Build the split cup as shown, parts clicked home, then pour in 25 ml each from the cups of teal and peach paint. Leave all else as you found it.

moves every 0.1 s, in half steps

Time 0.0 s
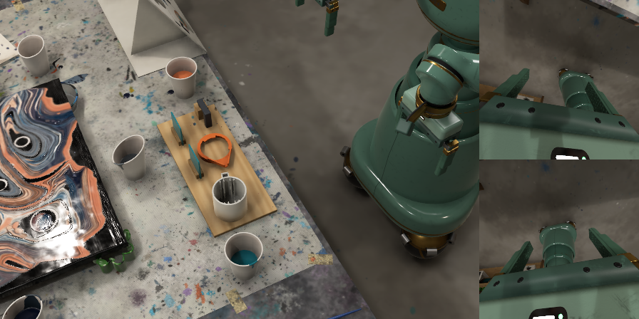C553 R536754541500600500450500586110e522677609 L581752441501600501449500586110e652695437

hold
hold
B502501500
B504502499
B506502499
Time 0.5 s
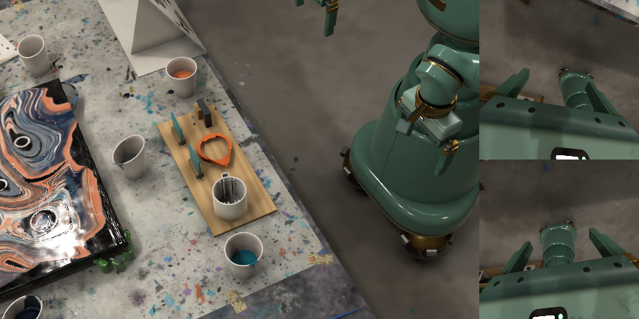C553 R536754541500600500450500586110e522677608 L580751440501600500449500586110e652695436

R500500500 L500500500 B508503499
B510504499
B512505498
B513506498
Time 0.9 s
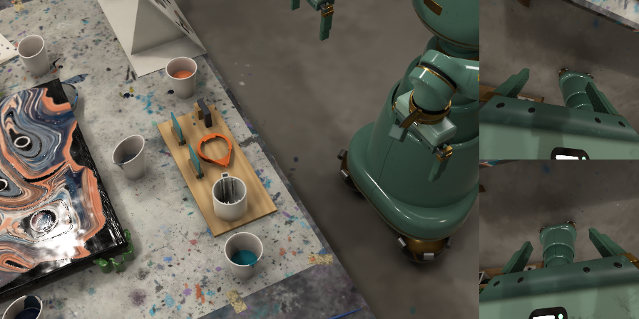C553 R533754537500600500450500587110e519677605 L577751437501600500450500586110e648695432

B515506498
B517507497
B519508497
B520508497
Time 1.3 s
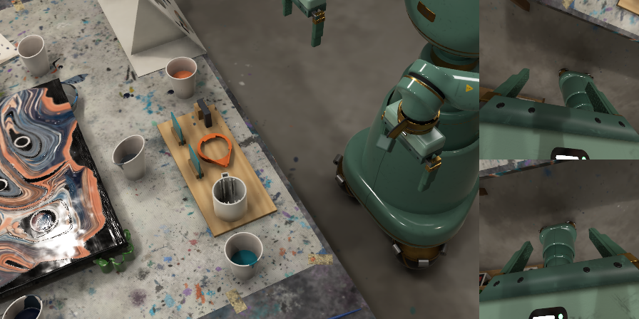C553 R528754532500600500451500587110e515677599 L571751431501600500450500587110e642695426

B521509497
B522509497
B524510496
B525510496
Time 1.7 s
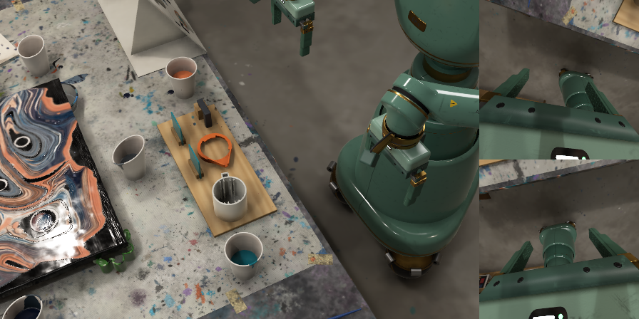C553 R521754524500600500452500588110e508677592 L563751423501600500451500587110e634695417

B525510496
B526511496
B527511496
B527511496
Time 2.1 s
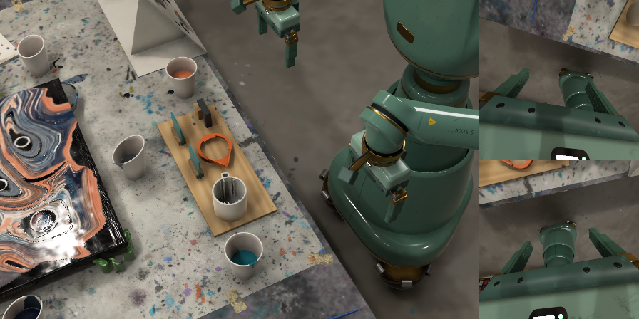C553 R514754517500600500453500588110e501677584 L554751415501600500452500588110e624695408

B527512496
B528512496
B528511496
B527511496
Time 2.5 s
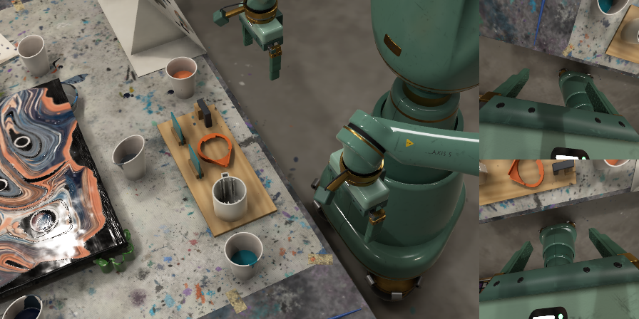C553 R504754507500600500454500589110e493677575 L543752405501600501453500589110e614695397

B527511496
B527511496
B526511496
B526511496
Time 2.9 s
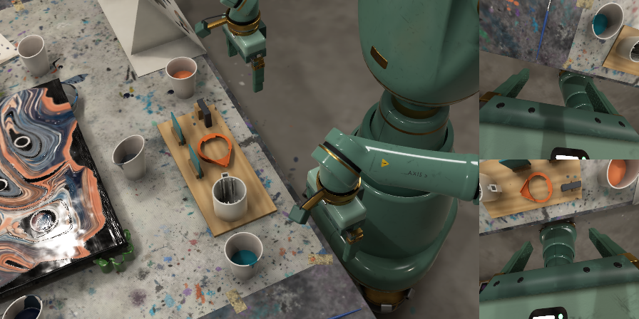C553 R495754499500600500455500589110e485677567 L533752396501600501455500589110e604695387

B525510497
B524510497
B522509497
B521508497
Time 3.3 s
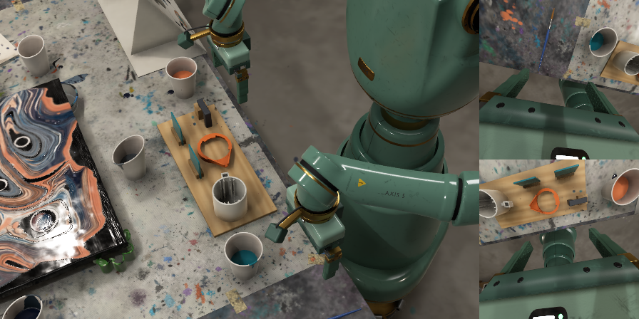C553 R487754491500600500456500590110e478677560 L524752388501600501455500590110e596695379

B520508497
B518508497
B517507497
B515506498
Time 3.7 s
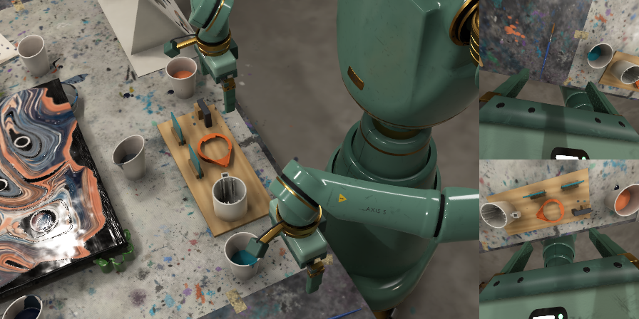C553 R481754485500600500457500590110e473677554 L517752382501600501456500590110e588695372

B513506498
B512505498
B510504498
B508503499
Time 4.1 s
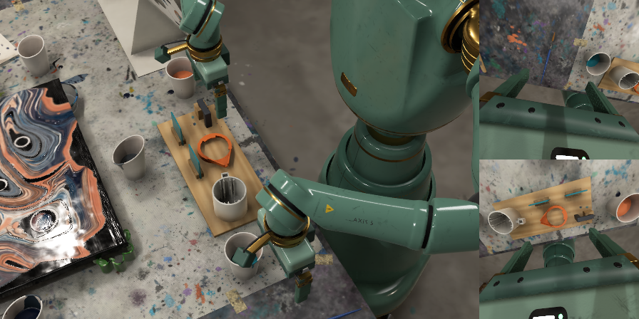C553 R477754482500600500457500590110e469677550 L513752378501600501457500590110e584695368

B506503499
B504502499
hold
hold
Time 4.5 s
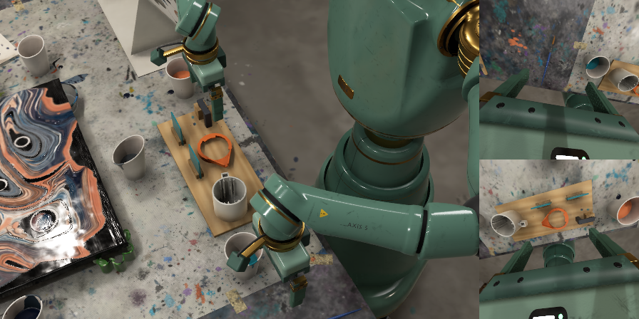C553 R476754480500600500458500591110e468677549 L511752377501600501457500590110e582695366

hold
hold
hold
R495504503500512500460
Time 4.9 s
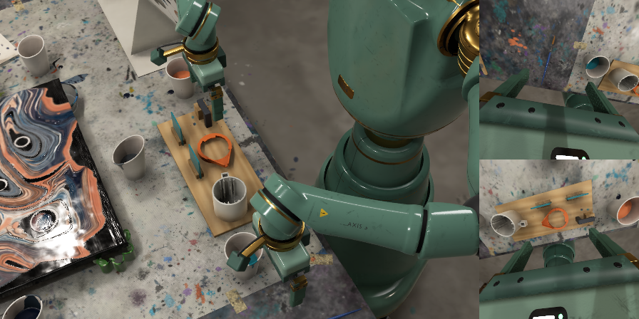C553 R476754480500600500459500591110e468677549 L511752377501600500457500590110e582695366

R488508506500528500460
R482512509500544500460
R476518511500556500463
R472520513500562500500
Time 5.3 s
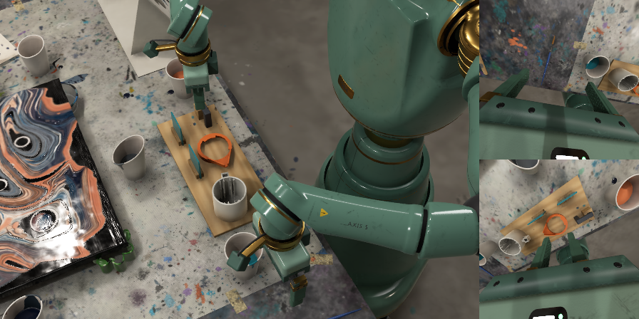C553 R472757482500600500488500599033e468680551 L511752377501600500457500590110e582695366

R472520513500566500500
R472520513499566502500
R473520512500564500500
R470520512500564500500
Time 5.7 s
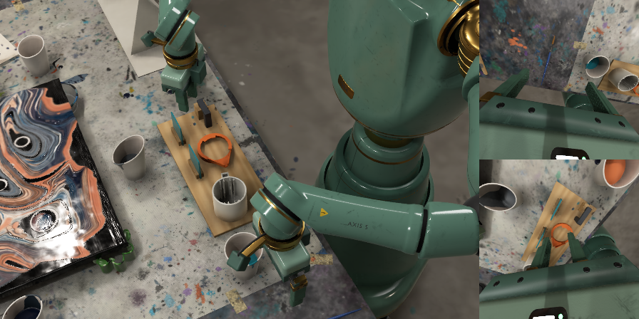C553 R465762485500600500543500590033e467685554 L511752377501600500457500590110e582695366

R472520513502564501500
R473520514502564501500
R473522512499564502500
R476532511499560502500
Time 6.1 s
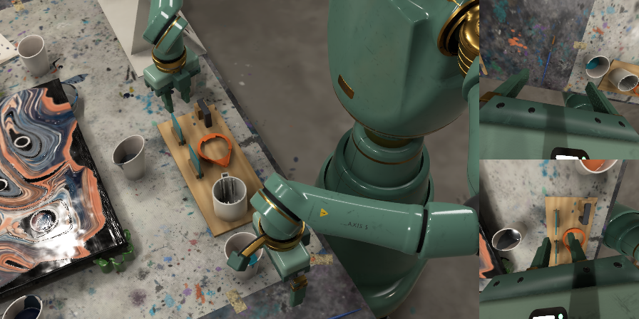C553 R459767487500600500577500564033e468690556 L511752377501600500457500590110e582695366

R478540511499550502500
R485540506499530502500
R496536502500510500500
R502520501
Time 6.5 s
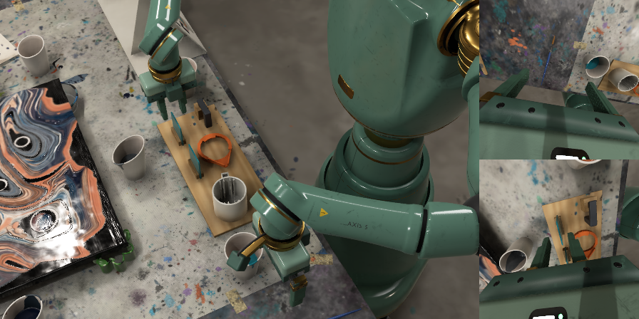C553 R456776489500600500591500542033e468696556 L511752377501600500457500590110e582695366

hold
hold
hold
hold
R503510500500500500484
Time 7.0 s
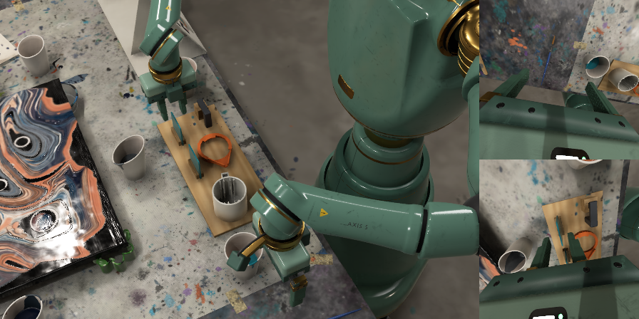C553 R456776489500600500590500543033e468697556 L511752377501600500457500590110e582695366

R503520500
R503526500
R502526501
R502524501
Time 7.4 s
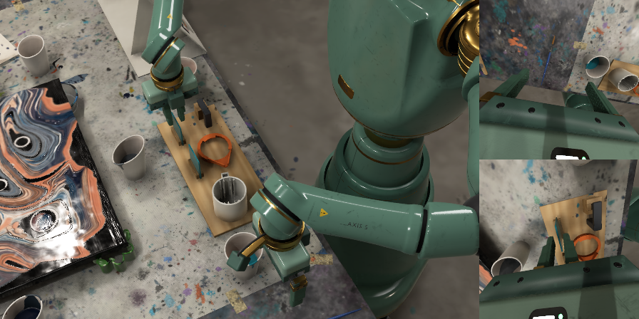C553 R456782489500600500590500543017e469700555 L511752377501600500457500590110e582695366

R502520501
R500510500
hold
hold
R502500501499500502483
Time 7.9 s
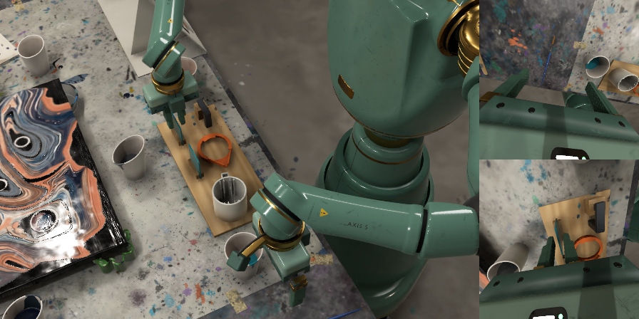C553 R456784489500600500590500543017e469701554 L511752377501600500457500590110e582695366

hold
hold
hold
hold
hold
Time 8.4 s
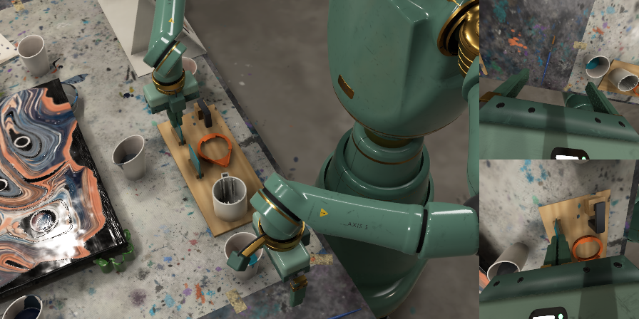C553 R456785489500600499590501543002e469701555 L511752377501600500457500590110e582695366

R500480500
R500458500
R501436498
R505424494
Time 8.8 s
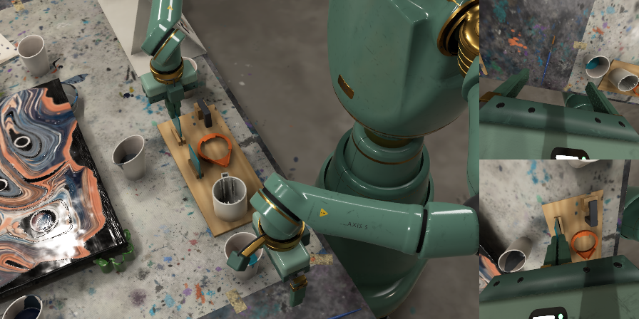C553 R456774488499600499590501543002e468697556 L511752377501600500457500590110e582695366

R516426474501504498500
R529440451501508498500
R542464429503512500500
R549486414500514500500
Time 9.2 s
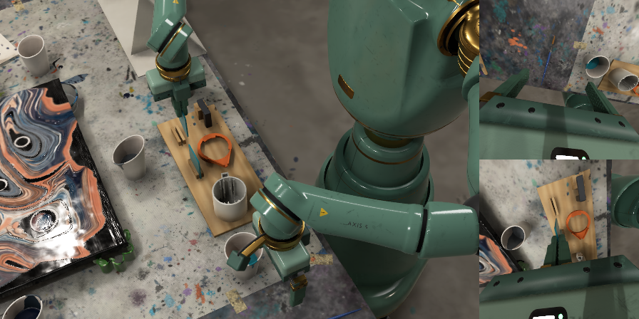C553 R462764479500600500593500538002e468690548 L511752377501600500457500590110e582695366

R551500408500514500500
R553502409499514502500
R553502409499514502500
R551502408497514500500
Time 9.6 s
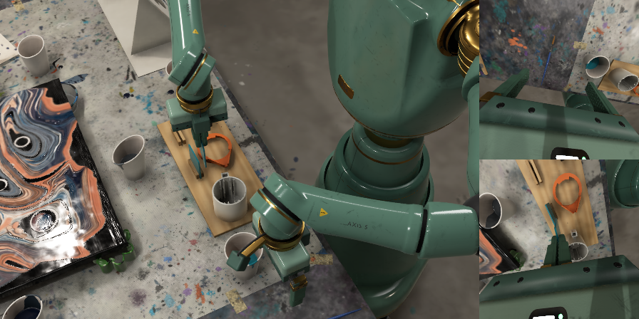C553 R475764456500600501597500526002e472693529 L511752377501600500457500590110e582695366

R550502412497514500500
R545502421499512502500
R533500439499510502500
R521500461499508502500
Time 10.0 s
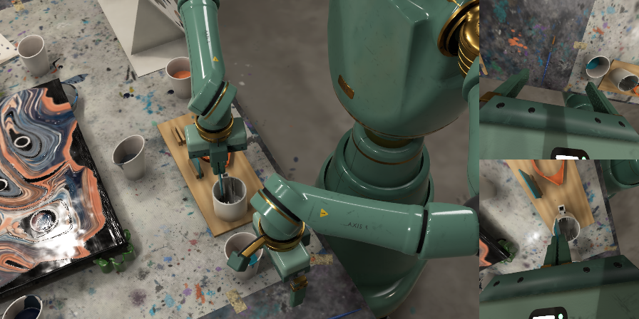C553 R483764440499600500599500517002e479695512 L511752377501600500457500590110e582695366

R511500483
R504500495
hold
hold
R503506503500496500500
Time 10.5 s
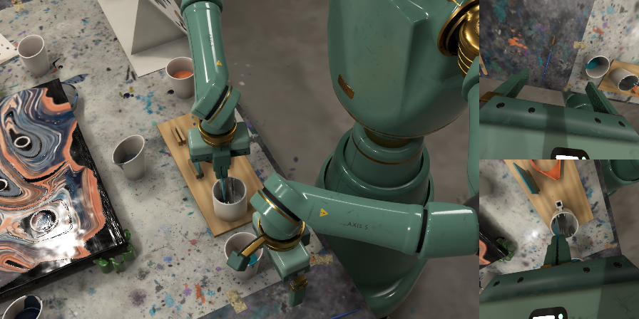C553 R484764439499600500599501516002e481695509 L511752377501600500457500590110e582695366

R505514504500492500500
R503520503
R502524501e504524501
R500528500
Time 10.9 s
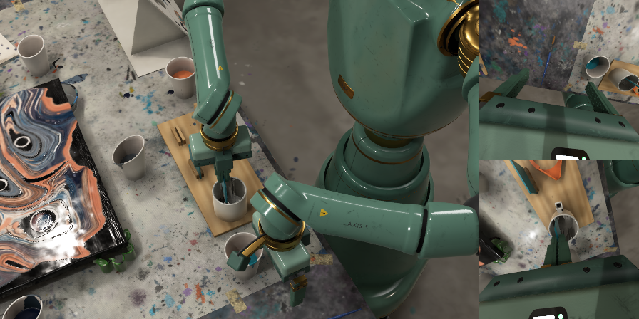C553 R485769439499600500598501520002e481698509 L511752377501600500457500590110e582695366

R502534501
R502542501
R502546501
R502542501
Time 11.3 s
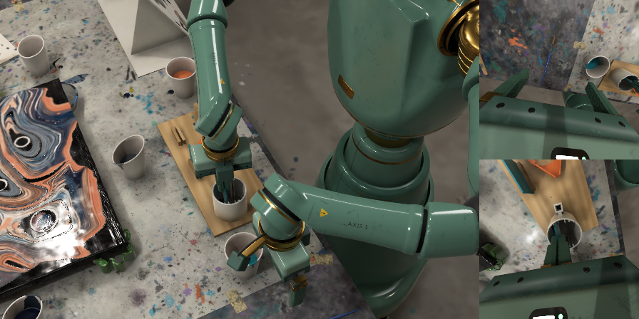C553 R485778439499600500598501520002e483704509 L511752377501600500457500590110e582695366

R500532500
R502524501
R502518501
R502510501
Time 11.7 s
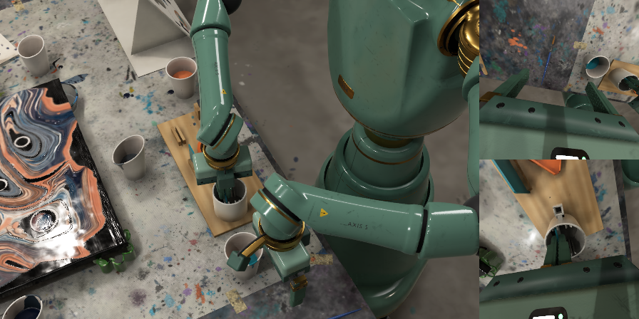C553 R485784439499600500598501520002e485707508 L511752377501600500457500590110e582695366

hold
hold
R500504500501500498514
R500504500500500500507
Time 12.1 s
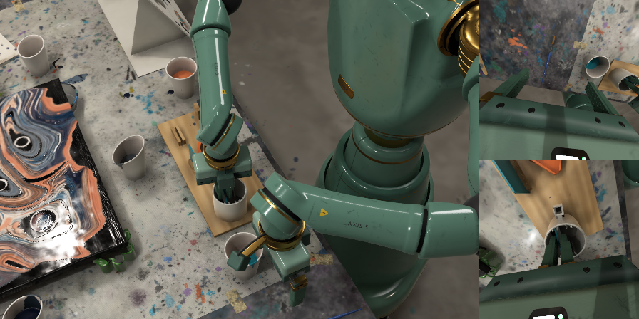C553 R485784439500600500598500520016e485708508 L511752377501600500457500590110e582695366

R500500500
R502494501500500500500
R502482501
R499468502
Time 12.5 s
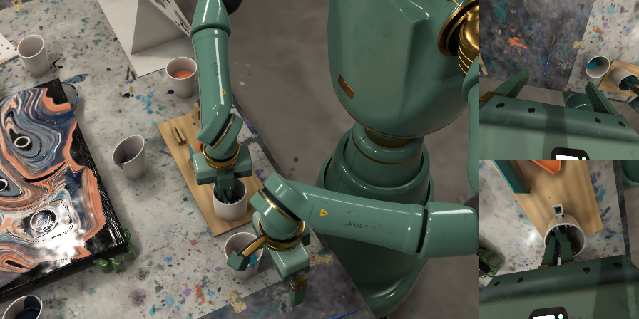C553 R485783439500600500598500520008e485707508 L511752377501600500457500590110e582695366

R495456506500498500500
R490450515500496500500
R477466538500490500500
R462490560501484498500
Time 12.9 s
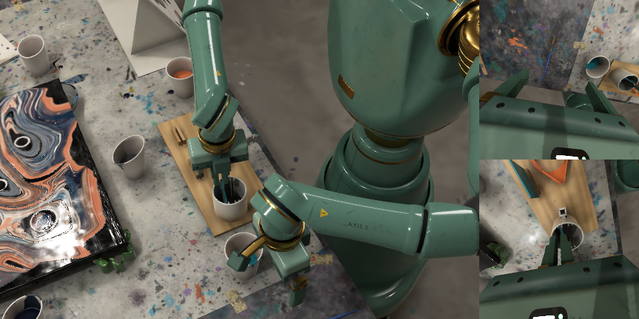C553 R482774443499600500597501524008e480701513 L511752377501600501457500590110e582695366

R454504570501482498500
R451508574501482498525
R455508569501482498500
R461508561501484498500
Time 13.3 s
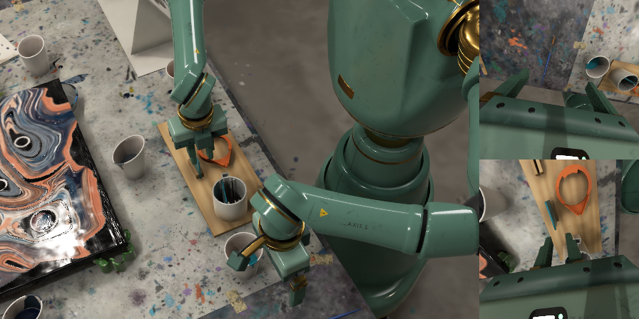C553 R472775458500600500593500537033e473699528 L511752377501600501457500590110e582695366

R472506544500488500500
R480504528500492500500
R492500514
hold
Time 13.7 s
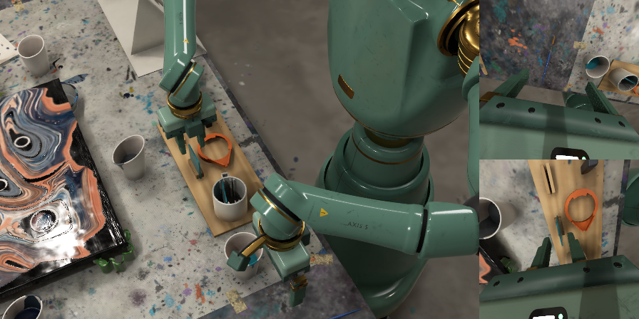C553 R467776465500600500590500543033e471699534 L511752377501600500457500590110e582695366

hold
R500500500
R499502502500500500485
R502510501
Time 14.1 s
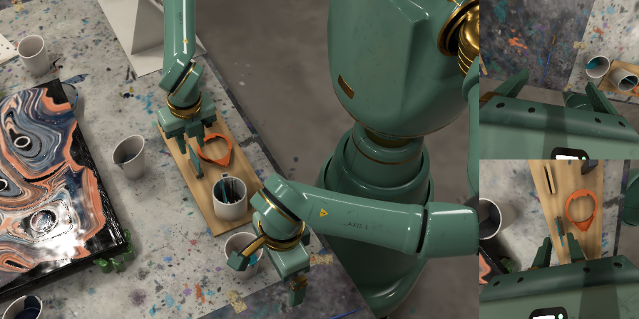C553 R467777465500600500590500543018e471699534 L511752377501600500457500590110e582695366

R504518501
R504526501
R503528500
R500526500
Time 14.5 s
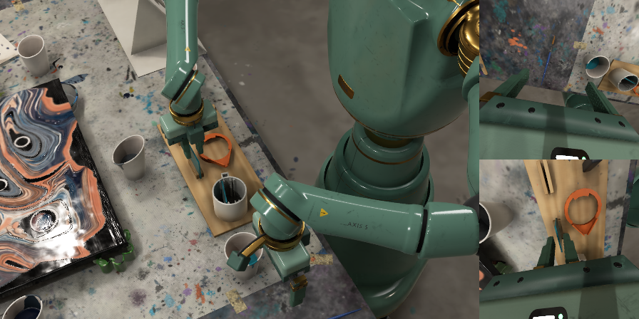C553 R467782465500600500590500543018e472702533 L511752377501600500457500590110e582695366

R500520500
R502510501
R502502501
hold
R500500500500500500482
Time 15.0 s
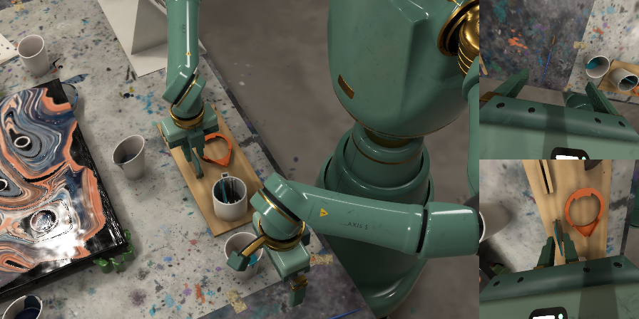C553 R467785465500600500590500543018e472704533 L511752377501600500457500590110e582695366

hold
hold
R502498501
hold
hold
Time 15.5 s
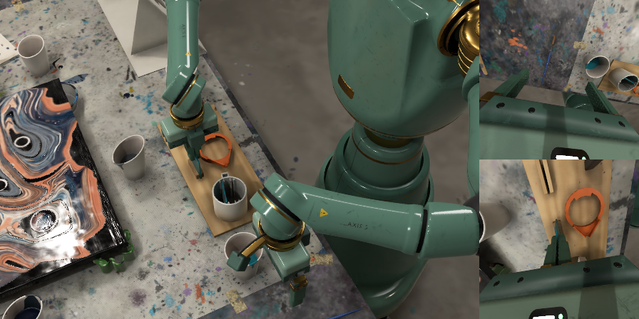C553 R467785465500600500590500543002e472704533 L511752377501600500457500590110e582695366

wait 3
R502498501
hold
hold
R502480501
R502458501
R503436500
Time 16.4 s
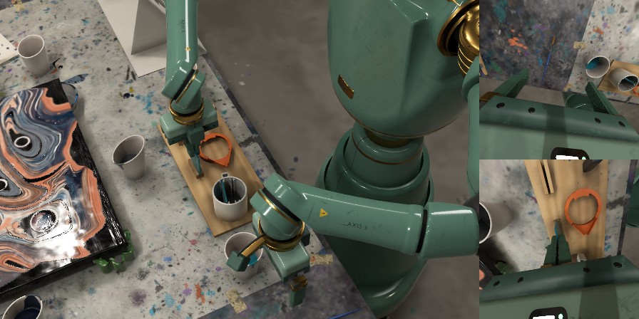C553 R467780465500600500590500543002e471701534 L511752377501600500457500590110e582695366

R505422494500502500500e492462507
R520426478500508500500
R538440459500512500500
R557466438500516500500
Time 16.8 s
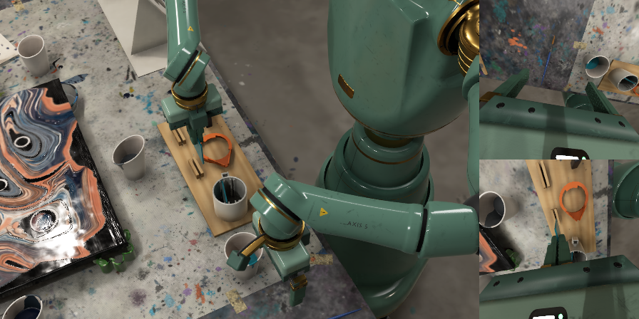C553 R472765461500600500592500538002e471693531 L511752377501600500457500590110e582694366

R566488427500520500500
R567500426500520500500
R562500432500518500500
R546500449499514502500
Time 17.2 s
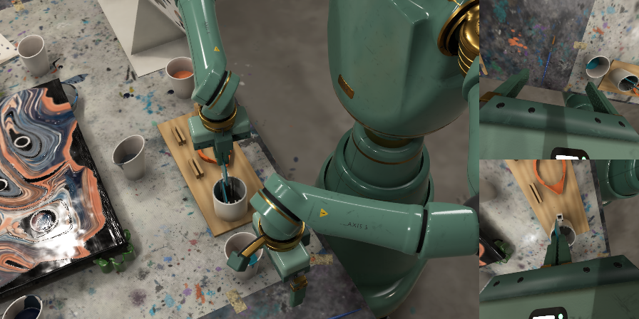C553 R485764446500600500597500526002e477694515 L511752377501600500457500590110e582694366

R531500468499510502500
R515500484
hold
hold
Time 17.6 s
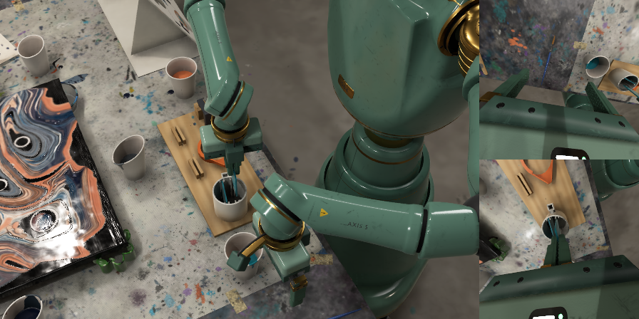C553 R490764440500600500598500520002e480695511 L511752377501600500457500590110e582694366

hold
R502510501
R503520500
R503522500
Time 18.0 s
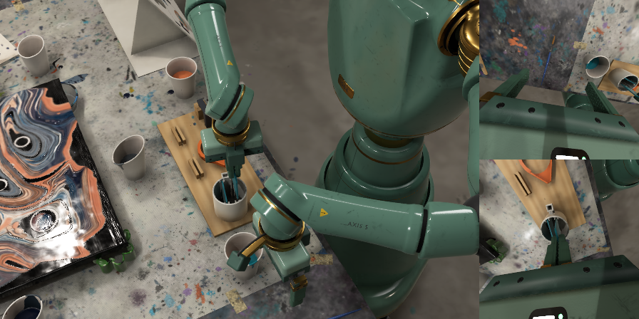C553 R490767440500600500598500520002e481697510 L511752377501600500457500590110e582694366

R502522501
R500528503
R499534502
R500542500
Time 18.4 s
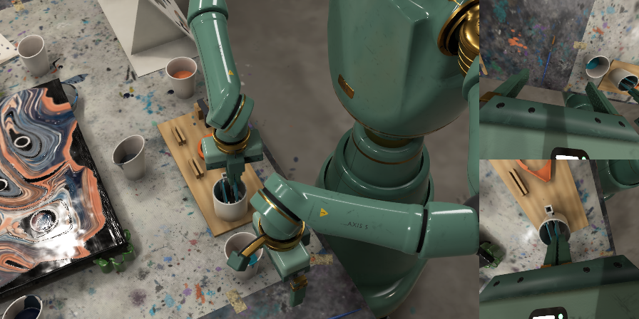C553 R490774440500600500598500520002e482700510 L511752377501600500457500590110e582694366

R502548501
R502540501
R502532501
R500524500
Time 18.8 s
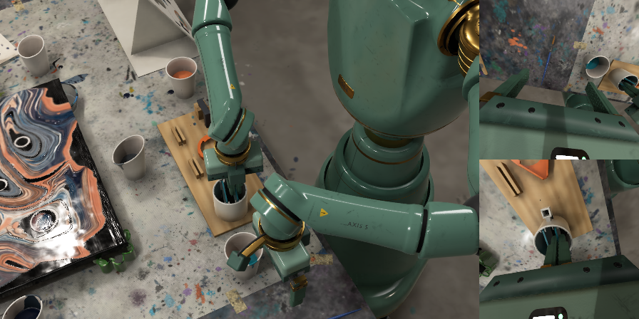C553 R490782440500600500598500520002e484706509 L511752377501600500457500590110e582694366

R500518500
R502510501
hold
hold
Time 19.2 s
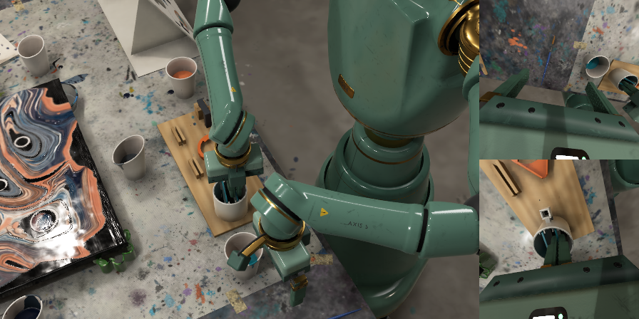C553 R490784440499600500598501520002e484707509 L511752377501600500457500590110e582694366

R502502501501502498514
R502502501501502498507
R500500500500500500500
R500494500
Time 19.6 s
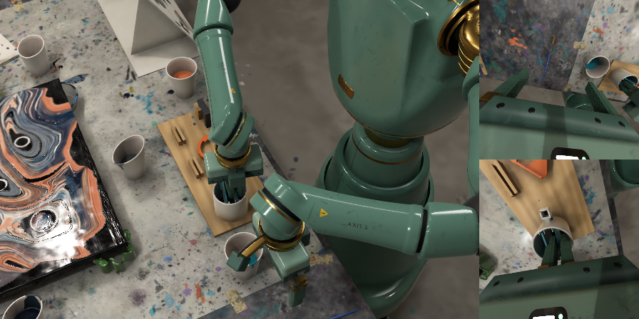C553 R490784440500600500598500519008e485707509 L511752377501600500457500590110e582694366

R500478500
R500464503
R496454515
R490452528500498500500
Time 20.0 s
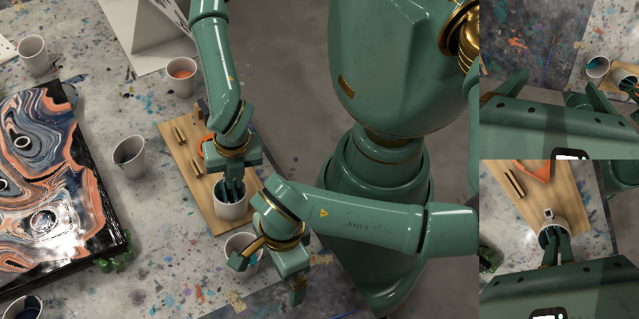C553 R490776442499600500598501520008e482703511 L511752377501600501457500590110e582694366

R482470555498496499500e462486557
R475494582501494498500
R470508594501492498500
R469510596501492498540
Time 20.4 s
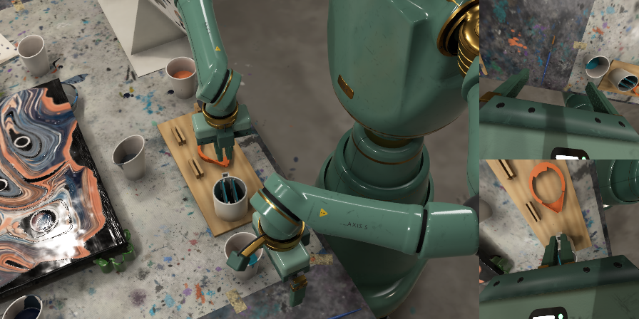C553 R484775459500600499597500524008e473700526 L511752377501600501457500590110e582695366

R471512597501492498540
R470516594500492500540
R476532578500494500540
R483548556501496498537
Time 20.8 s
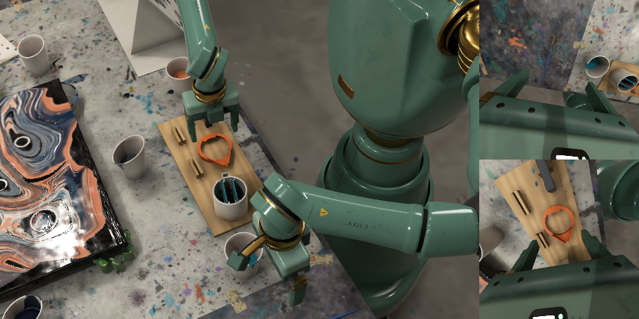C553 R478780478500600499596500529090e469701545 L511751377501600500457500590110e582695366

R492548529
R498538509
R500520500502500501500
hold
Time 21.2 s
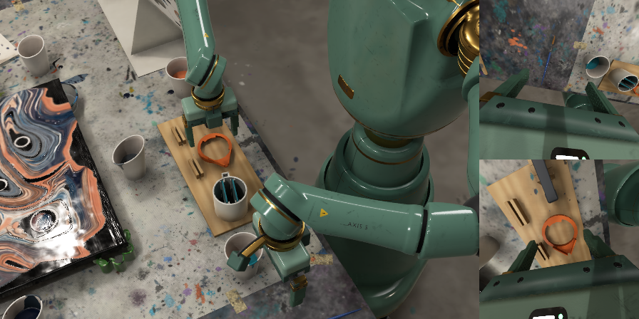C553 R477787480500600500595500530090e470705547 L511752377501600500457500590110e582695366

R502500501
R502500501
R502502501500500500497
R503512500
R503524500500500500507
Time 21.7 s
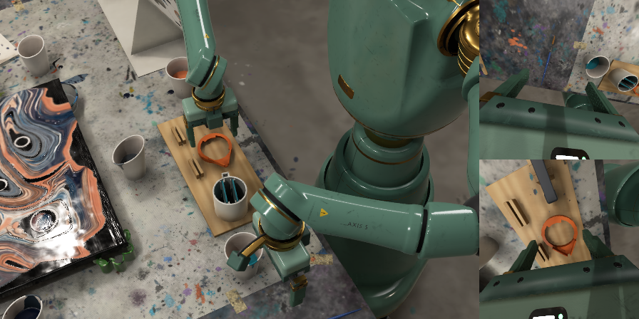C553 R478788480500600500595500530087e470706546 L511752377501600500457500590110e582695366

R502532501
R502534501
R500530500
R500524500
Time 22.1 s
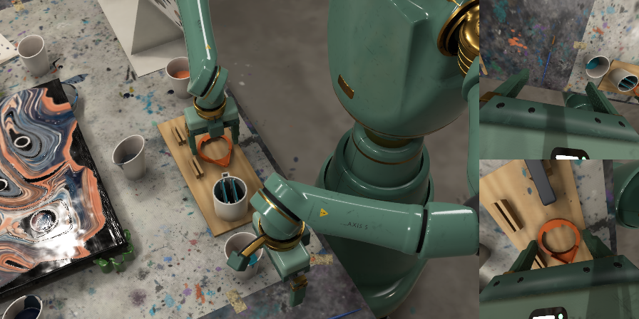C553 R478795480500600500595500530087e472710545 L511752377501600500457500590110e582695366

R502514501
hold
hold
hold
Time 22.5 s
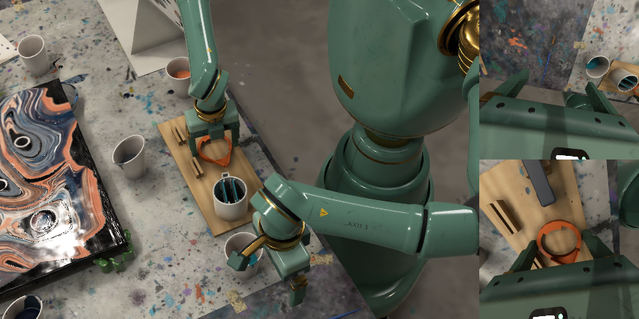C553 R478797480500600500596500530087e472711545 L511752377501600500457500590110e582695366

R502502501500500500479
hold
hold
hold
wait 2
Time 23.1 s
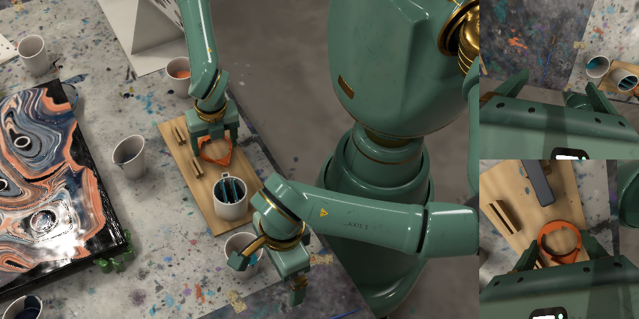C553 R478797480500600500596500530078e472711545 L511752377501600500457500590110e582695366

R500484500
R500462500
R500434500
R503416500
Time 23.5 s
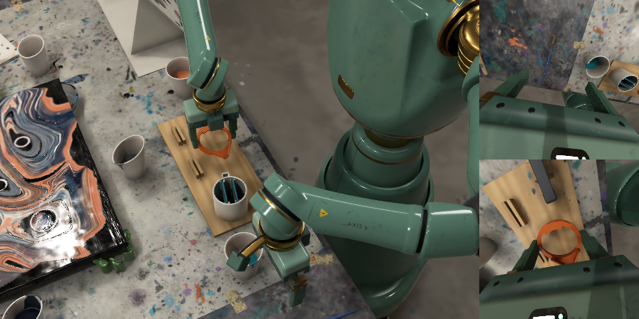C553 R478787480499600500596501530078e471706547 L511752377501600500457500590110e582695366

R504412485501504498500
R508422468501508498500
R516456436500512500500
R523488411500518500500
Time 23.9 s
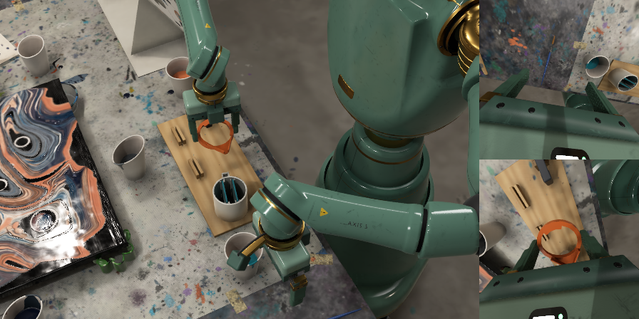C553 R480774469500600500597500522078e469698541 L511751377501600500457500590110e582695366

R527506399500520500500
R526508398499520502500
R525508405499518502500
R523508414499518502500
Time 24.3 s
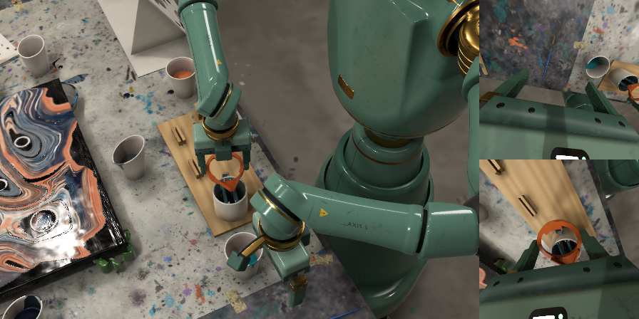C553 R486776448501600501600499508078e477702519 L511752377501600500457500590110e582695366

R515504433499514502500
R511502455497508500500
R506502479497504500500
R502500494
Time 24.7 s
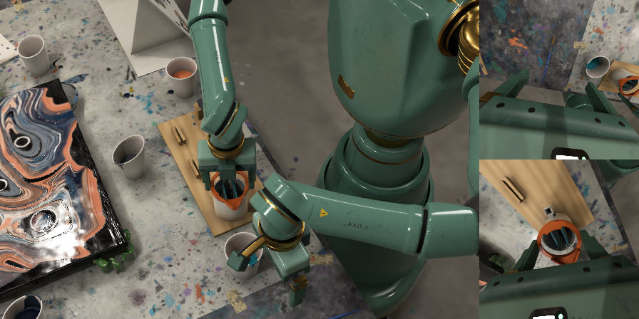C553 R488776440500600500600500502078e483703510 L511752377501600500457500590110e582695366

R500500500
hold
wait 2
R499508502
R499516502500498500500
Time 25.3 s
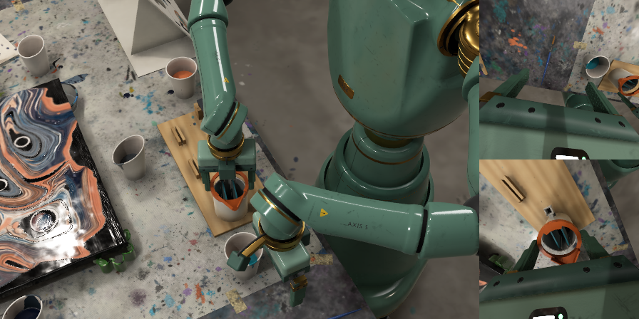C553 R488777440500600500600500502078e483704510 L511752377501600500457500590110e582695366

R502516501
R502516501
R500516500
R500514500
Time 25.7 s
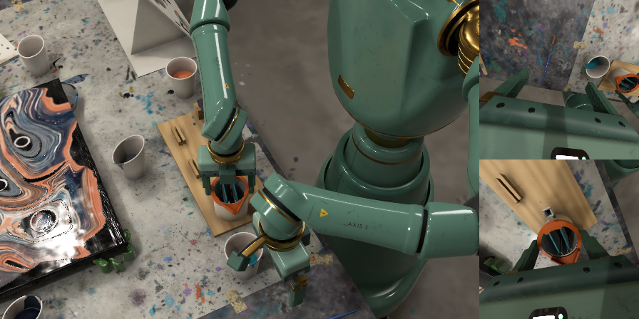C553 R488781440500600500600500503078e484706509 L511752377501600500457500590110e582695366

R500514500
R502518501
R502520501
R499518502500500500500
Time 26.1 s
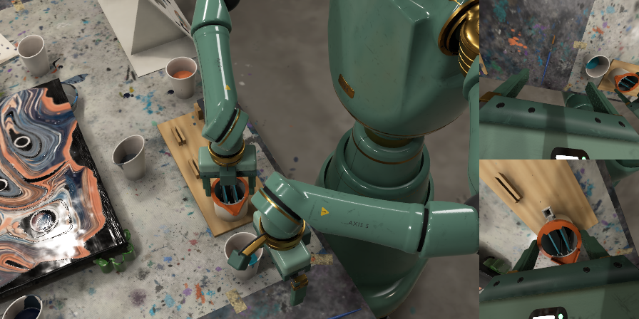C553 R488782440500600500600500503078e484706509 L511751377501600500457500590110e582695366

hold
hold
R499512502500500500515e503514503
R499506502
R500496500
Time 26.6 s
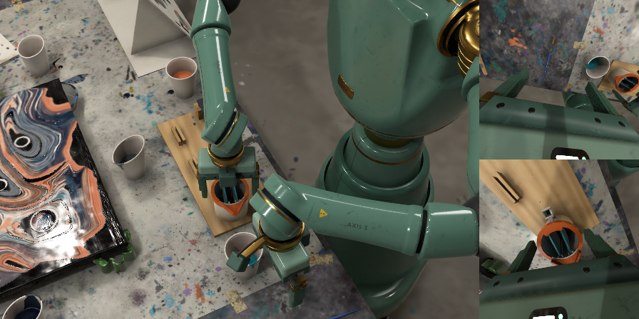C553 R487783440500600500600500503093e484708509 L511752377501600501457500590110e582695366

R502488501
R502480501
R500468503
R497456513502498501500
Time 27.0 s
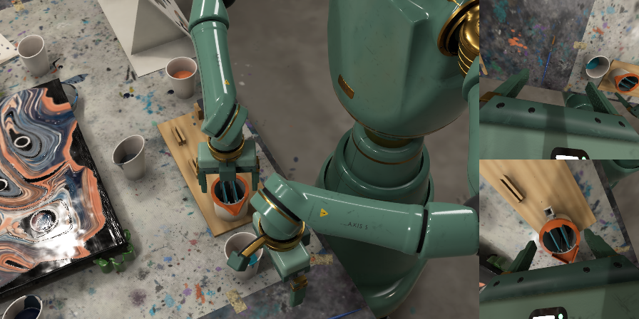C553 R487777440500600500600500503093e483705510 L511752377501600501457500590110e582695366

R493454528503494500500
R486472556504490501500
R479494581507486501500
R473504594507484501500
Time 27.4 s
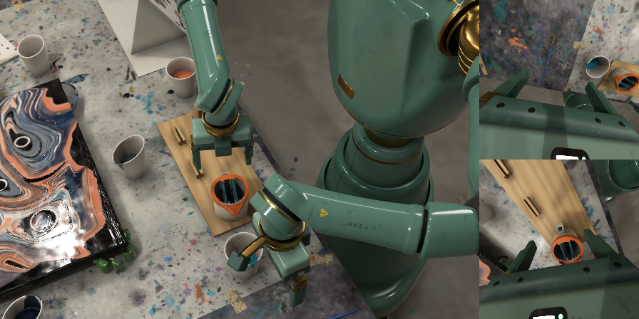C553 R484773454498600503599501512093e476699519 L511752377501600501457500590110e582695366

R474504597507482501460
R476504596509482502460
R476506596510482500460
R474506597510482500479
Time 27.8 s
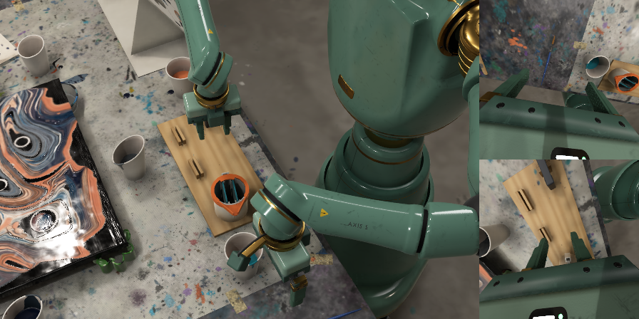C553 R478774475496600508597501526034e470696536 L511752377501600501457500590110e582695366

R474504597507484501500e487490577
R474504597507484501500
R474506597509482502500
R475506588509484502500
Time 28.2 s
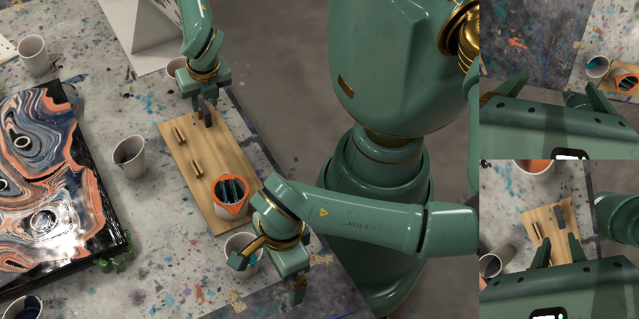C553 R472775496494599513593501538033e468693553 L511752377501600501457500590110e582695366

R480510576507486501500
R488518547504492501500
R495526522
R499518504
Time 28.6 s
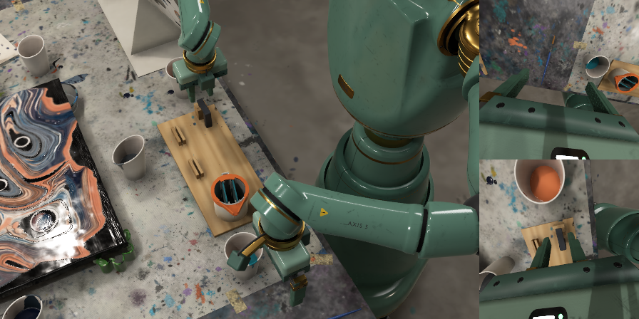C553 R470779504493599515591501543033e468693561 L511751377501600500457500590110e582695366

hold
hold
hold
R502510501500498500489
R502520504
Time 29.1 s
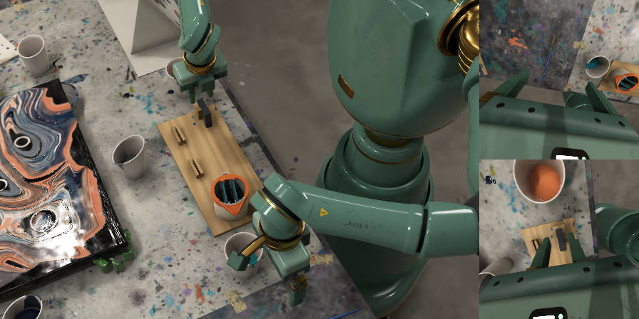C553 R470780504492599515590500543025e468694561 L511752377501600500457500590110e582695366

R502524504503500500500
R502522501
R500520500
R500518500
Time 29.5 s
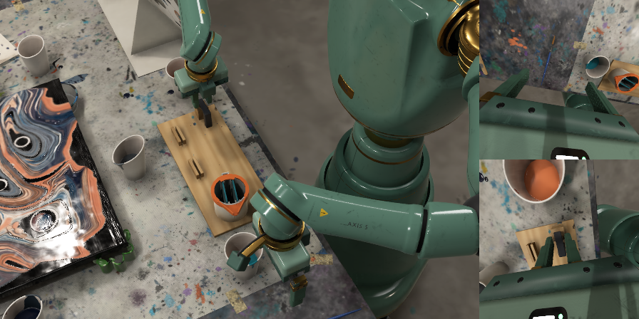C553 R470785505493598516590500543022e469697559 L511752377501600500457500590110e582695366

R500510500
hold
hold
R502498501498500499478
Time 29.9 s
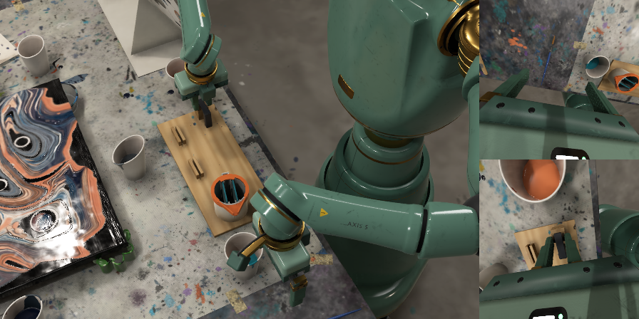C553 R470787505493598516590500543022e469698559 L511752377501600500457500590110e582695366

hold
R502500501
hold
hold
hold
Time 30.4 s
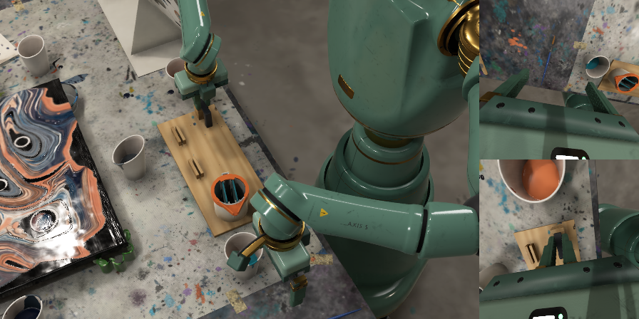C553 R470787505493599516590499543013e469698560 L511752377501600500457500590110e582695366

R500480500
R500460500502502501500
R501446496502508501500
R503446490500518500500
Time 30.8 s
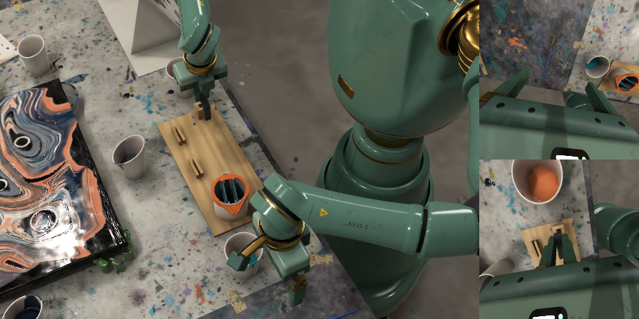C553 R470778504493598516592500539013e468693560 L511752377501600500457500590110e582695366

R503464480500542500500
R505486468500564500500 L500500503500502500460
R508498458501582498500 L496502512501508506460
R509502453503592500500 L492506527502516510460
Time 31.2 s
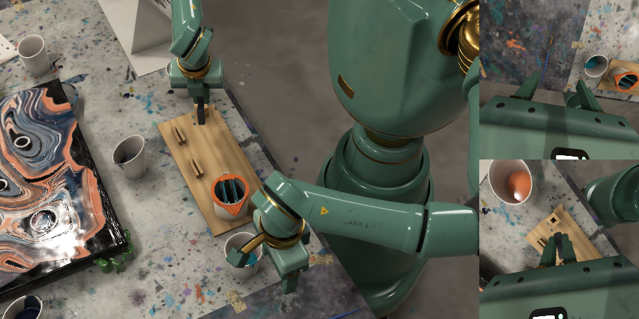C553 R471775498501598518600499496013e468695556 L511752378499600501460499591070e582695366

R509504451502596501500 L486512546503526515460
R510504449502598501500 L481514562502536522460
R510504449500598500500 L477516574504544527470
R509502448499596502500 L475518580505548529500
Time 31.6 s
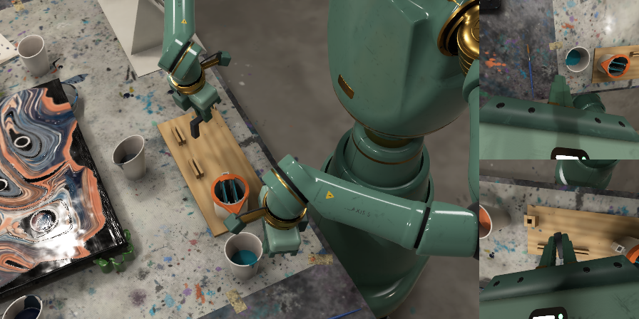C553 R473776486514598513570500429013e470703549 L507755390485599505485493599000e584699367

R506502448500598500500 L474520584505548529500
R506504448500598500500 L475518585505548529500
R505504445500598500500 L475518585506550531500
R505504445500598500500 L475518585506550531500
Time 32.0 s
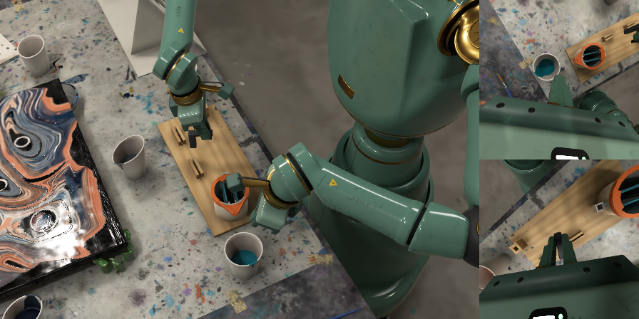C553 R474776473520598499493500400013e472711545 L500760411466592520529490595000e584707369

R504504447499598502500 L475518585506550531500
R503504446499598502500e520546488 L478518585505548529500
R501502447497598500500 L479518581504544527500
R502502450497594500500 L478520572504538524500
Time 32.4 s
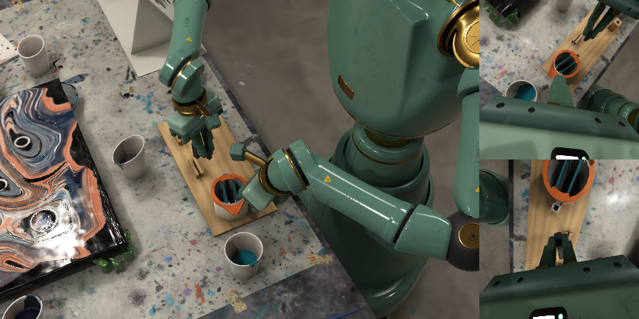C553 R475777461514598484427499432013e476720542 L495764429458583536561497579000e581715372

R502502453500588500500 L478528556503526518500
R501502460500574500500e512512476 L477534541502514510500
R500502472499554502500e507502482 L480534528502506504500
R499500482497536500500 L485528519
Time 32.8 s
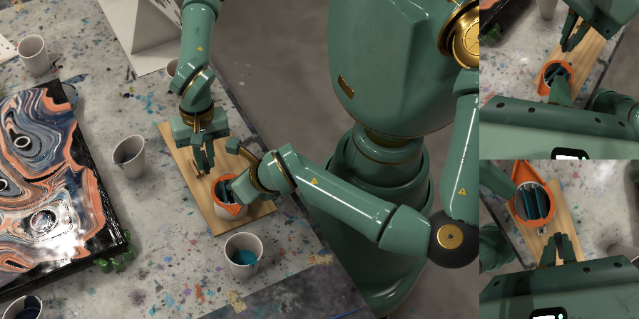C553 R475778453505598479403499475013e479723537 L490772437456580542569500572000e577722377

R502500491498518499500 L492514509
hold
hold
hold
R517498504 L502516501499500502500
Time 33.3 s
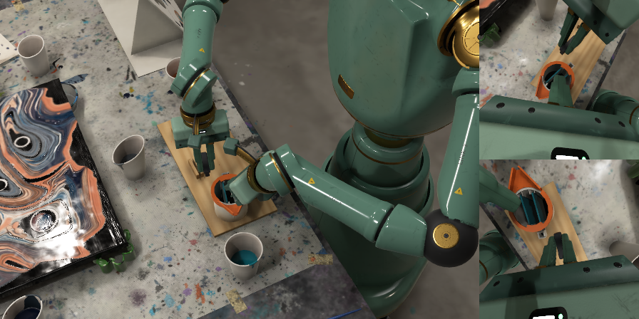C553 R475778452504598479402500480013e480724537 L490773438456580542569500573000e576724378

R535500505499500502500 L502530501
R543502504 L500530500
R543502504 L500524500
R529508503 L502522501
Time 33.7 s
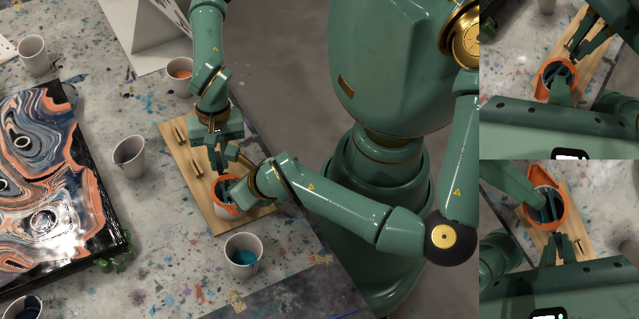C553 R482778453503598478402498480013e481726538 L490778438456579542569500573000e576726380

R513514500 L500520500
R503516500 L500514500
R498518499
R497520500500500500500
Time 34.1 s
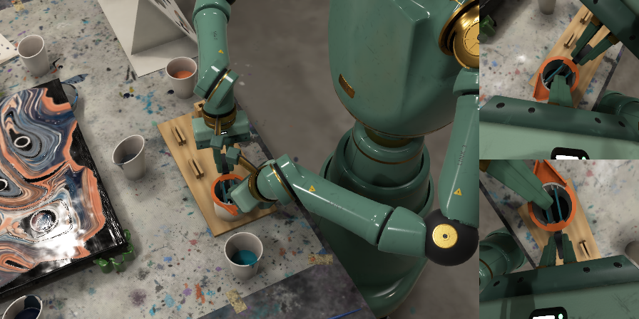C553 R485780453503597478402499480013e482728538 L490780438455579542569501573000e577727380

R499526502 L500514500
R500532500
R500518500
hold
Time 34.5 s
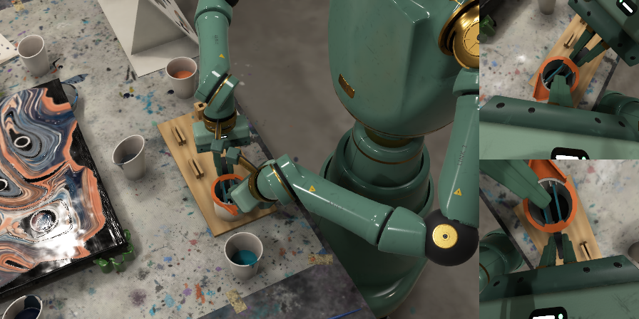C553 R485784454502597478402498480013e483729538 L490780438455579542569501573000e577727380

R498516499
hold
hold
R500508500
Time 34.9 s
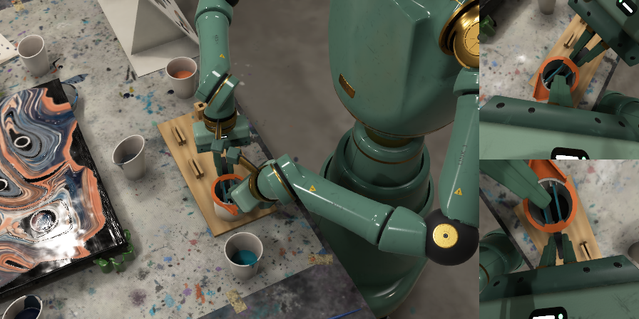C553 R485784453503597478402498479013e483729538 L490780438455579542569501573000e577727380

R498504499500500500515
R498502499 L500512500
R503502500
R500496500 L500510500
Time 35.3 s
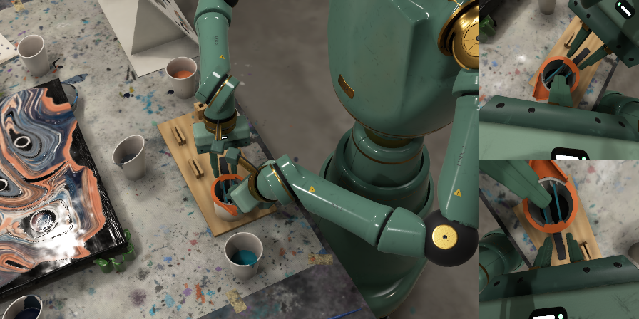C553 R485784453503597478402498479028e483730538 L490780438455579542569501573000e577727380

R499494502 L501506498
R497480503 L505492497
R498462506 L510474490
R497446510500494500500 L515452484498502499500
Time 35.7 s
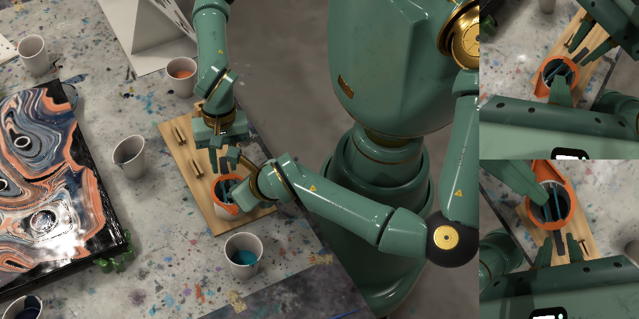C553 R484780454502597477402498480028e481727539 L491778436456579541569501573000e577725379

R496440517500484500500 L518442478495504496500
R492456527499464502500 L508454465488514490500
R489478532500442503500 L496476448478526482500
R484494539501422506500 L485496436470536476500
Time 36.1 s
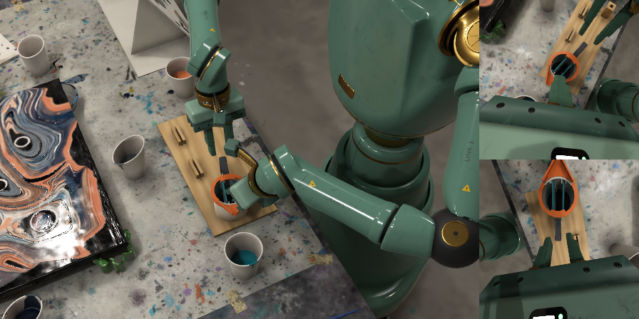C553 R483771459506597478408496460028e477720544 L493769430463584539574502567000e575717375

R483498543501410506500 L478506431466542472528
R482500547499406504500 L475508429464544471500
R481500549499404504500 L476508427463544470500
R481502549498404506500 L478508431466540472500
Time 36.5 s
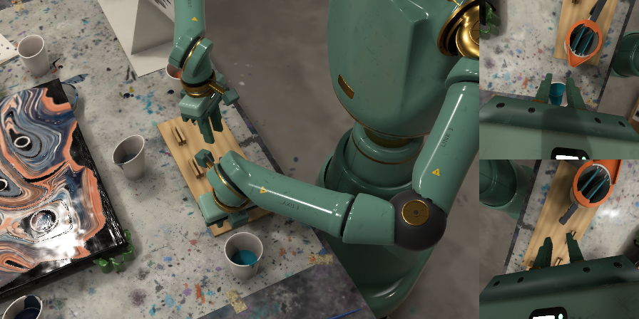C553 R479770468514598485455493411028e472712550 L488770415491597524591498541028e558710379

R480500548499402507500 L479506440470534476500
R480500548499402507500 L485504455475524483500
R480500548499402507500 L489500468483516489500
R478500549501404506500 L495500483491510495500
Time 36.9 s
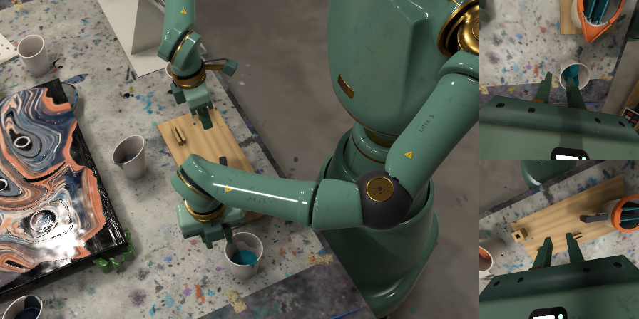C553 R474771480516599497537492407028e470704553 L484772403511599504597488519028e548706386

R478500549499404504500
R480500548496402502500
R480500548496402499500
R478500546495404496500
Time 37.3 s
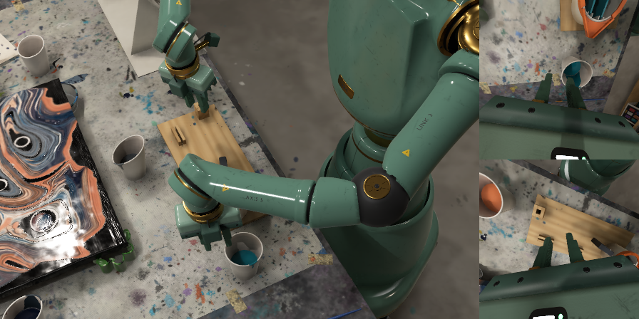C553 R469771491512599506590492457028e469697557 L484772402511599502598488517028e547706386

R478500546497404495500
R479500545497402495500
R479500545497402495500
R479500545497404495500
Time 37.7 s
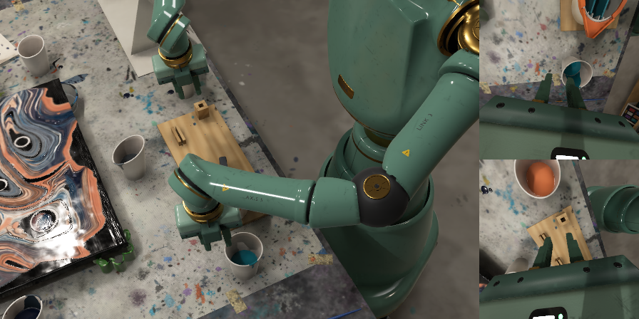C553 R464771501509599511595488529028e468691562 L484772402511599502598488517028e547706386

R478500546497404495500
R478500546497404495500
R478500544497406495500
R481500539497414495500
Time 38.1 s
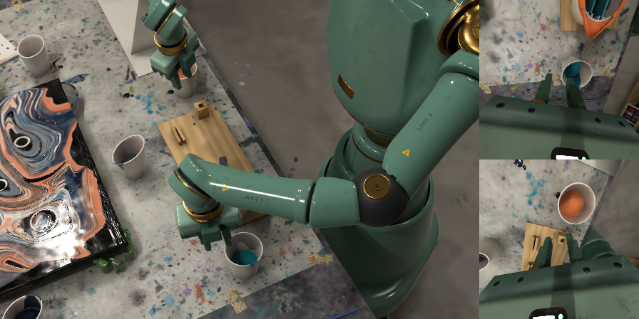C553 R459772511504599513550487585028e469686568 L484772402511599502598488518028e547706386

R484498533497428495500
R488498524498448496500
R493500515498466499500
R497500507500482500500
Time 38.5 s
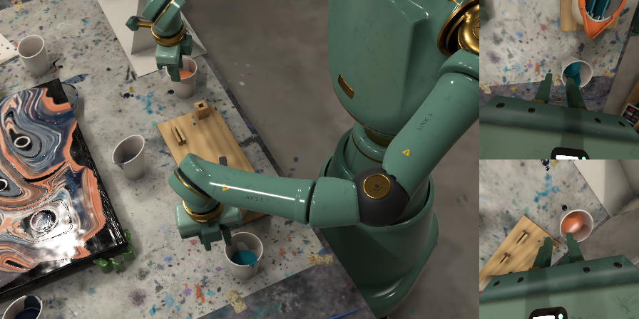C553 R456772517501599512510488599028e470683572 L484772402511599502598488518028e547706386

hold
hold
hold
hold
R502500501 L512514504
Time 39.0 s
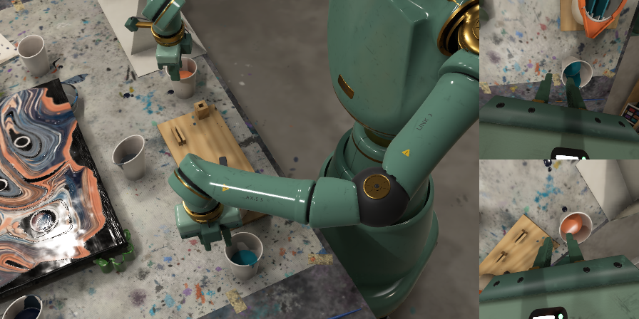C553 R456772517501599513508487599028e470683572 L484772402511599502598488518028e547706386

L522530505501498498500
L522540505
L515542504
L506540502
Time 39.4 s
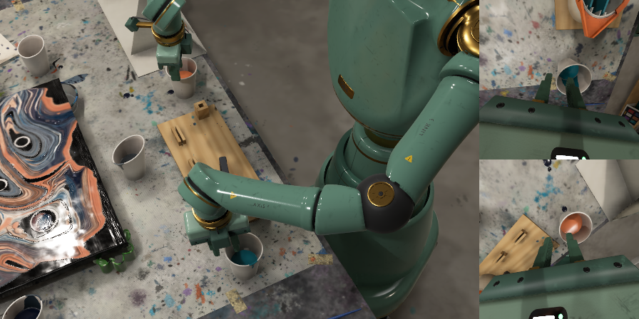C553 R456772517501599513508487599028e470683572 L488780403512599502597488518028e550711386

L502532501
L502518501
hold
hold
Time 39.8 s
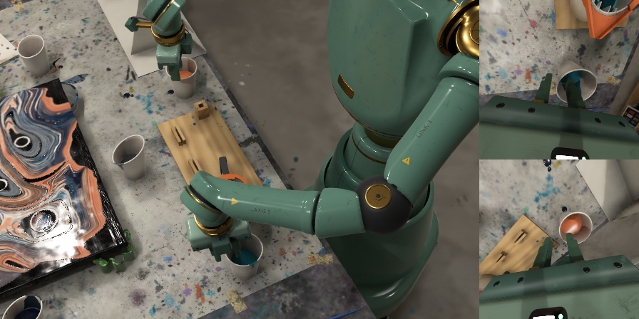C553 R456772517501599513508487599028e470683572 L488784403512599502598487518028e550713387

L500498500500500500472
hold
hold
hold
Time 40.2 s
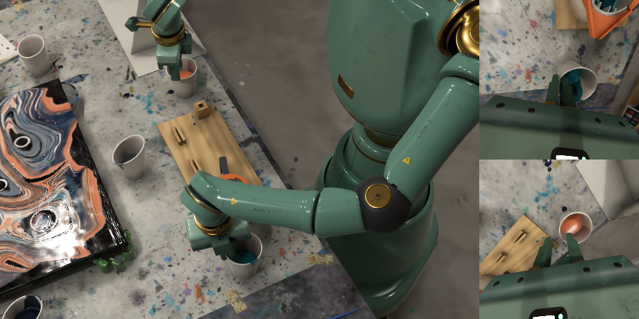C553 R456772517501599512508487599028e470683572 L488784403512599502598487518005e549713387

hold
hold
L503468500
L500434503499500502500
L489420517497500513500
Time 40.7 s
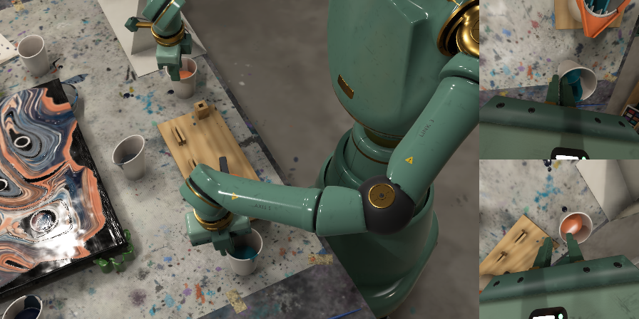C553 R456772517501599513508487599028e470683572 L488777403511599502598488518004e550710385

L479422532496500525500
L472438541496500530500
L469456545494500533500
L468470546494500536500
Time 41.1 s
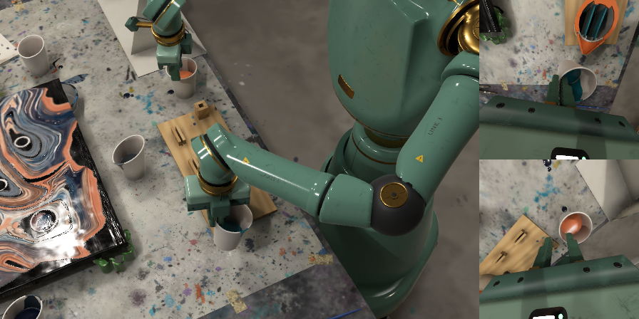C553 R456772517501599512508487599028e470683572 L482765410493600499598507518004e552705382

L470478547494500536500
L470486547494500536500
L470496547494502536500
L468506546494502536500
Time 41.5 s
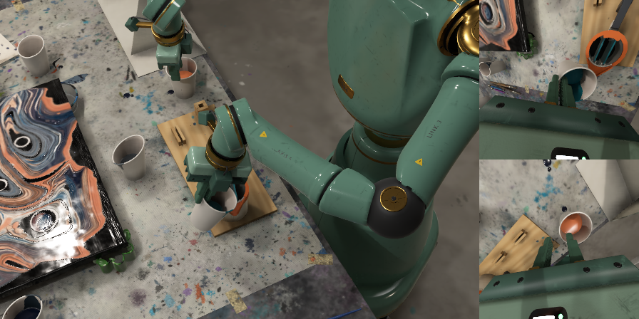C553 R456772517501599513508487599028e470683572 L474761421463592493591538517004e553709383

L470510547494500536500
L471508546494500536500
L472504544494500536500
L477504538495500529500
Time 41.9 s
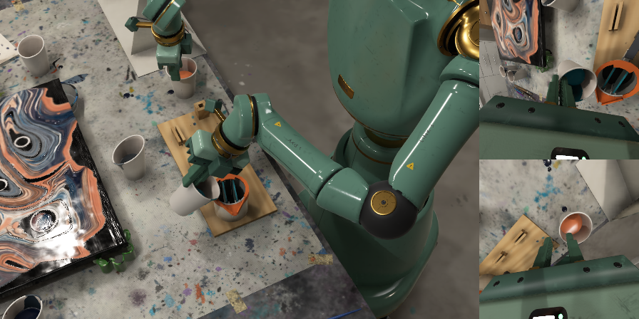C553 R456772517501599513508487599028e470683572 L467763432439579489577562514004e552717387

L483504530495500522500
L492502514498500512500
L499500504
hold
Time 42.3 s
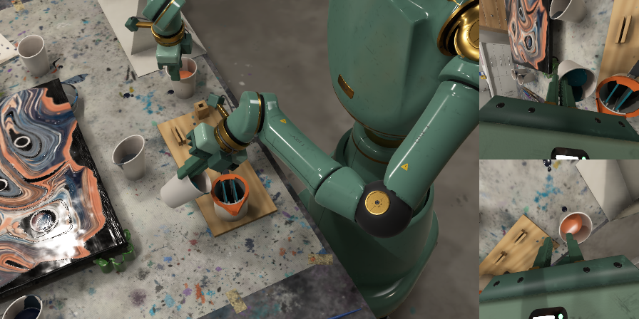C553 R456772517501599512508487599028e470683572 L465763435432572487571570513004e552721390

hold
hold
hold
hold
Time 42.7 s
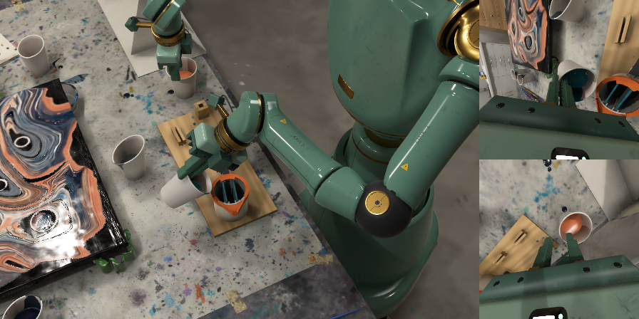C553 R456772517501599512508487599028e470683572 L465763436432572488571569513004e552721390

hold
hold
hold
hold
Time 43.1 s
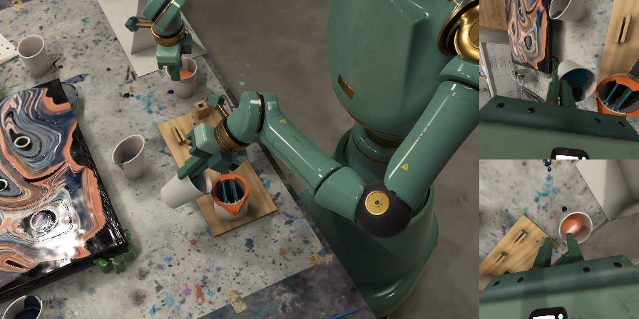C553 R456772517501599513508487599028e470683572 L465763435432572487571569513004e552721390

hold
hold
L510496500498500509500
L519494502496500517500
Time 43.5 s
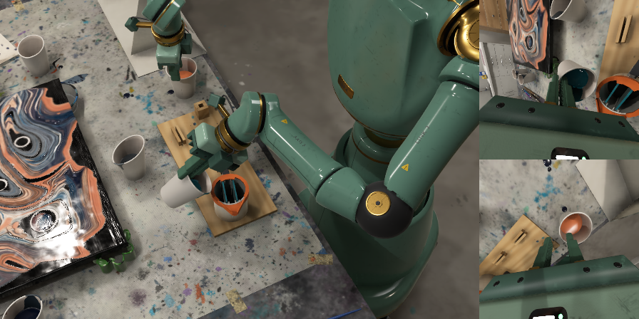C553 R456772517501599512508487599028e470683572 L466763435430570487569571513004e553721389

L527490504494500523500e528516487
L532488505494500526500
L527488504496500527500
L522490502496500527500
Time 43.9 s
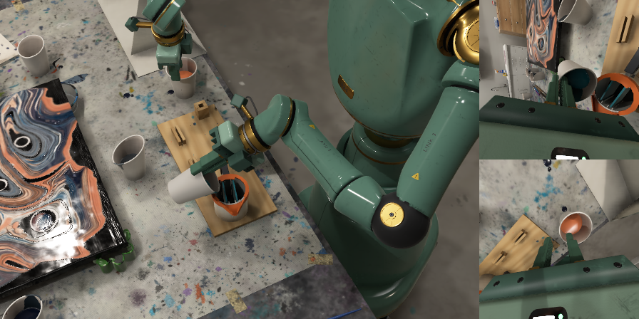C553 R456772517501599512508488599028e470683573 L472761436418555485554583510004e560726387

L517490504496500527500
L517490504494500526500
L516490505495500522500
L513492503498500519500
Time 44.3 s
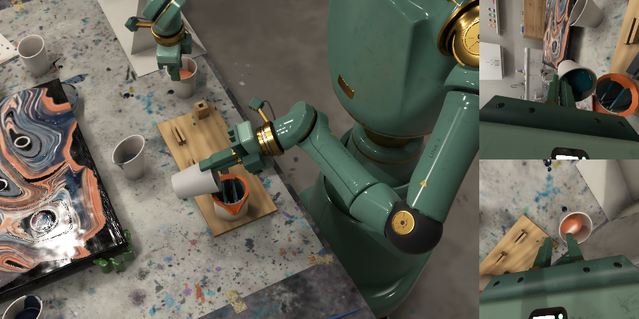C553 R456772517501599512508488599028e470683573 L475759437409538483537592507004e566730387

L507496501498500512500
hold
hold
hold
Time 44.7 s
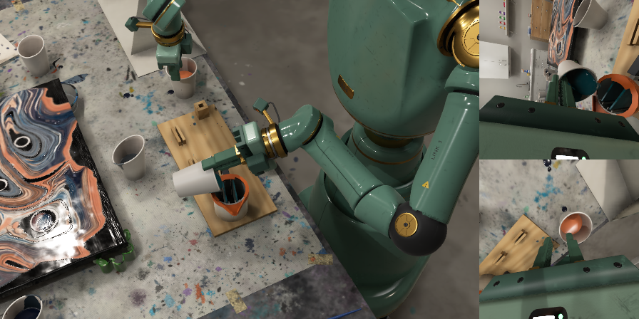C553 R456772517501599512508487599028e470683573 L476758437407533483533594506004e567731387

hold
hold
hold
hold
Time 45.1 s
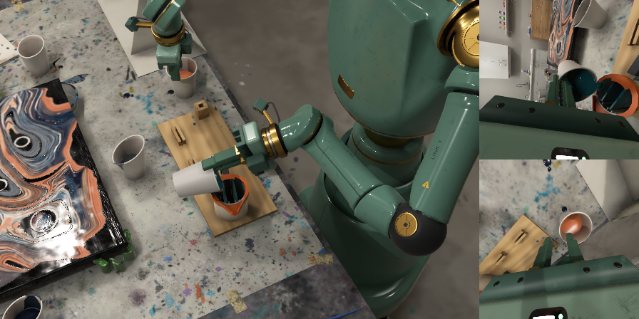C553 R456772517501599513508487599028e470683573 L476758437407533483533594506004e567731387

hold
hold
hold
hold
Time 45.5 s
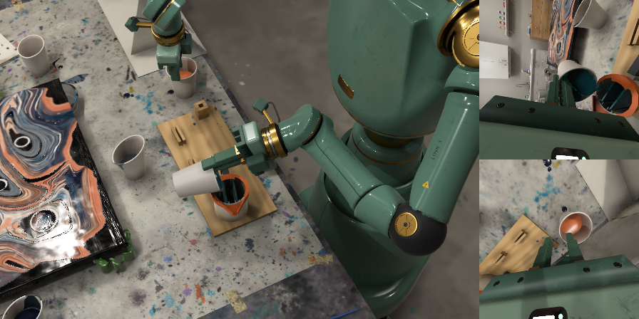C553 R456772517501599513508487599028e470683572 L476758437407533483533594506004e567731387

hold
hold
hold
hold
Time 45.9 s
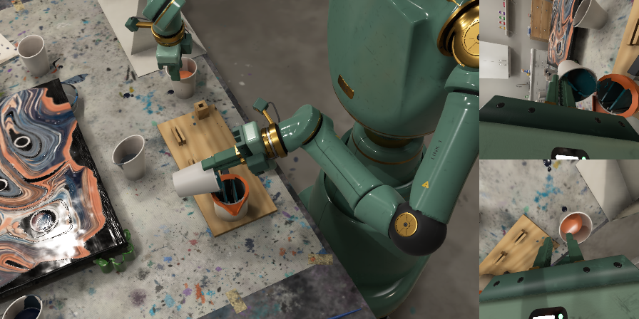C553 R456772517501599513508487599028e470683572 L476758437407533483533594506004e567731387

hold
hold
hold
hold
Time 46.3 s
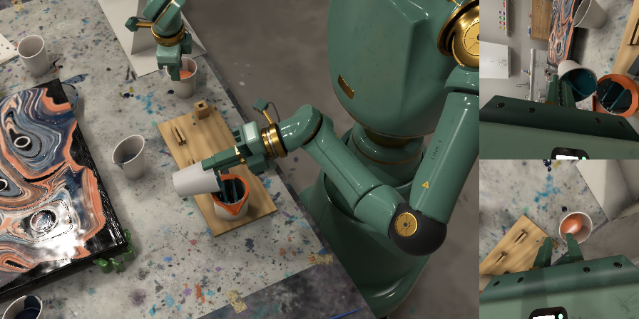C553 R456772517501599513508487599028e470683573 L476758437407533483533594506004e567731387

hold
hold
hold
hold
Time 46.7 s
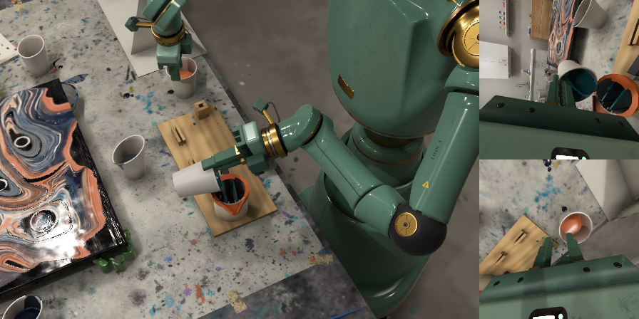C553 R456772517501599513508487599028e470683573 L476758437407533483533594506004e567731387

hold
hold
hold
hold
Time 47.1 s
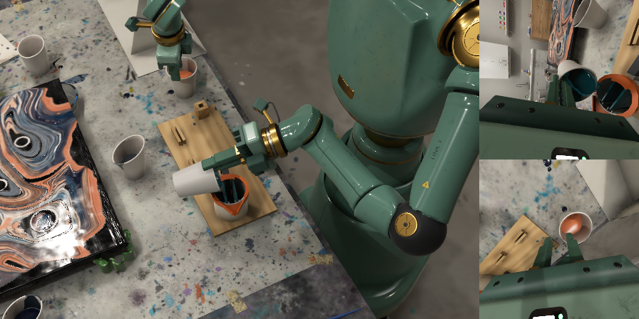C553 R456772517501599513508487599028e470683573 L476758437407533483533594506004e567731387

hold
hold
hold
hold
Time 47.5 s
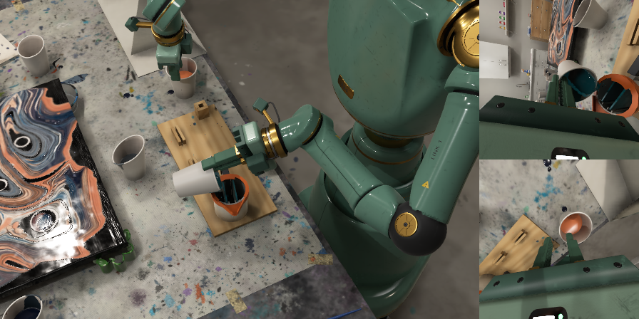C553 R456772517501599513508487599028e470683573 L476758437407533483533594506004e567731387

hold
hold
hold
hold
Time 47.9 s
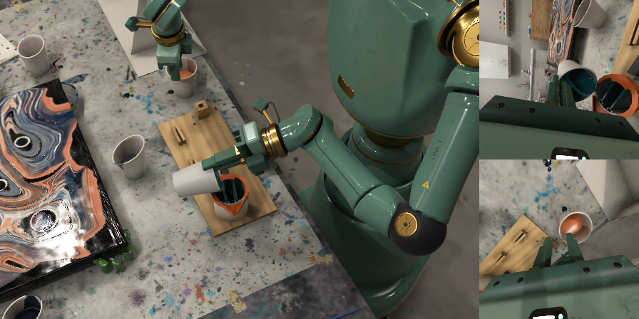C553 R456772517501599513508487599028e470683573 L476758437407533483533594506004e567731387

hold
hold
hold
hold
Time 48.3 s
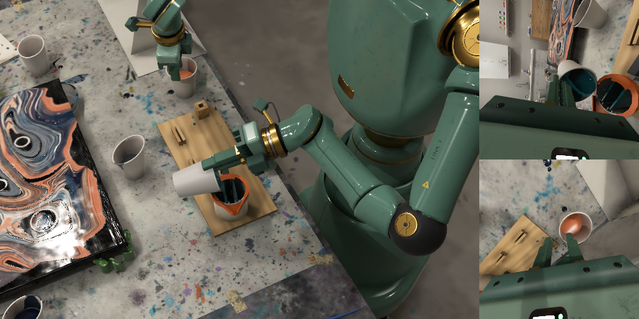C553 R456772517501599513508487599028e470683573 L476758437407533483533594506004e567731387

L496502499502500488500
L491508498503500477500
L490508500505500468500e471474497
L490508500508500465500e467470496
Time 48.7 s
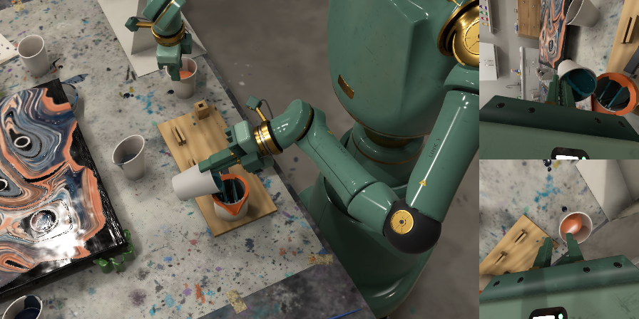C553 R456772517501599513508487599028e470683572 L475760437412544484544590508004e563728387

L491506498506500464500
L494504498506500467500
L496500499506500474500
L497498500503500480500
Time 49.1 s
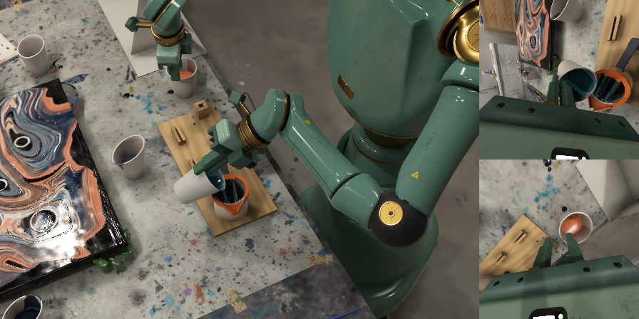C553 R456772517501599513508487599028e470683572 L473761436427567487566574512004e557723387

L499496502503500484500
L498494499503500487500
L498492499502500488500
L498486499502500488500
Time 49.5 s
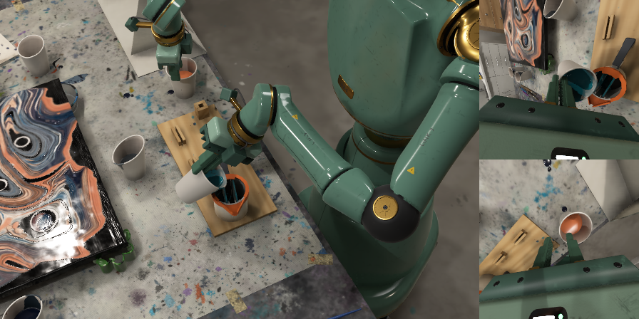C553 R456772517501599513508487599028e470683572 L472760436435575488574566513004e554720387

L500484497503500487500
L503482493503500487500
L509480479503500480500
L515482466504500473500
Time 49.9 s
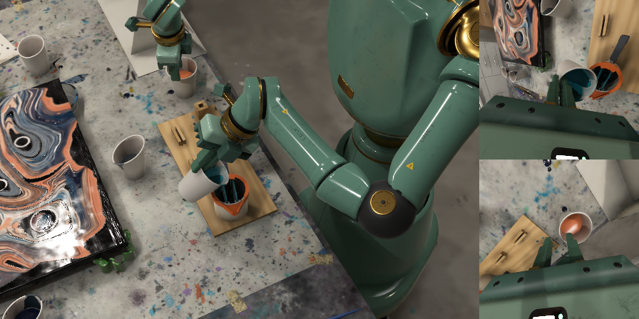C553 R456772517501599513508487599028e470683572 L473756434445583490581556515004e552715386

L520492452505500468500
L525500446506500467500
L527504444506500464500
L528510443506500464500
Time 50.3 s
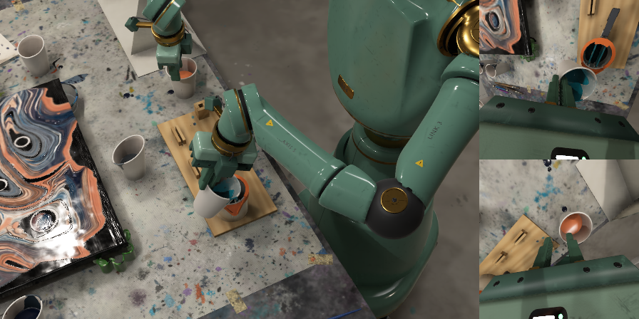C553 R456772517501599513508487599028e470683573 L478756423467594494593533517004e553708382

L528520443506500464500
L527532444506498464500
L527546444506498464500
L527558444505500465500
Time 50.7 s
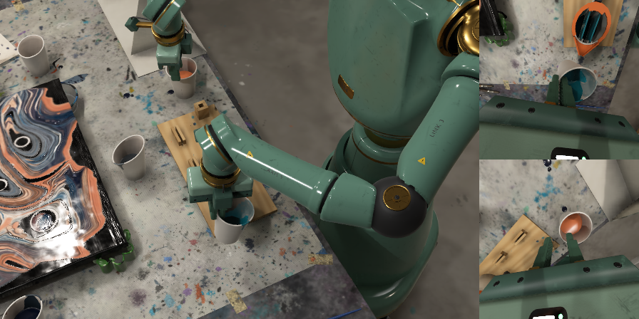C553 R456772517501599512508487599028e470683573 L484763410495600499598505518004e553706382

L522568454503500471500
L515574466502500478500
L509564482502500488500
L504550495
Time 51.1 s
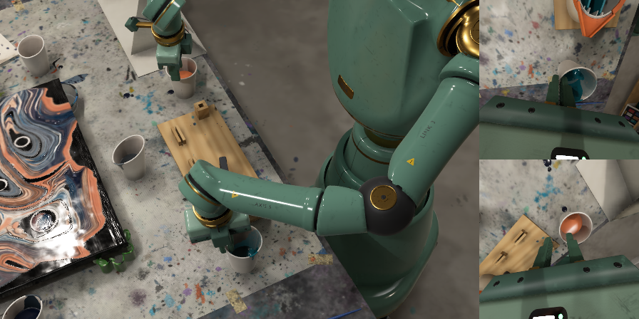C553 R456772517501599513508487599028e470683573 L488778403512599502598487518004e550712386

L500536500
L500524500
L500512500
L500502500500500500523
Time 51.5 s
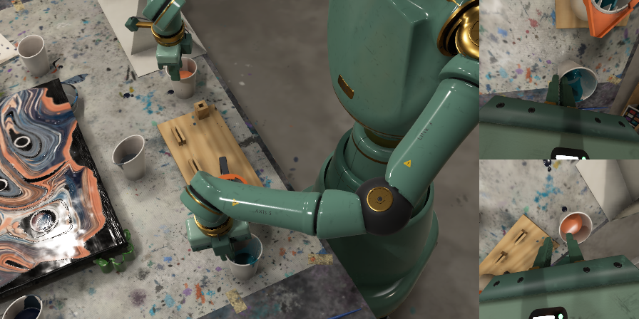C553 R456772517501599512508487599028e470683573 L488784403512599502598488518004e550715387

hold
L502502501499500502500
hold
hold
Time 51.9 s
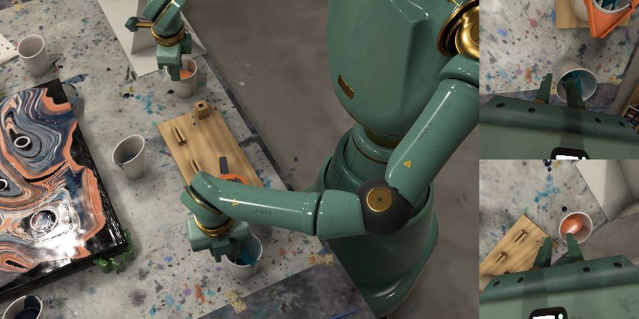C553 R456772517501599513508487599028e470683572 L488785403512599502598488518027e550715387

L500498500
L500496500
L500484500
L500472500
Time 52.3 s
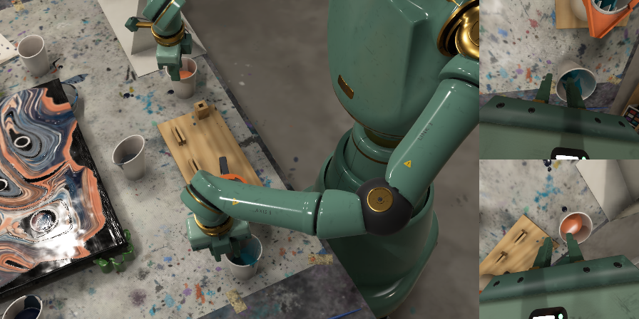C553 R456772517501599513508487599028e470683572 L488783403512599502598488518027e550714387

L497460500
L493454499
L488460498
L488474498
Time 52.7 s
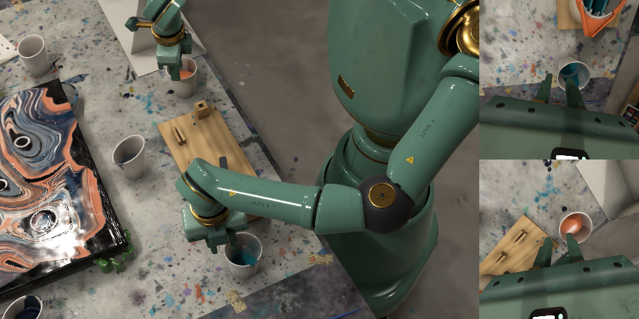C553 R456772517501599513508487599028e470683573 L486774402512599502598488518027e549710386

L493486499
hold
hold
L500500500
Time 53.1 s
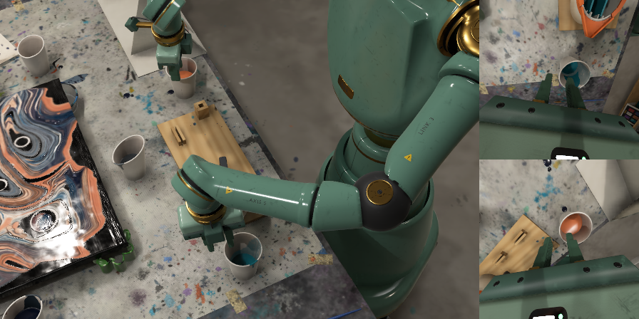C553 R456772517501599513508487599028e470683572 L485773402512599502598488518027e548709386

hold
R502500501 L501498498500500500540
R502512507 L500490487500500500540
R503526515 L497480472500500500540
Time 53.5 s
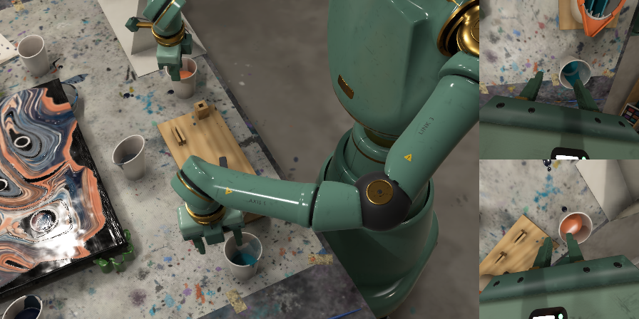C553 R456773517501599513508487599028e470684573 L485772401512599502598488518067e548709386

R503534512 L493468451500500500540
R504536508 L492458437500500500537
R502534504 L491456431
R502528501 L491456434
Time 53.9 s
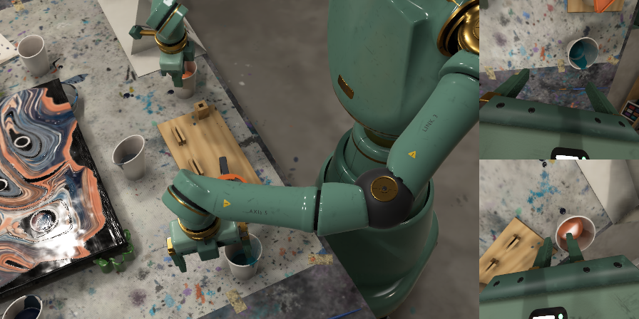C553 R457781519501599513508487599028e470688573 L483764388512599502598488518110e548704385

R500516500 L494466449
L496476466
L500488484
hold
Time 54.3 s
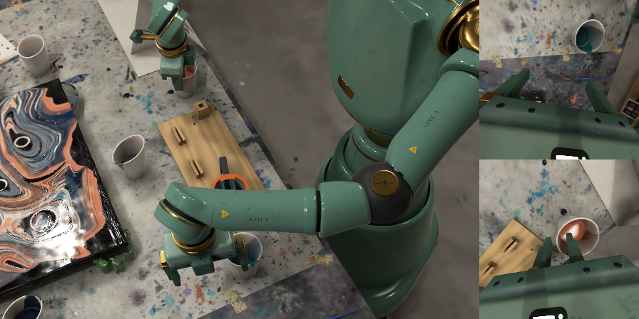C553 R457783519501599513508487599028e470690572 L482759380512599502598488518110e547701384

hold
R502498501500500500472 L500500500
hold
R500500500
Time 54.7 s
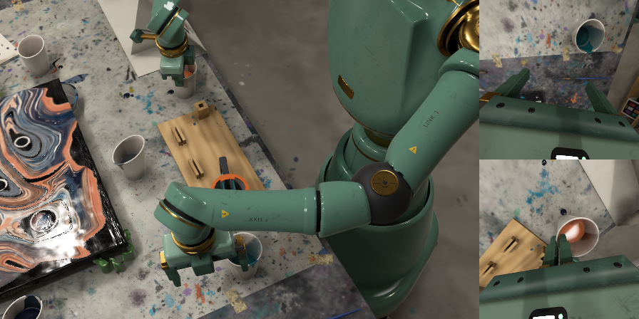C553 R457783519501599512508488599005e470689572 L482759380512599502598488518110e547701384

hold
hold
hold
R500482500
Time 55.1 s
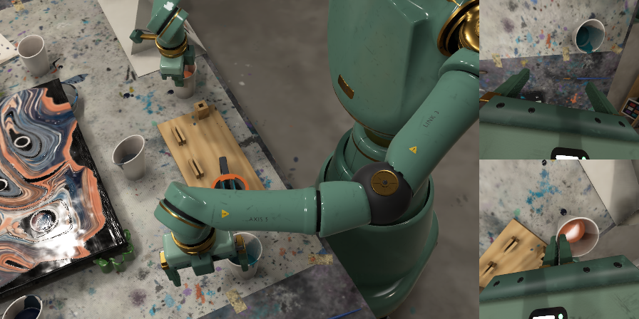C553 R457783519501599513508487599005e470690572 L482759380512599502598488518110e547701384

R503464497497500500500
R510452475494500501500
R519448451493498499500
R525458430488494498500
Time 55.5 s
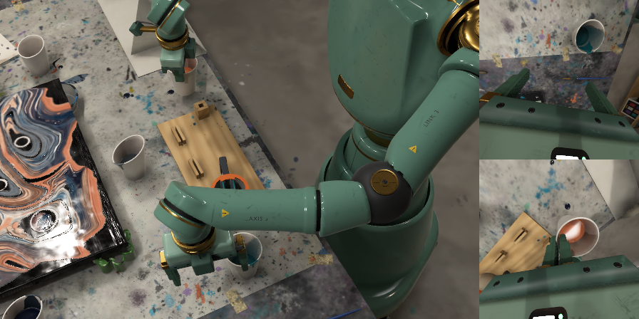C553 R459773514501600509507491599005e470685572 L482759380512599502598488518110e547701384

R528472414483492499500
R531480410483494499500
R531480410483494499500
R531478410483494499500
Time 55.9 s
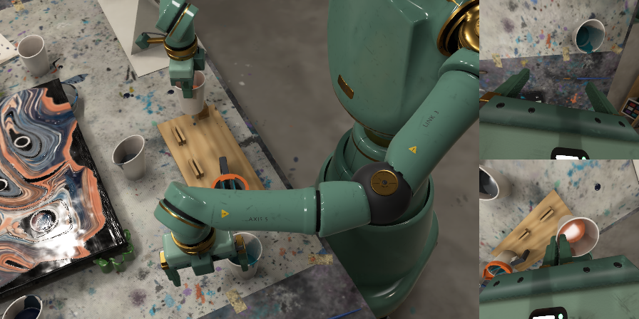C553 R465768495501600497502503600005e468686563 L482759380512599502598488518110e547701384

R531476410483494499500
R533476408480492499500
R533476408480492499500
R531476410483494499500
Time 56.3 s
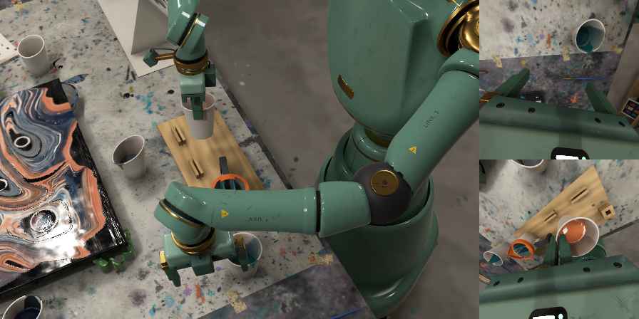C553 R472763474503599483497517598005e467687553 L482759380512599502598488518110e547701384

R531476410483494499500
R531476407482494501500
R533474408482494501500
R531472410483494499500
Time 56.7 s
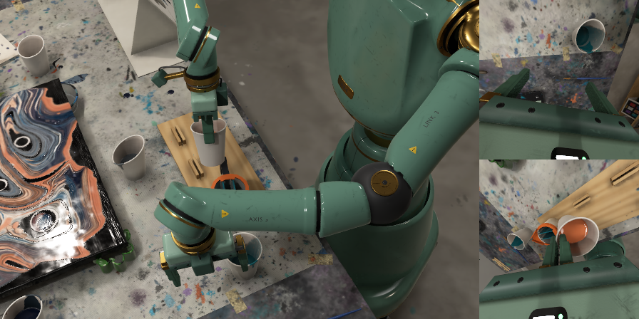C553 R479758454504596471492529595005e468689540 L482759380512599502598488518110e547701384

R531474410481492498500
R531478410480492499500
R530484411482494501500
R530486414482494501500
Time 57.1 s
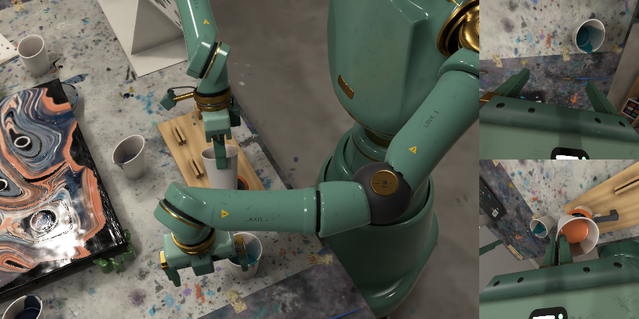C553 R486754434507591459488542590005e472692527 L482759380512599502598488518110e547701384

R528490420484494500500
R520502439487496500500
R513514462492498501500
R505510481
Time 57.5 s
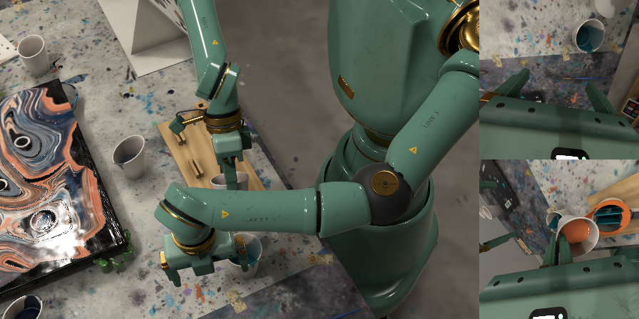C553 R491754420509587451485550585005e476695518 L482759380512599502598488518110e547701384

R501504496497500500500
hold
hold
hold
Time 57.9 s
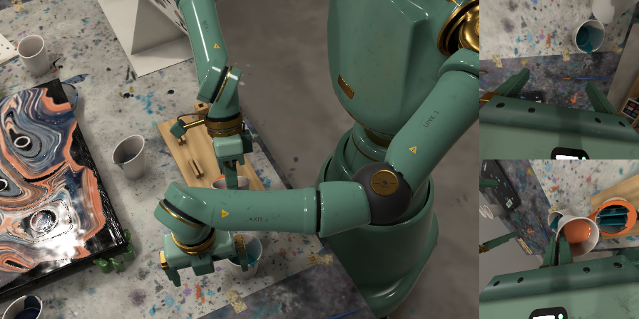C553 R491755419509586450485551585005e476696518 L482759380512599502598488518110e547701384

hold
hold
hold
hold
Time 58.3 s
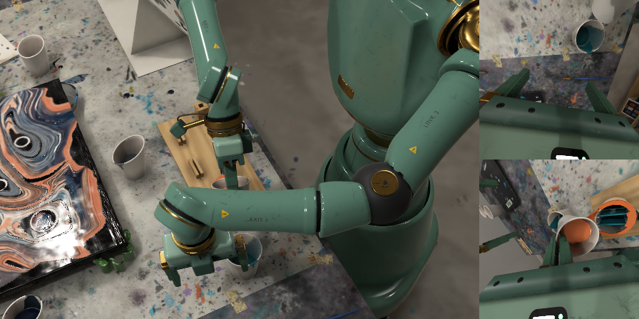C553 R491755419509586450485551585005e476696518 L482759380512599502598488518110e547701384

hold
hold
hold
hold
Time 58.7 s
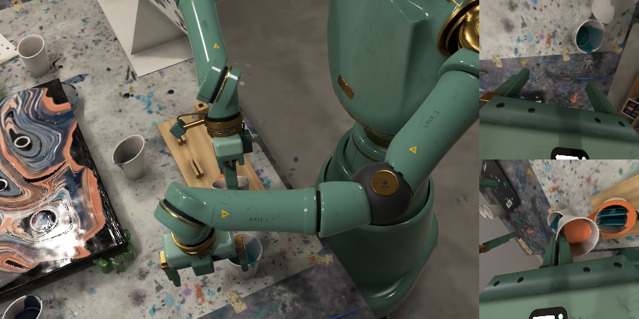C553 R491755419509586450485551585005e476696518 L482759380512599502598488518110e547701384

R500496510493500499500
R499494520486500499500
R497494529478500495500
R496494530472500493500
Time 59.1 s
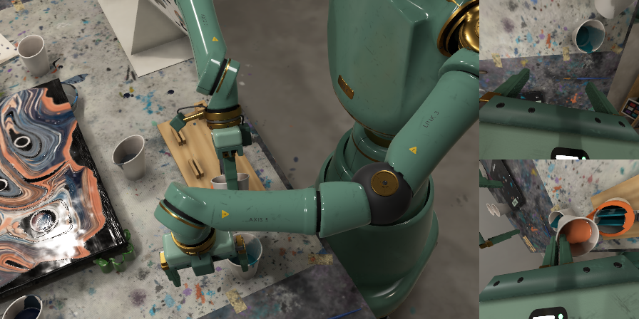C553 R490754423510581442486559579005e473699526 L482759380512599502598488518110e547701384

R497498526471500495500
R499502520473498496500
R500504516475498496500
R499506514475500496500
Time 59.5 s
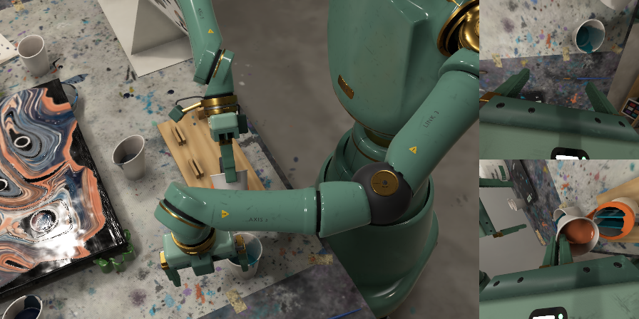C553 R490754427513568428487573567005e472708539 L482759380512599502598488518110e547701384

R497506513478500495500
R500504510483500496500
R501502506488500498500
hold
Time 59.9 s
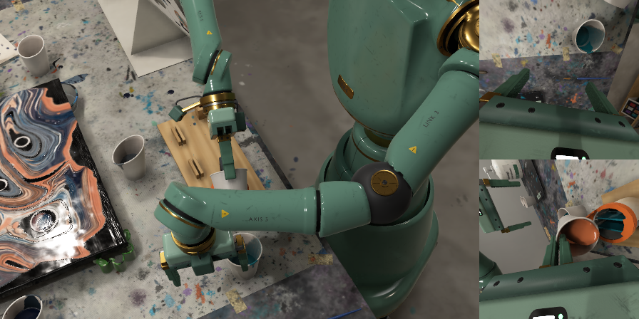C553 R489755429515555418490583554005e474715546 L482759380512599502598488518110e547701384

hold
hold
hold
hold
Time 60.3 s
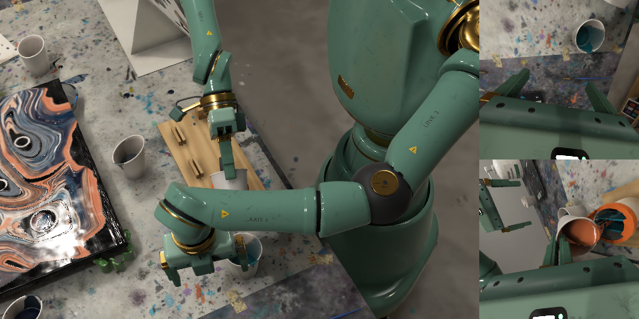C553 R489755430515555418490583554005e474715546 L482759380512599502598488518110e547701384

hold
hold
hold
hold
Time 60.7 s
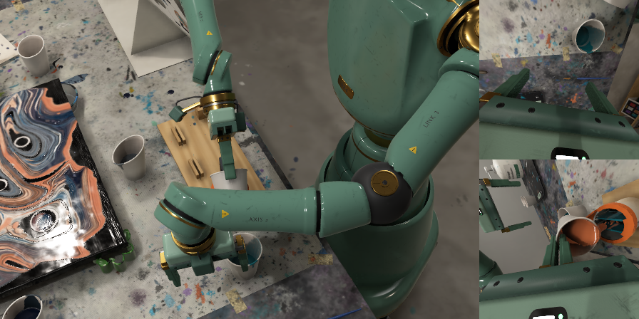C553 R489755430515555418490583554005e474715546 L482759380512599502598488518110e547701384

hold
hold
hold
hold
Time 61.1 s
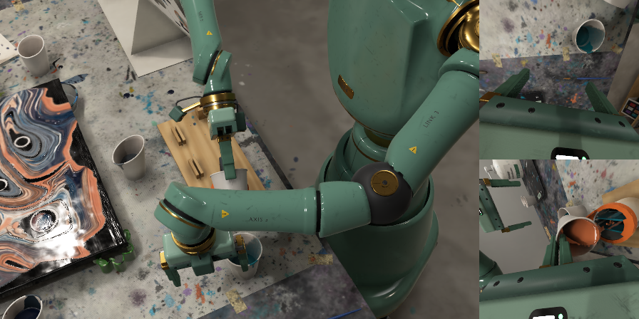C553 R489755429515555418490583554005e474715546 L482759380512599502598488518110e547701384

hold
hold
hold
hold
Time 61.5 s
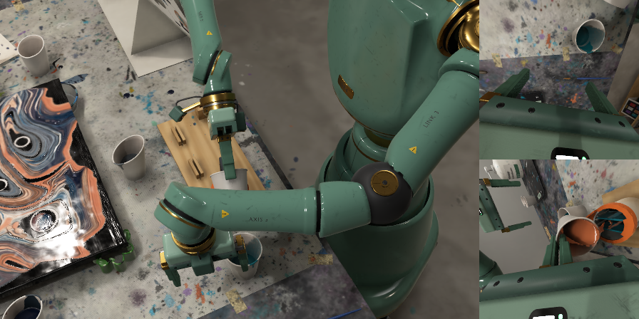C553 R489755429515555418490583554005e474715546 L482759380512599502598488518110e547701384

hold
hold
hold
hold
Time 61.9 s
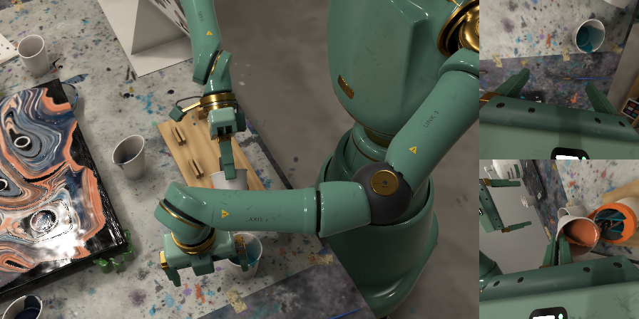C553 R489755430515555418490583554005e474715546 L482759380512599502598488518110e547701384

hold
hold
hold
hold
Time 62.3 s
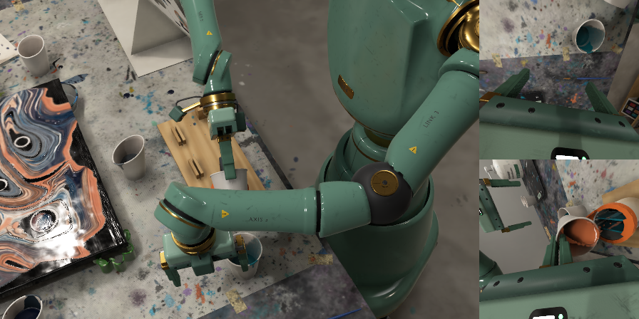C553 R489755430515555418490583554005e474715546 L482759380512599502598488518110e547701384

hold
hold
hold
hold
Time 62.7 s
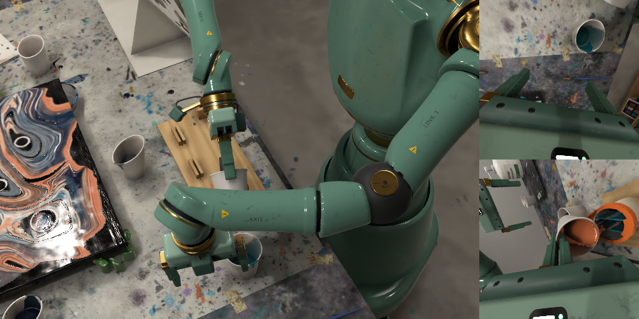C553 R489755430515555418490583554005e474715546 L482759380512599502598488518110e547701384

hold
hold
hold
hold
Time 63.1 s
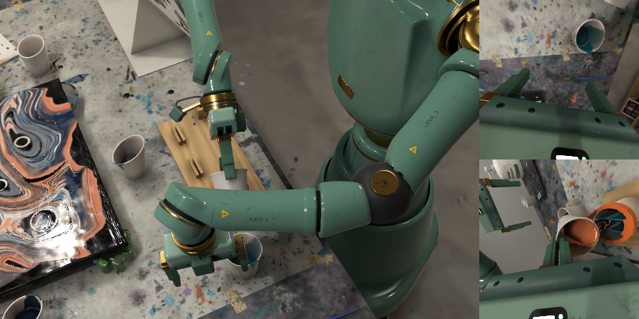C553 R489755430515555418490583554005e474715546 L482759380512599502598488518110e547701384

hold
hold
hold
hold
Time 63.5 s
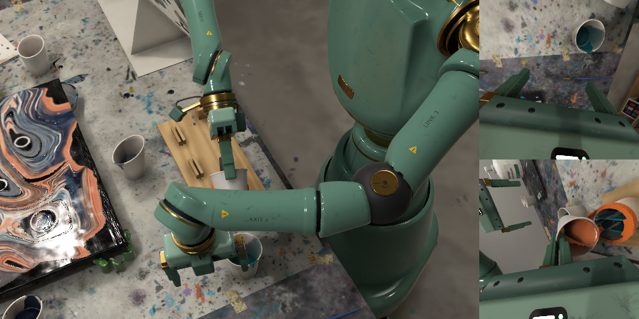C553 R489755430515555418490583554005e474715546 L482759380512599502598488518110e547701384

hold
R501494498512500502500
R502490494523500503500
R503488490531500507500
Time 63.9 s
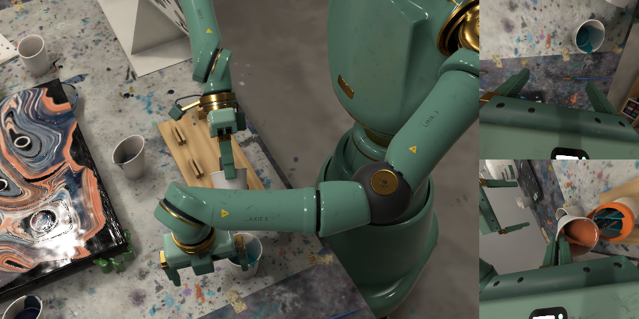C553 R489754429514562423489578561005e472711543 L482759380512599502598488518110e547701384

R502488491535500508500
R501490496536500506500
R501494498535500508500
R501496498533500506500
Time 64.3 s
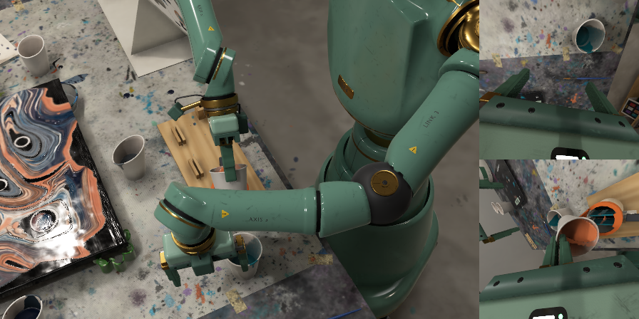C553 R490753428510581442485559580005e472698530 L482759380512599502598488518110e547701384

R501498498531500507500
R501498498526500506500
R501498498522502505500
R501498498513500503500
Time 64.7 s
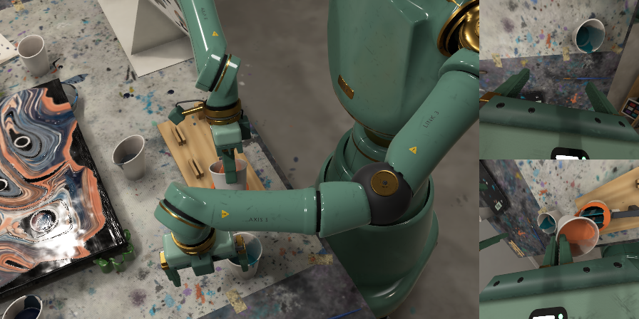C553 R490753427507592460484540590005e475690520 L482759380512599502598488518110e547701384

hold
R502498501500500500500
hold
hold
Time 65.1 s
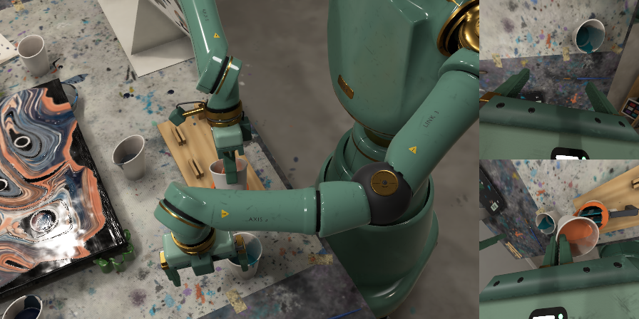C553 R490753427507592462483538591005e475690518 L482759380512599502598488518110e547701384

R500498500
hold
hold
R495500519503502500500
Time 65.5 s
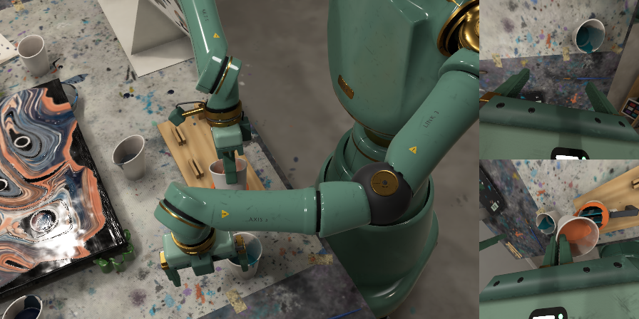C553 R490753427507592462483538591005e475690518 L482759380512599502598488518110e547701384

R487502538507504501500
R480508561510504500500
R472512580513506500500
R467516592514508501500
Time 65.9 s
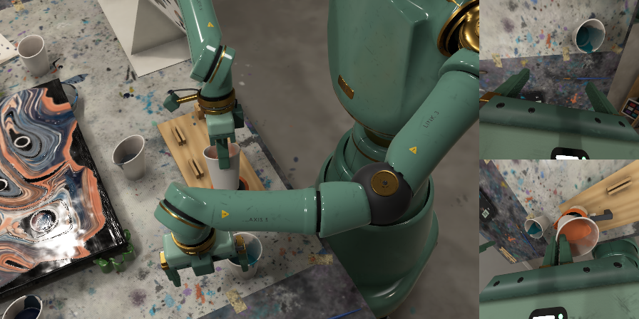C553 R485755439505595468486532594005e472688527 L482759380512599502598488518110e547701384

R466518596517508501500
R465520598517508501500
R465520601517508501500
R465520601517508501500
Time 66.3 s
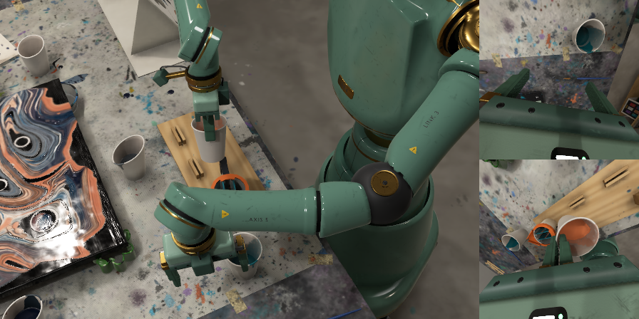C553 R477759461502598480492521598005e468685541 L482759380512599502598488518110e547701384

R465518601517506501500
R465518601518506499500
R465518601518508499500
R465518601517508501500
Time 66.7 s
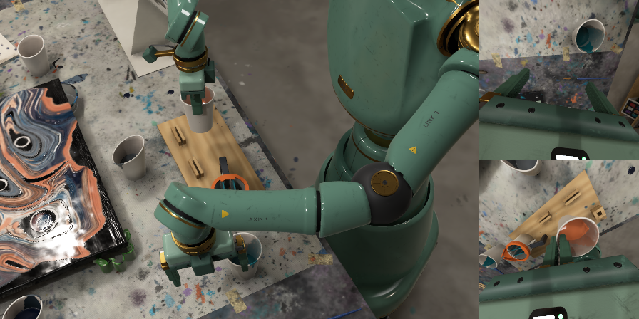C553 R470764483502600492498508600005e467683555 L482759380512599502598488518110e547701384

R465518598517508501500
R465518601517508501500
R465516598517508501500
R468520595514508501500
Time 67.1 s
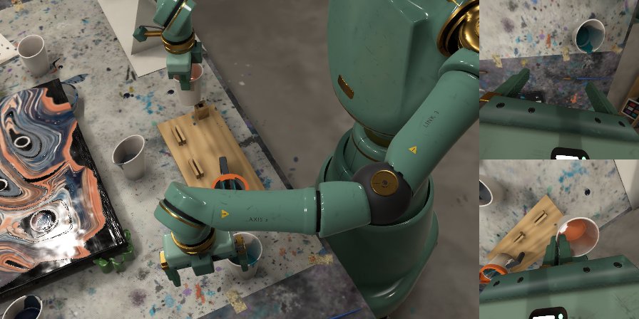C553 R462768504501600504504496600005e469682567 L482759380512599502598488518110e547701384

R471526587514508501500
R479538565512506502500
R486548540507502501500
R493544518
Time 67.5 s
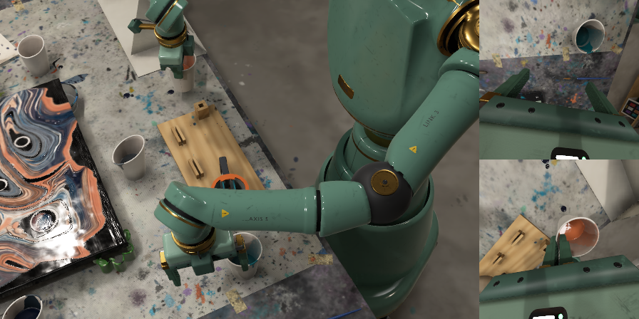C553 R457776519501599512508488599005e470685573 L482759380512599502598488518110e547701384

R499532504
R502522501502500501500
R500518500
R501510498
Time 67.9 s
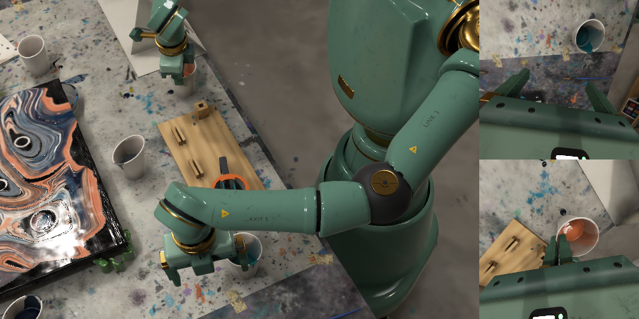C553 R456782519500599513508487599005e470688572 L482759380512599502598488518110e547701384

R503504500500500500523
R502498501
hold
hold
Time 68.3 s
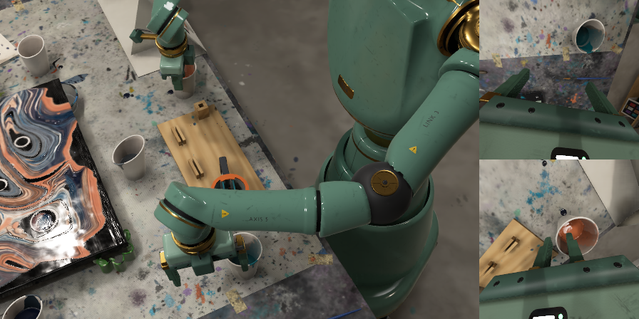C553 R457783519500599513508487599028e470688572 L482759380512599502598488518110e547701384

R500500500
hold
R500496500
R502486501
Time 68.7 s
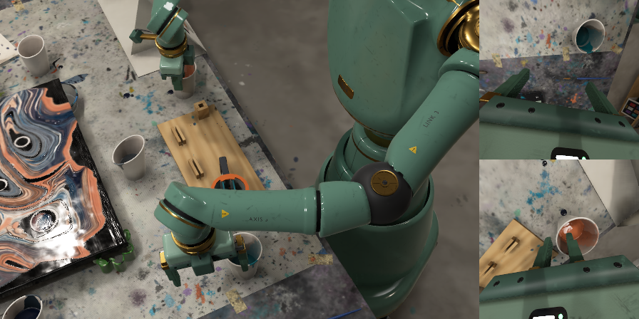C553 R456783519501599513508487599028e470688572 L482759380512599502598488518110e547701384

R503474500
R501460496
R499452492
R500460487
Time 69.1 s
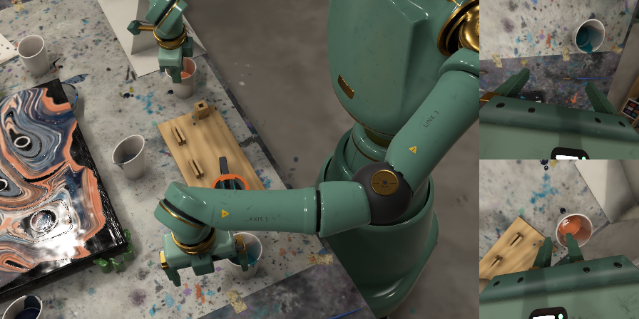C553 R456775518500599512508488599028e470684573 L482759380512599502598488518110e547701384

R501474486
R500486490
R500496497
hold
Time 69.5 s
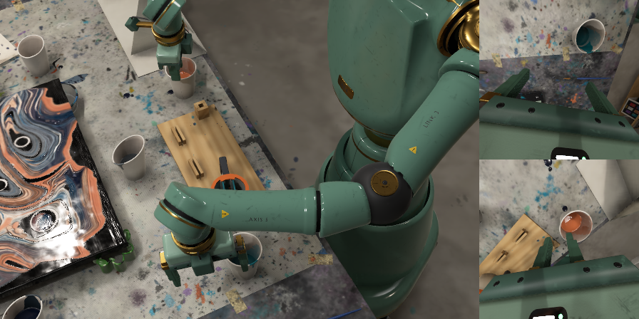C553 R456771516500599513508487599028e470682572 L482759380512599502598488518110e547701384

hold
R501514508
R502528517498500499500
R502536517
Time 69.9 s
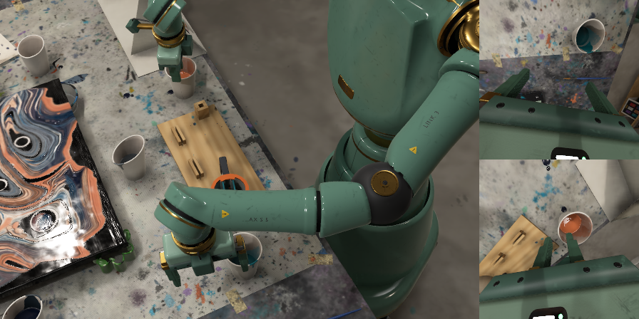C553 R456774518501599512508488599028e470684573 L482759380512599502598488518110e547701384

R500538510
R502536504
R500530500
R500516500
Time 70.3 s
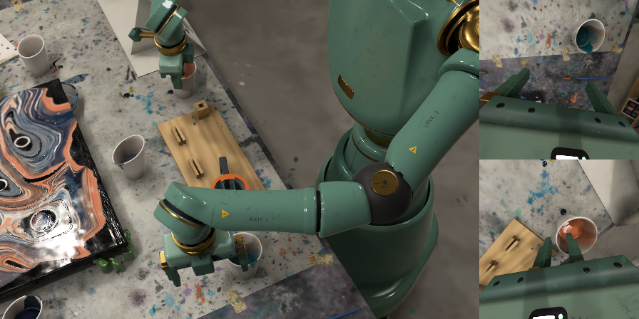C553 R456782519501599512508488599028e470689572 L482759380512599502598488518110e547701384

hold
hold
R500500500500502500472
R500500500
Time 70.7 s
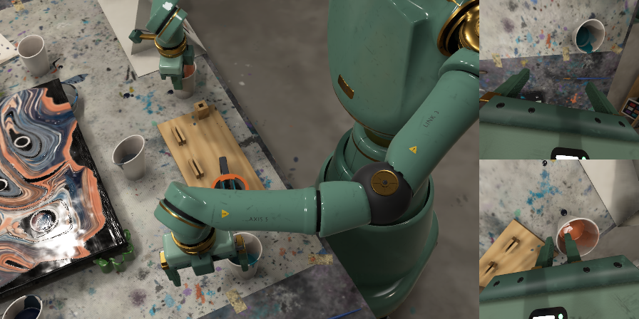C553 R456783519501599512508488599007e470689572 L482759380512599502598488518110e547701384

hold
hold
hold
hold
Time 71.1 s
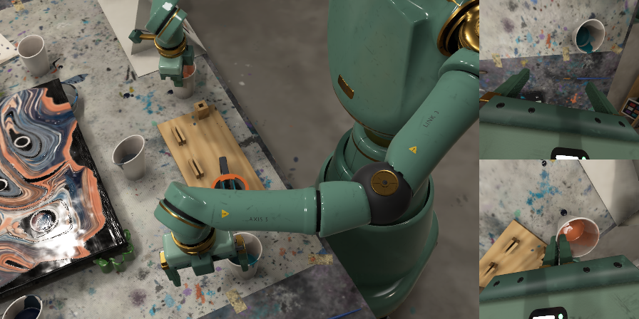C553 R456783519501599512509488599005e470689572 L482759380512599502598488518110e547701384

hold
hold
hold
R503482500
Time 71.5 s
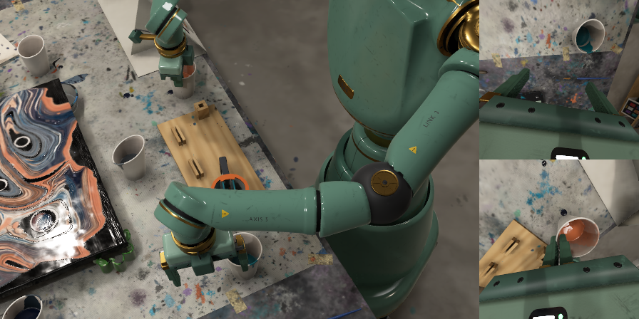C553 R456783519501599512509488599005e470689572 L482759380512599502598488518110e547701384

R504464495
R509452476494498501500
R518448453490496500500
R525458430488494498500
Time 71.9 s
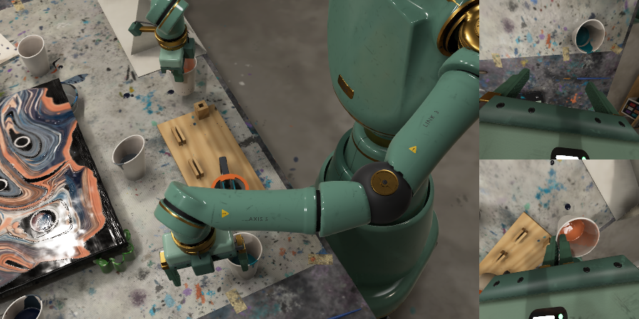C553 R458774514501600508507492599005e470684572 L482759380512599502598488518110e547701384

R529472416486494499500
R531478410483494499500
R533480411483492499500
R533480411483492499500
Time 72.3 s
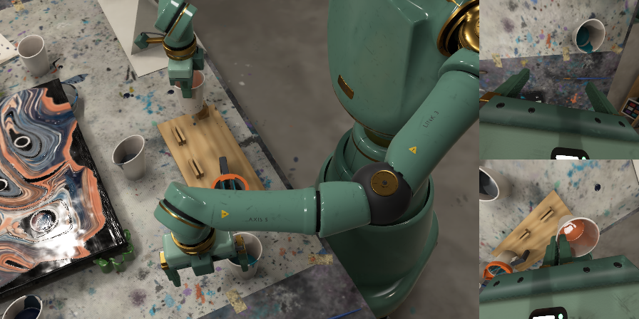C553 R465768495502600497502503600005e468685563 L482759380512599502598488518110e547701384

R531476410482494501500
R533474408482494501500
R533476408481494498500
R531476410481494498500
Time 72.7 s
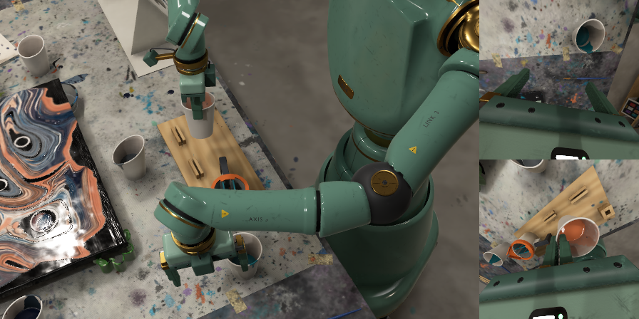C553 R472763474503599484497517599005e467686552 L482759380512599502598488518110e547701384

R533476411482494501500
R533476411482494501500
R531474410483492499500
R531472410483492499500
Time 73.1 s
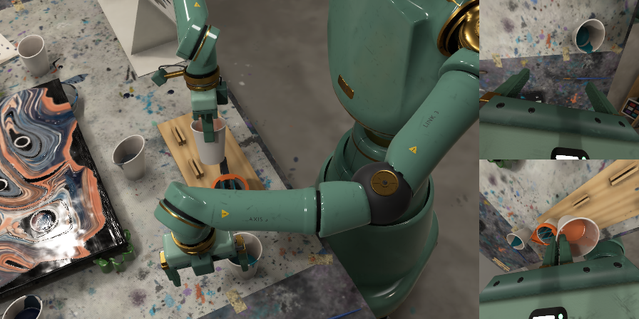C553 R479758455505596471492529595005e468688540 L482759380512599502598488518110e547701384

R531474410482494501500
R533478408480494499500
R533484411481494498500
R530486414483494499500
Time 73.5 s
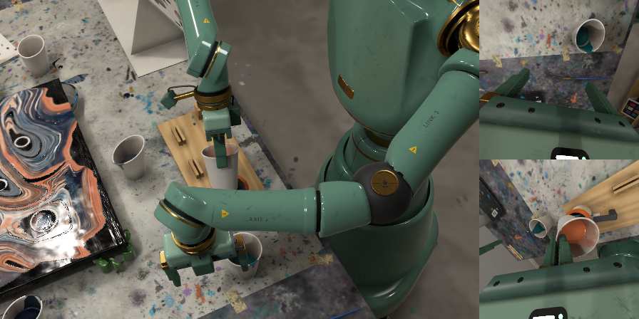C553 R486754435507591459488542590005e472691528 L482759380512599502598488518110e547701384

R527490422484494500500
R522502441486496502500
R514512460492498501500
R507510482494498501500
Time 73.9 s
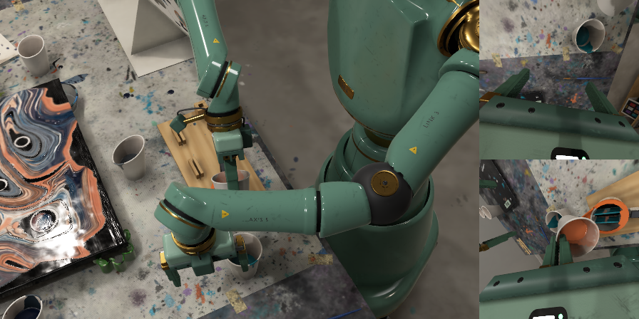C553 R491754421509587451485549586005e476694518 L482759380512599502598488518110e547701384

R501504496
hold
hold
hold
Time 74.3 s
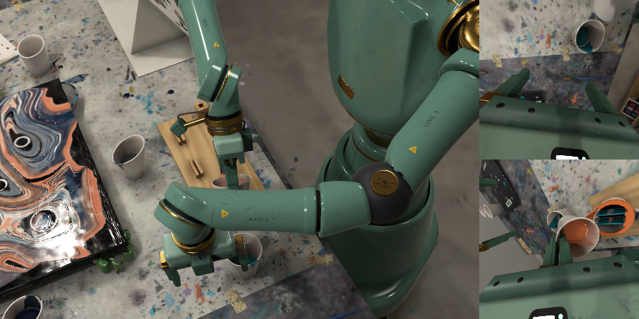C553 R491755420509586450484551585005e476695518 L482759380512599502598488518110e547701384

hold
hold
hold
R502498501
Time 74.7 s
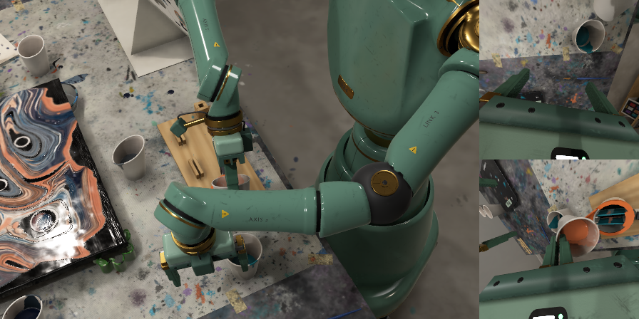C553 R491755420509586450484551585005e476695518 L482759380512599502598488518110e547701384

hold
hold
hold
hold
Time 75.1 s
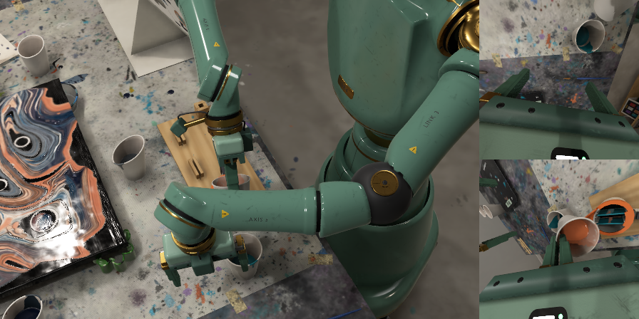C553 R491755420509586450484551585005e476695518 L482759380512599502598488518110e547701384

R498496509493500499500
R498494519485500496500
R498494524478500495500
R497494526473500496500
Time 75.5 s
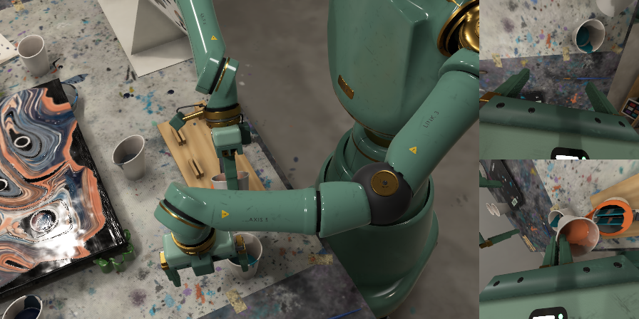C553 R490754423510581442486559579005e473698526 L482759380512599502598488518110e547701384

R498498524473500496500
R499502520474500494500
R500506516474500494500
R499506514475500496500
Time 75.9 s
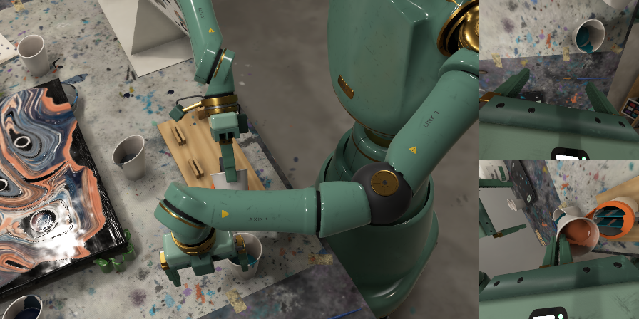C553 R490754428513566426488575565005e472707539 L482759380512599502598488518110e547701384

R498506512478500495500
R498504509483500496500
R501504506491500498500
hold
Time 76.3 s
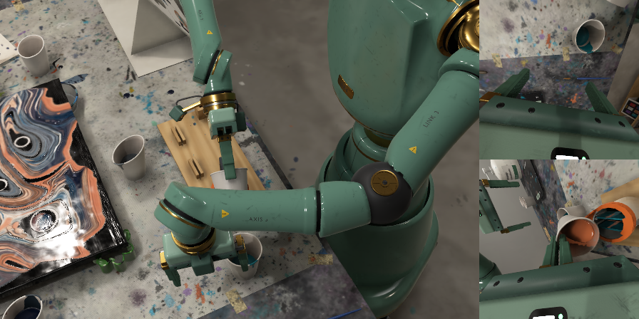C553 R489755430515556419490583556005e473713545 L482759380512599502598488518110e547701384

hold
hold
hold
hold
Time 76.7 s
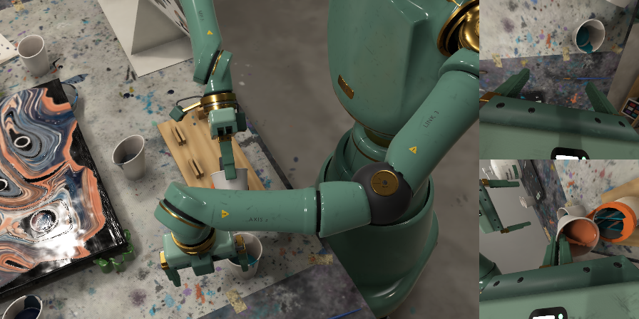C553 R489755430515556419490583556005e473713545 L482759380512599502598488518110e547701384

hold
hold
hold
hold
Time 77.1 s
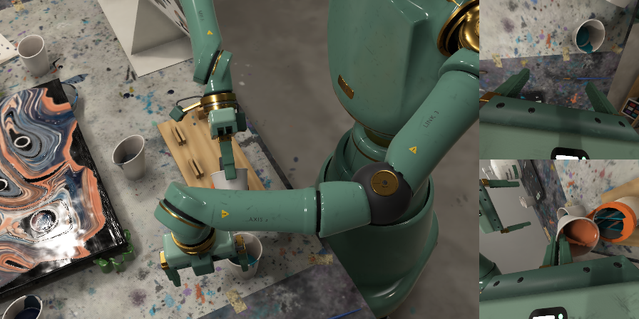C553 R489755429515557419490582556005e473713545 L482759380512599502598488518110e547701384

hold
hold
hold
hold
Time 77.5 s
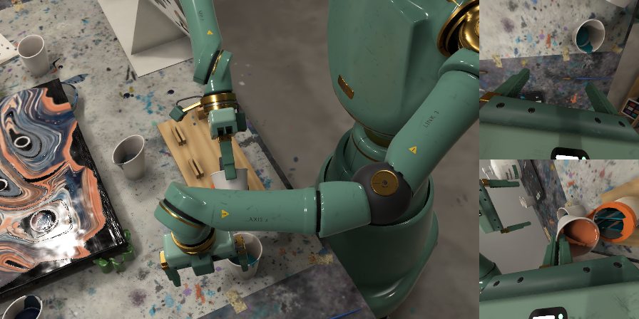C553 R489755429515557419490582556005e473713545 L482759380512599502598488518110e547701384

hold
hold
hold
hold
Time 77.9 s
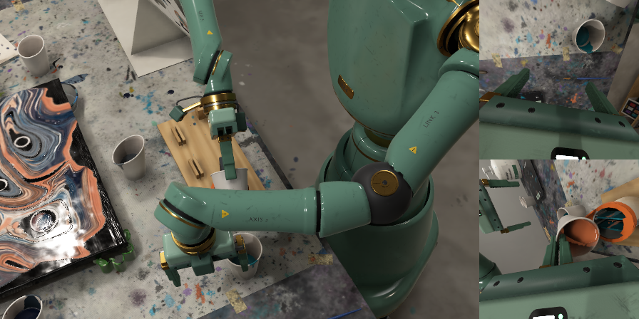C553 R489755429515557419490582556005e473713545 L482759380512599502598488518110e547701384

hold
hold
hold
hold
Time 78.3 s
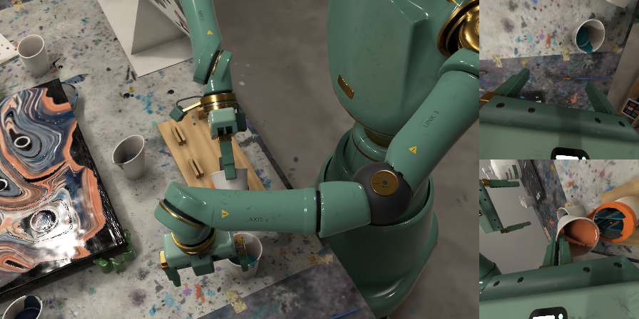C553 R489755429515557419490582556005e473713545 L482759380512599502598488518110e547701384

hold
hold
hold
hold
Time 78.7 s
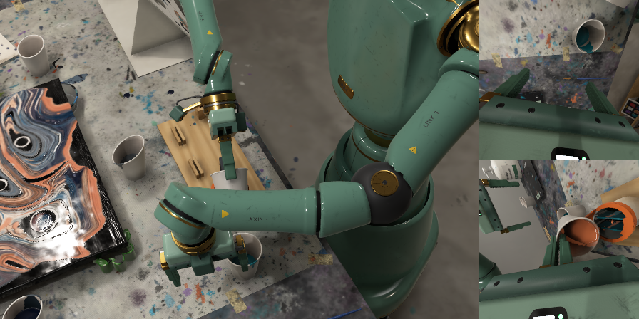C553 R489755429515557419490582556005e473713545 L482759380512599502598488518110e547701384

hold
hold
hold
hold
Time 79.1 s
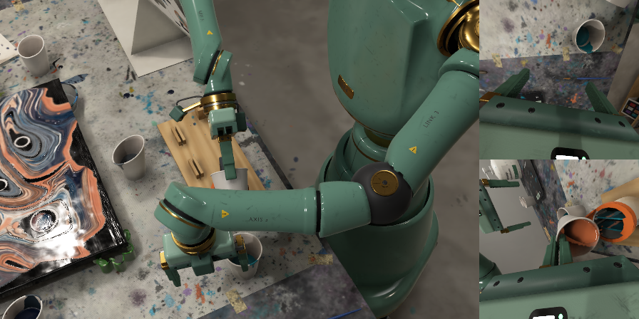C553 R489755429515557419490582556005e473713545 L482759380512599502598488518110e547701384

hold
hold
hold
hold
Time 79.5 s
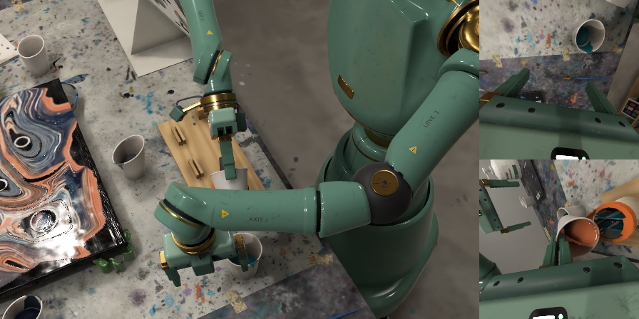C553 R489755429515557419490582556005e473713545 L482759380512599502598488518110e547701384

hold
hold
hold
hold
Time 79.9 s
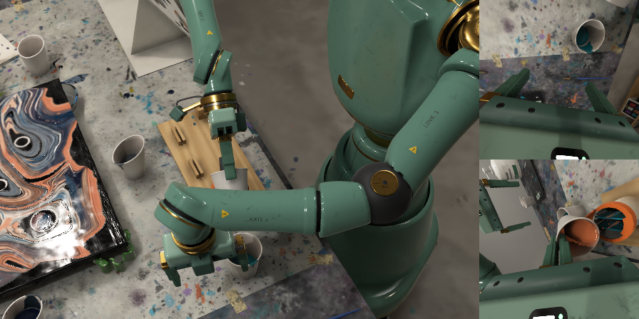C553 R489755429515557419490582556005e473713545 L482759380512599502598488518110e547701384

R501494498509500502500
R502490494522500505500
R502488491531500507500
R501488493533500506500
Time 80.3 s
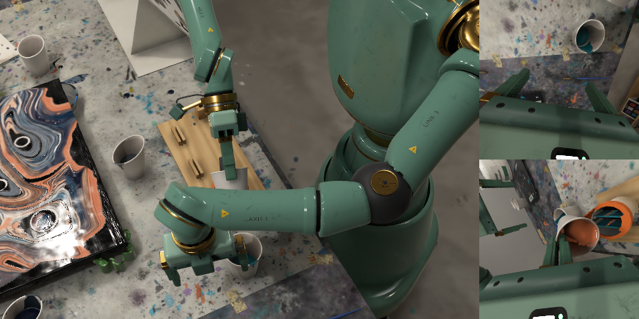C553 R490754429513565425488576564005e472707539 L482759380512599502598488518110e547701384

R501490496536500506500
R501494498536500506500
R501496498533500506500
R501496498531500507500
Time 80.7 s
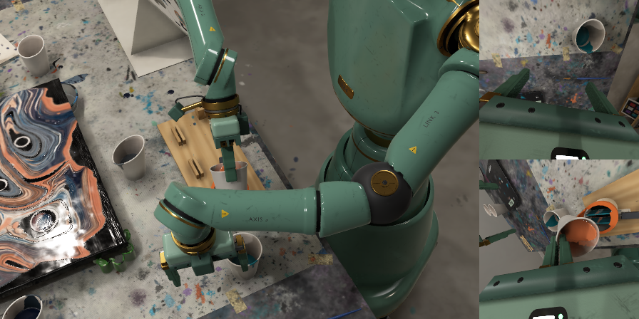C553 R490753428510585448485553584005e472694527 L482759380512599502598488518110e547701384

R501498498526500506500
R501498498522500505500
R501498498513500503500
hold
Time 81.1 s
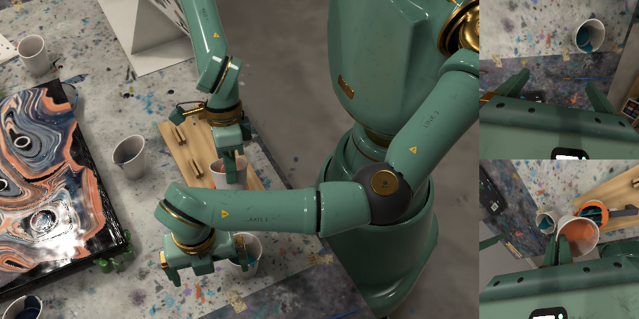C553 R490753427507593463484538591005e475689518 L482759380512599502598488518110e547701385

hold
hold
hold
hold
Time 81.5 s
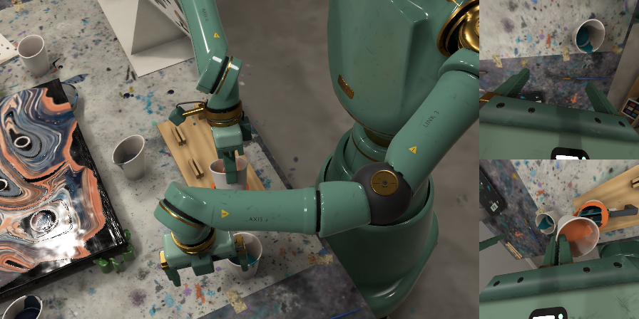C553 R490753427507593463484538591005e475689518 L482759380512599502598488518110e547701384

hold
R493502518504502501500
R487504538507504501500
R480506561510504500500
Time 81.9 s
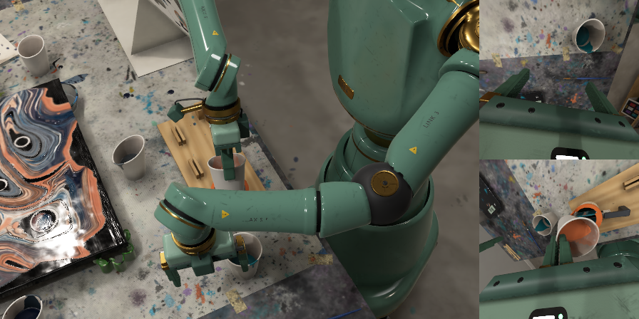C553 R488753431506594465485535592005e474688521 L482759380512599502598488518110e547701384

R472512580513506500500
R467516592514506501500
R465518598516508500500
R467518599516508500500
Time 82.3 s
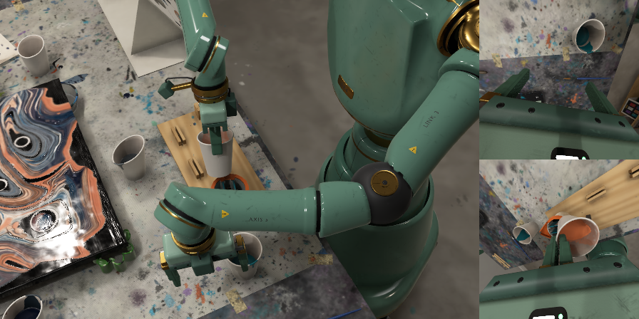C553 R482756447504596473488527595005e470686534 L482759380512599502598488518110e547701384

R465520601517508501500
R465520601517508501500
R467518599518508499500
R467518599518508499500
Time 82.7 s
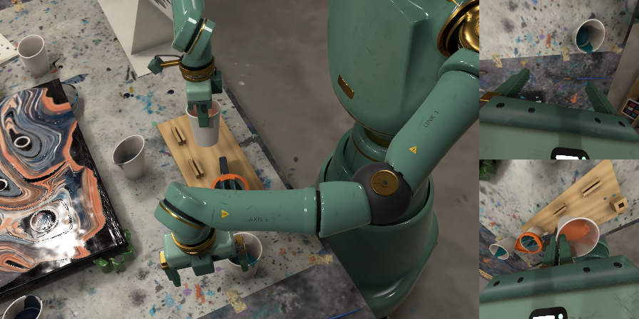C553 R475761469502599484495516599005e468683548 L482759380512599502598488518110e547701384

R465518601517508501500
R464516599517506501500
R465516601517508501500
R465516601517508501500
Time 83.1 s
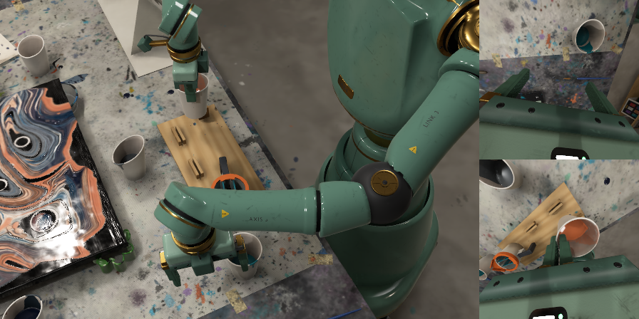C553 R466765493501600498501502600005e468682561 L482759380512599502598488518110e547701384

R464518599517508501500
R468522595516508500500
R470526589514506501500
R477538566512504502500
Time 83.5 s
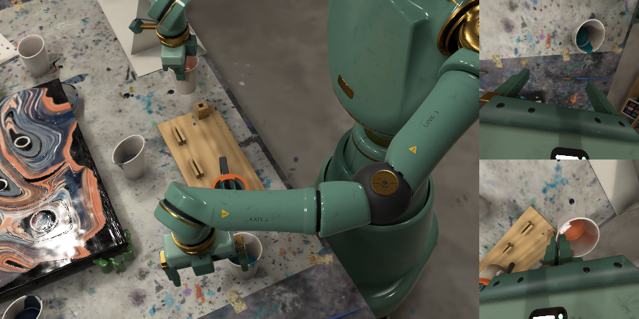C553 R458771514501600509507491599005e470682572 L482759380512599502598488518110e547701384

R487548541507504501500
R495542519504502501500
R498532506
R503524500
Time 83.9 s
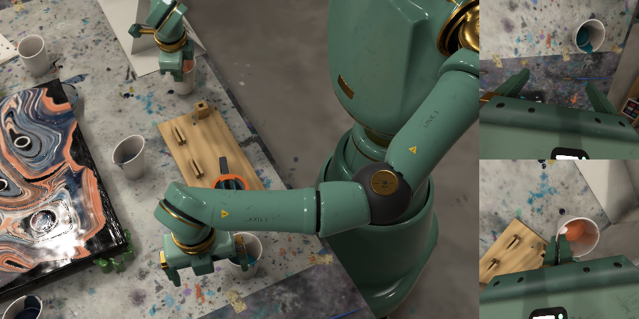C553 R456780520501599513508487599005e470686572 L482759380512599502598488518110e547701384

R501518498
R500510500
R500502500500500500523
hold
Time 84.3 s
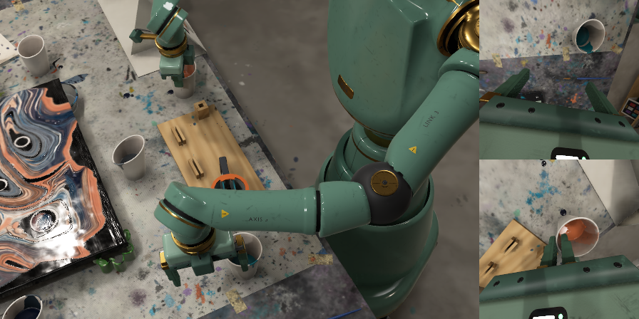C553 R456783519501599513508487599025e470688571 L482759380512599502598488518110e547701384

hold
hold
hold
hold
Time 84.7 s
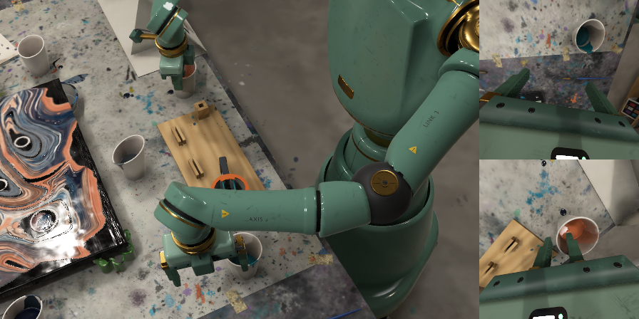C553 R456783519501599513508487599028e470688571 L482759380512599502598488518110e547701384

R502496501
R502486501
R500472500
R501460496
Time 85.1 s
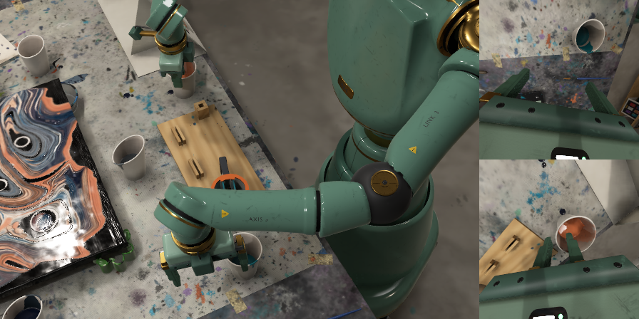C553 R456780519501599513508487599028e470686572 L482759380512599502598488518110e547701384

R500454490
R500460487
R501474486
R500488490
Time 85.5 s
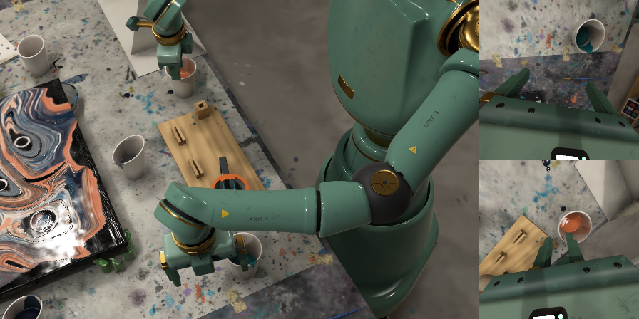C553 R457772517501599513508487599028e470682572 L482759380512599502598488518110e547701384

hold
hold
hold
hold
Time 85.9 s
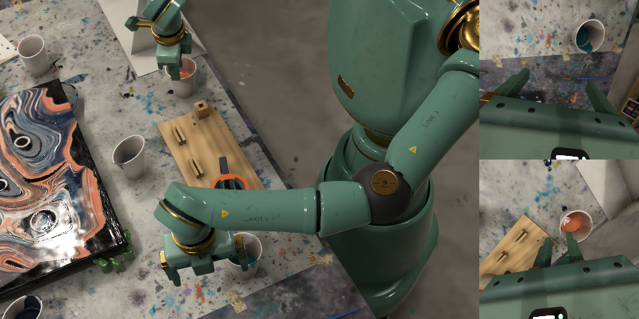C553 R456771516501599513508487599028e470682571 L482759380512599502598488518110e547701384

hold
hold
hold
hold
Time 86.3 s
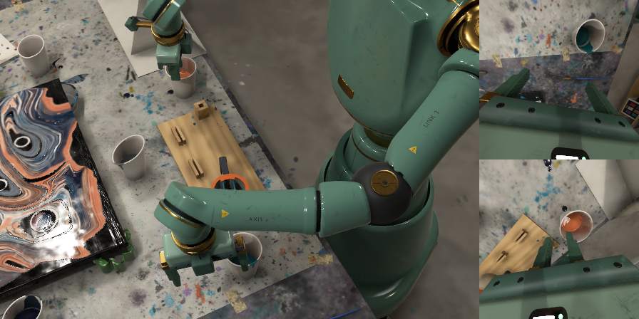C553 R456771516501599513508487599028e470682571 L482759380512599502598488518110e547701384

hold
hold
hold
hold
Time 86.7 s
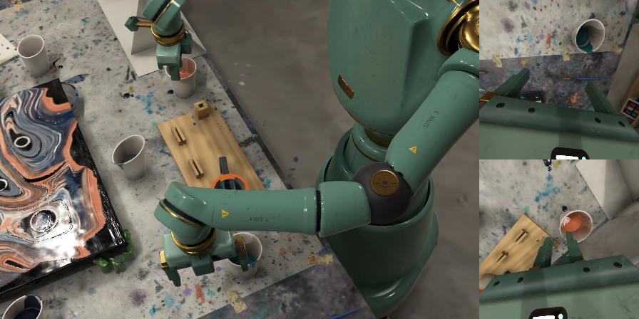C553 R456771516501599513508487599028e470682571 L482759380512599502598488518110e547701384

hold
hold
hold
hold
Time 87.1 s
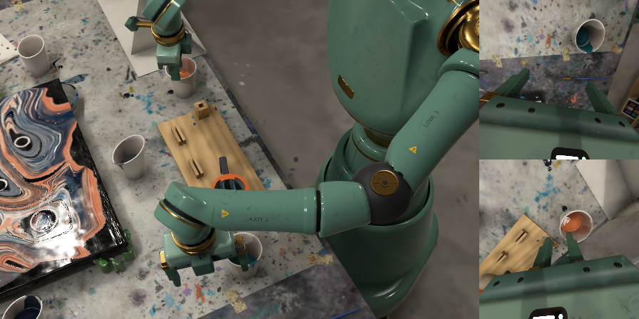C553 R456771516501599513508487599028e470682571 L482759380512599502598488518110e547701384

hold
hold
hold
hold
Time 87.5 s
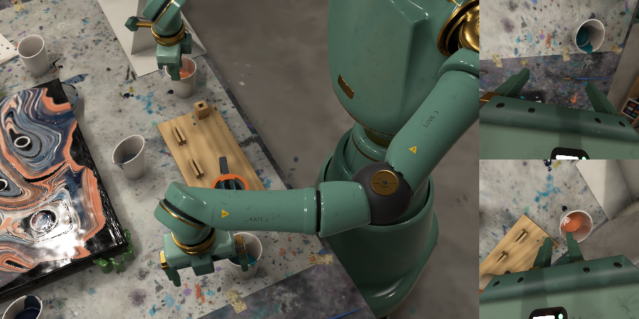C553 R456771516501599513508487599028e470682571 L482759380512599502598488518110e547701384

hold
hold
hold
hold
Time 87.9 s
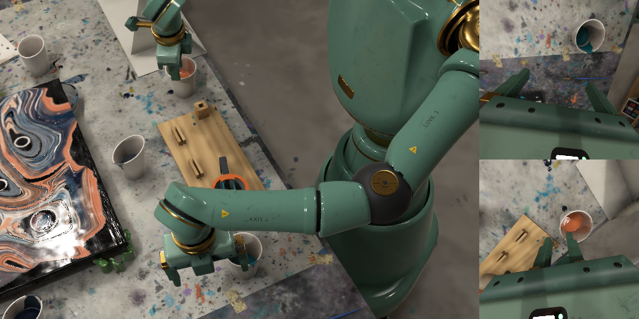C553 R456771516501599513508487599028e470682571 L482759380512599502598488518110e547701384

hold
hold
hold
hold
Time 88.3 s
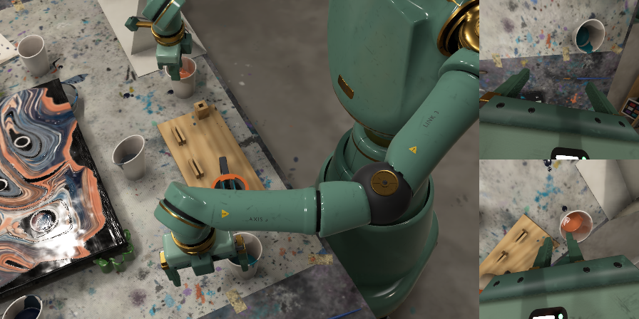C553 R456771516501599513508487599028e470682571 L482759380512599502598488518110e547701384

hold
hold
hold
hold
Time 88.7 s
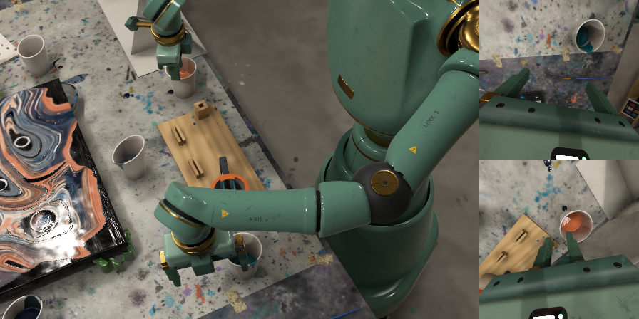C553 R456771516501599513508487599028e470682571 L482759380512599502598488518110e547701384

hold
hold
hold
hold
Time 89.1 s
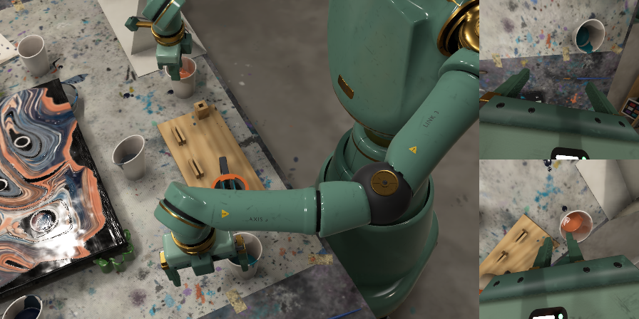C553 R456771516501599513508487599028e470682571 L482759380512599502598488518110e547701384

hold
hold
hold
hold
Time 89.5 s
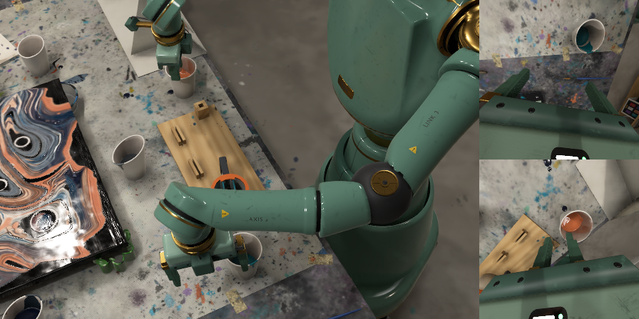C553 R456771516501599513508487599028e470682571 L482759380512599502598488518110e547701384

hold
hold
hold
hold
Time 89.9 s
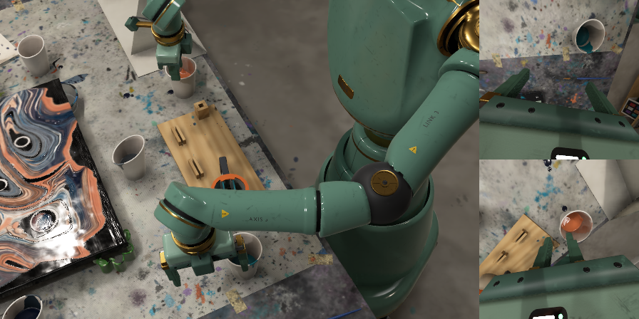C553 R456771516501599513508487599028e470682571 L482759380512599502598488518110e547701384

hold
hold
hold
hold
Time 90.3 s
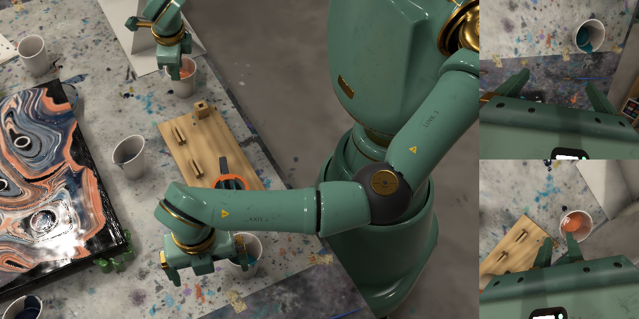C553 R456771516501599513508487599028e470682571 L482759380512599502598488518110e547701384

hold
hold
hold
hold
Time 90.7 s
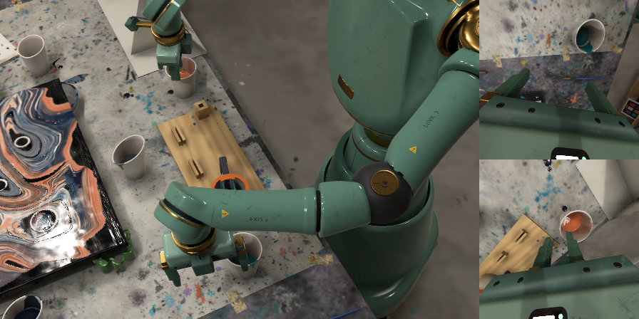C553 R456771516501599513508487599028e470682571 L482759380512599502598488518110e547701384

hold
hold
hold
hold
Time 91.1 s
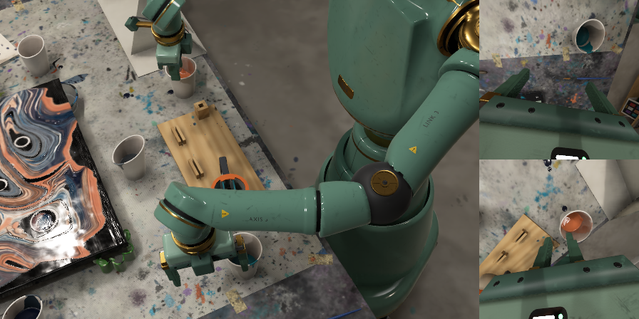C553 R456771516501599513508487599028e470682571 L482759380512599502598488518110e547701384

R506486502500500500540
R512472507500500500540
R520456511500500500540
R527442514500500500540
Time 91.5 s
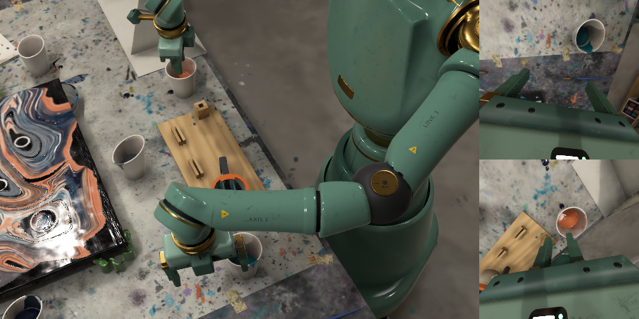C553 R459765518501599513508487599028e471678574 L482759380512599502598488518110e547701384

R530438514498500499540
R528442513498500499540
R521454509500500500540
R512470507501500498540
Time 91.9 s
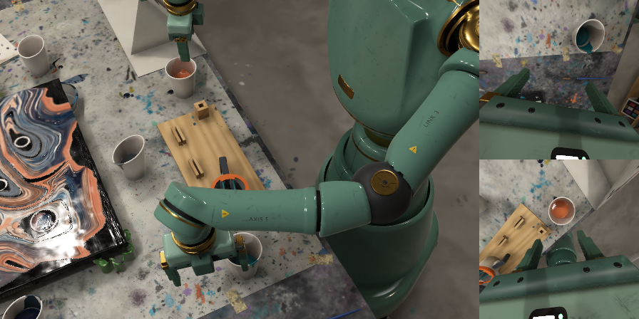C553 R464754520500599511508489599068e474672581 L482759380512599502598488518110e547701385

R507486503501500498540
R504496501500500500540
R502498501500500500521
hold
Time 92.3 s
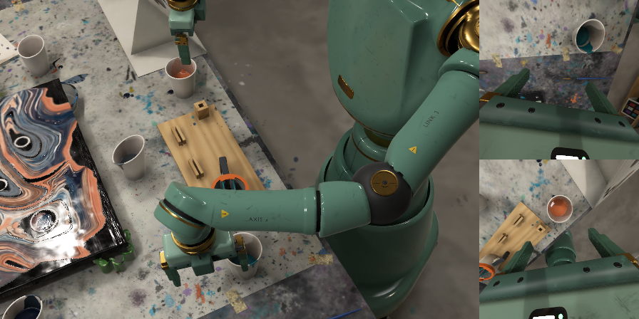C553 R465751521501599512508488599108e474671582 L482759380512599502598488518110e547701384

hold
hold
hold
hold
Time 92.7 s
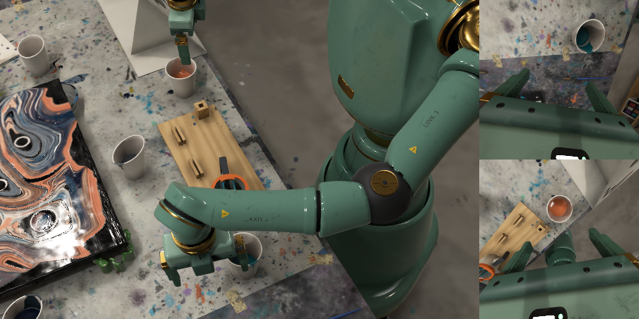C553 R465751521501599512508488599110e474671582 L482759380512599502598488518110e547701384

hold
hold
hold
hold
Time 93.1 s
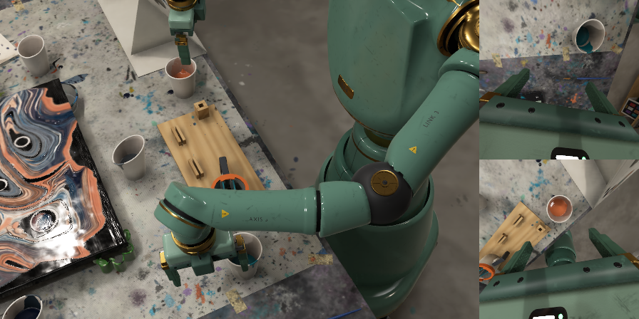C553 R465751521501599512508488599110e474671581 L482759380512599502598488518110e547701384

hold
hold
hold
hold
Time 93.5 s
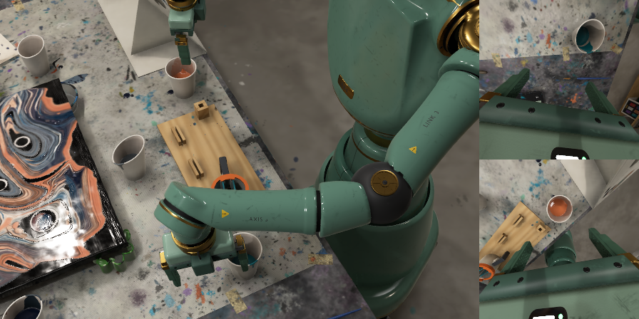C553 R465751521501599512508488599110e474671581 L482759380512599502598488518110e547701384

hold
hold
hold
hold
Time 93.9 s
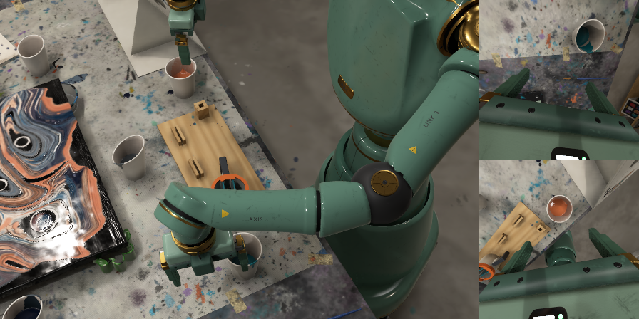C553 R465751521501599512508488599110e474671581 L482759380512599502598488518110e547701384

done
